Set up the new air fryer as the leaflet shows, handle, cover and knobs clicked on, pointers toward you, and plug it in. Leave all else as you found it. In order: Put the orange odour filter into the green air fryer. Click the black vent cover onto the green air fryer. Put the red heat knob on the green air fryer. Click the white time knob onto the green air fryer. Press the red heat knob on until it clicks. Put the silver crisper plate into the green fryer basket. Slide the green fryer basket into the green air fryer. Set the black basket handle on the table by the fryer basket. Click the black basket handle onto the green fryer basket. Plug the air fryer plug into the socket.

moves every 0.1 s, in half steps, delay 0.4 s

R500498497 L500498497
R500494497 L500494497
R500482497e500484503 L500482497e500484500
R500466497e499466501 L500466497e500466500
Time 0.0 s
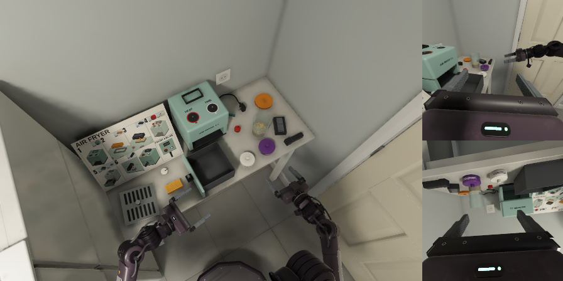C564 R567780344455533583412496454110e597759211 L485755309578514561561505421110e421761194

R500454497e500458503 L500454497e499456501
R500446497e503458503 L500448497e497456503
R501448499e503458503 L500448497e499458504
R501458499e501460501 L500458497e501460501
R500460497e499462501 L500462497e500460500
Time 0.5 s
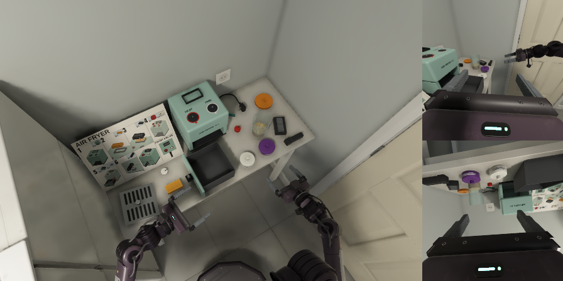C564 R567775344455533583412496454110e597755211 L485749309578514561561505421110e421757194

R500460497e499462501 L500460497e500460500
R500458497e501460501 L500458497e500460500
R500462497e500460503 L501462496e500460500
R500472497e496464502 L501472496e503462497
R500486497e496480502 L500486497
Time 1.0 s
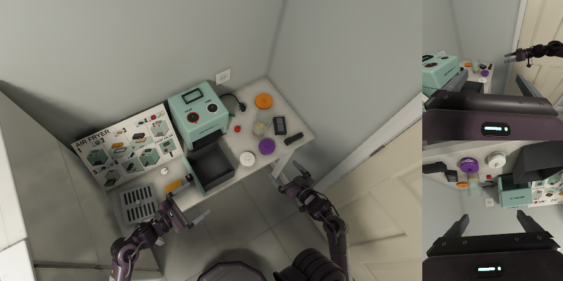C564 R567762344455533583412496454110e597743211 L485737309578514561561505421110e421745194

hold
hold
hold
hold
L497506476497494500500
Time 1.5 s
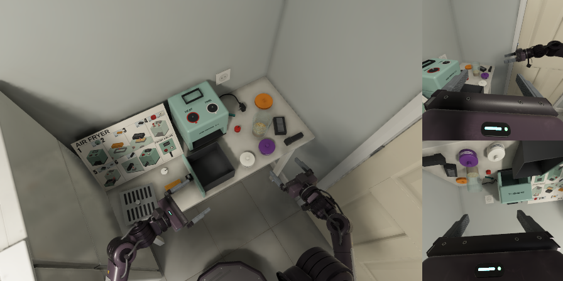C564 R567755344455533583412496454110e597734211 L485730309578514561560505421110e421735194

L494514452494488500500
L487524430493478499500
L480532413492472501500
L474534405489468501500
L467536407487468499500
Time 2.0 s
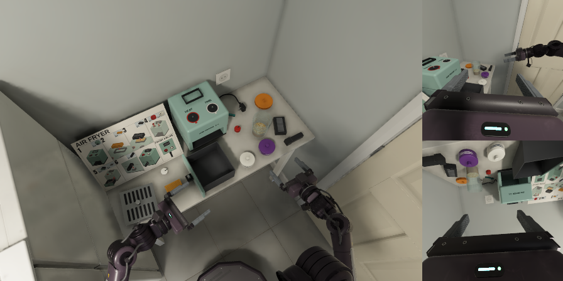C564 R567755345455533583412496454110e597734211 L485731306576515563563504422110e421736191

L461538412489470501500e512444372
L452540415492476501500e507424383
L444540418494486500500e491406407
L436538425496494502500e477398432
L431538431e474402453
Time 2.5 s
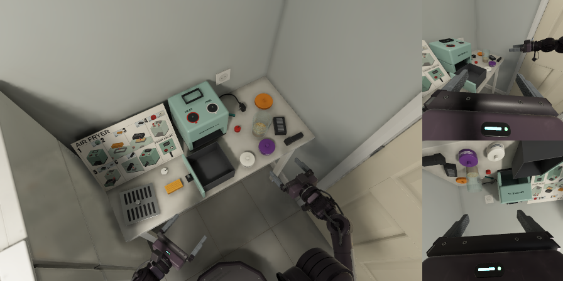C564 R567755344455533583412496454110e597734211 L478740282556523579582497443110e423731157

L430534438499500501500e480412469
L445526451499500501500e492440479
L464518465499500501500
L482508481
hold
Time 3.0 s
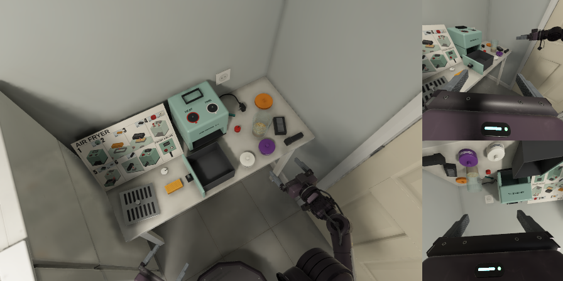C564 R566755344455533583412496454110e597734212 L461751261549528583587495451110e419706133

hold
hold
hold
B504494507
B512483518
B521471530
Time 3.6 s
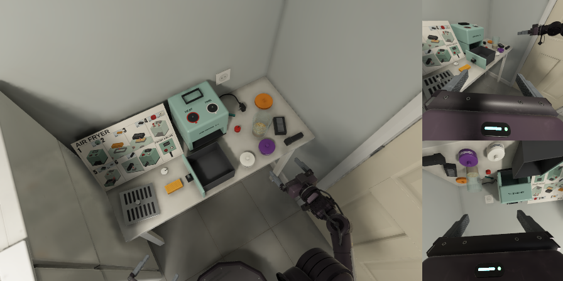C564 R567755344455533583412496454110e597734212 L454754254548529583587496451110e419697130

B528463539
B533457545
L499502507 B535454548
B534455547
B531460543
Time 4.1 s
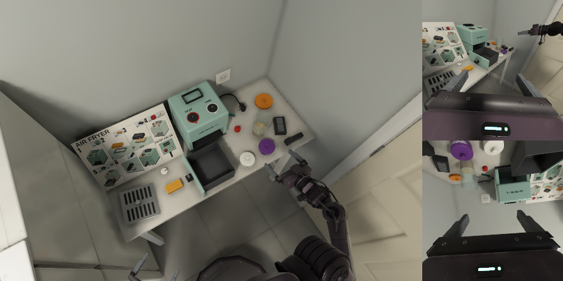C564 R560754356449533580415496448110e599734223 L454754258543528586590496457110e425697132

B525467536
B518476526
B509488514
hold
hold
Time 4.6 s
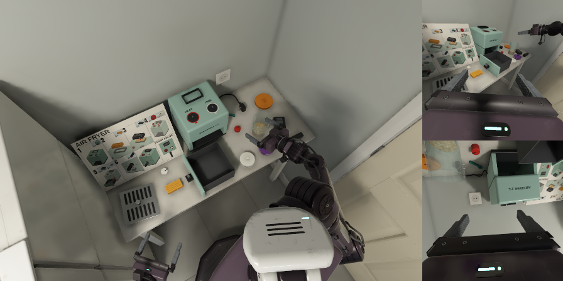C564 R541756391436533569425495434110e602734265 L454754277527529592596496473110e447697145

hold
hold
hold
R500502506
hold
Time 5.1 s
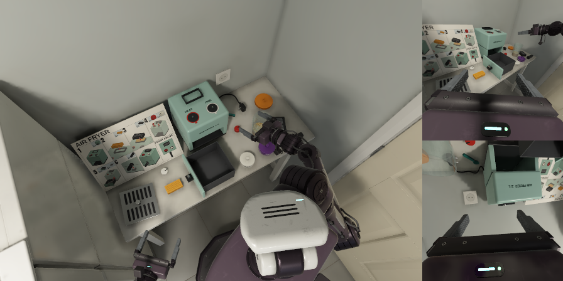C564 R536755395434533567428496431110e602734276 L453754278524529593597496477110e454696149

hold
hold
R484502494496504496500
R461508490490506491483
R435512483482510484500
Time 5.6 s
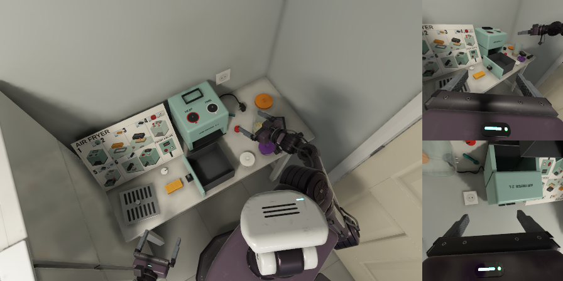C564 R536755396434533567428496431110e602734277 L453754279524529593597496477110e453697149

R416512477478514480500
R409512473476514479500
R410514469475514480500e444542539
R410514466475514480500e461532562
R408516462475512480500e502512619
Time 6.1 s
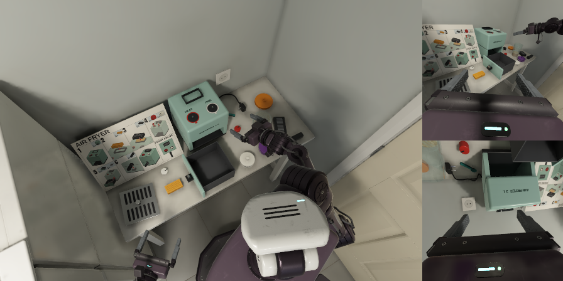C564 R525757393442546567423496436108e599737279 L453754279524529593597496477110e453697149

R411520459475512480500e509498660
R414524459479512481500e477496656
R412524457485508487500e453492632
R409524452491504492500e441490606
R410524450
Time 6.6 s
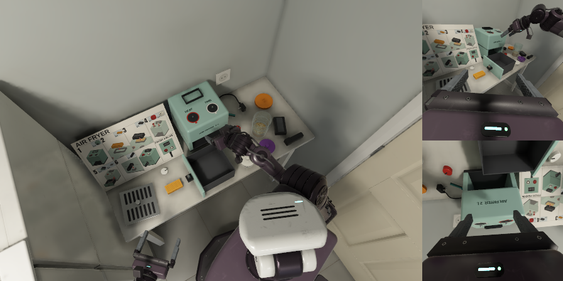C564 R498761384461570559415497447093e591745297 L452754278524529593597496477110e453697149

R413528447
R417532446
R419538444
R424546441500498503500
R432554438
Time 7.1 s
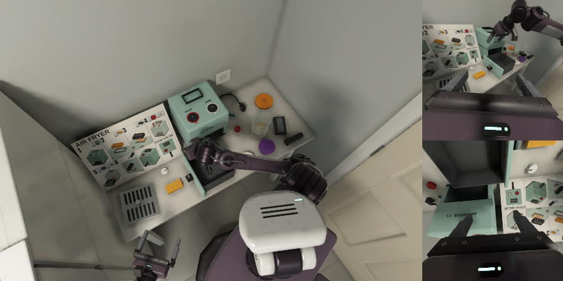C564 R473768373472579555412501453093e580741334 L452754279524529593597496477110e453697149

R445562435501498501500
R456570435503498503500
R475574438
R492576442
R506562457
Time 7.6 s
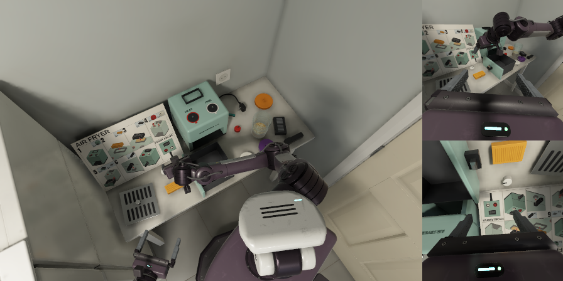C564 R453782358471578556412501453093e559737346 L452754279524529593597496477110e453697149

R510540474e491508486
R509520487e498506490
Re500504494
R503500500501500501500
hold
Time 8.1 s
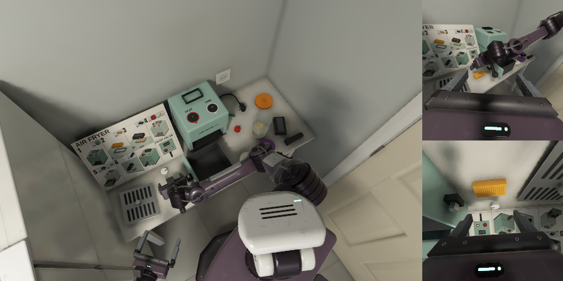C564 R448800343470577557412500453093e546737345 L452754278524529593597496477110e454697149

hold
hold
hold
R506498500
hold
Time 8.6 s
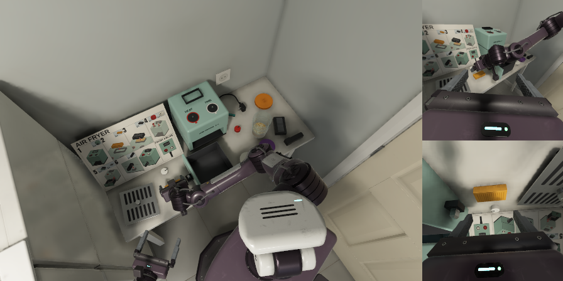C564 R448802342470576557412500453093e545737344 L452754279524529593597496477110e453697149

hold
R503498500
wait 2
R501514501
R501532501499500501500
R503542500
R503546503500498500500
R503540503
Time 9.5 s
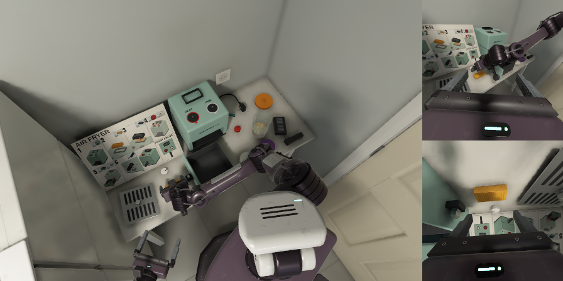C564 R449802342470576557412500453093e545737344 L452754279524529593597496477110e453697149

R503528500
R503514500499500501500
hold
hold
R503498500500500500475
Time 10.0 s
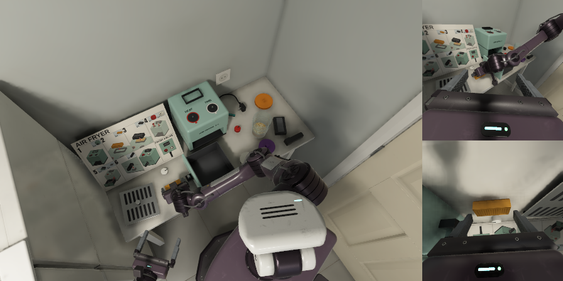C564 R449814343469576557412500452093e544739341 L452754279524529593597496477110e453697149

hold
R500498500
hold
hold
R503498500
hold
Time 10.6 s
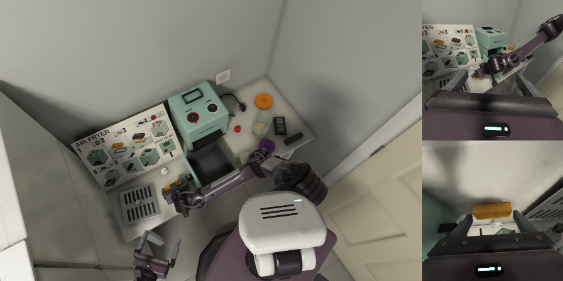C564 R449815343469577556412500452088e544739340 L452754279524529593597496477110e453697149

hold
R503478500
R504454501
R509430508
R516412515
R524406521
R530410526
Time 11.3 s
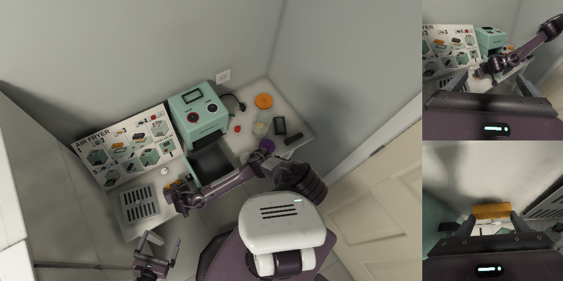C564 R449813342469577556412500452079e544739341 L452754279524529593597496477110e453697149

R535412536500500500500
R538416542
R540420546499500499500
R540424551
R540428557
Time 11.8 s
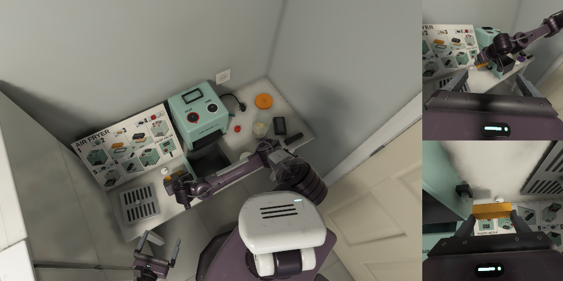C564 R453790347469577556412499452079e553734349 L452754279524529593597496477110e453697149

R539430561
R537436567
R536440574
R533446580501500501500e494532447
R531454586
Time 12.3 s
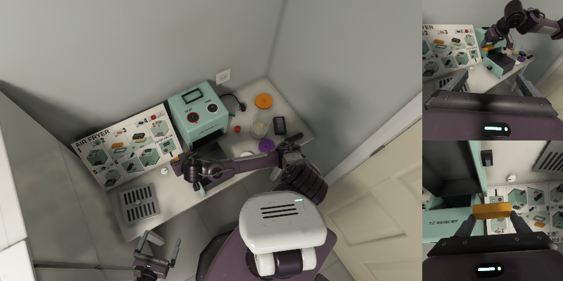C564 R464768360469578555413499451079e570737345 L452754279524529593597496477110e453697149

R527460590
R526466595
R523474595
R522482596
R517488595e443494516
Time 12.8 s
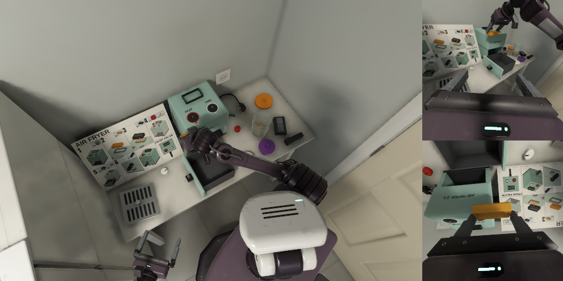C564 R473753381468578555413499451079e570746328 L452754279524529593597496477110e453697149

R514494590e455486533
R513498573e469486532
R509498548
R504498522501500501500
R502496504
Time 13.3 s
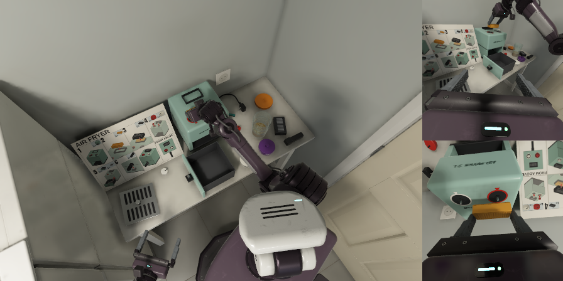C564 R479747408469577555413500451079e554749323 L452754279524529593597496477110e453697149

hold
hold
R491504516
R481510534
R475512547499500499500
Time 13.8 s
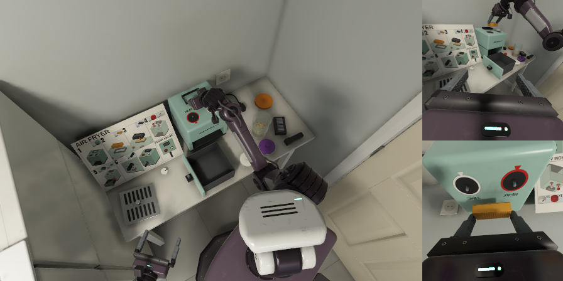C564 R481747420468577555413499451079e549747328 L453754279524529593597496477110e454697149

R473514551e488472550
R479514542e491474543
R485514529
R494516513
R500518503500500500500
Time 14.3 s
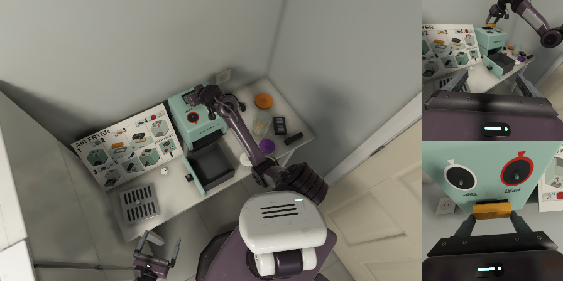C564 R477749426469578555413500451079e547744334 L453754279524529593597496477110e453697149

R501520499
R501518499
hold
hold
R503502497499500499517
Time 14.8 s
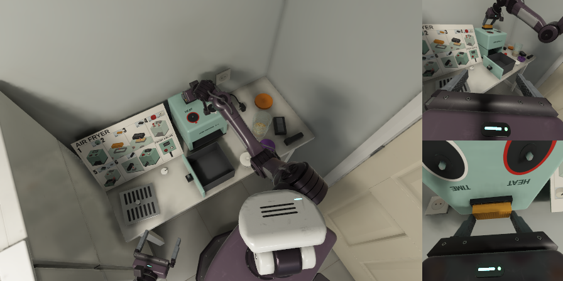C564 R473754433469578555413500451079e547740340 L453754279524529593597496477110e454697149

hold
hold
hold
R501500499
hold
R501494499
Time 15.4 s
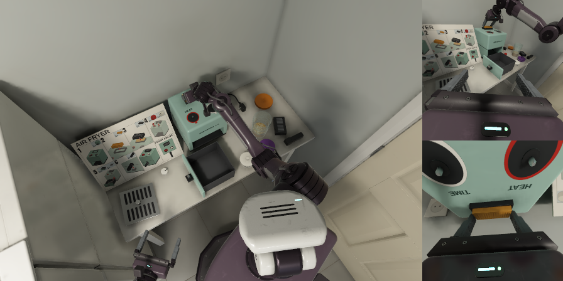C564 R473757433469578555413500451079e548740340 L453754279524529593597496477110e454697149

R501476499
R504458501
R512444511501500501500
R524442521
R546462538501498501500
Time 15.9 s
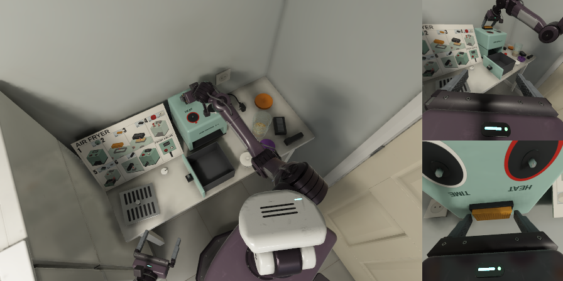C564 R473757433470578555413500451096e548740340 L453754279524529593597496477110e454697149

R567486551503494503514e508490518
R580506552504486501500e522490520
R586518544504478501500e531488522
R588526533503474500500e540488524
R589526523503472500500e551484529
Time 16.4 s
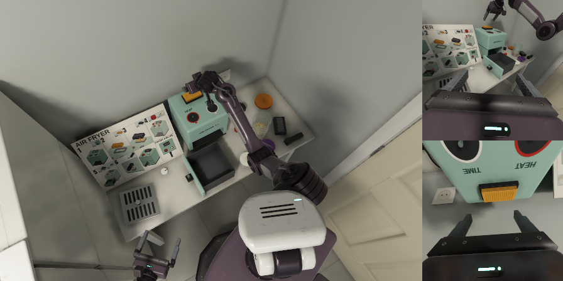C564 R478744438469577555413500451096e544738343 L452754279524529593597496477110e454697149

R592526514501470499500
R593526507501468499500
R591530500501466499500e570470527
R592530493500466497500e592458528
R594530484497466495500e595450525
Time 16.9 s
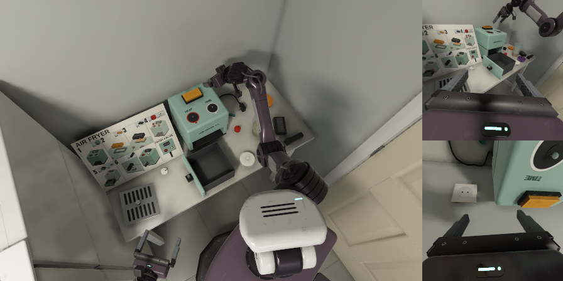C564 R501750450457575550425502434110e554735349 L453754279524529593597496477110e454697149

R594532479495466493500e586444523
R589532475495466493500e576438519
R587534470497468492500e564436519
R586538466495468490500e548436515
R581538462495470490500e538434517
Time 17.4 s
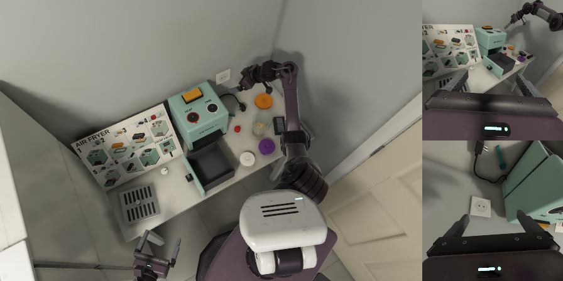C564 R527758449445576534450503413110e575725355 L453754279524529593597496477110e453696149

R570534466496476489500e533436514
R558532471498480490500e526440510
R552534468497482492500e518446510
R555540465498482490500e513458509
R560548462496482489500e506468505
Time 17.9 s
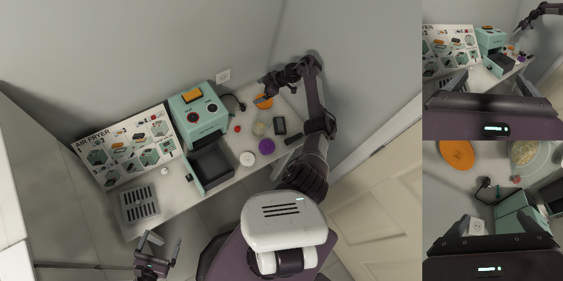C564 R551769442444582513480502402110e592708360 L453754279524529593597496477110e453697149

R563558459496486489500e508478499
R564568458498492490500e518488489
R557576457499496492500e519500487
R546578463501500493500e511512491
R534570471e500522494
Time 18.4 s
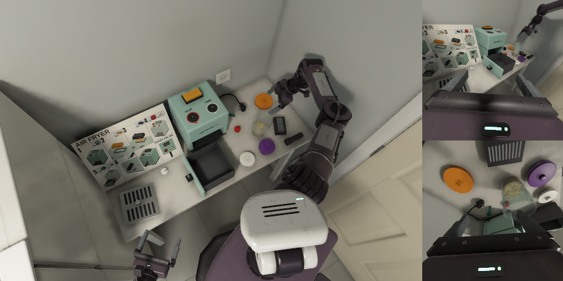C564 R567781434451587502498501400110e597695362 L453754279524529593597496477110e453697149

R519552482e492524501
R511532491501500499500e490516502
hold
hold
hold
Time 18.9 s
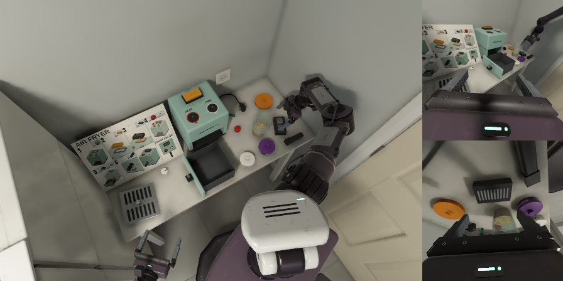C564 R582801424457590499501500400110e600696360 L453754279524529593597496477110e453696149

hold
R500498497
R500508497
R500524497
R498534496e474530509
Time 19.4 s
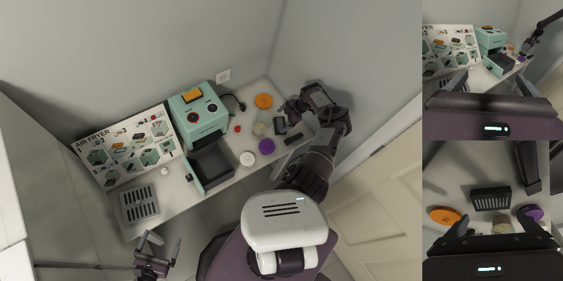C564 R583805423457590500501500400110e599698360 L453754279524529593597496477110e453696149

R498536496e472530507
R500534497e472530507
R499530499e473528503
R501520499501498499500e482518503
Re490508502
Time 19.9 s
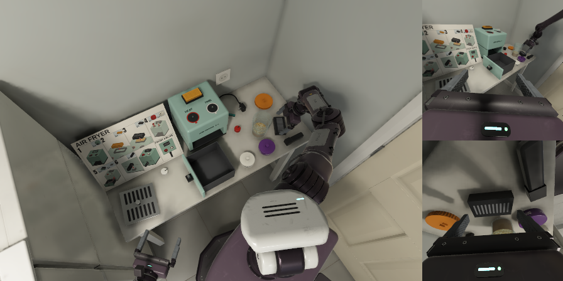C564 R583811423457590499502500400110e595702361 L453754279524529593597496477110e453696149

hold
R500498497
R498498496500500500475
R500498497
hold
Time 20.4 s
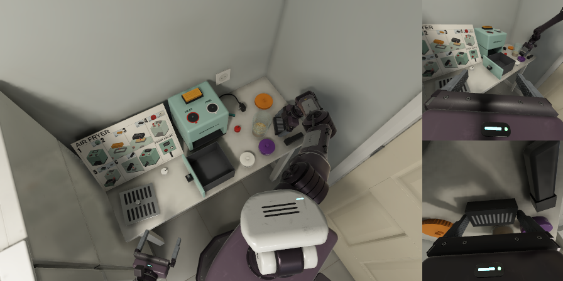C564 R583817423458591499502500400110e590708361 L453754279524529593597496477110e453696149

hold
hold
hold
hold
hold
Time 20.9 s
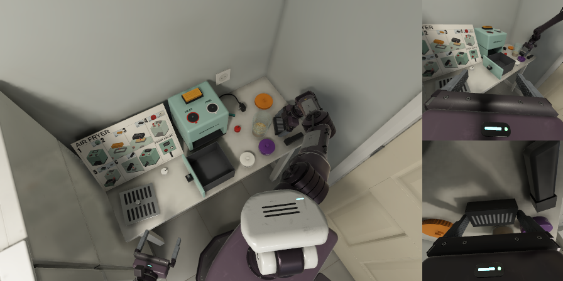C564 R583817423458591499502500400104e589708361 L453754279524529593597496477110e453696149

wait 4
R497496495
hold
hold
hold
R500474497e524470500
R499450499e545440500
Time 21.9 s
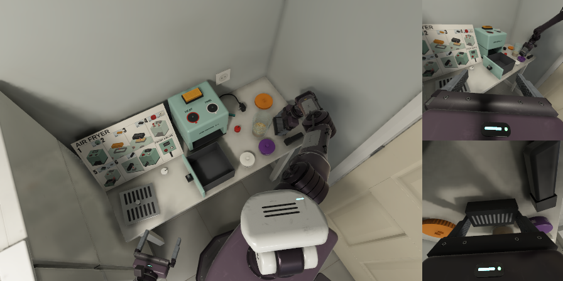C564 R582817423458591499502500400096e590707361 L453754279524529593597496477110e453696149

R497424500
R490408502
R485398508
R475400513499500499500
R468402515
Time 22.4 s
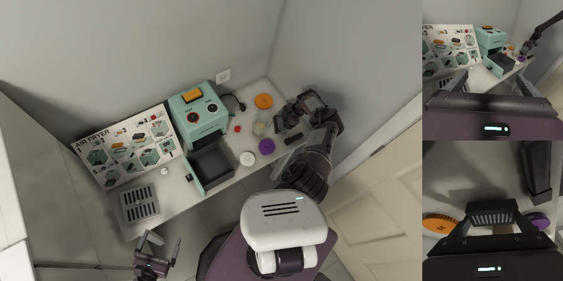C564 R582812423458591499502500400096e595700361 L453754279524529593597496477110e453696149

R461406517500502500500
R454412518500508500500
R444416518499516499500
R434422517500522497500
R426430515501526499500
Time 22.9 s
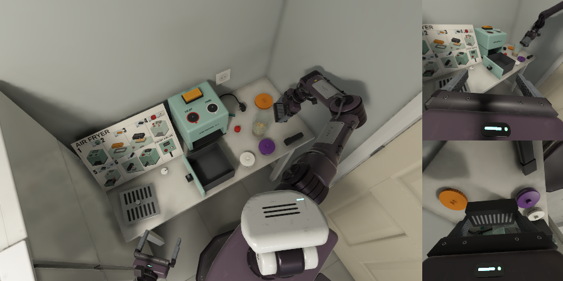C564 R577786427459591499502500400096e603682360 L453754279524529593597496477110e453697149

R417442509500530500500
R411452504500532500500
R405462496500532500500
R404470490501532501500
R403476486501534501500
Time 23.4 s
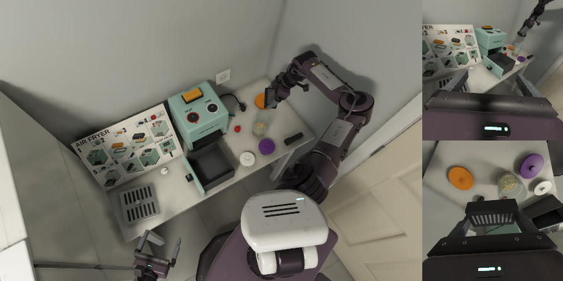C564 R560764433461592506485500401096e605676358 L453754279524529593597496477110e453696149

R403480483501534501500
R402484481501532501500
R402486478501532501500
R402488475501532501500
R402490475501532501500
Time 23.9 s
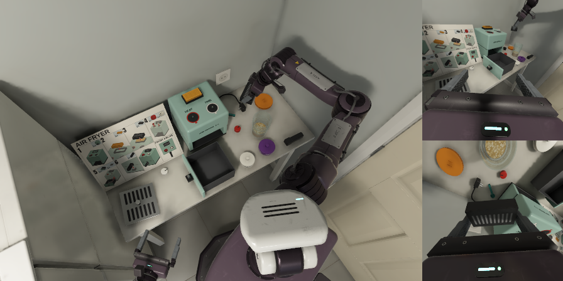C564 R534754432465592518455500411096e603679361 L453754279524529593597496477110e453696149

R405492475501530501500
R405490475501528501500
R406490473501526501500e408516523
R412492473501524501500e413496520
R432492480501518501500e429488514
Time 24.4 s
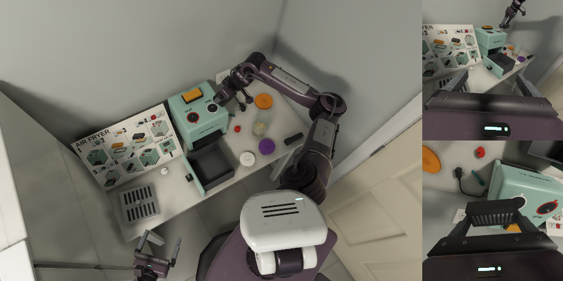C564 R506751427471591529429500429096e589690367 L453754279524529593597496477110e453696149

R458494487500512500500e450488509
R483496493e472490505
R498498496500502500500e489498501
hold
hold
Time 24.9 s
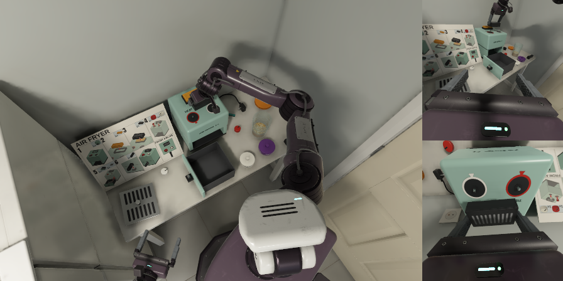C564 R482749421478591536415500448096e567693373 L452755279524529593597496477110e453696149

hold
hold
R501498499
hold
R503498500
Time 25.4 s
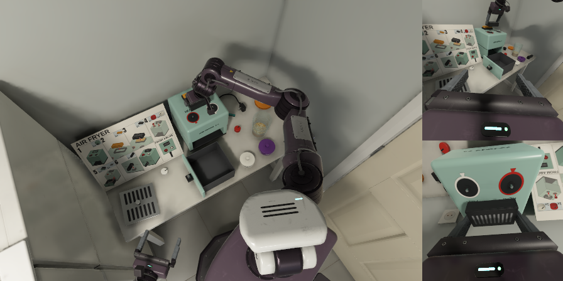C564 R480749420480591537413501450096e564692373 L453754279524529593597496477110e453696149

hold
hold
hold
R492500515496500502500
R485500535493500502500
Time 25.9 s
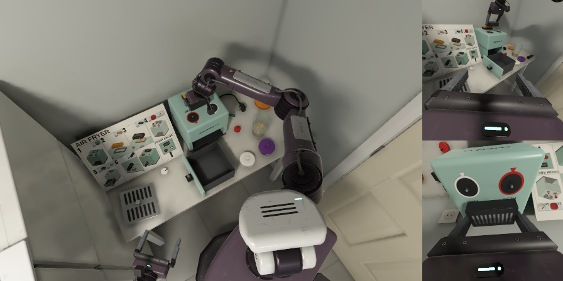C564 R479749420480591537413501450096e564692373 L453754279524529593597496477110e453696149

R479500551492502501500
R474502557489502501500
R479508545492500501500
R488514529496500502500
R497520513499500501500
R501524501
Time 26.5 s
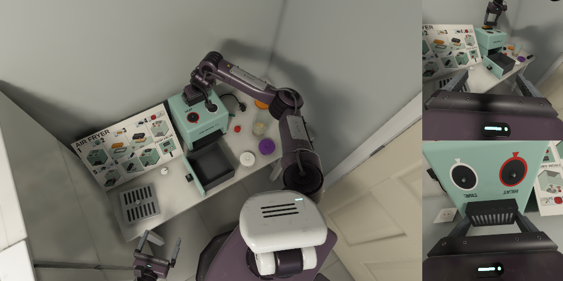C564 R476750428479592532413498451096e557691374 L453754279524529593597496477110e453696149

R502516491
R499506486503500500500
R499502489507500498500
R501506493510500498500
R501506493508500499500
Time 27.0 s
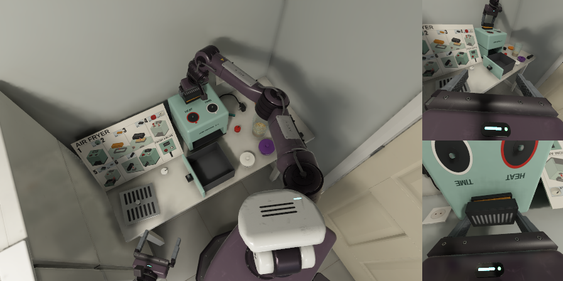C564 R473755435479594527413495451096e548691373 L453754279524529593597496477110e453696149

R501506493507500501500
R501514496504500501500
R501524496
R501528496499500499500
R503538497
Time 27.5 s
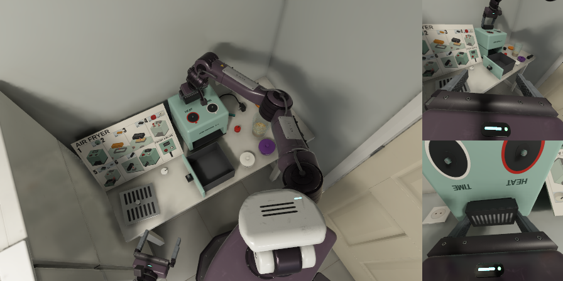C564 R472757434480592534413499451096e551693373 L453754279524529593597496477110e453696149

R503538497
hold
R503526497
R503516497
R503506497
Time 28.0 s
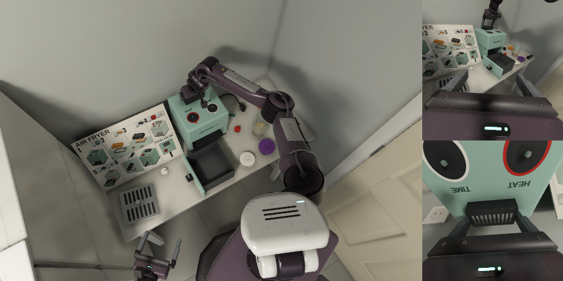C564 R472759434479590538413500451096e552694373 L453754278524529593597496477110e453696149

R503496497
hold
R501494496
hold
hold
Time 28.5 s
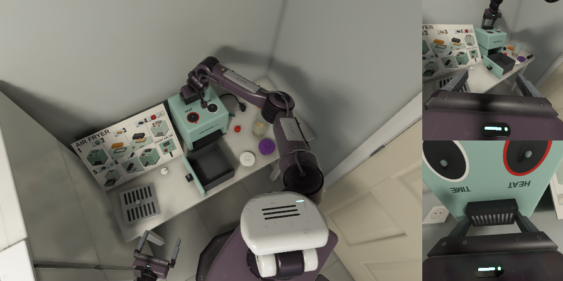C564 R472759434479590538413500451096e552694373 L452755279524529593597496477110e453696149

R503496497500500500500
hold
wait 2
R503498497500500500514
hold
hold
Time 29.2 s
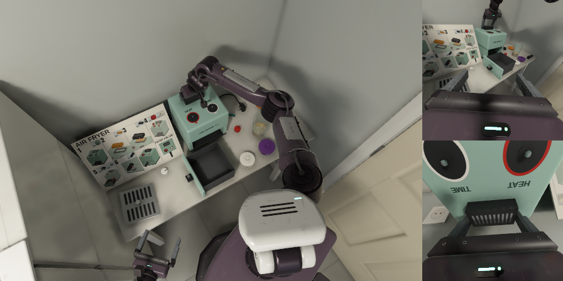C564 R472759434479591537413500451096e553694373 L453754279524529593597496477110e453696149

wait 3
R501492499
R500480497497500500500
R500466497
R503456497
R503454497
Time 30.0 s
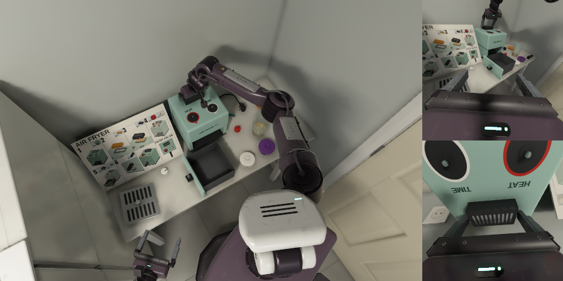C564 R473758434479591537413500451110e553694373 L453754279524529593597496477110e453696149

R503462497
R501474499
R501488499
hold
hold
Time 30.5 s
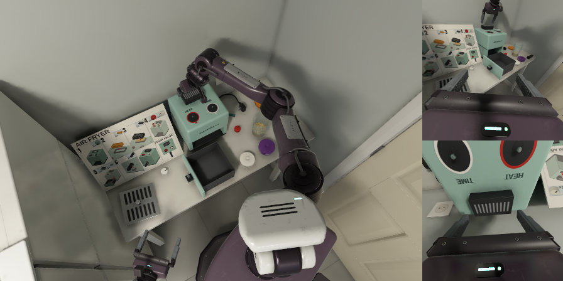C564 R473749434479591536413500451110e552691374 L453754279524529593597496477110e453696149

R503498497 B500499498
B499494487
B498486470
B497479455
B496474444
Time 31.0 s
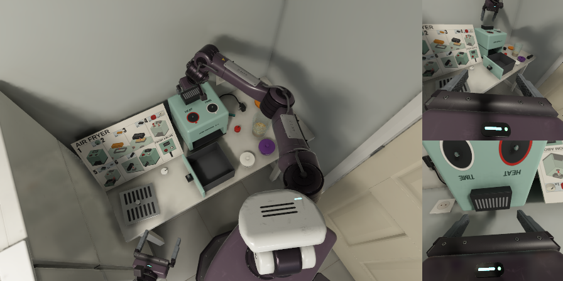C564 R473746434480591536413500451110e551689374 L453754279524529593597496477110e453696149

B495471437
B495470436
B495472440
B496476449
B497482461
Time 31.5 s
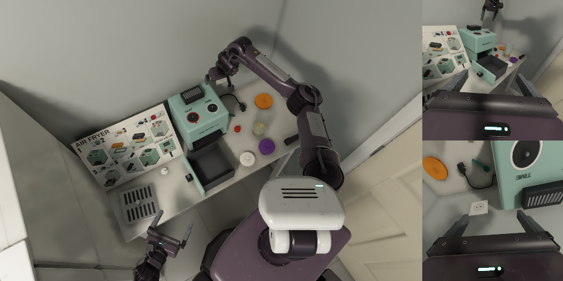C564 R511746448486591539406500465110e575689376 L467754298538529588592496462110e448696166

B498490477
hold
hold
hold
hold
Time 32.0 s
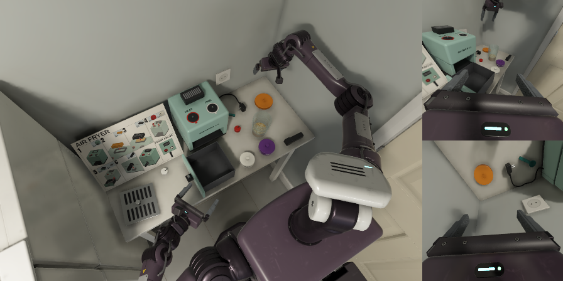C564 R562746457493591541401499484110e613689373 L490754318554529579583496445110e445696195

hold
hold
hold
hold
hold
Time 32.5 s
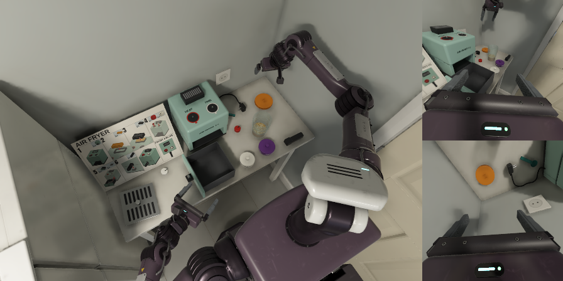C564 R561746457493591541401500484110e615689373 L489755318555529579583496444110e444696196

R487506494499508501500
R475516489496516502460
R458528484492522503460
R446536482490530505460
R445542481492534503460
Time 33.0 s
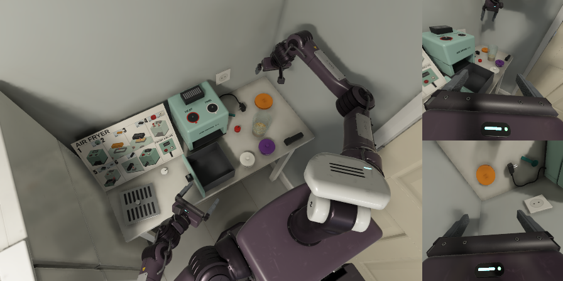C564 R562746457494591541401499486110e615689373 L489754318554529579583496444110e445696196

R451542480492534503460
R453542480490534505473
R458544479490534505500
R462544480490532505500
R465544480490532505500
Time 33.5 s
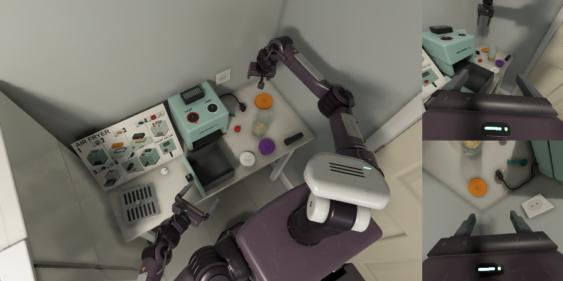C564 R549756453500594534401496512072e601692375 L489754318554529579583496444110e445696196

R467546477490534505500
R470548474490534505500e416496477
R474548472490532505500e426496475
R479554463490532505500e449504479
R483558459489532506500e478518486
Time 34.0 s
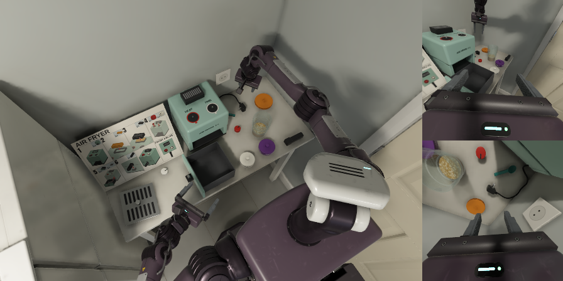C564 R537769448505597524410494544052e581693373 L489754318554529579583496444110e445696196

R487560454488532505500e502538491
R493564448488534505500e514552491
R496568444489532506500e523568486
R503568439492520506500e537582479
R509564436496510504500e542578476
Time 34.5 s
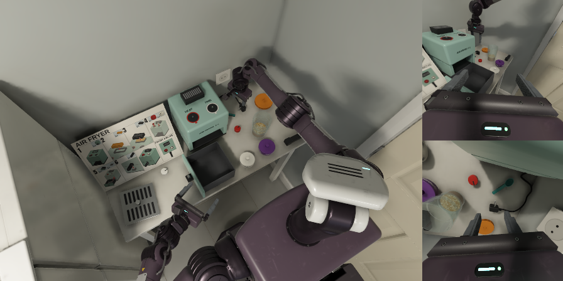C564 R529785440506599511429496570052e565695368 L489754318555529579583496444110e445696196

R511548445
R510532458
R507514477499500501500
hold
hold
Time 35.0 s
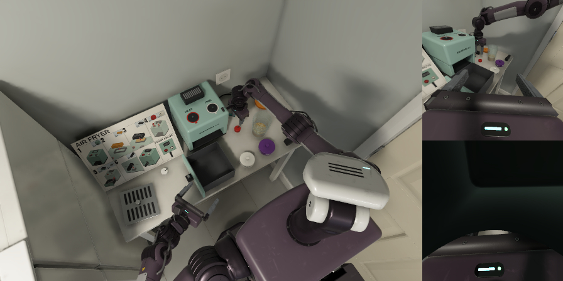C564 R529804424504600502445500584052e574714363 L489754318554529579583496444110e444696196

hold
hold
R503498497
R504498498
R505498497
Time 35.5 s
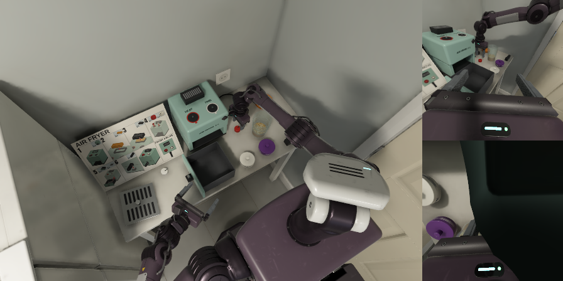C564 R530807420503600502445500584052e577720361 L489755318555529579583496444110e444696196

hold
R504498498
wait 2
R503516500
R503532500500498500500
R503540500500496500500
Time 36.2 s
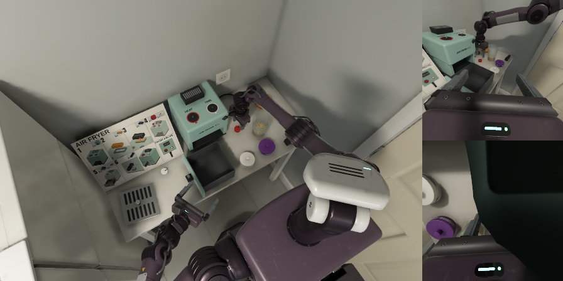C564 R530807420503600502445500584052e578720361 L489754318555529579583496444110e444696196

R503540500
R504534498
R503526497e487504491
R503514497e497508492
Re497502497
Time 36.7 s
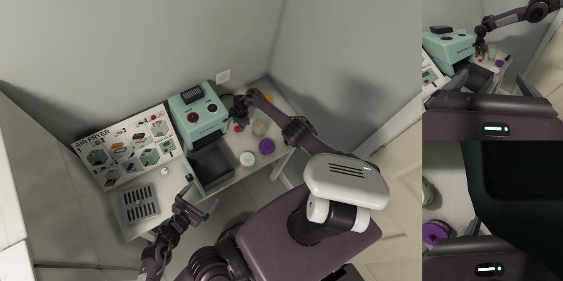C564 R530814421503600501444501583052e574718361 L489754318554529579583496444110e444696196

hold
R504496498501500501470
hold
R504498496
hold
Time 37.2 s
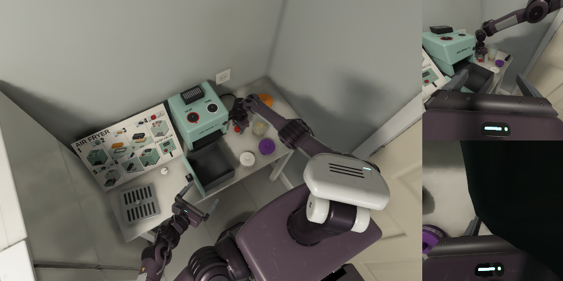C564 R530819421503600502444500583052e571718359 L489754318554529579583496444110e444696196

hold
hold
hold
hold
R503474497500502500500
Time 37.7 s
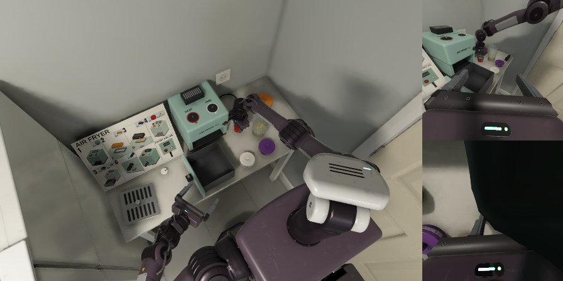C564 R530819421503600502444500583032e572719359 L489754318555529579583496444110e444696196

R501450499500508500500
R504426504500518500500
R506408511499528501500
R505402515499534501500
R501408517499536501500
R496414520499536501500
R491418519499536501500
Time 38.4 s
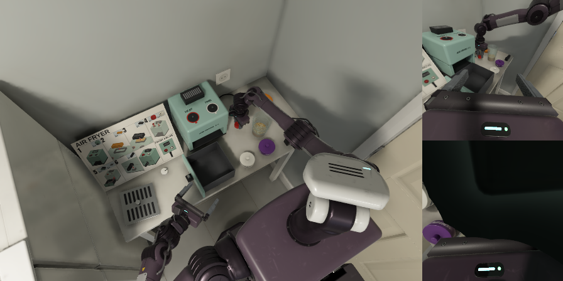C564 R530807422503600503452499588032e577721360 L489754318555529579583496444110e444696196

R491422516499536501500
R488426513499536501500e477450520
R482430511499536501500
R479432508499536501500
R476436506500534503500
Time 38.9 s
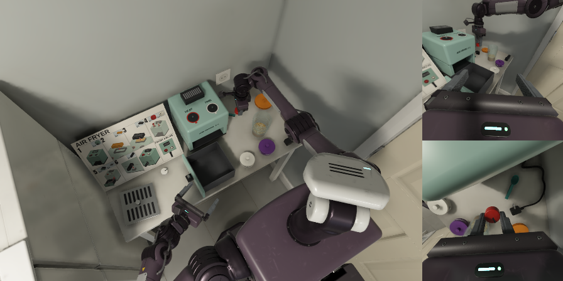C564 R529783428501600501485499599032e576714364 L489754318555529579583496444110e444696196

R472438502501534501500
R470442498500536500500
R466446494500536500500
R463448491500536500500
R459452486500534500500
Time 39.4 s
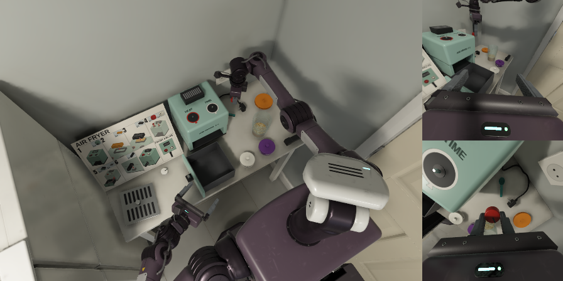C564 R522765431500600501520500598032e570702368 L489754318555529579583496444110e444696196

R458456481500536500500
R455460479500536500500
R452464473500536500500
R451470470500534500500
R450476466500534500500
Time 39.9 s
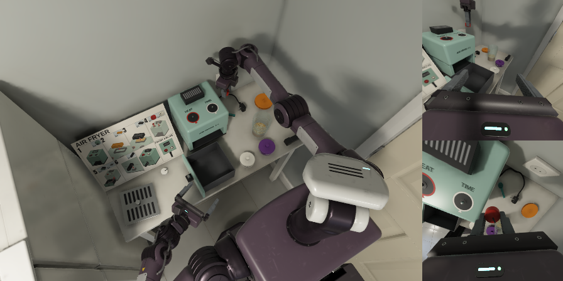C564 R511751429501600500552499585032e563692367 L489754318554529579583496444110e445696196

R448480462499536501500
R446484458497536500500
R448492454499536499500
R446502450500536500500
R447512448499534501500
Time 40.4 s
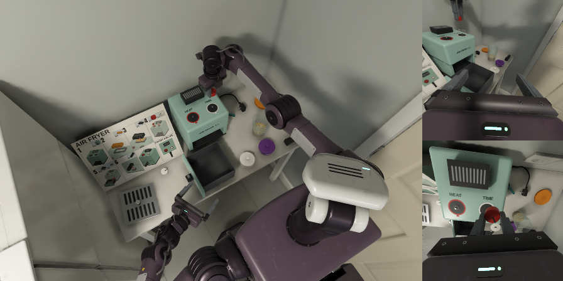C564 R496742422501600500578499562032e555688364 L489755318554529579583496444110e445696196

R453528450499534501500
R462544456500532500500
R478548470500524500500
R495538488499514501500
R504520496
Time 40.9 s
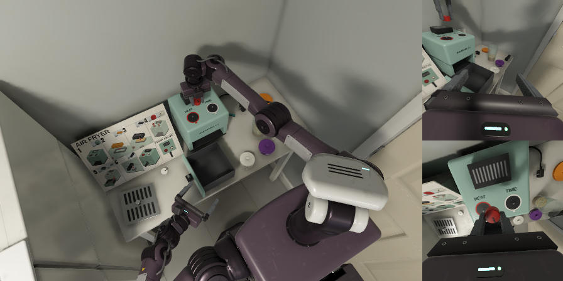C564 R479743410501600498595500532032e546688357 L489754318555529579583496444110e445696196

R507506498
hold
hold
hold
hold
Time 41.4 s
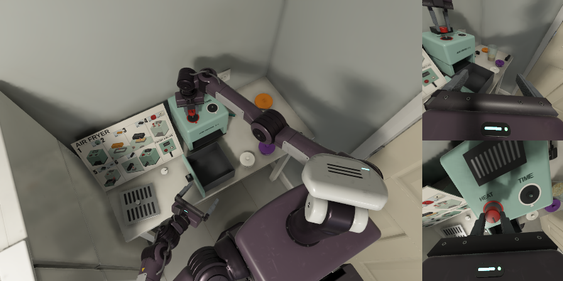C564 R474753405501600497599500516032e544693353 L489754318555529579583496444110e444696196

R507498495
R508498494500502500500
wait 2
R505496497
hold
R507502493500498500500
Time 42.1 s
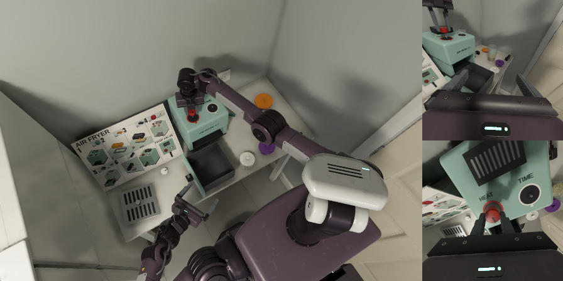C564 R475753405501600497599500516032e544694353 L489754318555529579583496444110e444696196

R509510487500496500500
R509518487501496501500
R507522493
R505522497
R505520497
R505522497
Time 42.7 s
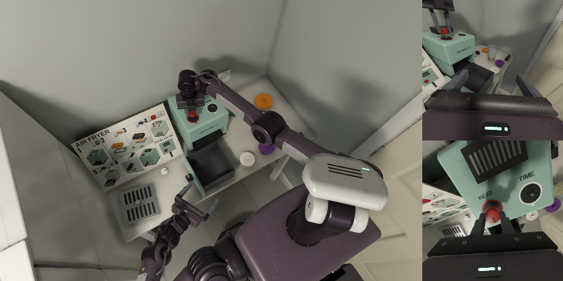C564 R475755403501600497598500517032e544695353 L489754318555529579583496444110e444696196

R505522497
R505526497499500499500
hold
R505520497
R505510497
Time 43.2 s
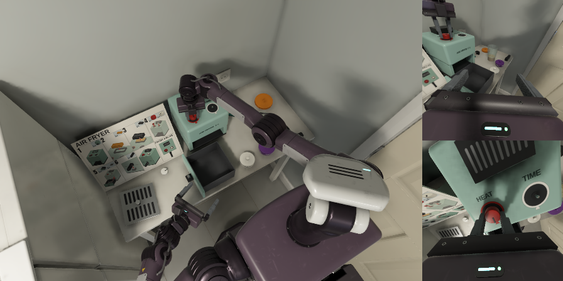C564 R475760403500600498598500518032e544698353 L489754318555529579583496444110e444696196

R505502497
R505494497
R505490497
hold
hold
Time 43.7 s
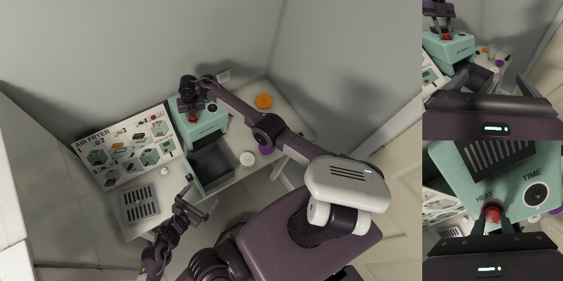C564 R475760403501600497598500518032e544697353 L489755318555529579583496444110e444696197

R507496495
hold
hold
hold
hold
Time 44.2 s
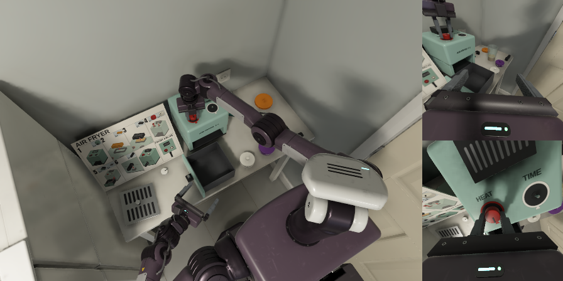C564 R475760403501600497598500518032e544698353 L489754318555529579583496444110e444696196

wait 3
R507496495500500500518 L495506506497494500500
R507494495 L483516517493486499460
R505474497 L469528529490476499460
R505452497 L458538538487470499460
R507448498500506503500 L457542540486468501460
R513466501498512506500 L456542538486468501467
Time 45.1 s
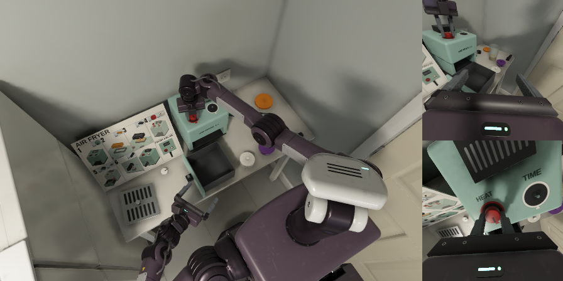C564 R475760403501600497598500518032e544698353 L488756320552530580585494447110e445697196

R521466513495520509500 L454542540484468500500
R530464524495528512500 L457540540484466500500
R540470530494532513500 L460538537484466500500
R547480531494532513500 L459538531484468500500
R549488530495532514500 L459536531484468500500
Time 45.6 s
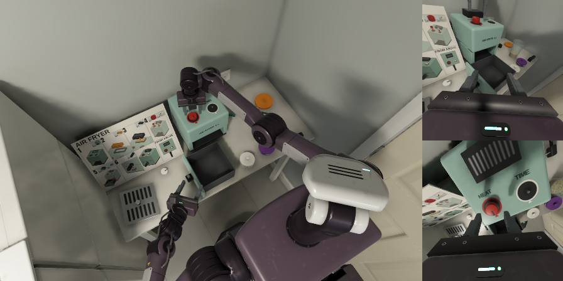C564 R476750404497600496599503511050e545698353 L475767330528540587596489474060e449709199

R550494528495532514500 L459536531484466500500
R551500527495532512500 L459538531484466500500
R553504528495532512500 L459536531486468501500e536556547
R554506526494532513500 L459536531486468501500
R554508524494532513500 L461538529484466500500
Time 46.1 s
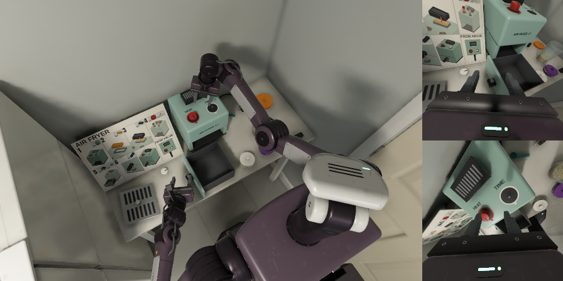C564 R487744413482598494597516480050e548706352 L463778341501553585599486508060e456725206

R552510522494532513500e513518498 L461538529484466500500
R552510522494532513500 L459538531484468500500
R555510522494532513500 L458538532484468500500
R557512521494532513500 L458540532486468501500
R555512519494532513500 L458540532486468501500
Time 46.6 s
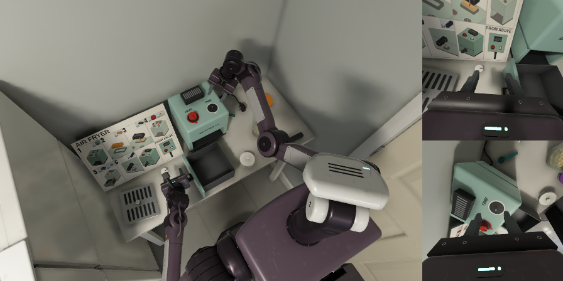C564 R501746421468595496583526450050e551715349 L451789350476565572591489541060e464739219

R556514518495532514500 L459538531487470499500
R559514518495530514500 L469528523490476499500
R562516517494530513500 L481518513492484501500
R563516516494532513500 L492506503494492500500
R567516514494532513500
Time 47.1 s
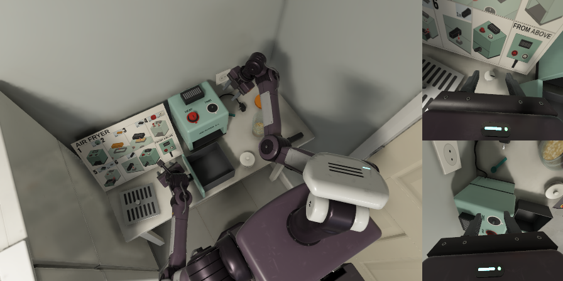C564 R516750428456590503559531426050e553721346 L439801360457574551574497567060e468746240

R570516514494532513500
R569518513495530512500
R553516509496522510500e515506508
R534508506499516507500
R517502502
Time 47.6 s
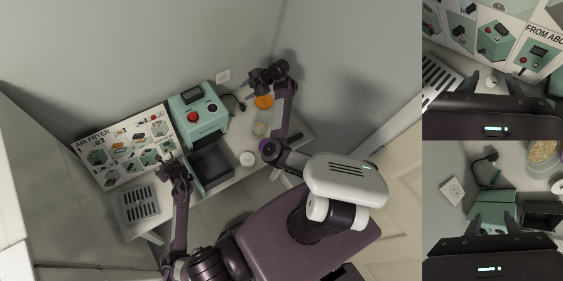C564 R534755433446583513529532410050e555725343 L435805362452577542566500575060e468747250

hold
R501498496500500500500
hold
hold
hold
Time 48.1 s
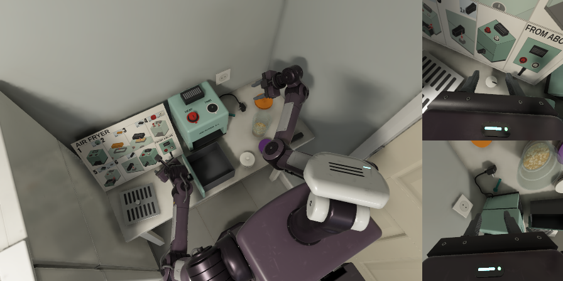C564 R544758435443580520512532406050e557727343 L435805362452577542566500575060e468747250

R499496499
R497496500 L501498496
R497498500
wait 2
L501500499
L501514499
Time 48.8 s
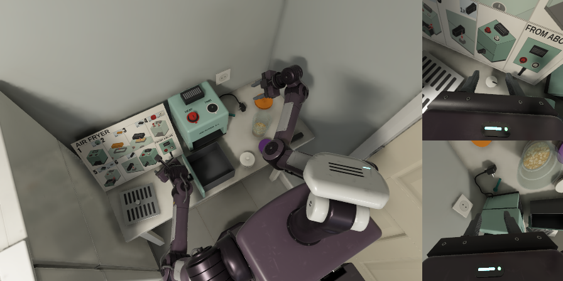C564 R544758435443580519512532406050e557727343 L435805362452577542567500575060e468747250

L500530500503500500500e513504512
L500538500e515504513
L501540499500502500500e511504515
L500534497
L500528497
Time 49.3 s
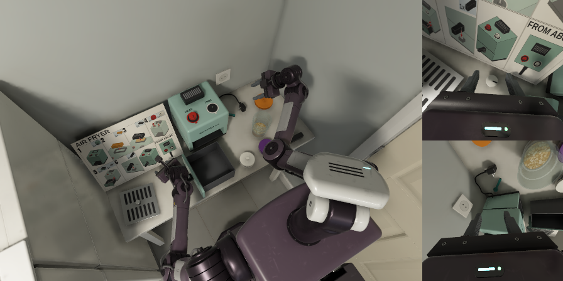C564 R544758435443580519512532406050e557727343 L435807362452577543567500575060e468747250

L501514499
hold
hold
L501500496500500500462
hold
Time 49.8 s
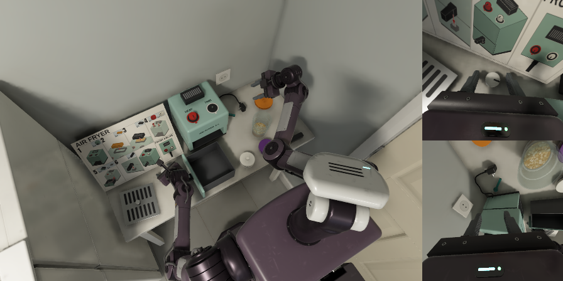C564 R544758435443580519512532406050e557727343 L435817362452577543567500574060e471748253

hold
hold
hold
hold
hold
hold
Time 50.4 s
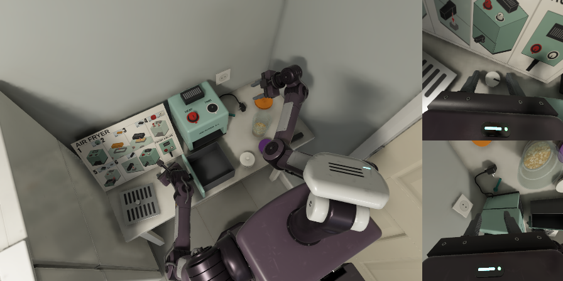C564 R544758435443580519512532406050e557727343 L435817362452577543567500574055e471748253

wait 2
L500476500500502500500
L501450501501506501500
L504426504501514501500
L506408508501520501500e489494477
L511400518503526503500e493496483
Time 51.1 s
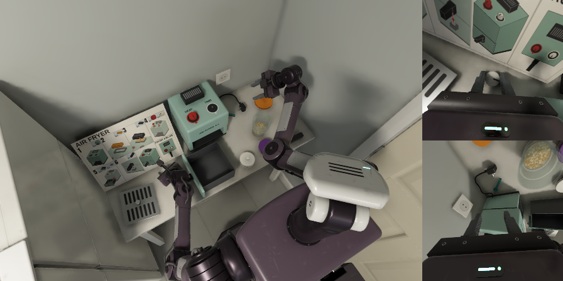C564 R544758435443580519512532406050e557727343 L435817362453577543567500574032e471748253

L516400527506532505500e494498492
L521404534509534505500
L525412538507534504500
L532418542507534504500
L535422545509534502500e515504537
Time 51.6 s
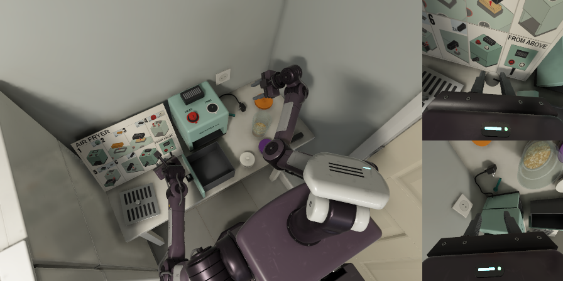C564 R544758435443580519512532406050e557727343 L437794366460574553580500560032e468747246

L538430544507534501500e520504547
L543434546507536501500e516502557
L545438545504536501500e511496566
L548442545503536500500e509488575
L551446545501536499500e506482580
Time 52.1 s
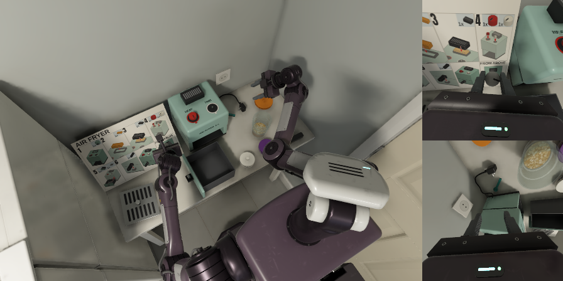C564 R544758435443580519512532406050e557727343 L445771377477569569595500531032e468747250

L554450545500536500500e502474585
L557452545497536500500e498464587
L558456543494536500500e495456587
L559460542494536500500e494448585
L561464543493536502500e494442583
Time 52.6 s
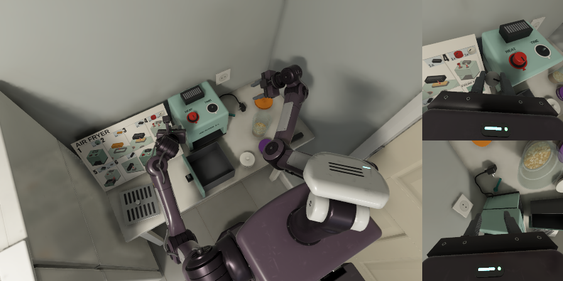C564 R544758435443580519512532406050e557727343 L458755391502566575600500497032e472745267

L564468543493534502500e496436577
L568474541492534503500e500432572
L571484541493534505500
L572496539493534505500
L567516535495534503500
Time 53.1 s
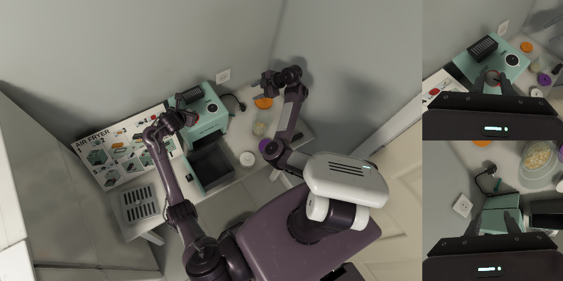C564 R544758435443580520512532406050e557727343 L475744404526570566593500463032e471733290

L560534529496532504500
L538540515497522503500
L514536502500512500500e497468513
L501520496e492480506
L495504493
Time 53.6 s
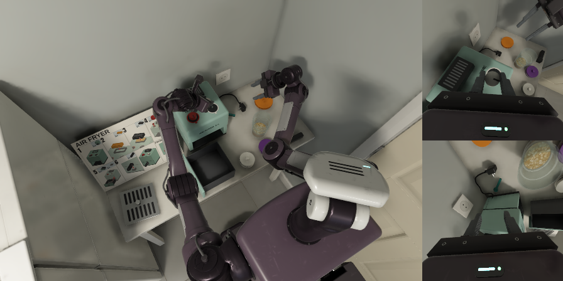C564 R544758436443580520512532406050e557727343 L494745416543576549576500435032e473714308

L500498494501500501500
hold
L501498496500500500500
hold
hold
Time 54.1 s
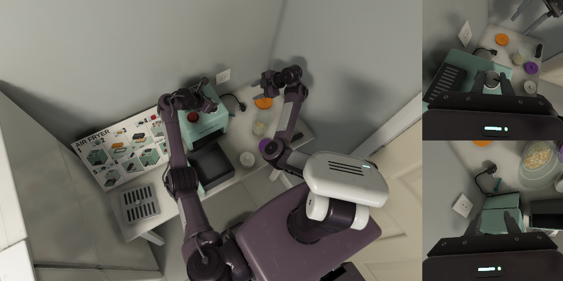C564 R544758435443580519512532406050e557727343 L497751417546576545570500429032e473708311

hold
hold
L499496492
hold
L499498492
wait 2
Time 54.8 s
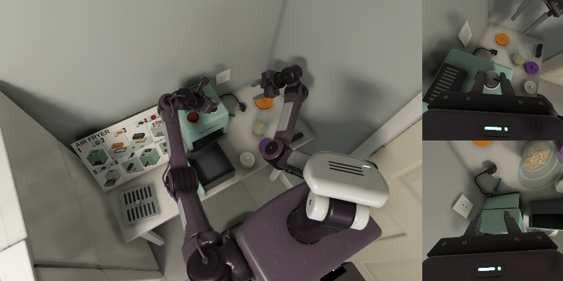C564 R544758436443580519512532406050e557727343 L498751417546576545570500429032e473708311

hold
L503506500500498500500
L503518505500494500500
L503522503
L503522497500498500500e498488506
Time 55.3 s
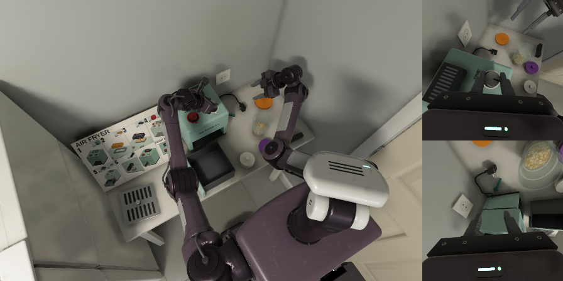C564 R544758436443580519512532406050e557727343 L497751417546576545570500429032e473708311

L501522496
L498522493
L501524493500500500500
L498526493
L498528493496500502500
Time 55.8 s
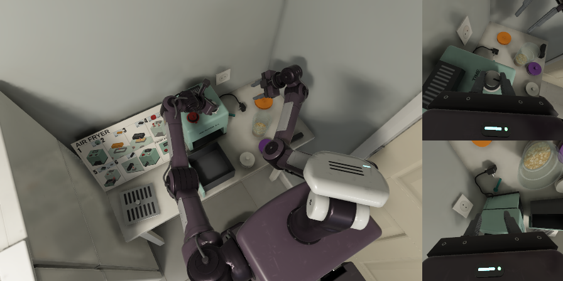C564 R544758436443580519512532406050e557727343 L498756418544577546572500431032e474708311

Le502482510
L500518494
L500508494
L500500494
L500494494
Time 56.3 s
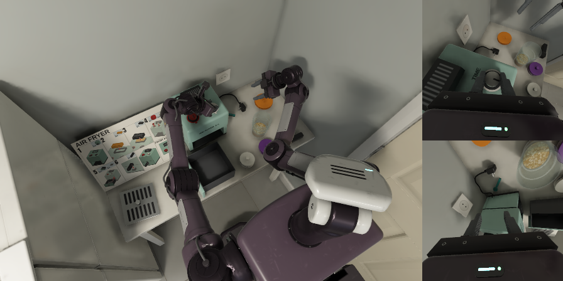C564 R544758435443580520512532406050e557727343 L498758418545576547572501431032e474708311

L500492494500500500500
hold
hold
L501492496501500499518
hold
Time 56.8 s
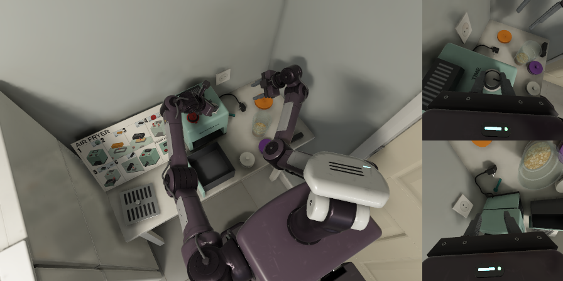C564 R544758436443580519512532406050e557727343 L498758418544577546572500430032e473707311

hold
hold
hold
hold
L499488492
L498470493
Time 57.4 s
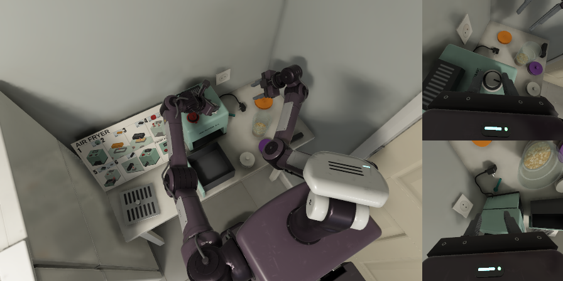C564 R544758436443580519512532406050e557727343 L498757419544577546572500430049e473707311

L498462496500496500500
L498468493500492500500
L492474491503484500510e485516487
L485476490504476498500
L481478486505470497500
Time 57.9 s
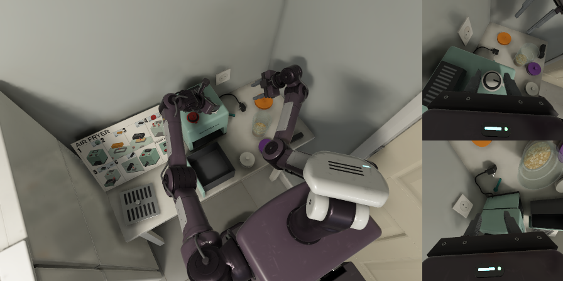C564 R544758436443580519512532406050e557727343 L498753419544577546572500431050e472706311

L478482483505466497500
L475484483504466498500
L473488482504466498500
L475492480506466500500
L473494479506466500500
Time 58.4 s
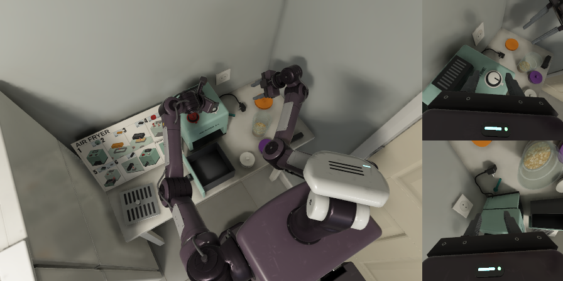C564 R544758435443580519512532406050e557727343 L494747417534575557585501448060e468714305

L473494479503466500500
L472496478501466499500e501524477
L473498476501466499500e501524477
L472502475500466500500e497518479
L470502474500468500500e494512479
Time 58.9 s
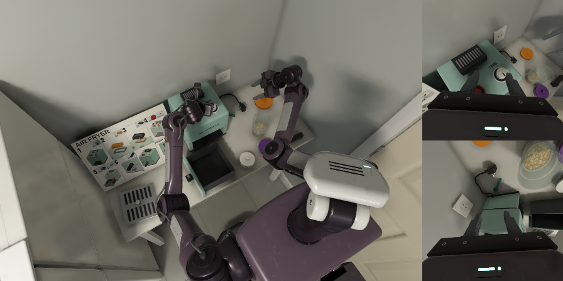C564 R544758435443580519512532406050e557727343 L487744412514572568598501479060e465725295

L471502472501468499500e492510479
L474502475503472500500e490508484
L480502480501480501500e491504489
L488502487500488500500
hold
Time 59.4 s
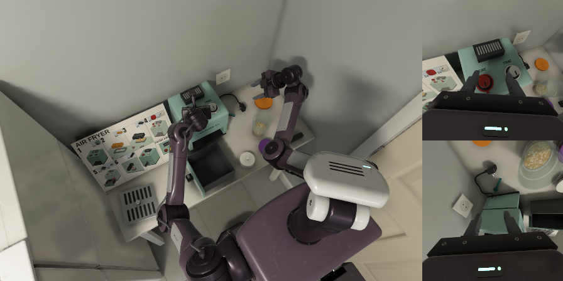C564 R544758436443580519512532406050e557727343 L479745406492571570599500511060e465731288

hold
hold
hold
hold
L500498500
L499498501
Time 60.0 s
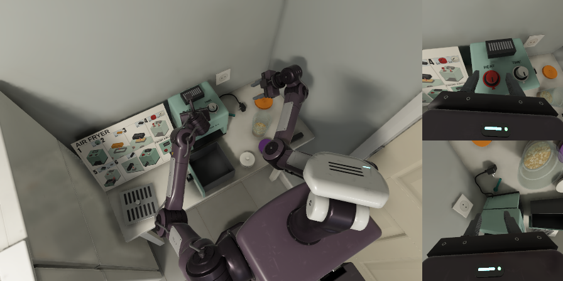C564 R544758436443580519512532406050e557727343 L475746403483571568597500525060e463733284

L500498500
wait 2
L496514504500498500500
L495530512
L495538512501498501500
L495538509
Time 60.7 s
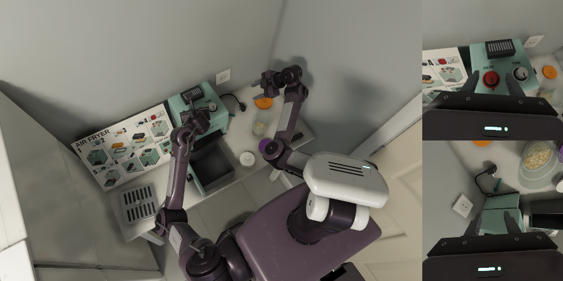C564 R544758436443580519512532406050e557727343 L475746403483571569597500524060e463733285

L497534503
L500528497500500500500
L498514496
hold
L500498497
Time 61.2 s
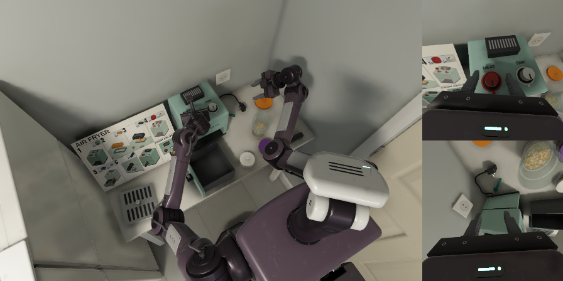C564 R544758436443580519512532406050e557727343 L474754406481571568597500526060e460731285

L500498497500500500462
hold
hold
hold
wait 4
L500500497
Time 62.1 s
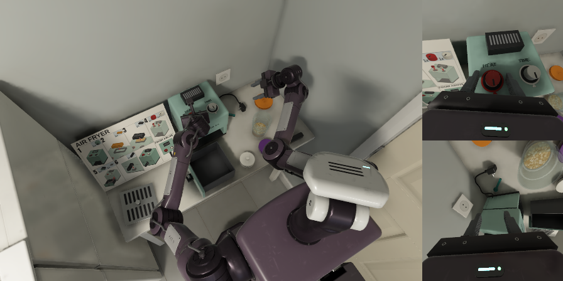C564 R544758435443580519512532406050e557727343 L474758407481571568597500526060e459730284

hold
hold
hold
hold
L500508497
L500516497499502499500
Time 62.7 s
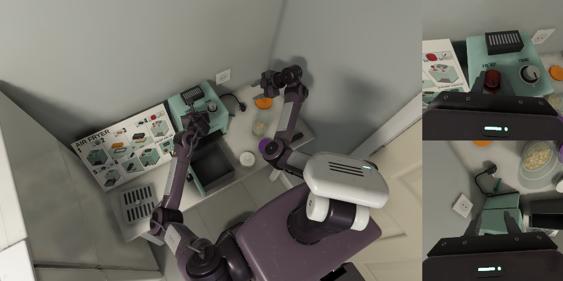C564 R544758435443580519512532406050e557727343 L474758407481571568597500526032e459730284

L500522497
L500528497497502500500
L500530497
L500526497
L500520497
L500510497
L500502497
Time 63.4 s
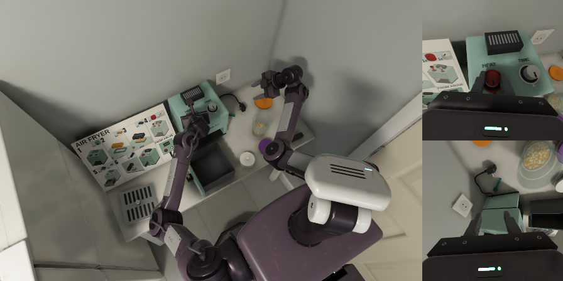C564 R544758435443580520512532406050e557727343 L474758407482570570597500525032e459730284

L501494499
hold
L501492499
hold
hold
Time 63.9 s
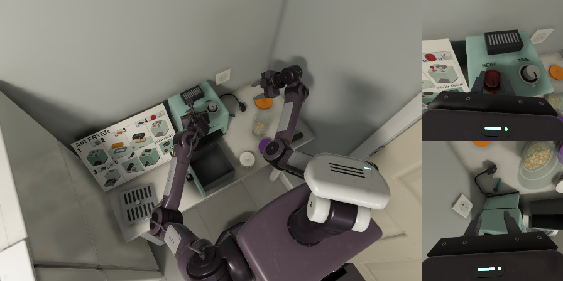C564 R544758436443580519512532406050e557727343 L474758407482571568597500525032e459730284

L501498496500500500500
hold
hold
hold
L501498496500500500518
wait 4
L500498497
hold
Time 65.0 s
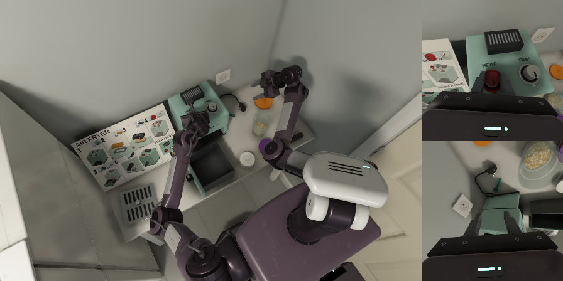C564 R544758436443580519512532406050e557727343 L474758407482571568597500525032e459730285

hold
R501498496501498499504 L499490499
R505500494507494495500 L499468499503500500500
R511502494511488491500 L495448493503496500500
R515504492513482488500 L484442478499486499500
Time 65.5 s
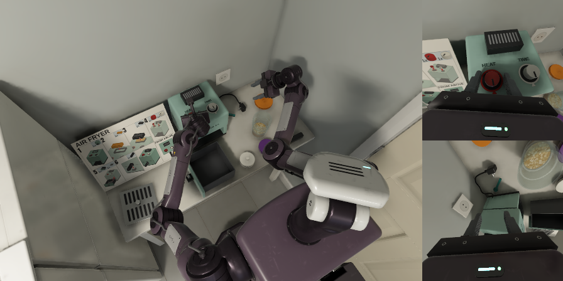C564 R544758435443580519512532406050e557727343 L474758406482571568597500525050e459730285

R518504492518480486500 L474446463498476496500
R519506493519478485500 L461460444497468495500
R518506492520476483500 L449476431497464495500
R519506490519476482500 L446494425498464496500
R519506490519476482500 L444508424498464496500
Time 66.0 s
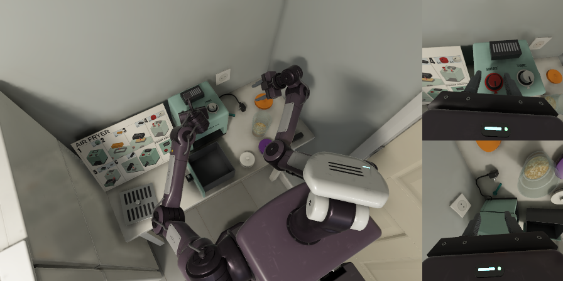C564 R546759435447582521525538411054e558728343 L472747404478571567595499532050e461730286

R518504492517474483500 L446518425497464495500
R521506492516474482500 L447526427497464495500
R519506493516476482500 L449530431497464495500
R521508492516476482500 L450536432497464495500
R521506492514474481500e524520491 L453538432497464495500
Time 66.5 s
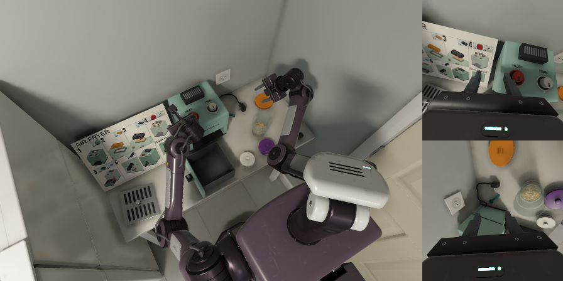C564 R552762433456586525551547428054e562732341 L458744385461574555579495561050e464737278

R519506490513474479500e523520489 L455542433497466495500
R519506490513474482500e526518491 L455544436497466495500
R521504492513474482500e528516493 L455548436495464493500
R519506493512474481500e529516494 L458550436495464493500
R519506493512474481500e531516495 L459552437495466493500
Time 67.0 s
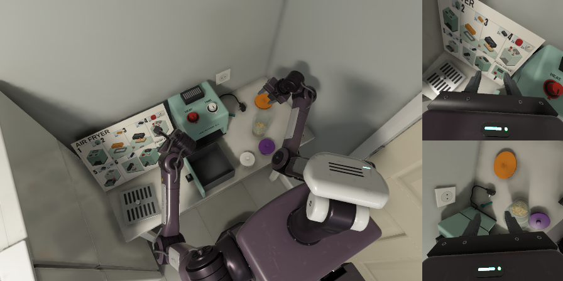C564 R557764432466590528575544451054e566736339 L444754367450578538553493584050e462742265

R521506492510474480500e531514495 L458554439495466493500
R521506492510474480500e531514495 L458558439495466493500
R522506493510474480500e531514495 L459562437497466492500
R521504492509474481500e531512495 L459564437498466493500
R521504492507474480500e532510497 L456568438498466493500
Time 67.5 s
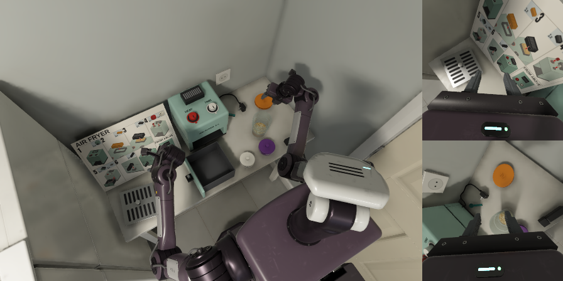C564 R563766430475592531592533477054e572740336 L432768350446582517522494597050e461743255

R521506492509474478500e535510496 L458570439495468493500
R521506492507474480500e535510496 L461570442495470493500
R522506493506472478500e532506497 L466562448498474496500
R521506492506472478500e534506498 L475546462500480497500
R521506492504474480500e534506498 L486528477500486497500
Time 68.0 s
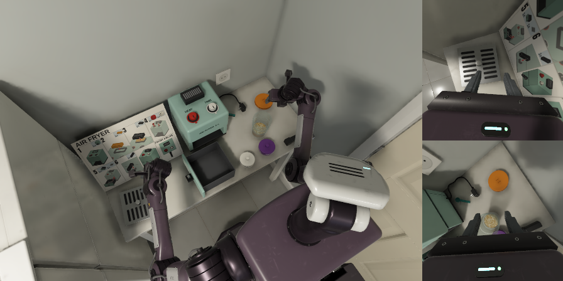C564 R568769428486593534599514504054e579744333 L419786333450587497489497599050e461744246

R519504493503476481500e534504498 L495512490
R517504493502480483500e530502500
R515504495502484486500e525502498
R510502495501488490500
R505498497501494496500
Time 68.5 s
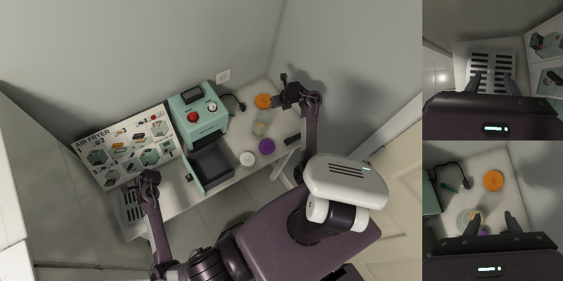C564 R574771427496593537595493530054e588746331 L412800323455588486469500595050e461744244

hold
hold
hold
hold
hold
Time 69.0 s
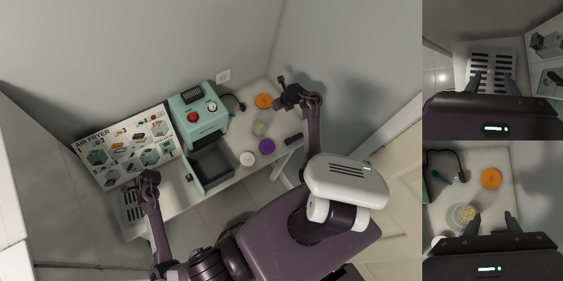C564 R576772426500593538590483540054e593747330 L412800323455588486469500595050e461744244

hold
L503500500
hold
L501498499
hold
L497506495
L488522489
L482536487500498500500
L484542491
L490542494
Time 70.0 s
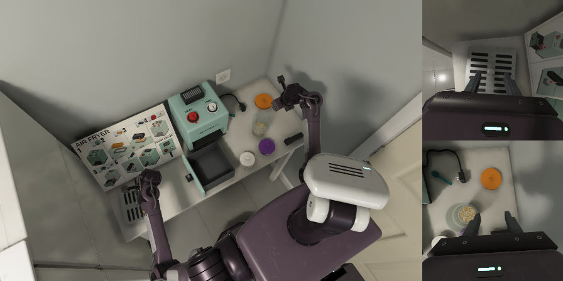C564 R576772426500593538590483540054e593747330 L412800323455588486469500595050e461744244

L497538495
L500528497
L501514499
hold
hold
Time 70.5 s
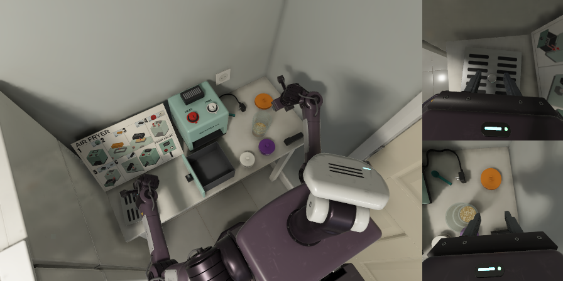C564 R576772426500593538590483540054e593747330 L408810321456588485468500595050e459743245

L501498499500500500460
L501498499500500500460
L501498499500500500460
hold
L501498499500500500474
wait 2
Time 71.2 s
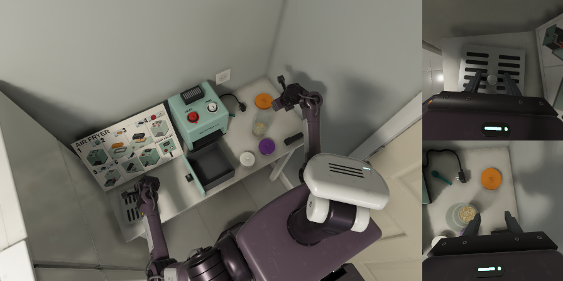C564 R576772426500593538590483540054e593747330 L408814321455588485468500595050e459742245

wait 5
L504478498500504500500
L507456501500508500500
L523440510500518500500
L544430520500528500500
L557434523500532500500
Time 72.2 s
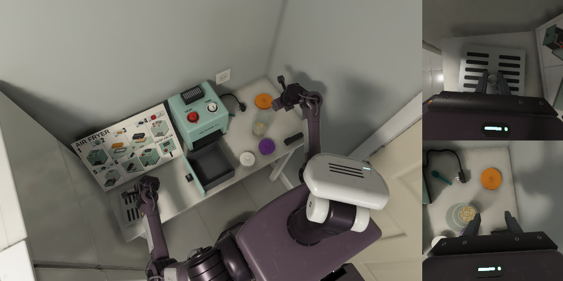C564 R576772426500593538590483540054e593747330 L408814321455588485468500595021e459742245

L565444526500532500500
R501500499 L570456527500532500500
L570464527500534500500
L571468525500534500500
L572474524500534500500
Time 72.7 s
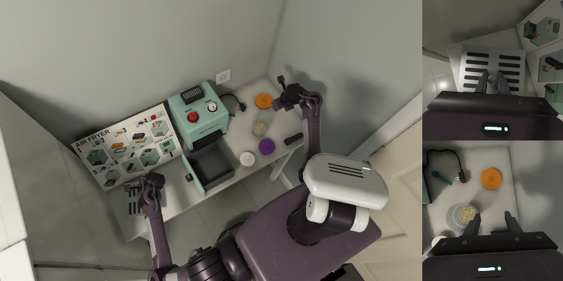C564 R576771426500593538590483540054e593747330 L417799325454588495488500599021e461744240

L574478525500534500500
L574480525500534500500
L575482526500534500500
L577486525500534500500
L578488523500534500500
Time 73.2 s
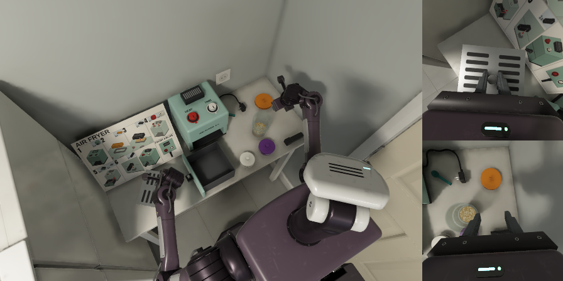C564 R576772426500593538590483540054e593747330 L437789332454588510521500598021e465745238

L581490523501534499500
L581492523501532499500
L584494523500534500500e497500519
L589496523500534500500
L591498524501534499500
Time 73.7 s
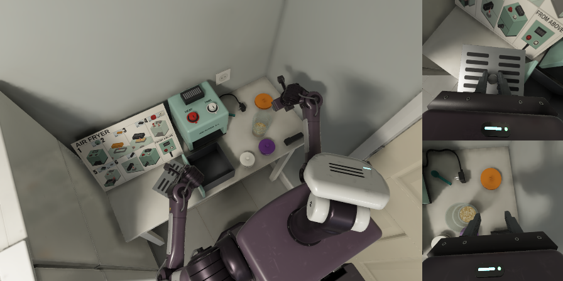C564 R576772426500593538590483540054e593747330 L458785340460588524552501585021e466746240

L594500524501532499500
L588500521500530500500
L566500516500524500500
L543500509501516499500
L520500502
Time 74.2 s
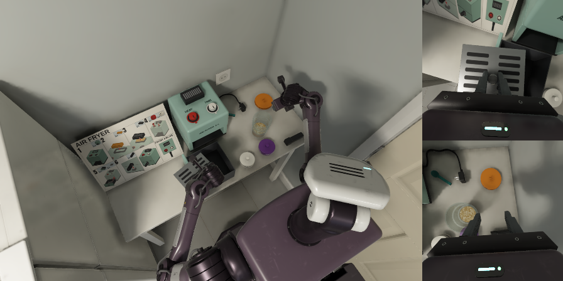C564 R576772426500593538590483540054e593747330 L482784347470588536577500564021e465746246

L505498497
hold
L500498497500500500500
L499498501
L492500515
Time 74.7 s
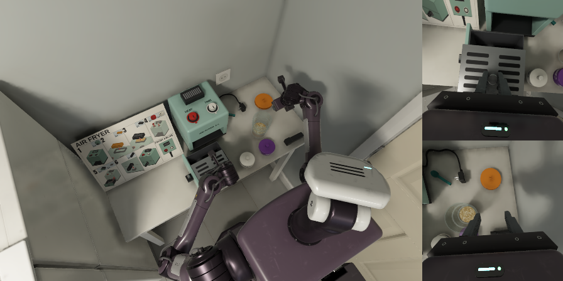C564 R576772426500593538590483540054e593747330 L498785351477588541588500548021e466746254

L485502532
L479502545500498500500
L478504550
L483508541
L488512529
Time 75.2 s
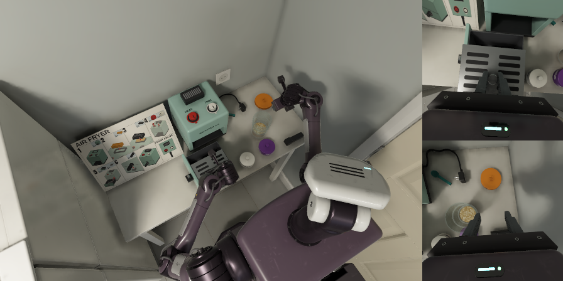C564 R576772426500593538590483540054e593747330 L498785353477588541588500548021e466746255

L492516512
L497522500
L498528496
L500530497
L500538497
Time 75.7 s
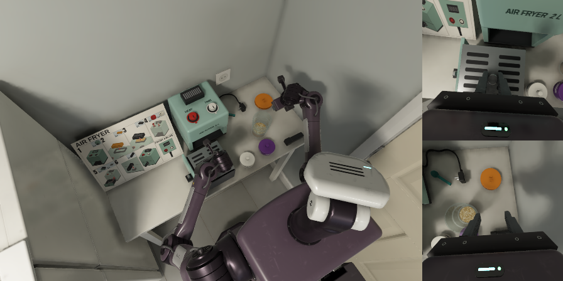C564 R576772426500593538590483540054e593747330 L493788365477588540587500549021e467744264

L500548497
L500552497
L500550497
L500542497
L500534494
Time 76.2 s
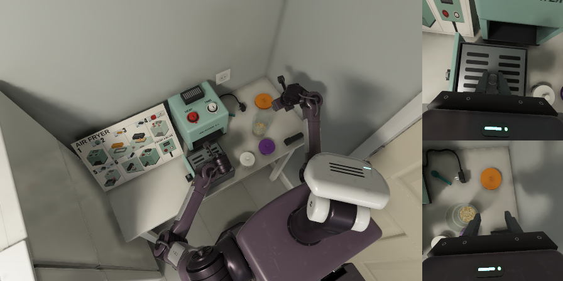C564 R576772426500593538590483540054e593747330 L492797365477588541587500549021e462741266

L501524496
L500518497
L500508497
hold
L500500497
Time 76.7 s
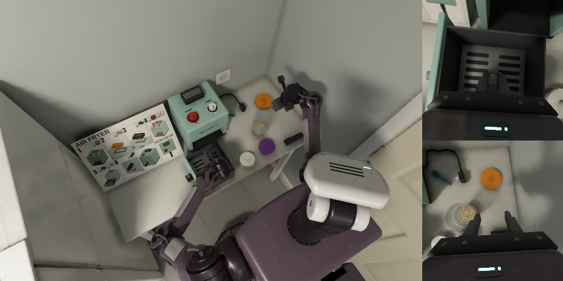C564 R576772426500593538590483540054e593747330 L492810365477588541587500549021e460739269

hold
L500500497500500500519
hold
hold
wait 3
L499494499
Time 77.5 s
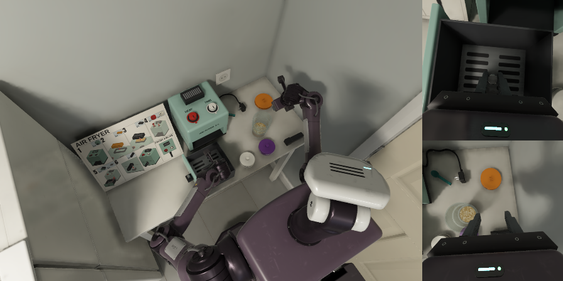C564 R576772426500593538590483540054e593747330 L492813365477588541587500549021e460739270

L499478499e505506494
L500458497
L500442497
L499434499
L500442497
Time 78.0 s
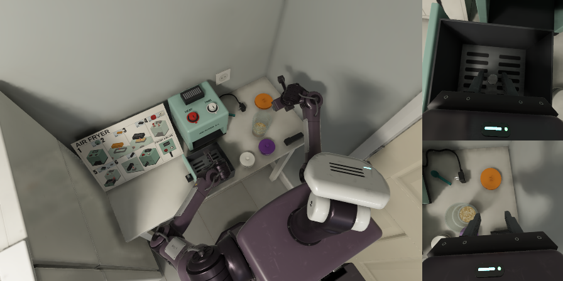C564 R576772426500593538590483540054e593747330 L492813365477588541587500549040e460739270

L500454497500504500500
L499466501503514500500
L496474504506526500490
L490476505507532501500
L489476506508534499500
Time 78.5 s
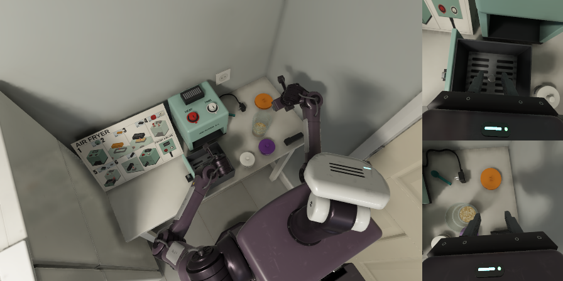C564 R576772426500593538590483540054e593747330 L492798365477588541587500549040e461741266

L489478506510534498500e472484486
L488482508508534499500
L488486508508534499500
L485488508510536498500
L485490508508536497500
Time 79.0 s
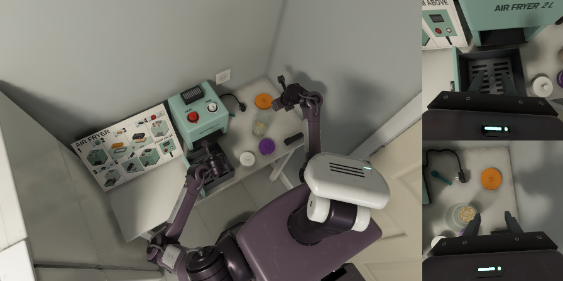C564 R576772426500593538590483540054e593747330 L491791367488586550596498527040e456738263

L483490507507536498500
L483492507507536498500
L485494505505534497500
L483494507504534498500
L485496505504536498500
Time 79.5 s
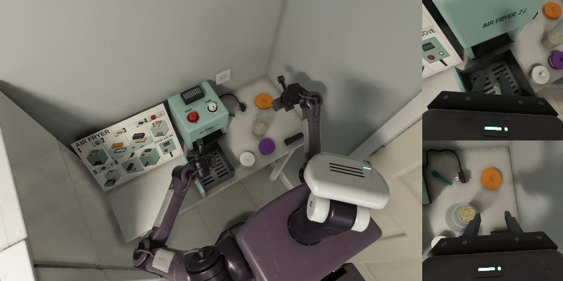C564 R576772426500593538590483540054e593747330 L487787370507582557600496493030e447733259

L485498505504536498500
L482500505503536500500
L482500505503536500500
L482498505503536500500
L480500504501536501500
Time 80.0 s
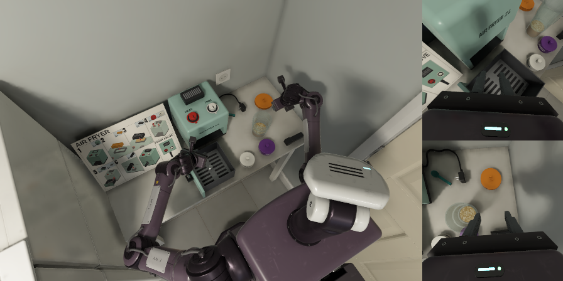C564 R576772426500593538590483540054e593747330 L483786372528578555591496459030e442727261

L478500504501536501500
L478502504501536501500
L478502504503532503500
L485500502503526500500
L490500499503518500500
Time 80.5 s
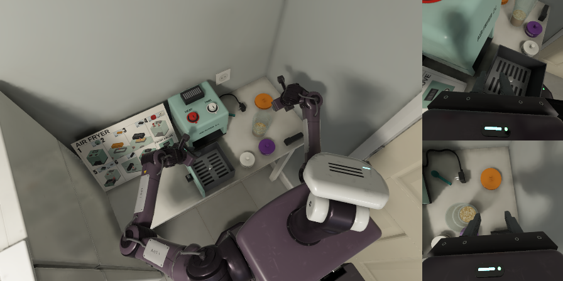C564 R576772426500593538590483540054e593747330 L477786374546577544571498430030e440721270

L493498499501508501500
hold
hold
hold
L511518502e510498516
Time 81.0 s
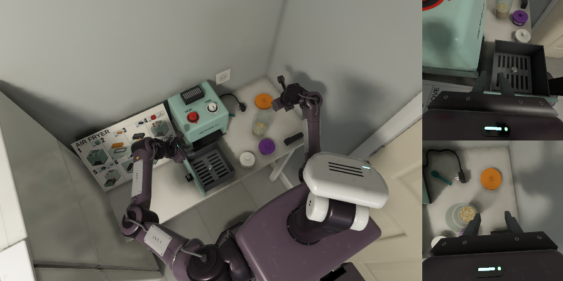C564 R576772426500593538590483540054e593747330 L472787376556576532550500413030e442715281

L522538506e516500527
L520544507e522504527
L513542503e520506528
L507542498e519504524
L503542497e517500526
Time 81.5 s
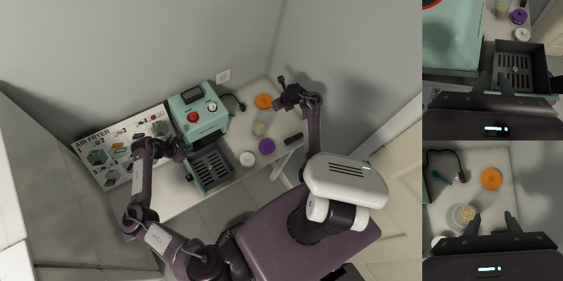C564 R576772426500593538590483540054e593747330 L473788376556577531549500413030e442714283

L500538497e519498524
L500530497e517500523
L501518496e512500516
L501504496500500500500
L500498497
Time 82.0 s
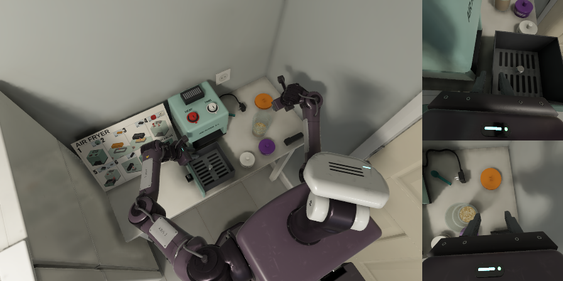C564 R576772426500593538590483540054e593747330 L476801378556577531549500413030e447715288

L500498497500500500470
hold
hold
hold
hold
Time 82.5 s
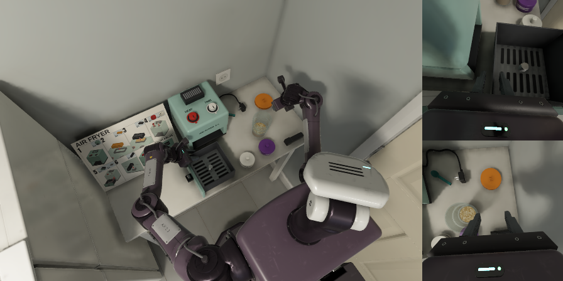C564 R576772426500593538590483540054e593747330 L476806378556577531549500413030e449715290

hold
hold
hold
hold
hold
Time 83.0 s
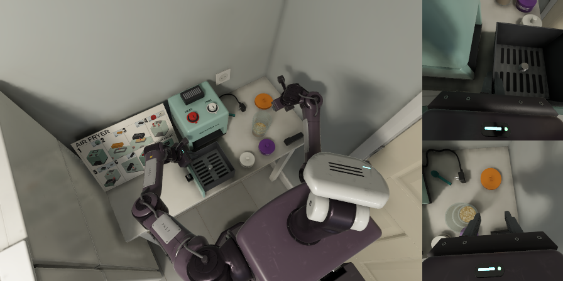C564 R576772426500593538590483540054e593747330 L476806378556577531549500413003e449715290

hold
L501498496
hold
L500498494
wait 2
L500478494
L504460493500496500500e473484482
L511452491500484497500e464488463
L515454484498474496500
L516454479498470496500
L520460480498468496500
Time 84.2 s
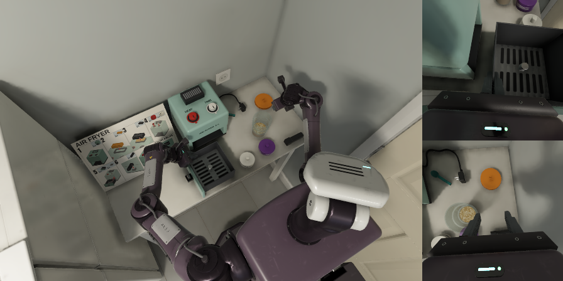C564 R576772426500593538590483540054e593747330 L475805377555577532549501413003e447715289

L520470480498466496500
L520474480498466496500
L520478480498468496500
L519480479498468496500
L520482478498468496500
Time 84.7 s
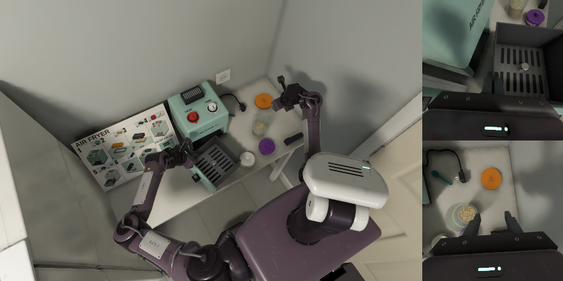C564 R576772426500593538590483540054e593747330 L479794374545577545570502428003e437715272

L520484478500468494500
L520488478501468496500
L517490478500466497500
L518492476498466496500
L520494478500468494500
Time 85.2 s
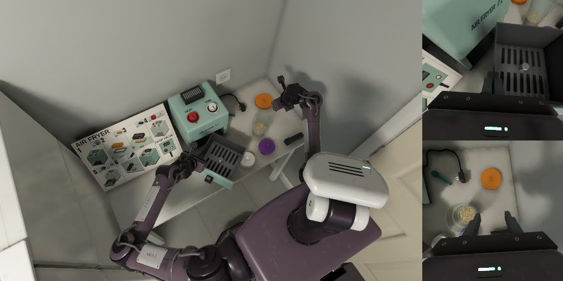C564 R576772426500593538590483540054e593747330 L484789369527577558590502456003e436718261

L519498479501468496500
L517500481501468496500
L519504479501468496500
L519508479501468496500
L516512482501466496500
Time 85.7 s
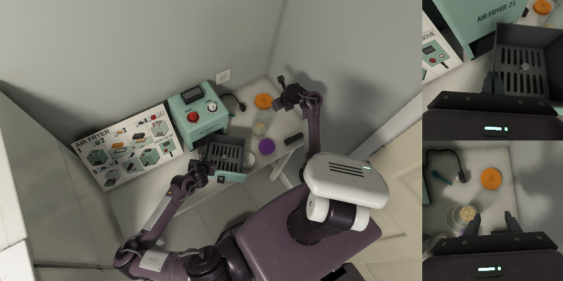C564 R576772426500593538590483540054e593747330 L488788364506577563599502488003e438723256

L515516484501466496500
L512520487503468497500
L512524489503468497500
L511526491503468497500
L511526491503470497500
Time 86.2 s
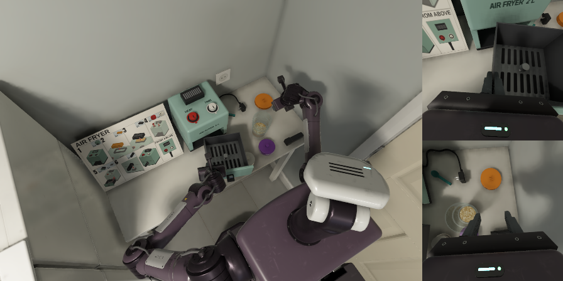C564 R576772426500593538590483540054e593747330 L492791359484577562597502522003e443729258

L508518494503476497500
L504512493501484499500
L498506496
hold
L496502499499498504500
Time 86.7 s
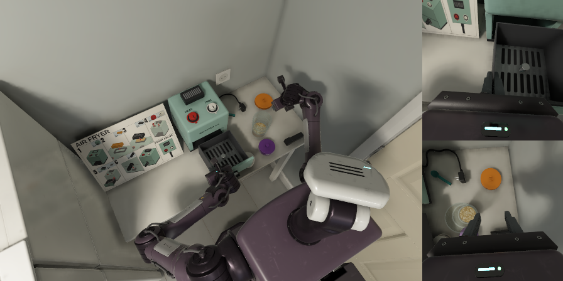C564 R576772426500593538590483540054e593747330 L495798357466577554585501552003e450732268

hold
hold
L496492502493498502500
L492486503487498499500
L486486504489504498500
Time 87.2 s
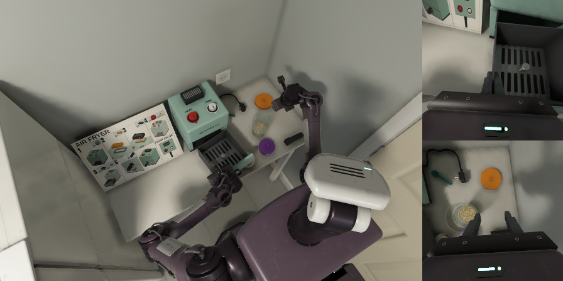C564 R576772426500593538590483540054e593747330 L496800356465577553582498558003e452733269

L479488503493514499500
L473492503497522500500
L470496503503524500500e489500464
L477498501504520501500
L485496502503514500500
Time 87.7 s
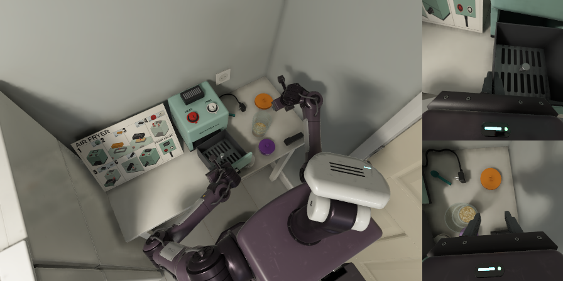C564 R576772426500593538590483540054e593747330 L494798357466582547582502557003e455738264

L493494502503508497500
hold
hold
hold
L496496510507500493500
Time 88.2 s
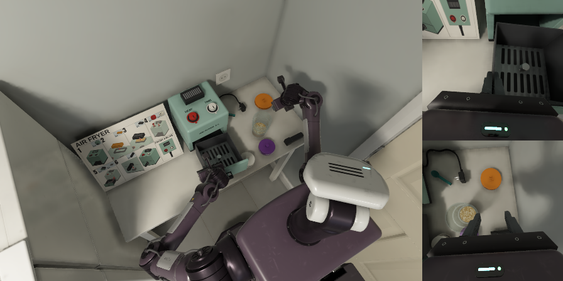C564 R576772426500593538590483540054e593747330 L487799359474582551592504540003e453738256

L493496523508500488500
L489494525506500490500
L487494523
L484496515
L486496509
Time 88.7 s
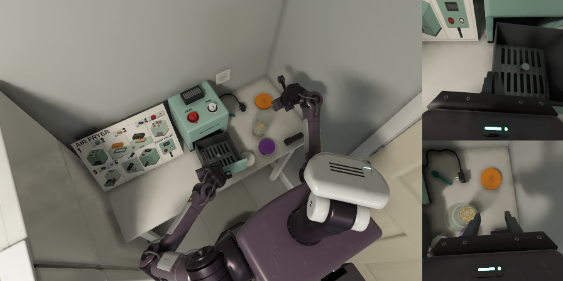C564 R576772426500593538590483540054e593747330 L486799361477582553592501539003e453738255

L491496513503494497500
L496494523505490497500
L495498536507486498500
L493500547507484498500
L485502553508490499500
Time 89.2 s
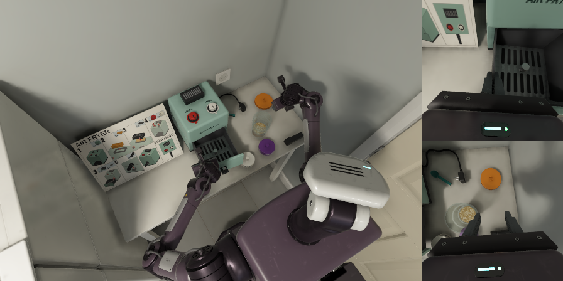C564 R576772426500593538590483540054e593747330 L482799366478582553592499539003e455739256

L478504552511496499500
L474504544511500499500
L480500535510500501500
R500496494 L486500525
L493500517e513504512
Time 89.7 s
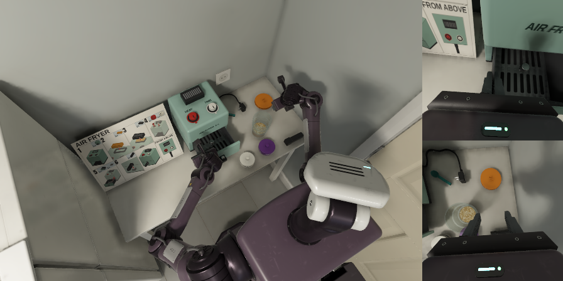C564 R576772426500593538590483540054e593747330 L479800379471579554587499549003e458739267

L493498507504502496500
hold
hold
hold
L500496497501500499500
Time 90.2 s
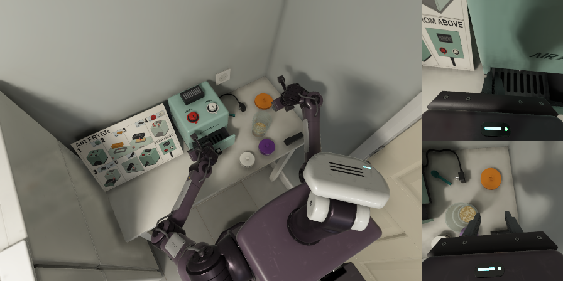C564 R576772426500593538590483540054e593747330 L475802388469576557587498549003e460737274

hold
hold
hold
L500498497501500499519
hold
hold
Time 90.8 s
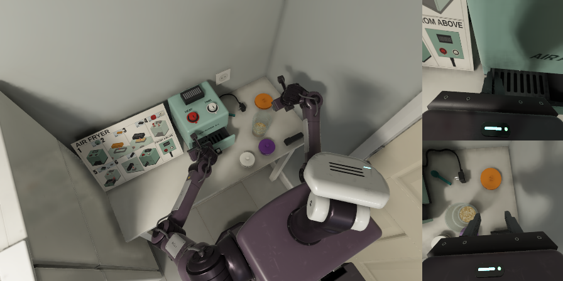C564 R576772426500593538590483540054e593747330 L475802388469576557587499549003e461738274

hold
hold
hold
L501494493
L507480483501500499500
L515466471
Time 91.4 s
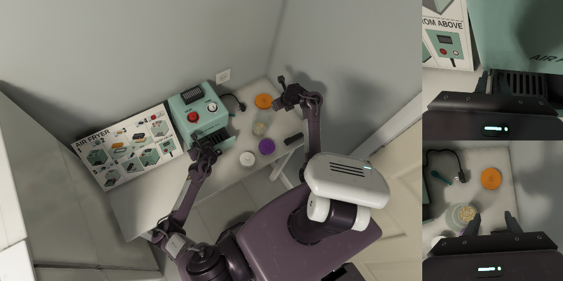C564 R576772426500593538590483540054e593747330 L475801388470576557587498549022e461738274

L520454462
L524448457
L530446451
L542458449500500500538
L564482452
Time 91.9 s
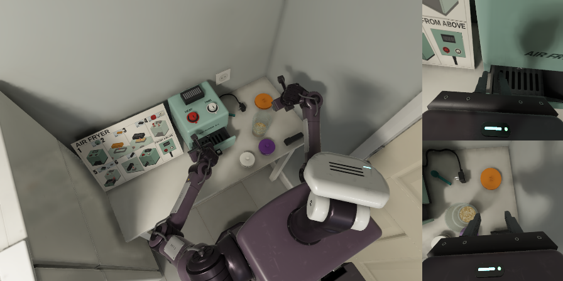C564 R576772426500593538590483540054e593747330 L476798385470576558587497549022e459738270

L580512461
L583540475500500503500
L573558495502500504500
L554564521503500503500
L528558541503500503500e552514538
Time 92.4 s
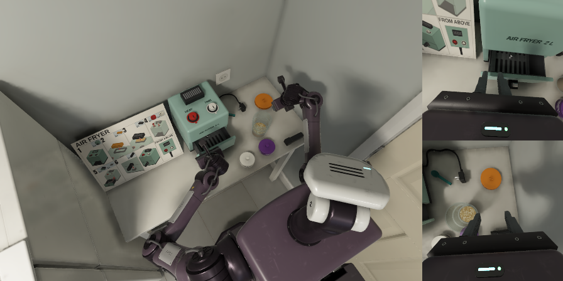C564 R576772426500593538590483540054e593747330 L488787372471576558587497549022e454737265

L500536551
L482516554
L473504551
L472500547501502499500
L468498549
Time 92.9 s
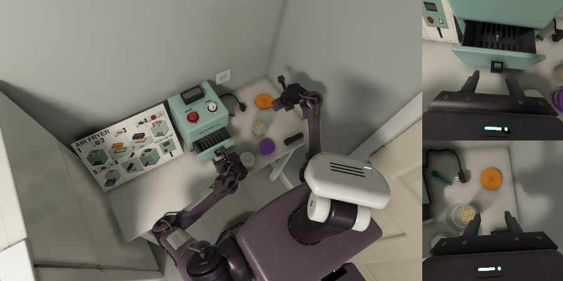C564 R576772426500593538590483540054e593747330 L505801374468574559587499549060e462736278

L472498547
L476496540
L481496531
L486498522
L490498515
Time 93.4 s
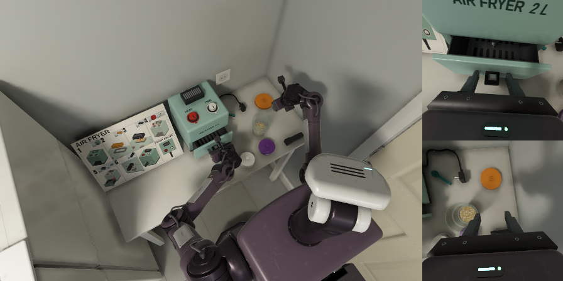C564 R576772426500593538590483540054e593747330 L498804389469574559587498548060e468737283

L492498506
hold
hold
hold
hold
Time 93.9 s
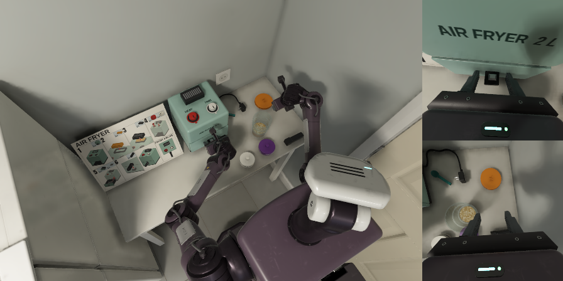C564 R576772426500593538590483540054e593747330 L494804397469574559588498548060e471735288

Re507504493
Re509506484
Re510506482
Re512506484
hold
Re511504488
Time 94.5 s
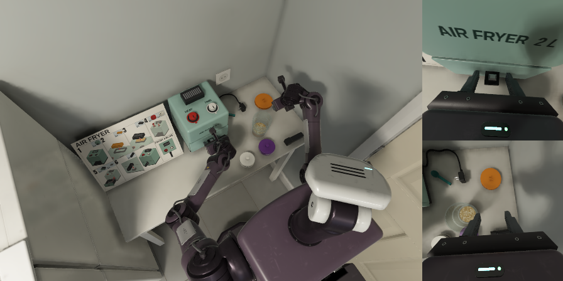C564 R576772426500593538590483540054e593748329 L494804397469574559587498549060e471735288

hold
Re511504491
hold
Re510502495
hold
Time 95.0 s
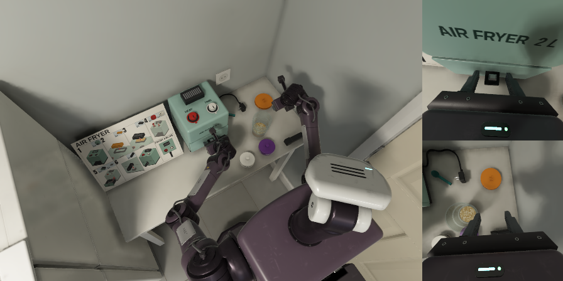C564 R576772426500593538590484540054e595749325 L494804397469574559587498549060e471735288

R500500497500498500500 L499496499
R501502496500492497500 L506492484
R502506489497484495500 L516488466
R506512481494476495500 L523486453
R510516477493470493500 L519482448
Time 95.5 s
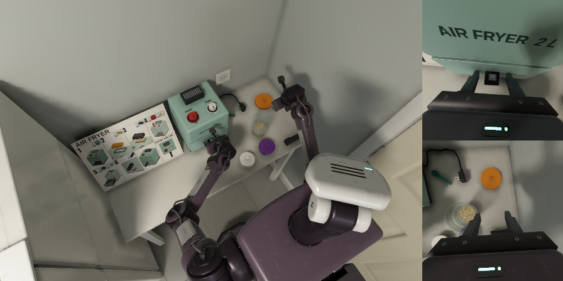C564 R576772426500593537590484540054e597750322 L494804397469574559587498549060e471735288

R510520477494468492500e492502488 L501474445501502501500
R510522477492466491500e494502489 L482468442501504501500
R510522477492466491500e491502495 L461462436500506500500
R509520478492468491500e491502498 L445458435500506500500
R510522477492468491500e494500498 L435456437501506501500
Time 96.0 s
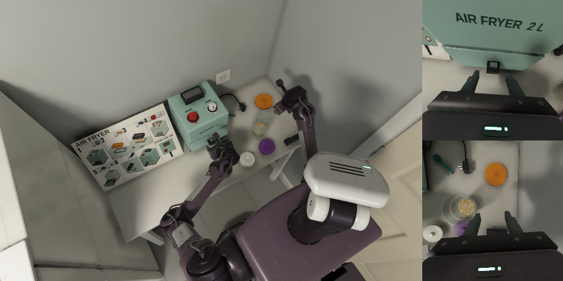C564 R578775423498594533580482557054e593751320 L498801388469574560588498548060e466736283

R510522477491468492500e494500498 L433458440501508501500
R511522478493468493500 L429460445500508500500
R510522480494466492500 L426462448497506497500e475488414
R510522480494466492500 L423464451496506499500e484488419
R511522478494466492500 L423466454496506499500e482480433
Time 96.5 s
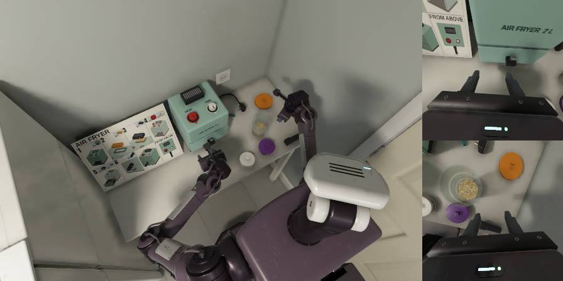C564 R581782417497597525556481581054e591751317 L486790371472573562590498543060e449733266

R510524477493466493500 L424466457496504499500e480472445
R510524480493468493500 L430468462
R510524480494468495500 L446476471
R511526478494466495500 L465484482499500499500
R511526478493466493500 L485492492
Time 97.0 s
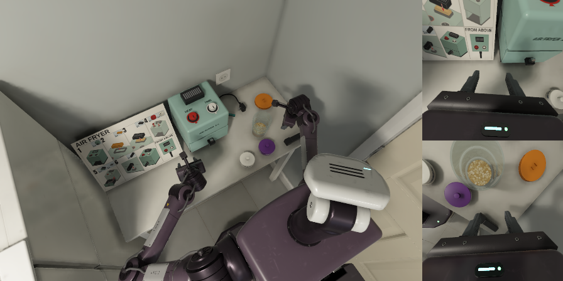C564 R583788412497598517525484595054e590752315 L466780357477575562593498537060e440727243

R513526477493466493500
R513530477494466495500
R513530477494468495500
R513530474494468495500
R511530475493470496500
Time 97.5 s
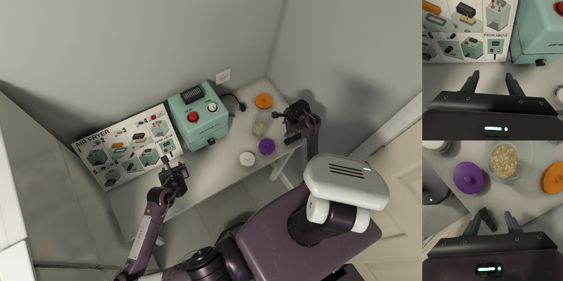C564 R586796406499600510492490599054e590752314 L453774351478576561593498536060e436720235

R509522481496478496500
R506512487497486497500
R504504493
R501500499
R500500500500500500500
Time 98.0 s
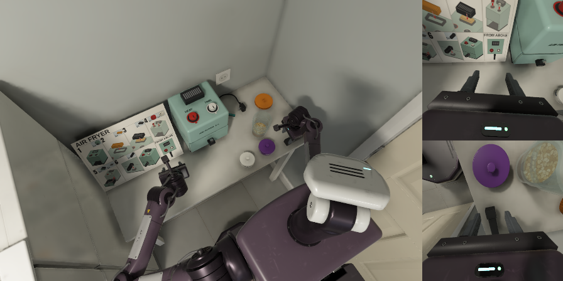C564 R589805399502600503461498592054e593752312 L453774351478576561593498536060e436720235

hold
R501498499
hold
hold
L501500499
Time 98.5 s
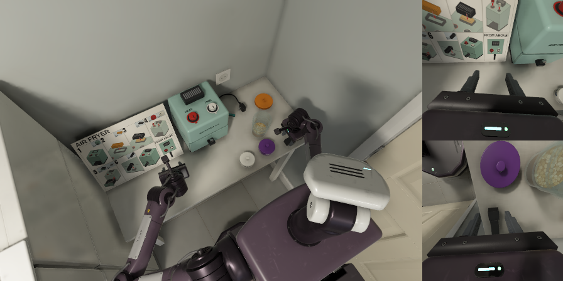C564 R590807398503600502455500589054e595752311 L453774351478576561593498536060e436720235

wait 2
R510514504
R516530509
R516540509500498500500
R515542508
R510538504
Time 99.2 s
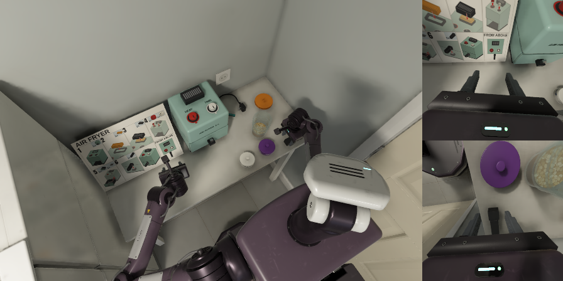C564 R590806398503600502455500589054e595752311 L453774351478576561593498536060e436720235

R504528498
R500514497
hold
hold
R501498499500500500464
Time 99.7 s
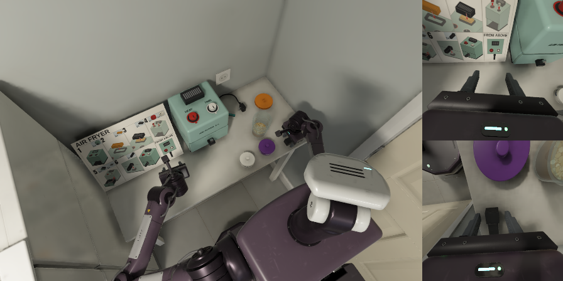C564 R593817400503600501455500589054e603751314 L453774351478576561593498536060e436720235

hold
hold
hold
hold
hold
hold
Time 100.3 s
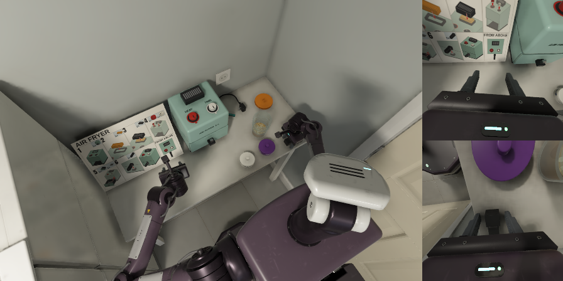C564 R594819400503600502455500589054e604751315 L453774351478576561593498536060e436720235

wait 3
R499498499
Re512496516
Re523492526
Re524492527
Re522490527
Re526488528
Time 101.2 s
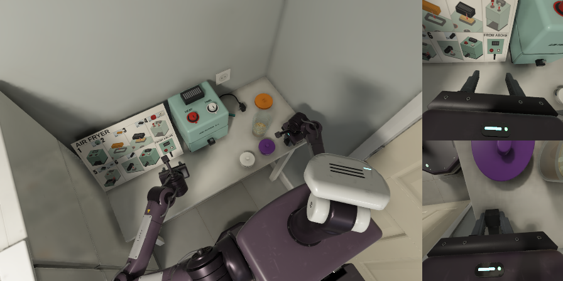C564 R593819400503600502455500589029e604751315 L453774351478576561593498536060e436720235

Re530486529
Re531484528
Re533480529
Re534478530
Re534476530
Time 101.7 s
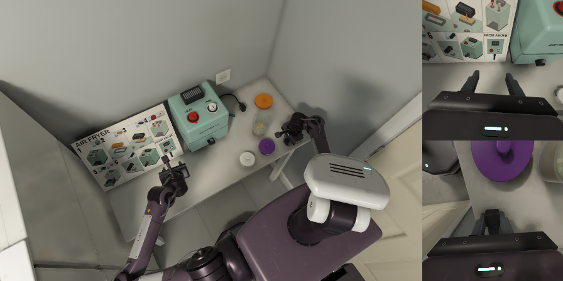C564 R593819400503600502454500589029e611749321 L453774351478576561593498536060e436720235

Re534474530
Re534472530
Re533470532
Re530468532
Re526468531
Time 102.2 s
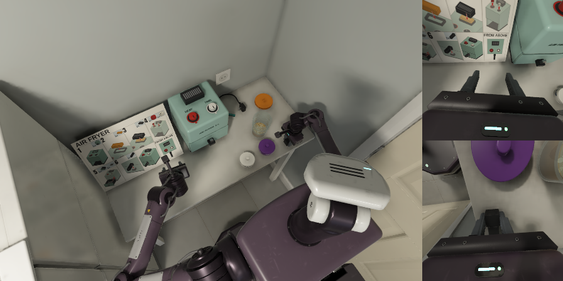C564 R593819400503600502455500589029e621743328 L453774351478576561593498536060e436720235

Re523466531
Re520466531
Re518466531
Re513466530
Re510464531
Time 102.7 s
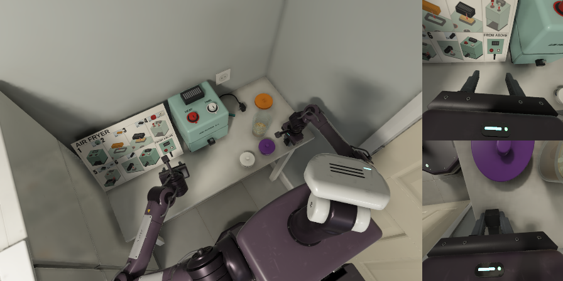C564 R593819400503600502455500589029e630735336 L453774351478576561593498536060e436721235

Re509466529
Re505468528
Re503468527
Re500468527
Re499470526
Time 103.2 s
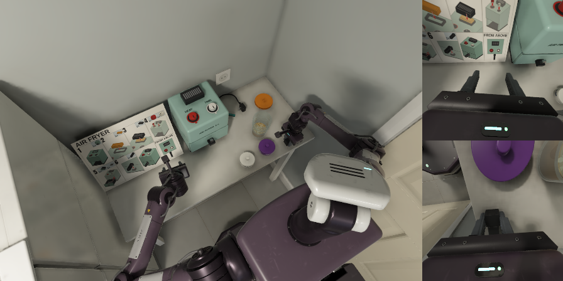C564 R593819400503600502455500589029e635725344 L453774351478576561593498536060e436720235

Re497472524
R500484500
R499462499500504500500e506480508
R490438496501512499500e508474509
R473418492501522499500e504472514
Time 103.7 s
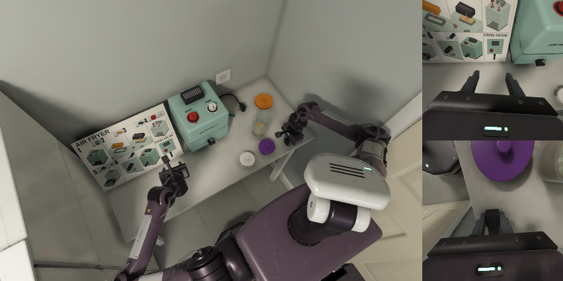C564 R593819400503600502455500589029e637715351 L453774351478576561593498536060e436720235

R451420486500530497500
R431434482501534496500e465498528
R415450478501534496500e447502536
R409462476500534494500e434508538
R405474472498536496500e426500541
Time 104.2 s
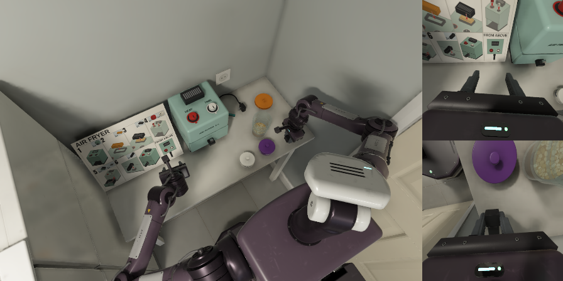C564 R590807400503600502463499593029e640708354 L453774351478576561593498536060e436721235

R406482470500536497500e422486543
R406488468501536499500e419486538
R404496466500536500500e415492529
R403502465499536501500e412492524
R401506464500536503500e411488520
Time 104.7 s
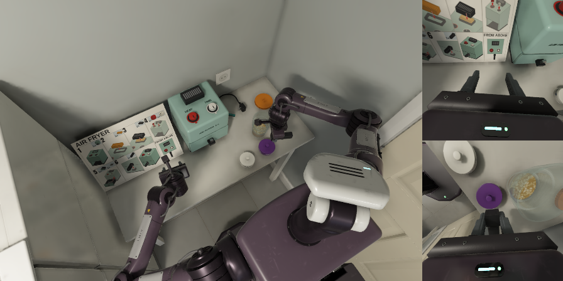C564 R567794394508600500496500600029e626707363 L453774351478576561593498536060e436721235

R403512465502536504500e409484516
R406518465502534504500e407484509
R409526465502532504500e408492499
R410534466502530504500e408510486 L501498499
R416544468502528504500
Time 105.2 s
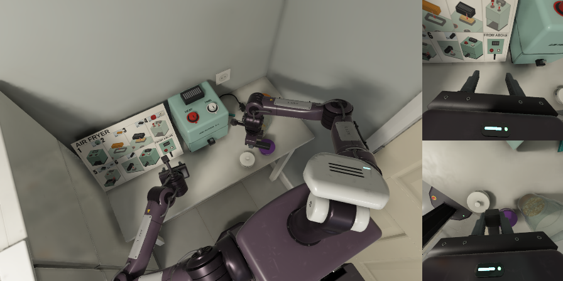C564 R540794385508600498530500595029e603704371 L453774351478576561593498536060e436720235

R426558469502528504500
R445564478503522503500
R471562488501516501500
R491550495
R501534499501502501500
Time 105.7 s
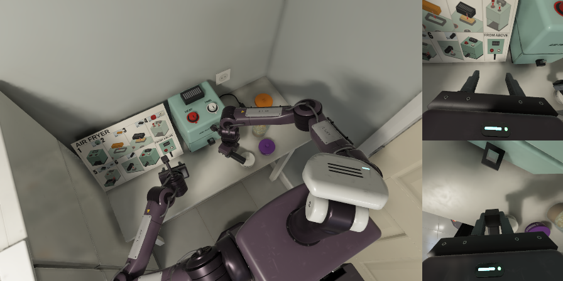C564 R514803376504600497558500582029e579705369 L453774351478576561593498536060e436720235

R504518498
hold
hold
R503498500
hold
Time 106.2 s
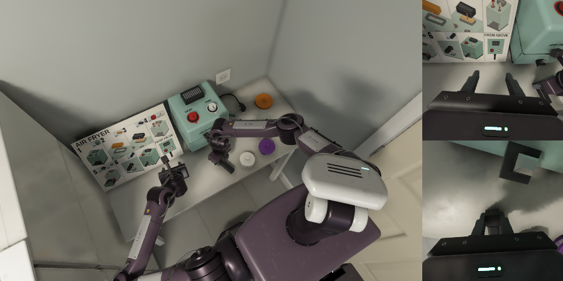C564 R505818373503600498568500573029e568713361 L453774351478576561593498536060e436720235

hold
Le520524496
Le536544489
Le545550489
Le549550490
Le553550491
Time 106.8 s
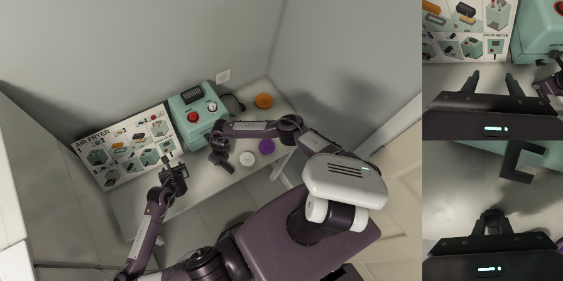C564 R506819373503600498568500573029e567714361 L453774351478576561593498536060e436720235

L503498500e556548494
Le559546496
Le547534499
hold
hold
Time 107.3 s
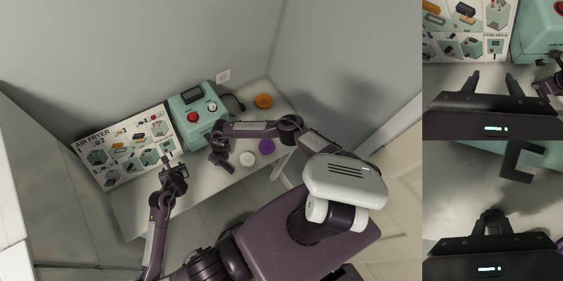C564 R506819373503600498568500573029e567714361 L453774351478576561593498536060e449733231

L501498499
hold
R501498499500502500517
hold
hold
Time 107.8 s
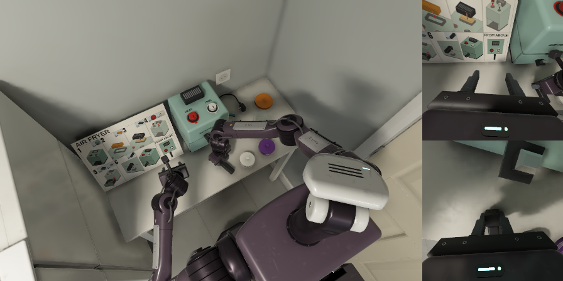C564 R506819373503600498568500573029e567714361 L453774351478576561593498536060e458740230

hold
hold
R504484498
R504462498
R504442501501496501500
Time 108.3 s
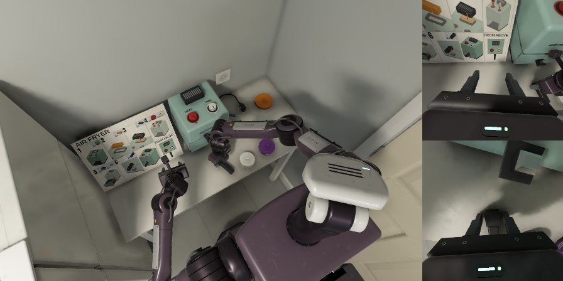C564 R505819373503600498569500573046e567714361 L453774351478576561593498536060e458739230

R506428502504490498500
R513420512508480497500
R521418521511472496520e522444530
R530426529514470496500e518430531
R536436535514470496500e519430527
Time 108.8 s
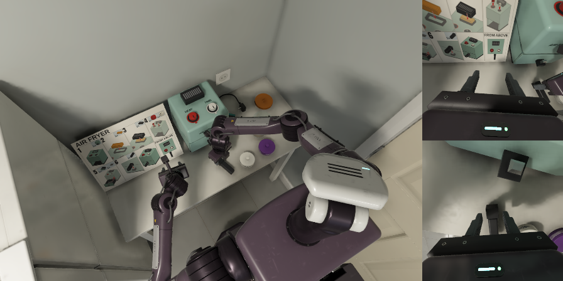C564 R506810374503600499567499574046e570711364 L453774351478576561593498536060e458739230

R538446542514468496500e530446521
R538454544514468496500e536460516
R538460547514468496500e532466512
R539464550515468495500
R540468551515468495500
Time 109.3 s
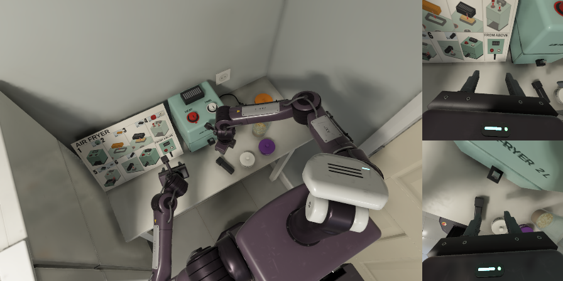C564 R513789381504599512544487589059e577695372 L453774351478576561593498536060e458740230

R542472553514468493500
R542474555514468493500
R542474558514468493500
R546474559514470493500
R548476564515470495500
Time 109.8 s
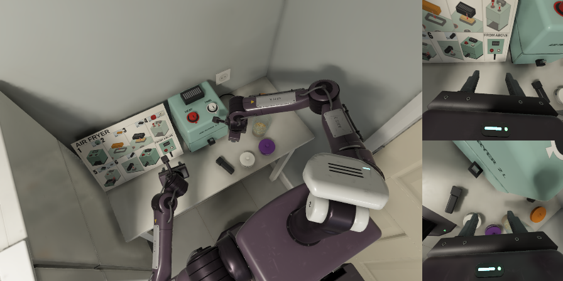C564 R523779395502596527514473595066e589685376 L453774351478576561593498536060e458739230

R548478566515470495500
R551478566514470493500
R543480554511474494500
R531488538508482497500
R517492520507490498500
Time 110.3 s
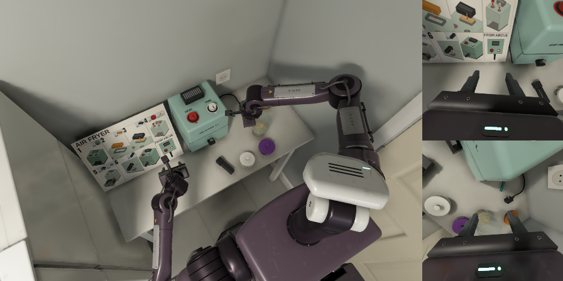C564 R535773413498592540483460590066e603679376 L453774351478576561593498536060e458739230

R506496505
hold
hold
hold
hold
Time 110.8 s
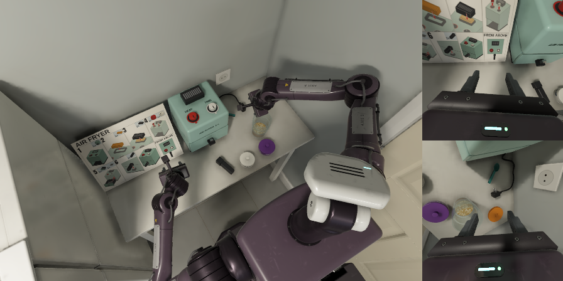C564 R544770424494588547466454582066e614676374 L453774351478576561593498536060e458739230

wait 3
L519506506500496500500
L539516513500492500500
R503500497 L559524520497488500500
L575530526496484499500
L584534529496482499500
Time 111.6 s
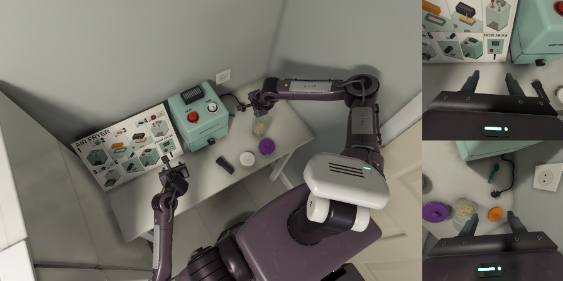C564 R544770424494588547466454582066e614676374 L453774351478576561593498537060e458739230

L584536529496480499500
L585536527497478497500
L587534526496478499500
L588534527496480499500
L588534527497480497500
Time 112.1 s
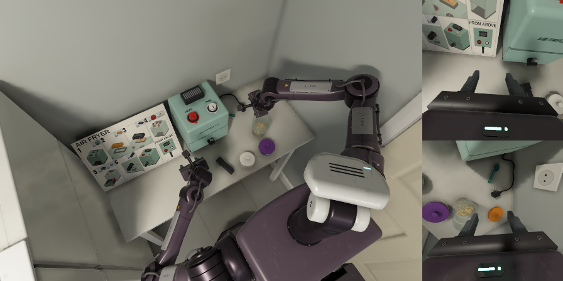C564 R544770424494588547466454582066e614677374 L472783359470578555587499550060e454739242

L587532526497480497500
L581530523496484499500
L562522517497488497500
L540514512499492499500
L519506503500496500500
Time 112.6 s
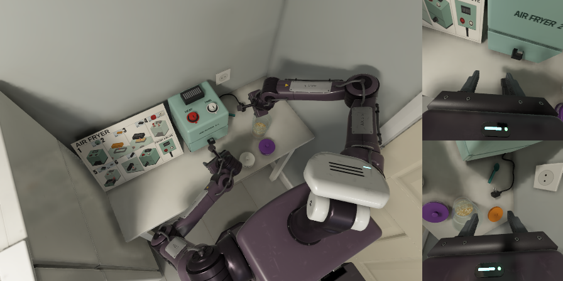C564 R544770424494588547466454582066e614677374 L496793367461580544574499567060e460739270

hold
hold
hold
hold
hold
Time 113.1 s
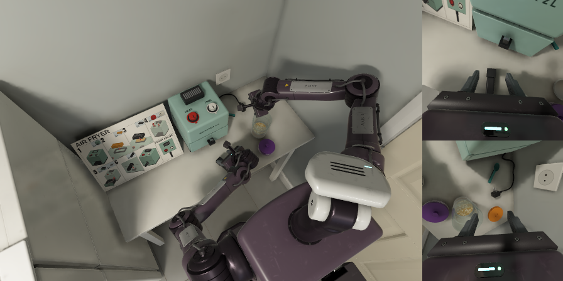C564 R544770424494588547466454582066e614676374 L509797371457581539568501573060e474740282

hold
L497500497
hold
hold
hold
L500514497500500500494
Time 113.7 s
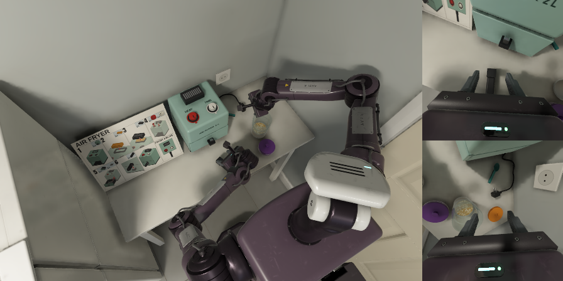C564 R544770424494588547466454582066e614676374 L508797371457582539568500573060e474740282

L500528497
L501532496
L501528496
L500516497501500499500
hold
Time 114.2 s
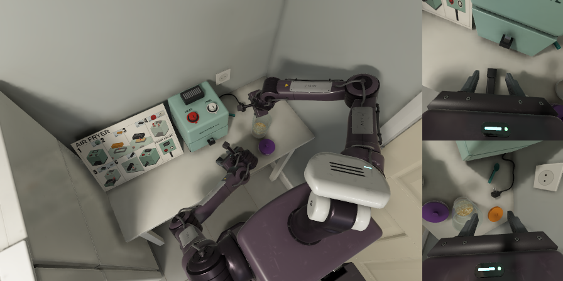C564 R544770424494588547466454582066e614676374 L508800371457582539568501573060e474740281

hold
hold
hold
hold
L492514503e515506498
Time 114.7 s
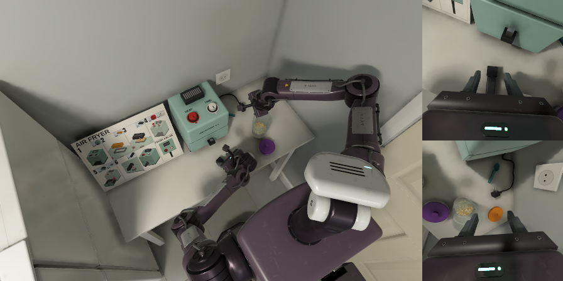C564 R544770424494588547466454582066e614676374 L508805371458582539568500573054e476741281

L484530510e521508497
L484538510500502500500e518506500
L488540508e519504503
L493536505e517504505
L497528500
L499514499
L500502497
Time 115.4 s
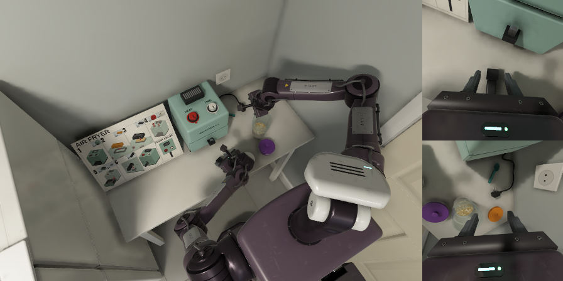C564 R544770424494588547466454582066e614677374 L506811373458582539568500573054e479742281

hold
L498498496500500500464
hold
hold
hold
hold
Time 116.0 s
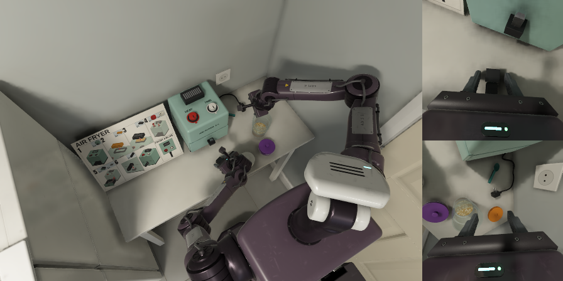C564 R544770424494588547466454582066e614677374 L505817374458582540569500573054e481743281

hold
hold
hold
hold
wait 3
L500478500500502500500
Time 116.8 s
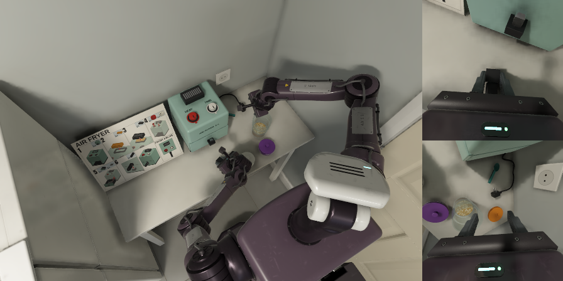C564 R544770424494588547466454582066e614677374 L505817374458582540569500573030e481743281

L497456503500506500500
L491436516500516500500
L485424529500526500500
L480422541500530500500
L477430544500530500500
L481446537500522500500
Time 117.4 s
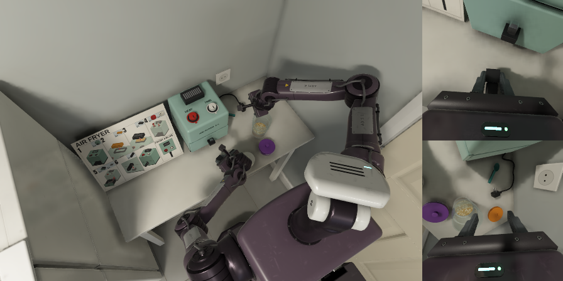C564 R544770424494588547466454582066e614677374 L504811375460582541572500570029e479742281

L484464524500514500500
L494482510
L497494500
hold
hold
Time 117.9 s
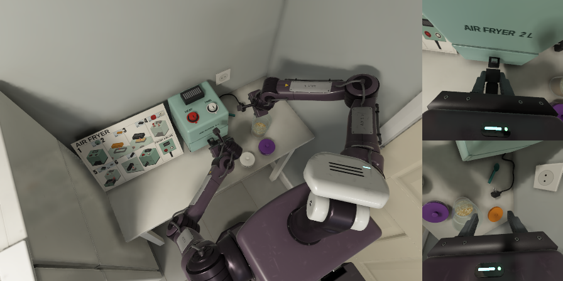C564 R544770424494588547466454582066e614677374 L499793386471582549586501550029e472741279

L490500518
L480504535
L480508535501500499500
L483512525
L492516512
L497520500
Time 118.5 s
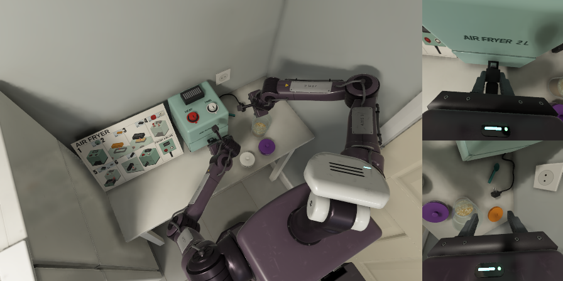C564 R544770424494588547466454582066e614677374 L498792389471582550587501549029e473740280

L498524496
L499530499
L497524500e514502505
L499526499499500499500
L496530499
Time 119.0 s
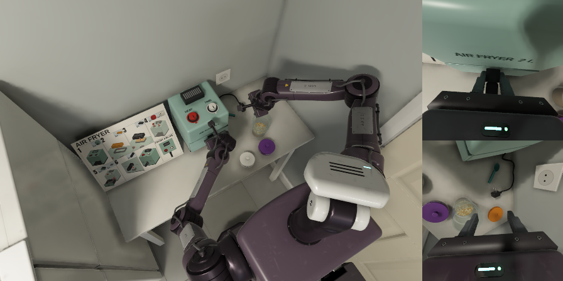C564 R544770424494588547466454582066e614677374 L495796395472582550587500549029e475739285

L496526499
L494518500
L494510500
L496502499
L497494500500500500500
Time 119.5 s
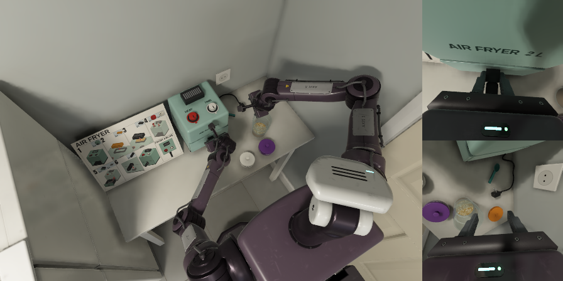C564 R544769423494588547466454582066e614677374 L495799395471581551587500549029e477739285

hold
hold
hold
hold
L500498497
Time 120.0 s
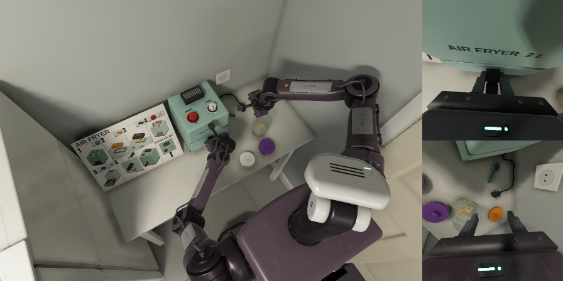C564 R544770424494588547466454582066e614677374 L495799395472582550587500549029e476739285

hold
hold
R500498497
L500498497500500500517
hold
hold
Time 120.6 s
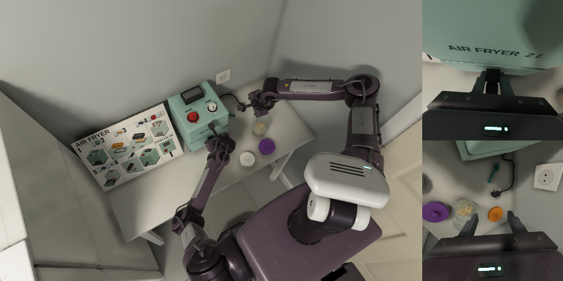C564 R544770424494588547466454582066e614677374 L495799395472582550587500549029e476739284

hold
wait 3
L501484490
L506466481
L509456468501506501500
L507456456504512501500
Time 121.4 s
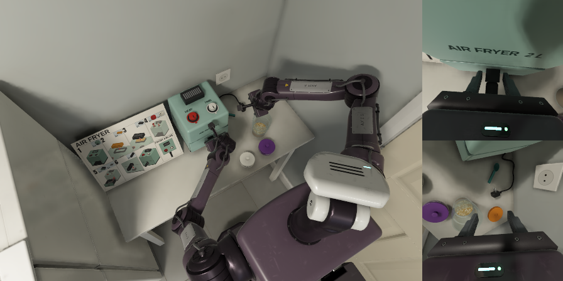C564 R544770424494588547466454582066e614677374 L495799395472582550587500549046e476739284

L497464436507518501500
L484474419509524502500
L476486409509528502500
L472494408509530502500e440490396
L469502408506530502500
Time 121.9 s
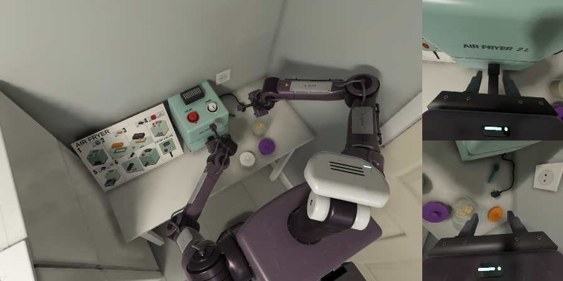C564 R544770424494588547466454582066e614677374 L497791389474581553589500545046e471741278

L467508410501530501500
L468514413500528500500
L468516416499524499500
L472514432499518501500
L480510453500512500500
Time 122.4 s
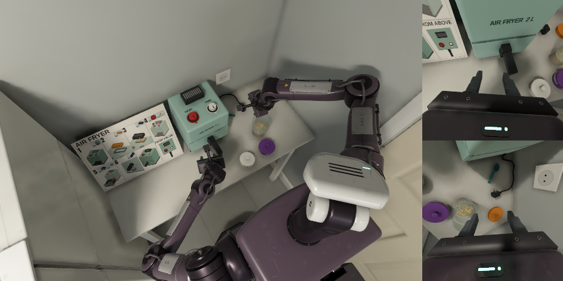C564 R544770424494588547466454582066e614677374 L490787365487576564598499520046e453738251

L490506475500508500500
hold
hold
hold
hold
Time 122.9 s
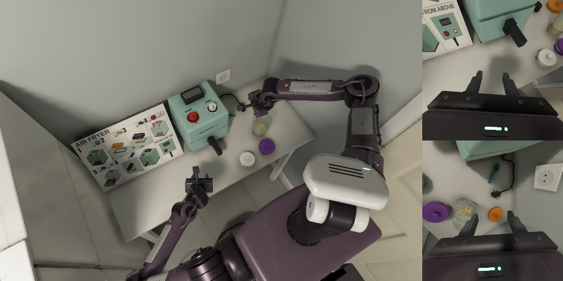C564 R544770424494588547466454582066e614677374 L482791345500576565600500500046e442727232

hold
Re499508501
R500498497e507530498
Re512548495
Re514552493
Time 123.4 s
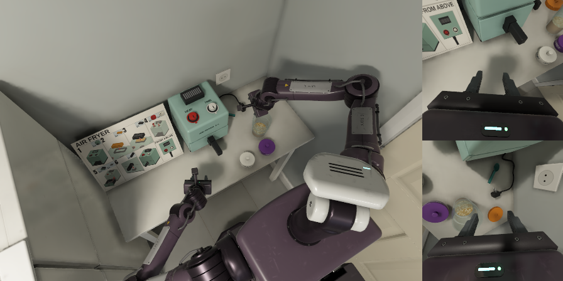C564 R544770424494588547466454582066e614677374 L482791344501577564600500498046e441726231

Re512550492
R501498499500500500500e508548491
Re505554488
Re501554487
Re499552486
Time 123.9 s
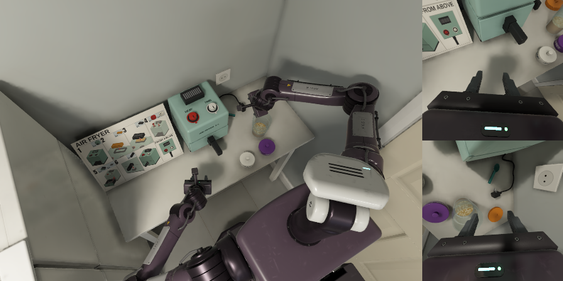C564 R544770424494588547466454582066e617685373 L482791344501577564600500498046e441726231

Re496548486
Re495548485
Re492552482
Re489552479
Re486552477
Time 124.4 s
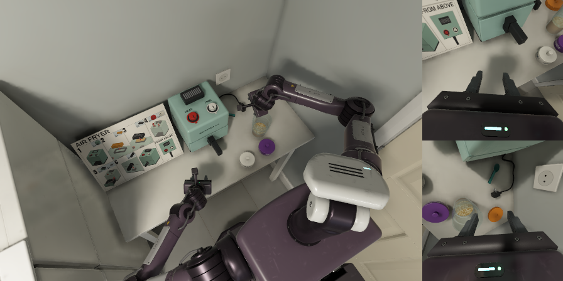C564 R544770424494588546466454582066e619699369 L482791344501577564600500498046e441726231

Re481552476
Re480552474
Re476552473
Re473552471
Re468550467 L500498497
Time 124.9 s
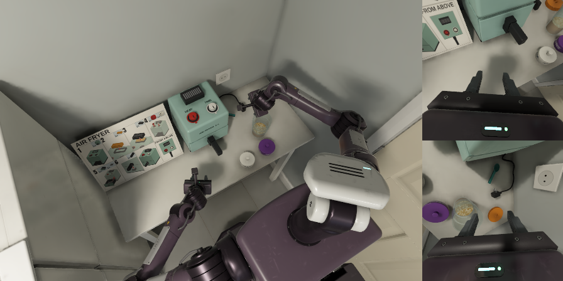C564 R544770424493588546466454582066e618713364 L482791344501577564600500498046e441726231

Re467546465
Re464544465
Re462542464
Re466536462
Re471530464
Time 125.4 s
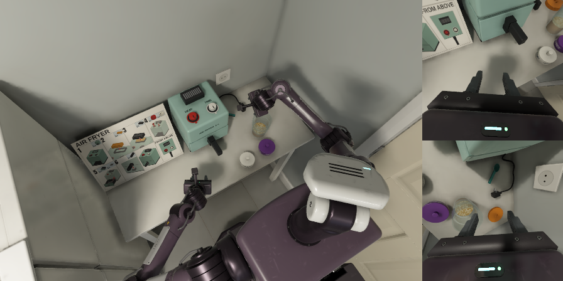C564 R544770424493588546466454582066e612728355 L482791344501577564600500498046e441726231

Re477526466
R501498499e484522473
Re493510486
hold
hold
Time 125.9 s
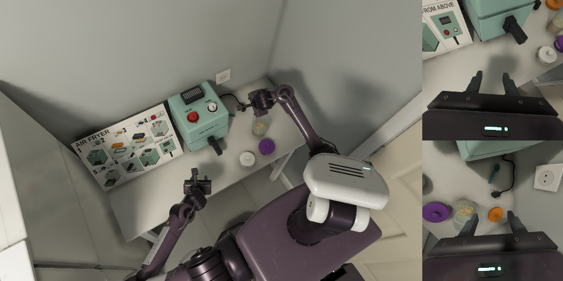C564 R544770424493588546466454582066e602739344 L482791344501577564600500498046e441726231

R503498497 L501500499
hold
hold
Re495506490
Re492512479
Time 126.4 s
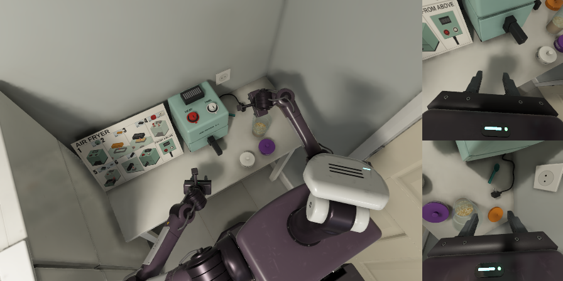C564 R544770424494588547466454582066e599742340 L482791344501577564600500498046e441726231

Re493512478
Re497508482
Re500508484
Re499506486
hold
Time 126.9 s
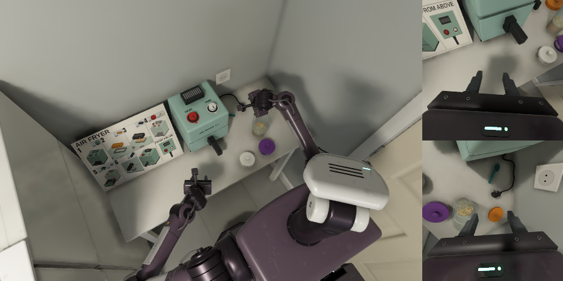C564 R544770424494588546466454582066e598744337 L482791344501577564600500498046e441726231

hold
hold
hold
B505494505
B515485514
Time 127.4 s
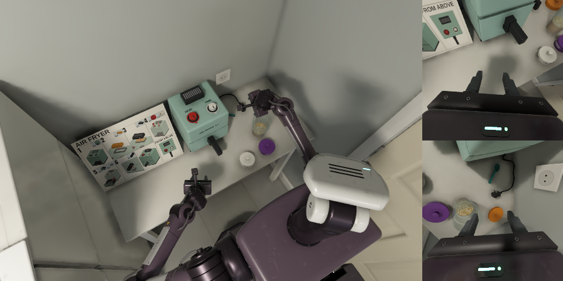C564 R544770424494588546466454582066e598747332 L482791344501577564600500498046e441726231

B526474524
B534467530
B539463534
B538463534
B533467531
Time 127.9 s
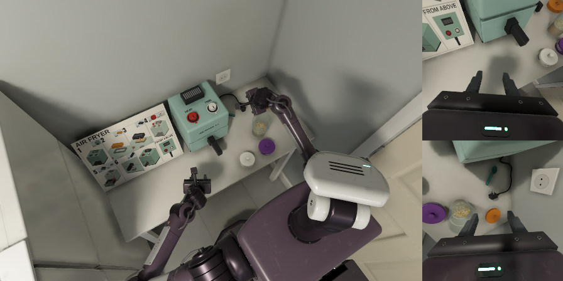C564 R540769428492588547464454581066e598746337 L481791346499576565600500501046e443726233

B525475524
B515486514
hold
hold
hold
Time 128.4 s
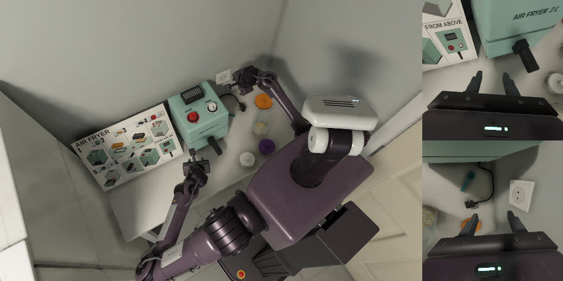C564 R526770455486588545454454576066e594746369 L477791366491577563599500514046e453726246

hold
hold
hold
hold
hold
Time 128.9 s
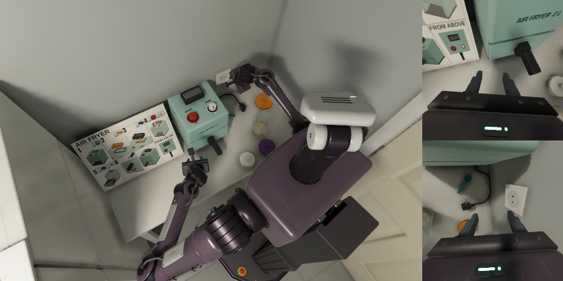C564 R524769455486588545453454575066e593747374 L476791366490576564599500515046e455726248

hold
hold
R507504498495500503500
R513514498488498508500
R518524495479496511500
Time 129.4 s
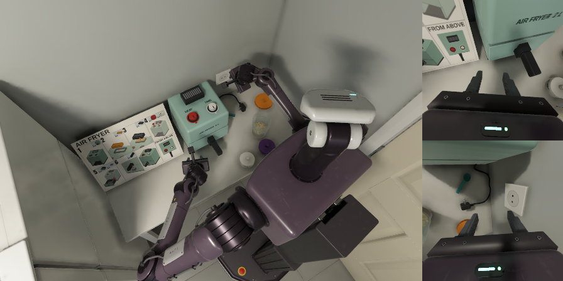C564 R524770456486588545453454575066e593747374 L476791367490577564599500515046e455726249

R524528491474496514500
R522532490471496517500
R521532492470496516500
R519532490470496516500
R516532490471494517500
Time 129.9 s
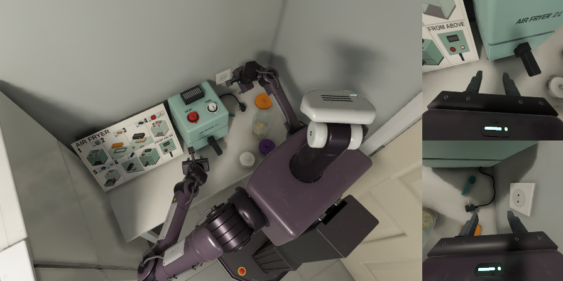C564 R527774456479592534454460580066e586748369 L476791367490577564599500515046e455726249

R514530491471494517500
R512528492471496517500
R512530492473496516500
R511530491473494516500
R509532492471494517500
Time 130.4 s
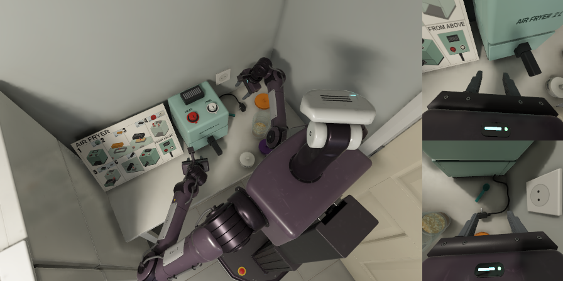C564 R532783453462592505455477586066e565743367 L476791367490577564599500515046e455726249

R510532495471496517500
R510530495475498516500
R507528495484498512500
R508530497491498508500
R508530497
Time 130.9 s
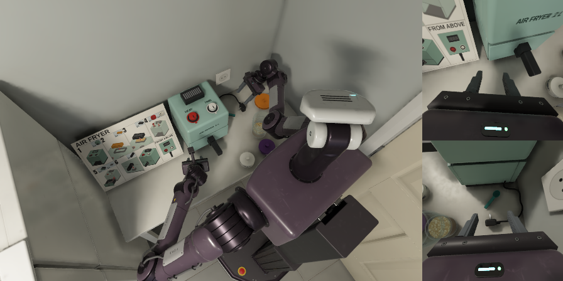C564 R534793451447582478453493588066e561735378 L476791367490576564599500515046e455726249

R505518497
hold
R501498499
hold
R503500500
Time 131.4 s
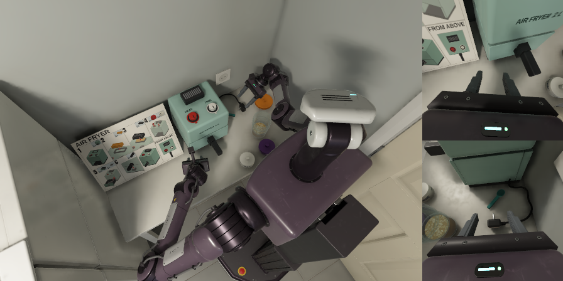C564 R536801451441574468452500588066e570734387 L476791367490577564599500515046e455726249

R509512505500498500500
R516526509
R519536509500498500500
R516540506
R510536504
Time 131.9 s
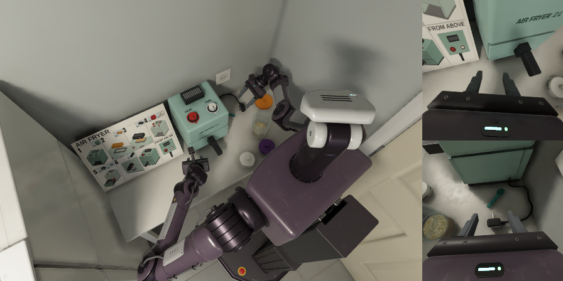C564 R536802451441574468452500588066e571734387 L476791367490577564599500515046e455726249

R504528498
R503514497
hold
hold
R500496497500500500462
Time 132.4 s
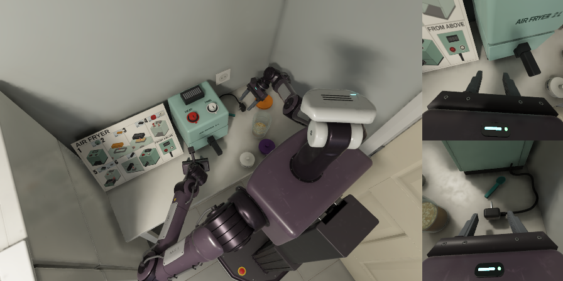C564 R539812454442574466451500587066e582732394 L476791367490577564599500515046e455726249

hold
hold
hold
hold
hold
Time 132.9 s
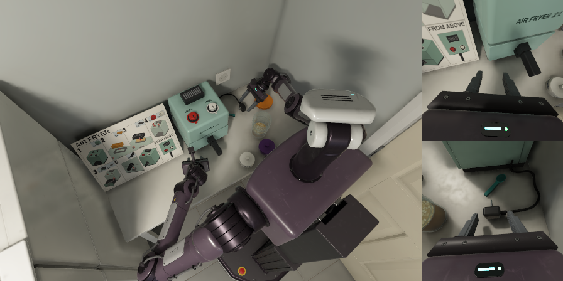C564 R539814454442574467451500587066e584731396 L476791367490577564599500515046e455726249

hold
hold
hold
R500496494
R500494494
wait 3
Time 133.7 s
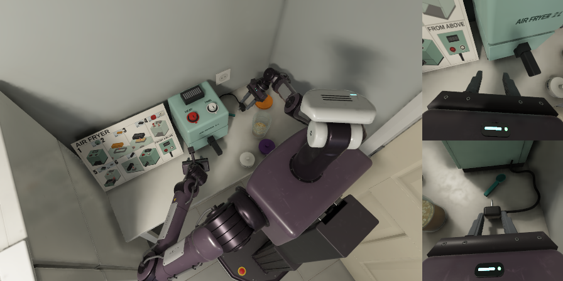C564 R540814454442574467451500587039e584731396 L476791367490577564599500515046e455726249

R498474496
R494450498
R483432501501500499500
R473424506500500497500
R473440506493504499500
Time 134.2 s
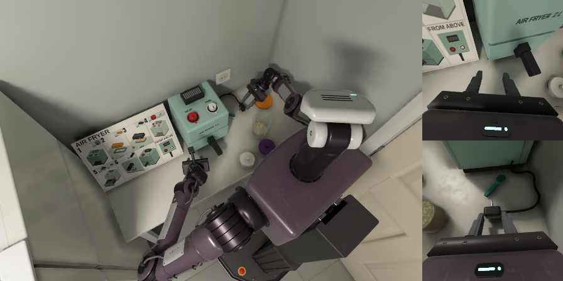C564 R539813453442574467451500587039e583731395 L476791367490577564599500515046e455726249

R480462504483512504500
R487474502478518507500
R492476501474520509500
R490476499472520510500
R490478499474520509500
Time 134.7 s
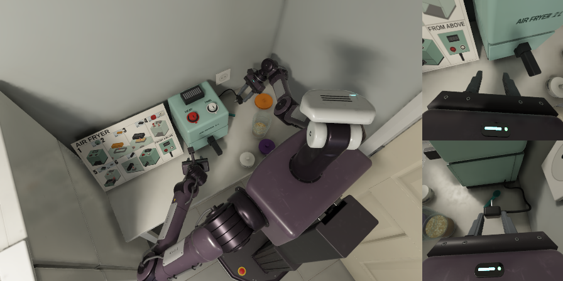C564 R534797455442574466453504588039e573731392 L476791367490577564599500515046e455726249

R489478501472522507500
R490478499472522507500
R490480499474520509500
R490480499474520509500
R492480501472520507500
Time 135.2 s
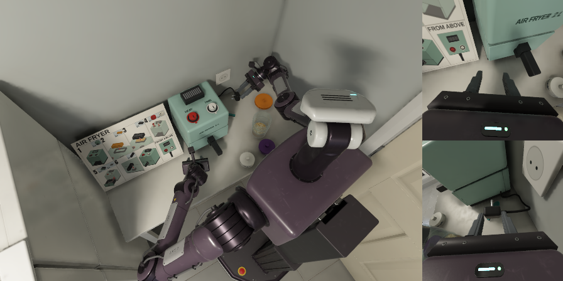C564 R531791456429559461470525592039e573727396 L476791367490577564599500515046e455726249

R492480501471520509500
R492480501472522510500
R492480501474522509500
R492480501474520509500
R492482501474520509500
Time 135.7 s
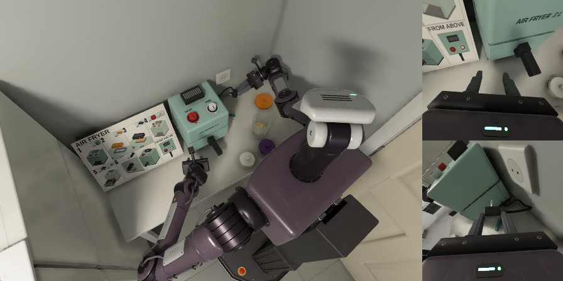C564 R528787457418543462485548586039e573726397 L476791367490577564599500515046e455726249

R492482501472522507500
R490482502472522507500
R490482502474520509500
R492484501472520510500
R490484502472522510500
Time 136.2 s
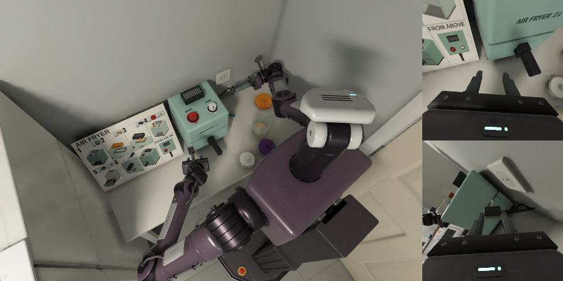C564 R525782458408526472497569572039e569725396 L476791367490577564599500515046e455726249

R490484502474522509500
R492484501474520509500
R492484501472520507500
R490486502472520507500
R490486502474522509500
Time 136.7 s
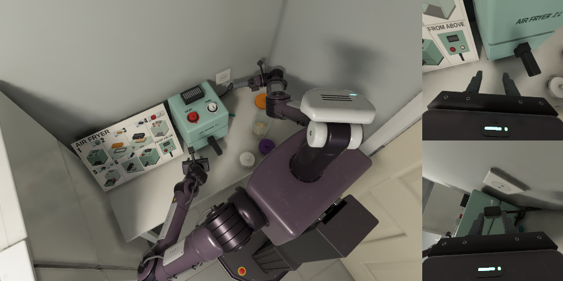C564 R522778459402512486504586551039e561722394 L476791367490577564599500515046e455726249

R490486502474522509500
R489488501474520509500
R490490499474520509500
R490490499475520507500
R491492498479516506500
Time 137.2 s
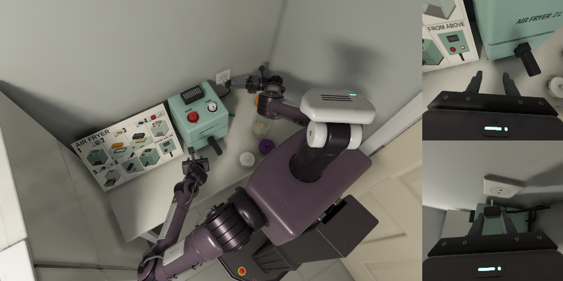C564 R520775460400504505505597525039e552717391 L476791367490577564599500515046e455726249

R497496497486510504500
R500498497495504503500
hold
hold
hold
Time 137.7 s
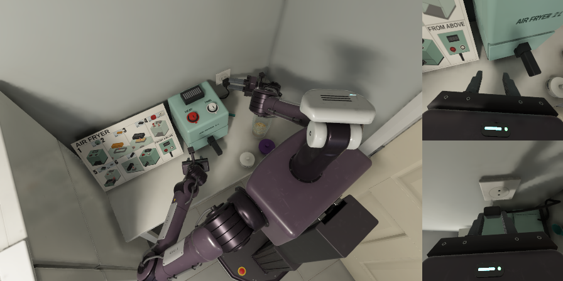C564 R517773460402500522501600502039e545710389 L476791367490577564599500515046e455726249

hold
R503498500
R503498503
hold
hold
R503498497499502501500
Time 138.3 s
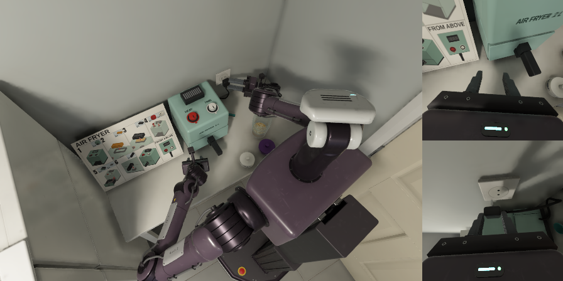C564 R517773460403500523500600500039e544710389 L476791367490577564599500515046e455726249

hold
R504504501
R509518508
R509522514
R503514518
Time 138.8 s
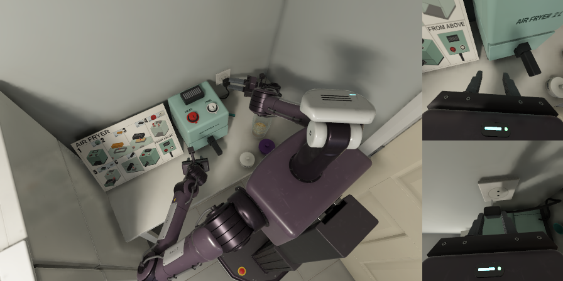C564 R517773461403500523500600499039e545710389 L476791367490577564599500515046e455726249

R497506519
R494502516500500500500
R494498510
hold
R500498500
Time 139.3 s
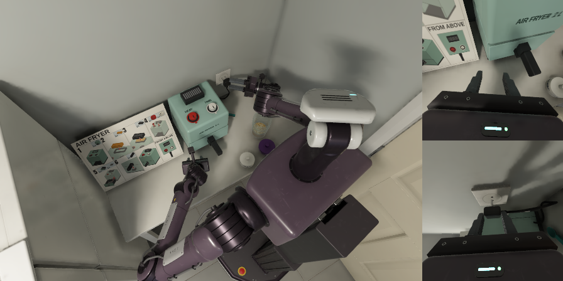C564 R518778465403500523499600500039e549714391 L476791367490577564599500515046e455726249

hold
hold
R495498506500502500500
R491498510500504500500
R488498516501504501500
R484498521
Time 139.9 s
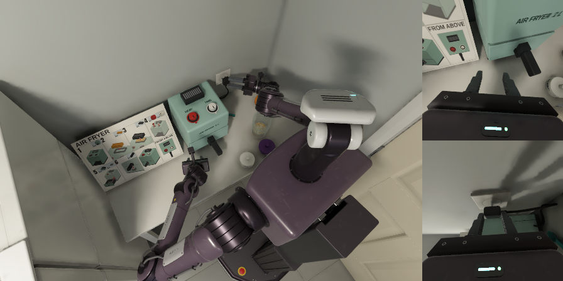C564 R517778467403500523499600499039e551715392 L476791367490577564599500515046e455726249

R484498518503504503500
R481498521
R480498520500504500500
R481498518497504497500
R481496515497504497500
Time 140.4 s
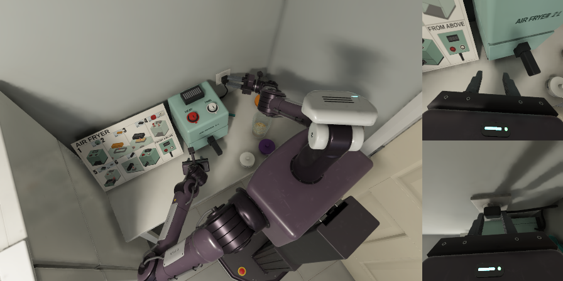C564 R516778469403499524499600500039e553716393 L476791366490576564599500515046e455726249

R484496512494502498500
R489498506496500499500
R494498500
R500498494500498500500
R504498490
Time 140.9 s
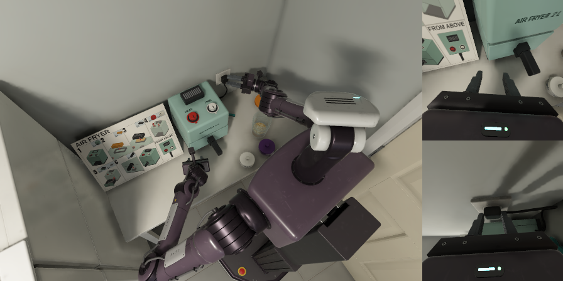C564 R515778470403499525499600500039e554716393 L476791367490576564599500515046e455726249

R504498490500496500500
hold
hold
hold
R503496497500500500500
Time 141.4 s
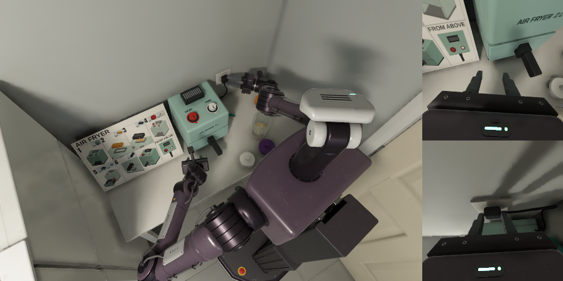C564 R515778470403500525499600499039e552715393 L475791367490577564599500515046e455726249

hold
hold
hold
R503498497
hold
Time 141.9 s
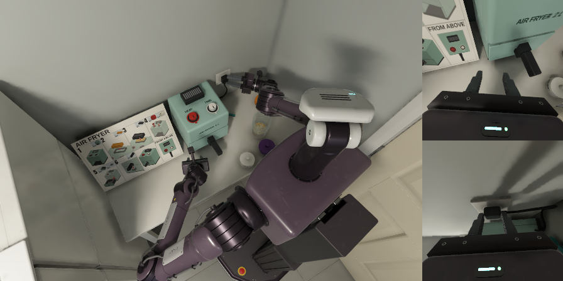C564 R515778470403500524500600499039e552715393 L476791367490577564599500515046e455726249

hold
hold
R501498499
hold
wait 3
R501498499500500500517
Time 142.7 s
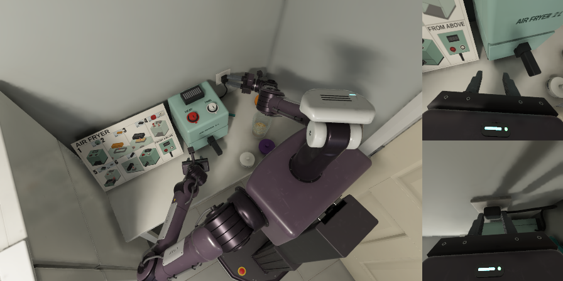C564 R515778470403500524500600499039e553715393 L476791367490577564599500515046e455726249

hold
hold
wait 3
R509498492
R529498483500498500500
R542492473
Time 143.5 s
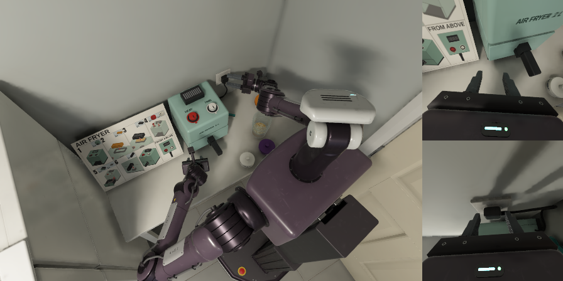C564 R515778470403500524500600499056e553715393 L476791367490577564599500515046e455726249

R548482467
R539468462
R527450457
R517440454
R511436454
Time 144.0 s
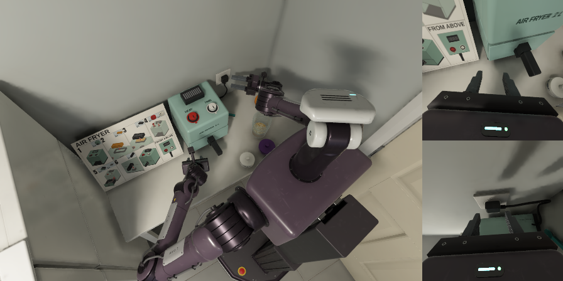C564 R522777466403500524500600499056e551714392 L476791367490577564599500515046e455726249

R509442460e464470474
R508454470e473484473
R507470480e485488487
hold
R501496499
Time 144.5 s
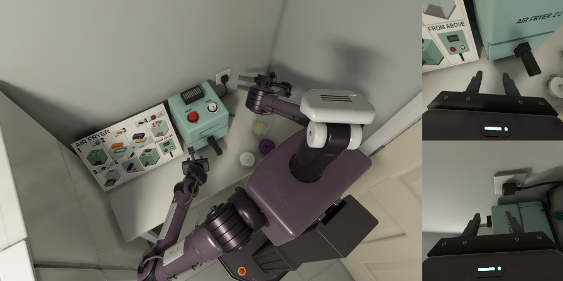C564 R528763454403500524500600499056e541704388 L476791367490577564599500515046e455726249

hold
hold
hold
hold
hold
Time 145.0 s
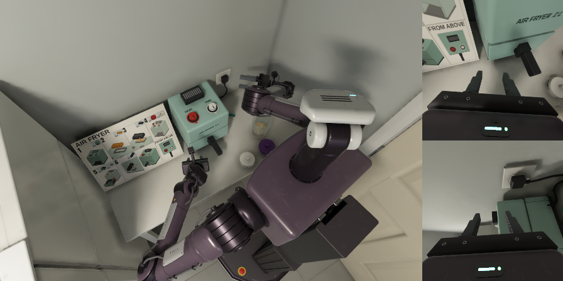C564 R529758451403500524500600499056e536701385 L476791367490577564599500515046e455726249

hold
hold
hold
hold
hold
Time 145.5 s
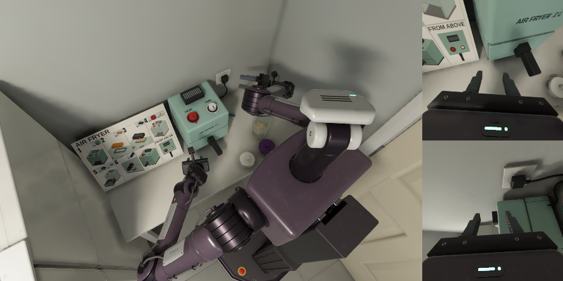C564 R529758451403500523500600499056e537701385 L476791367490576564599500515046e455726249

hold
hold
hold
hold
hold
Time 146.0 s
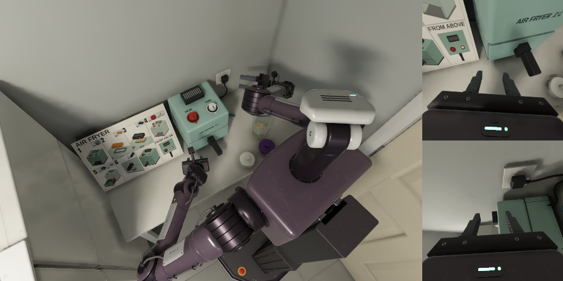C564 R529758451403500523500600499056e537701385 L476791367490577564599500515046e455726249

done
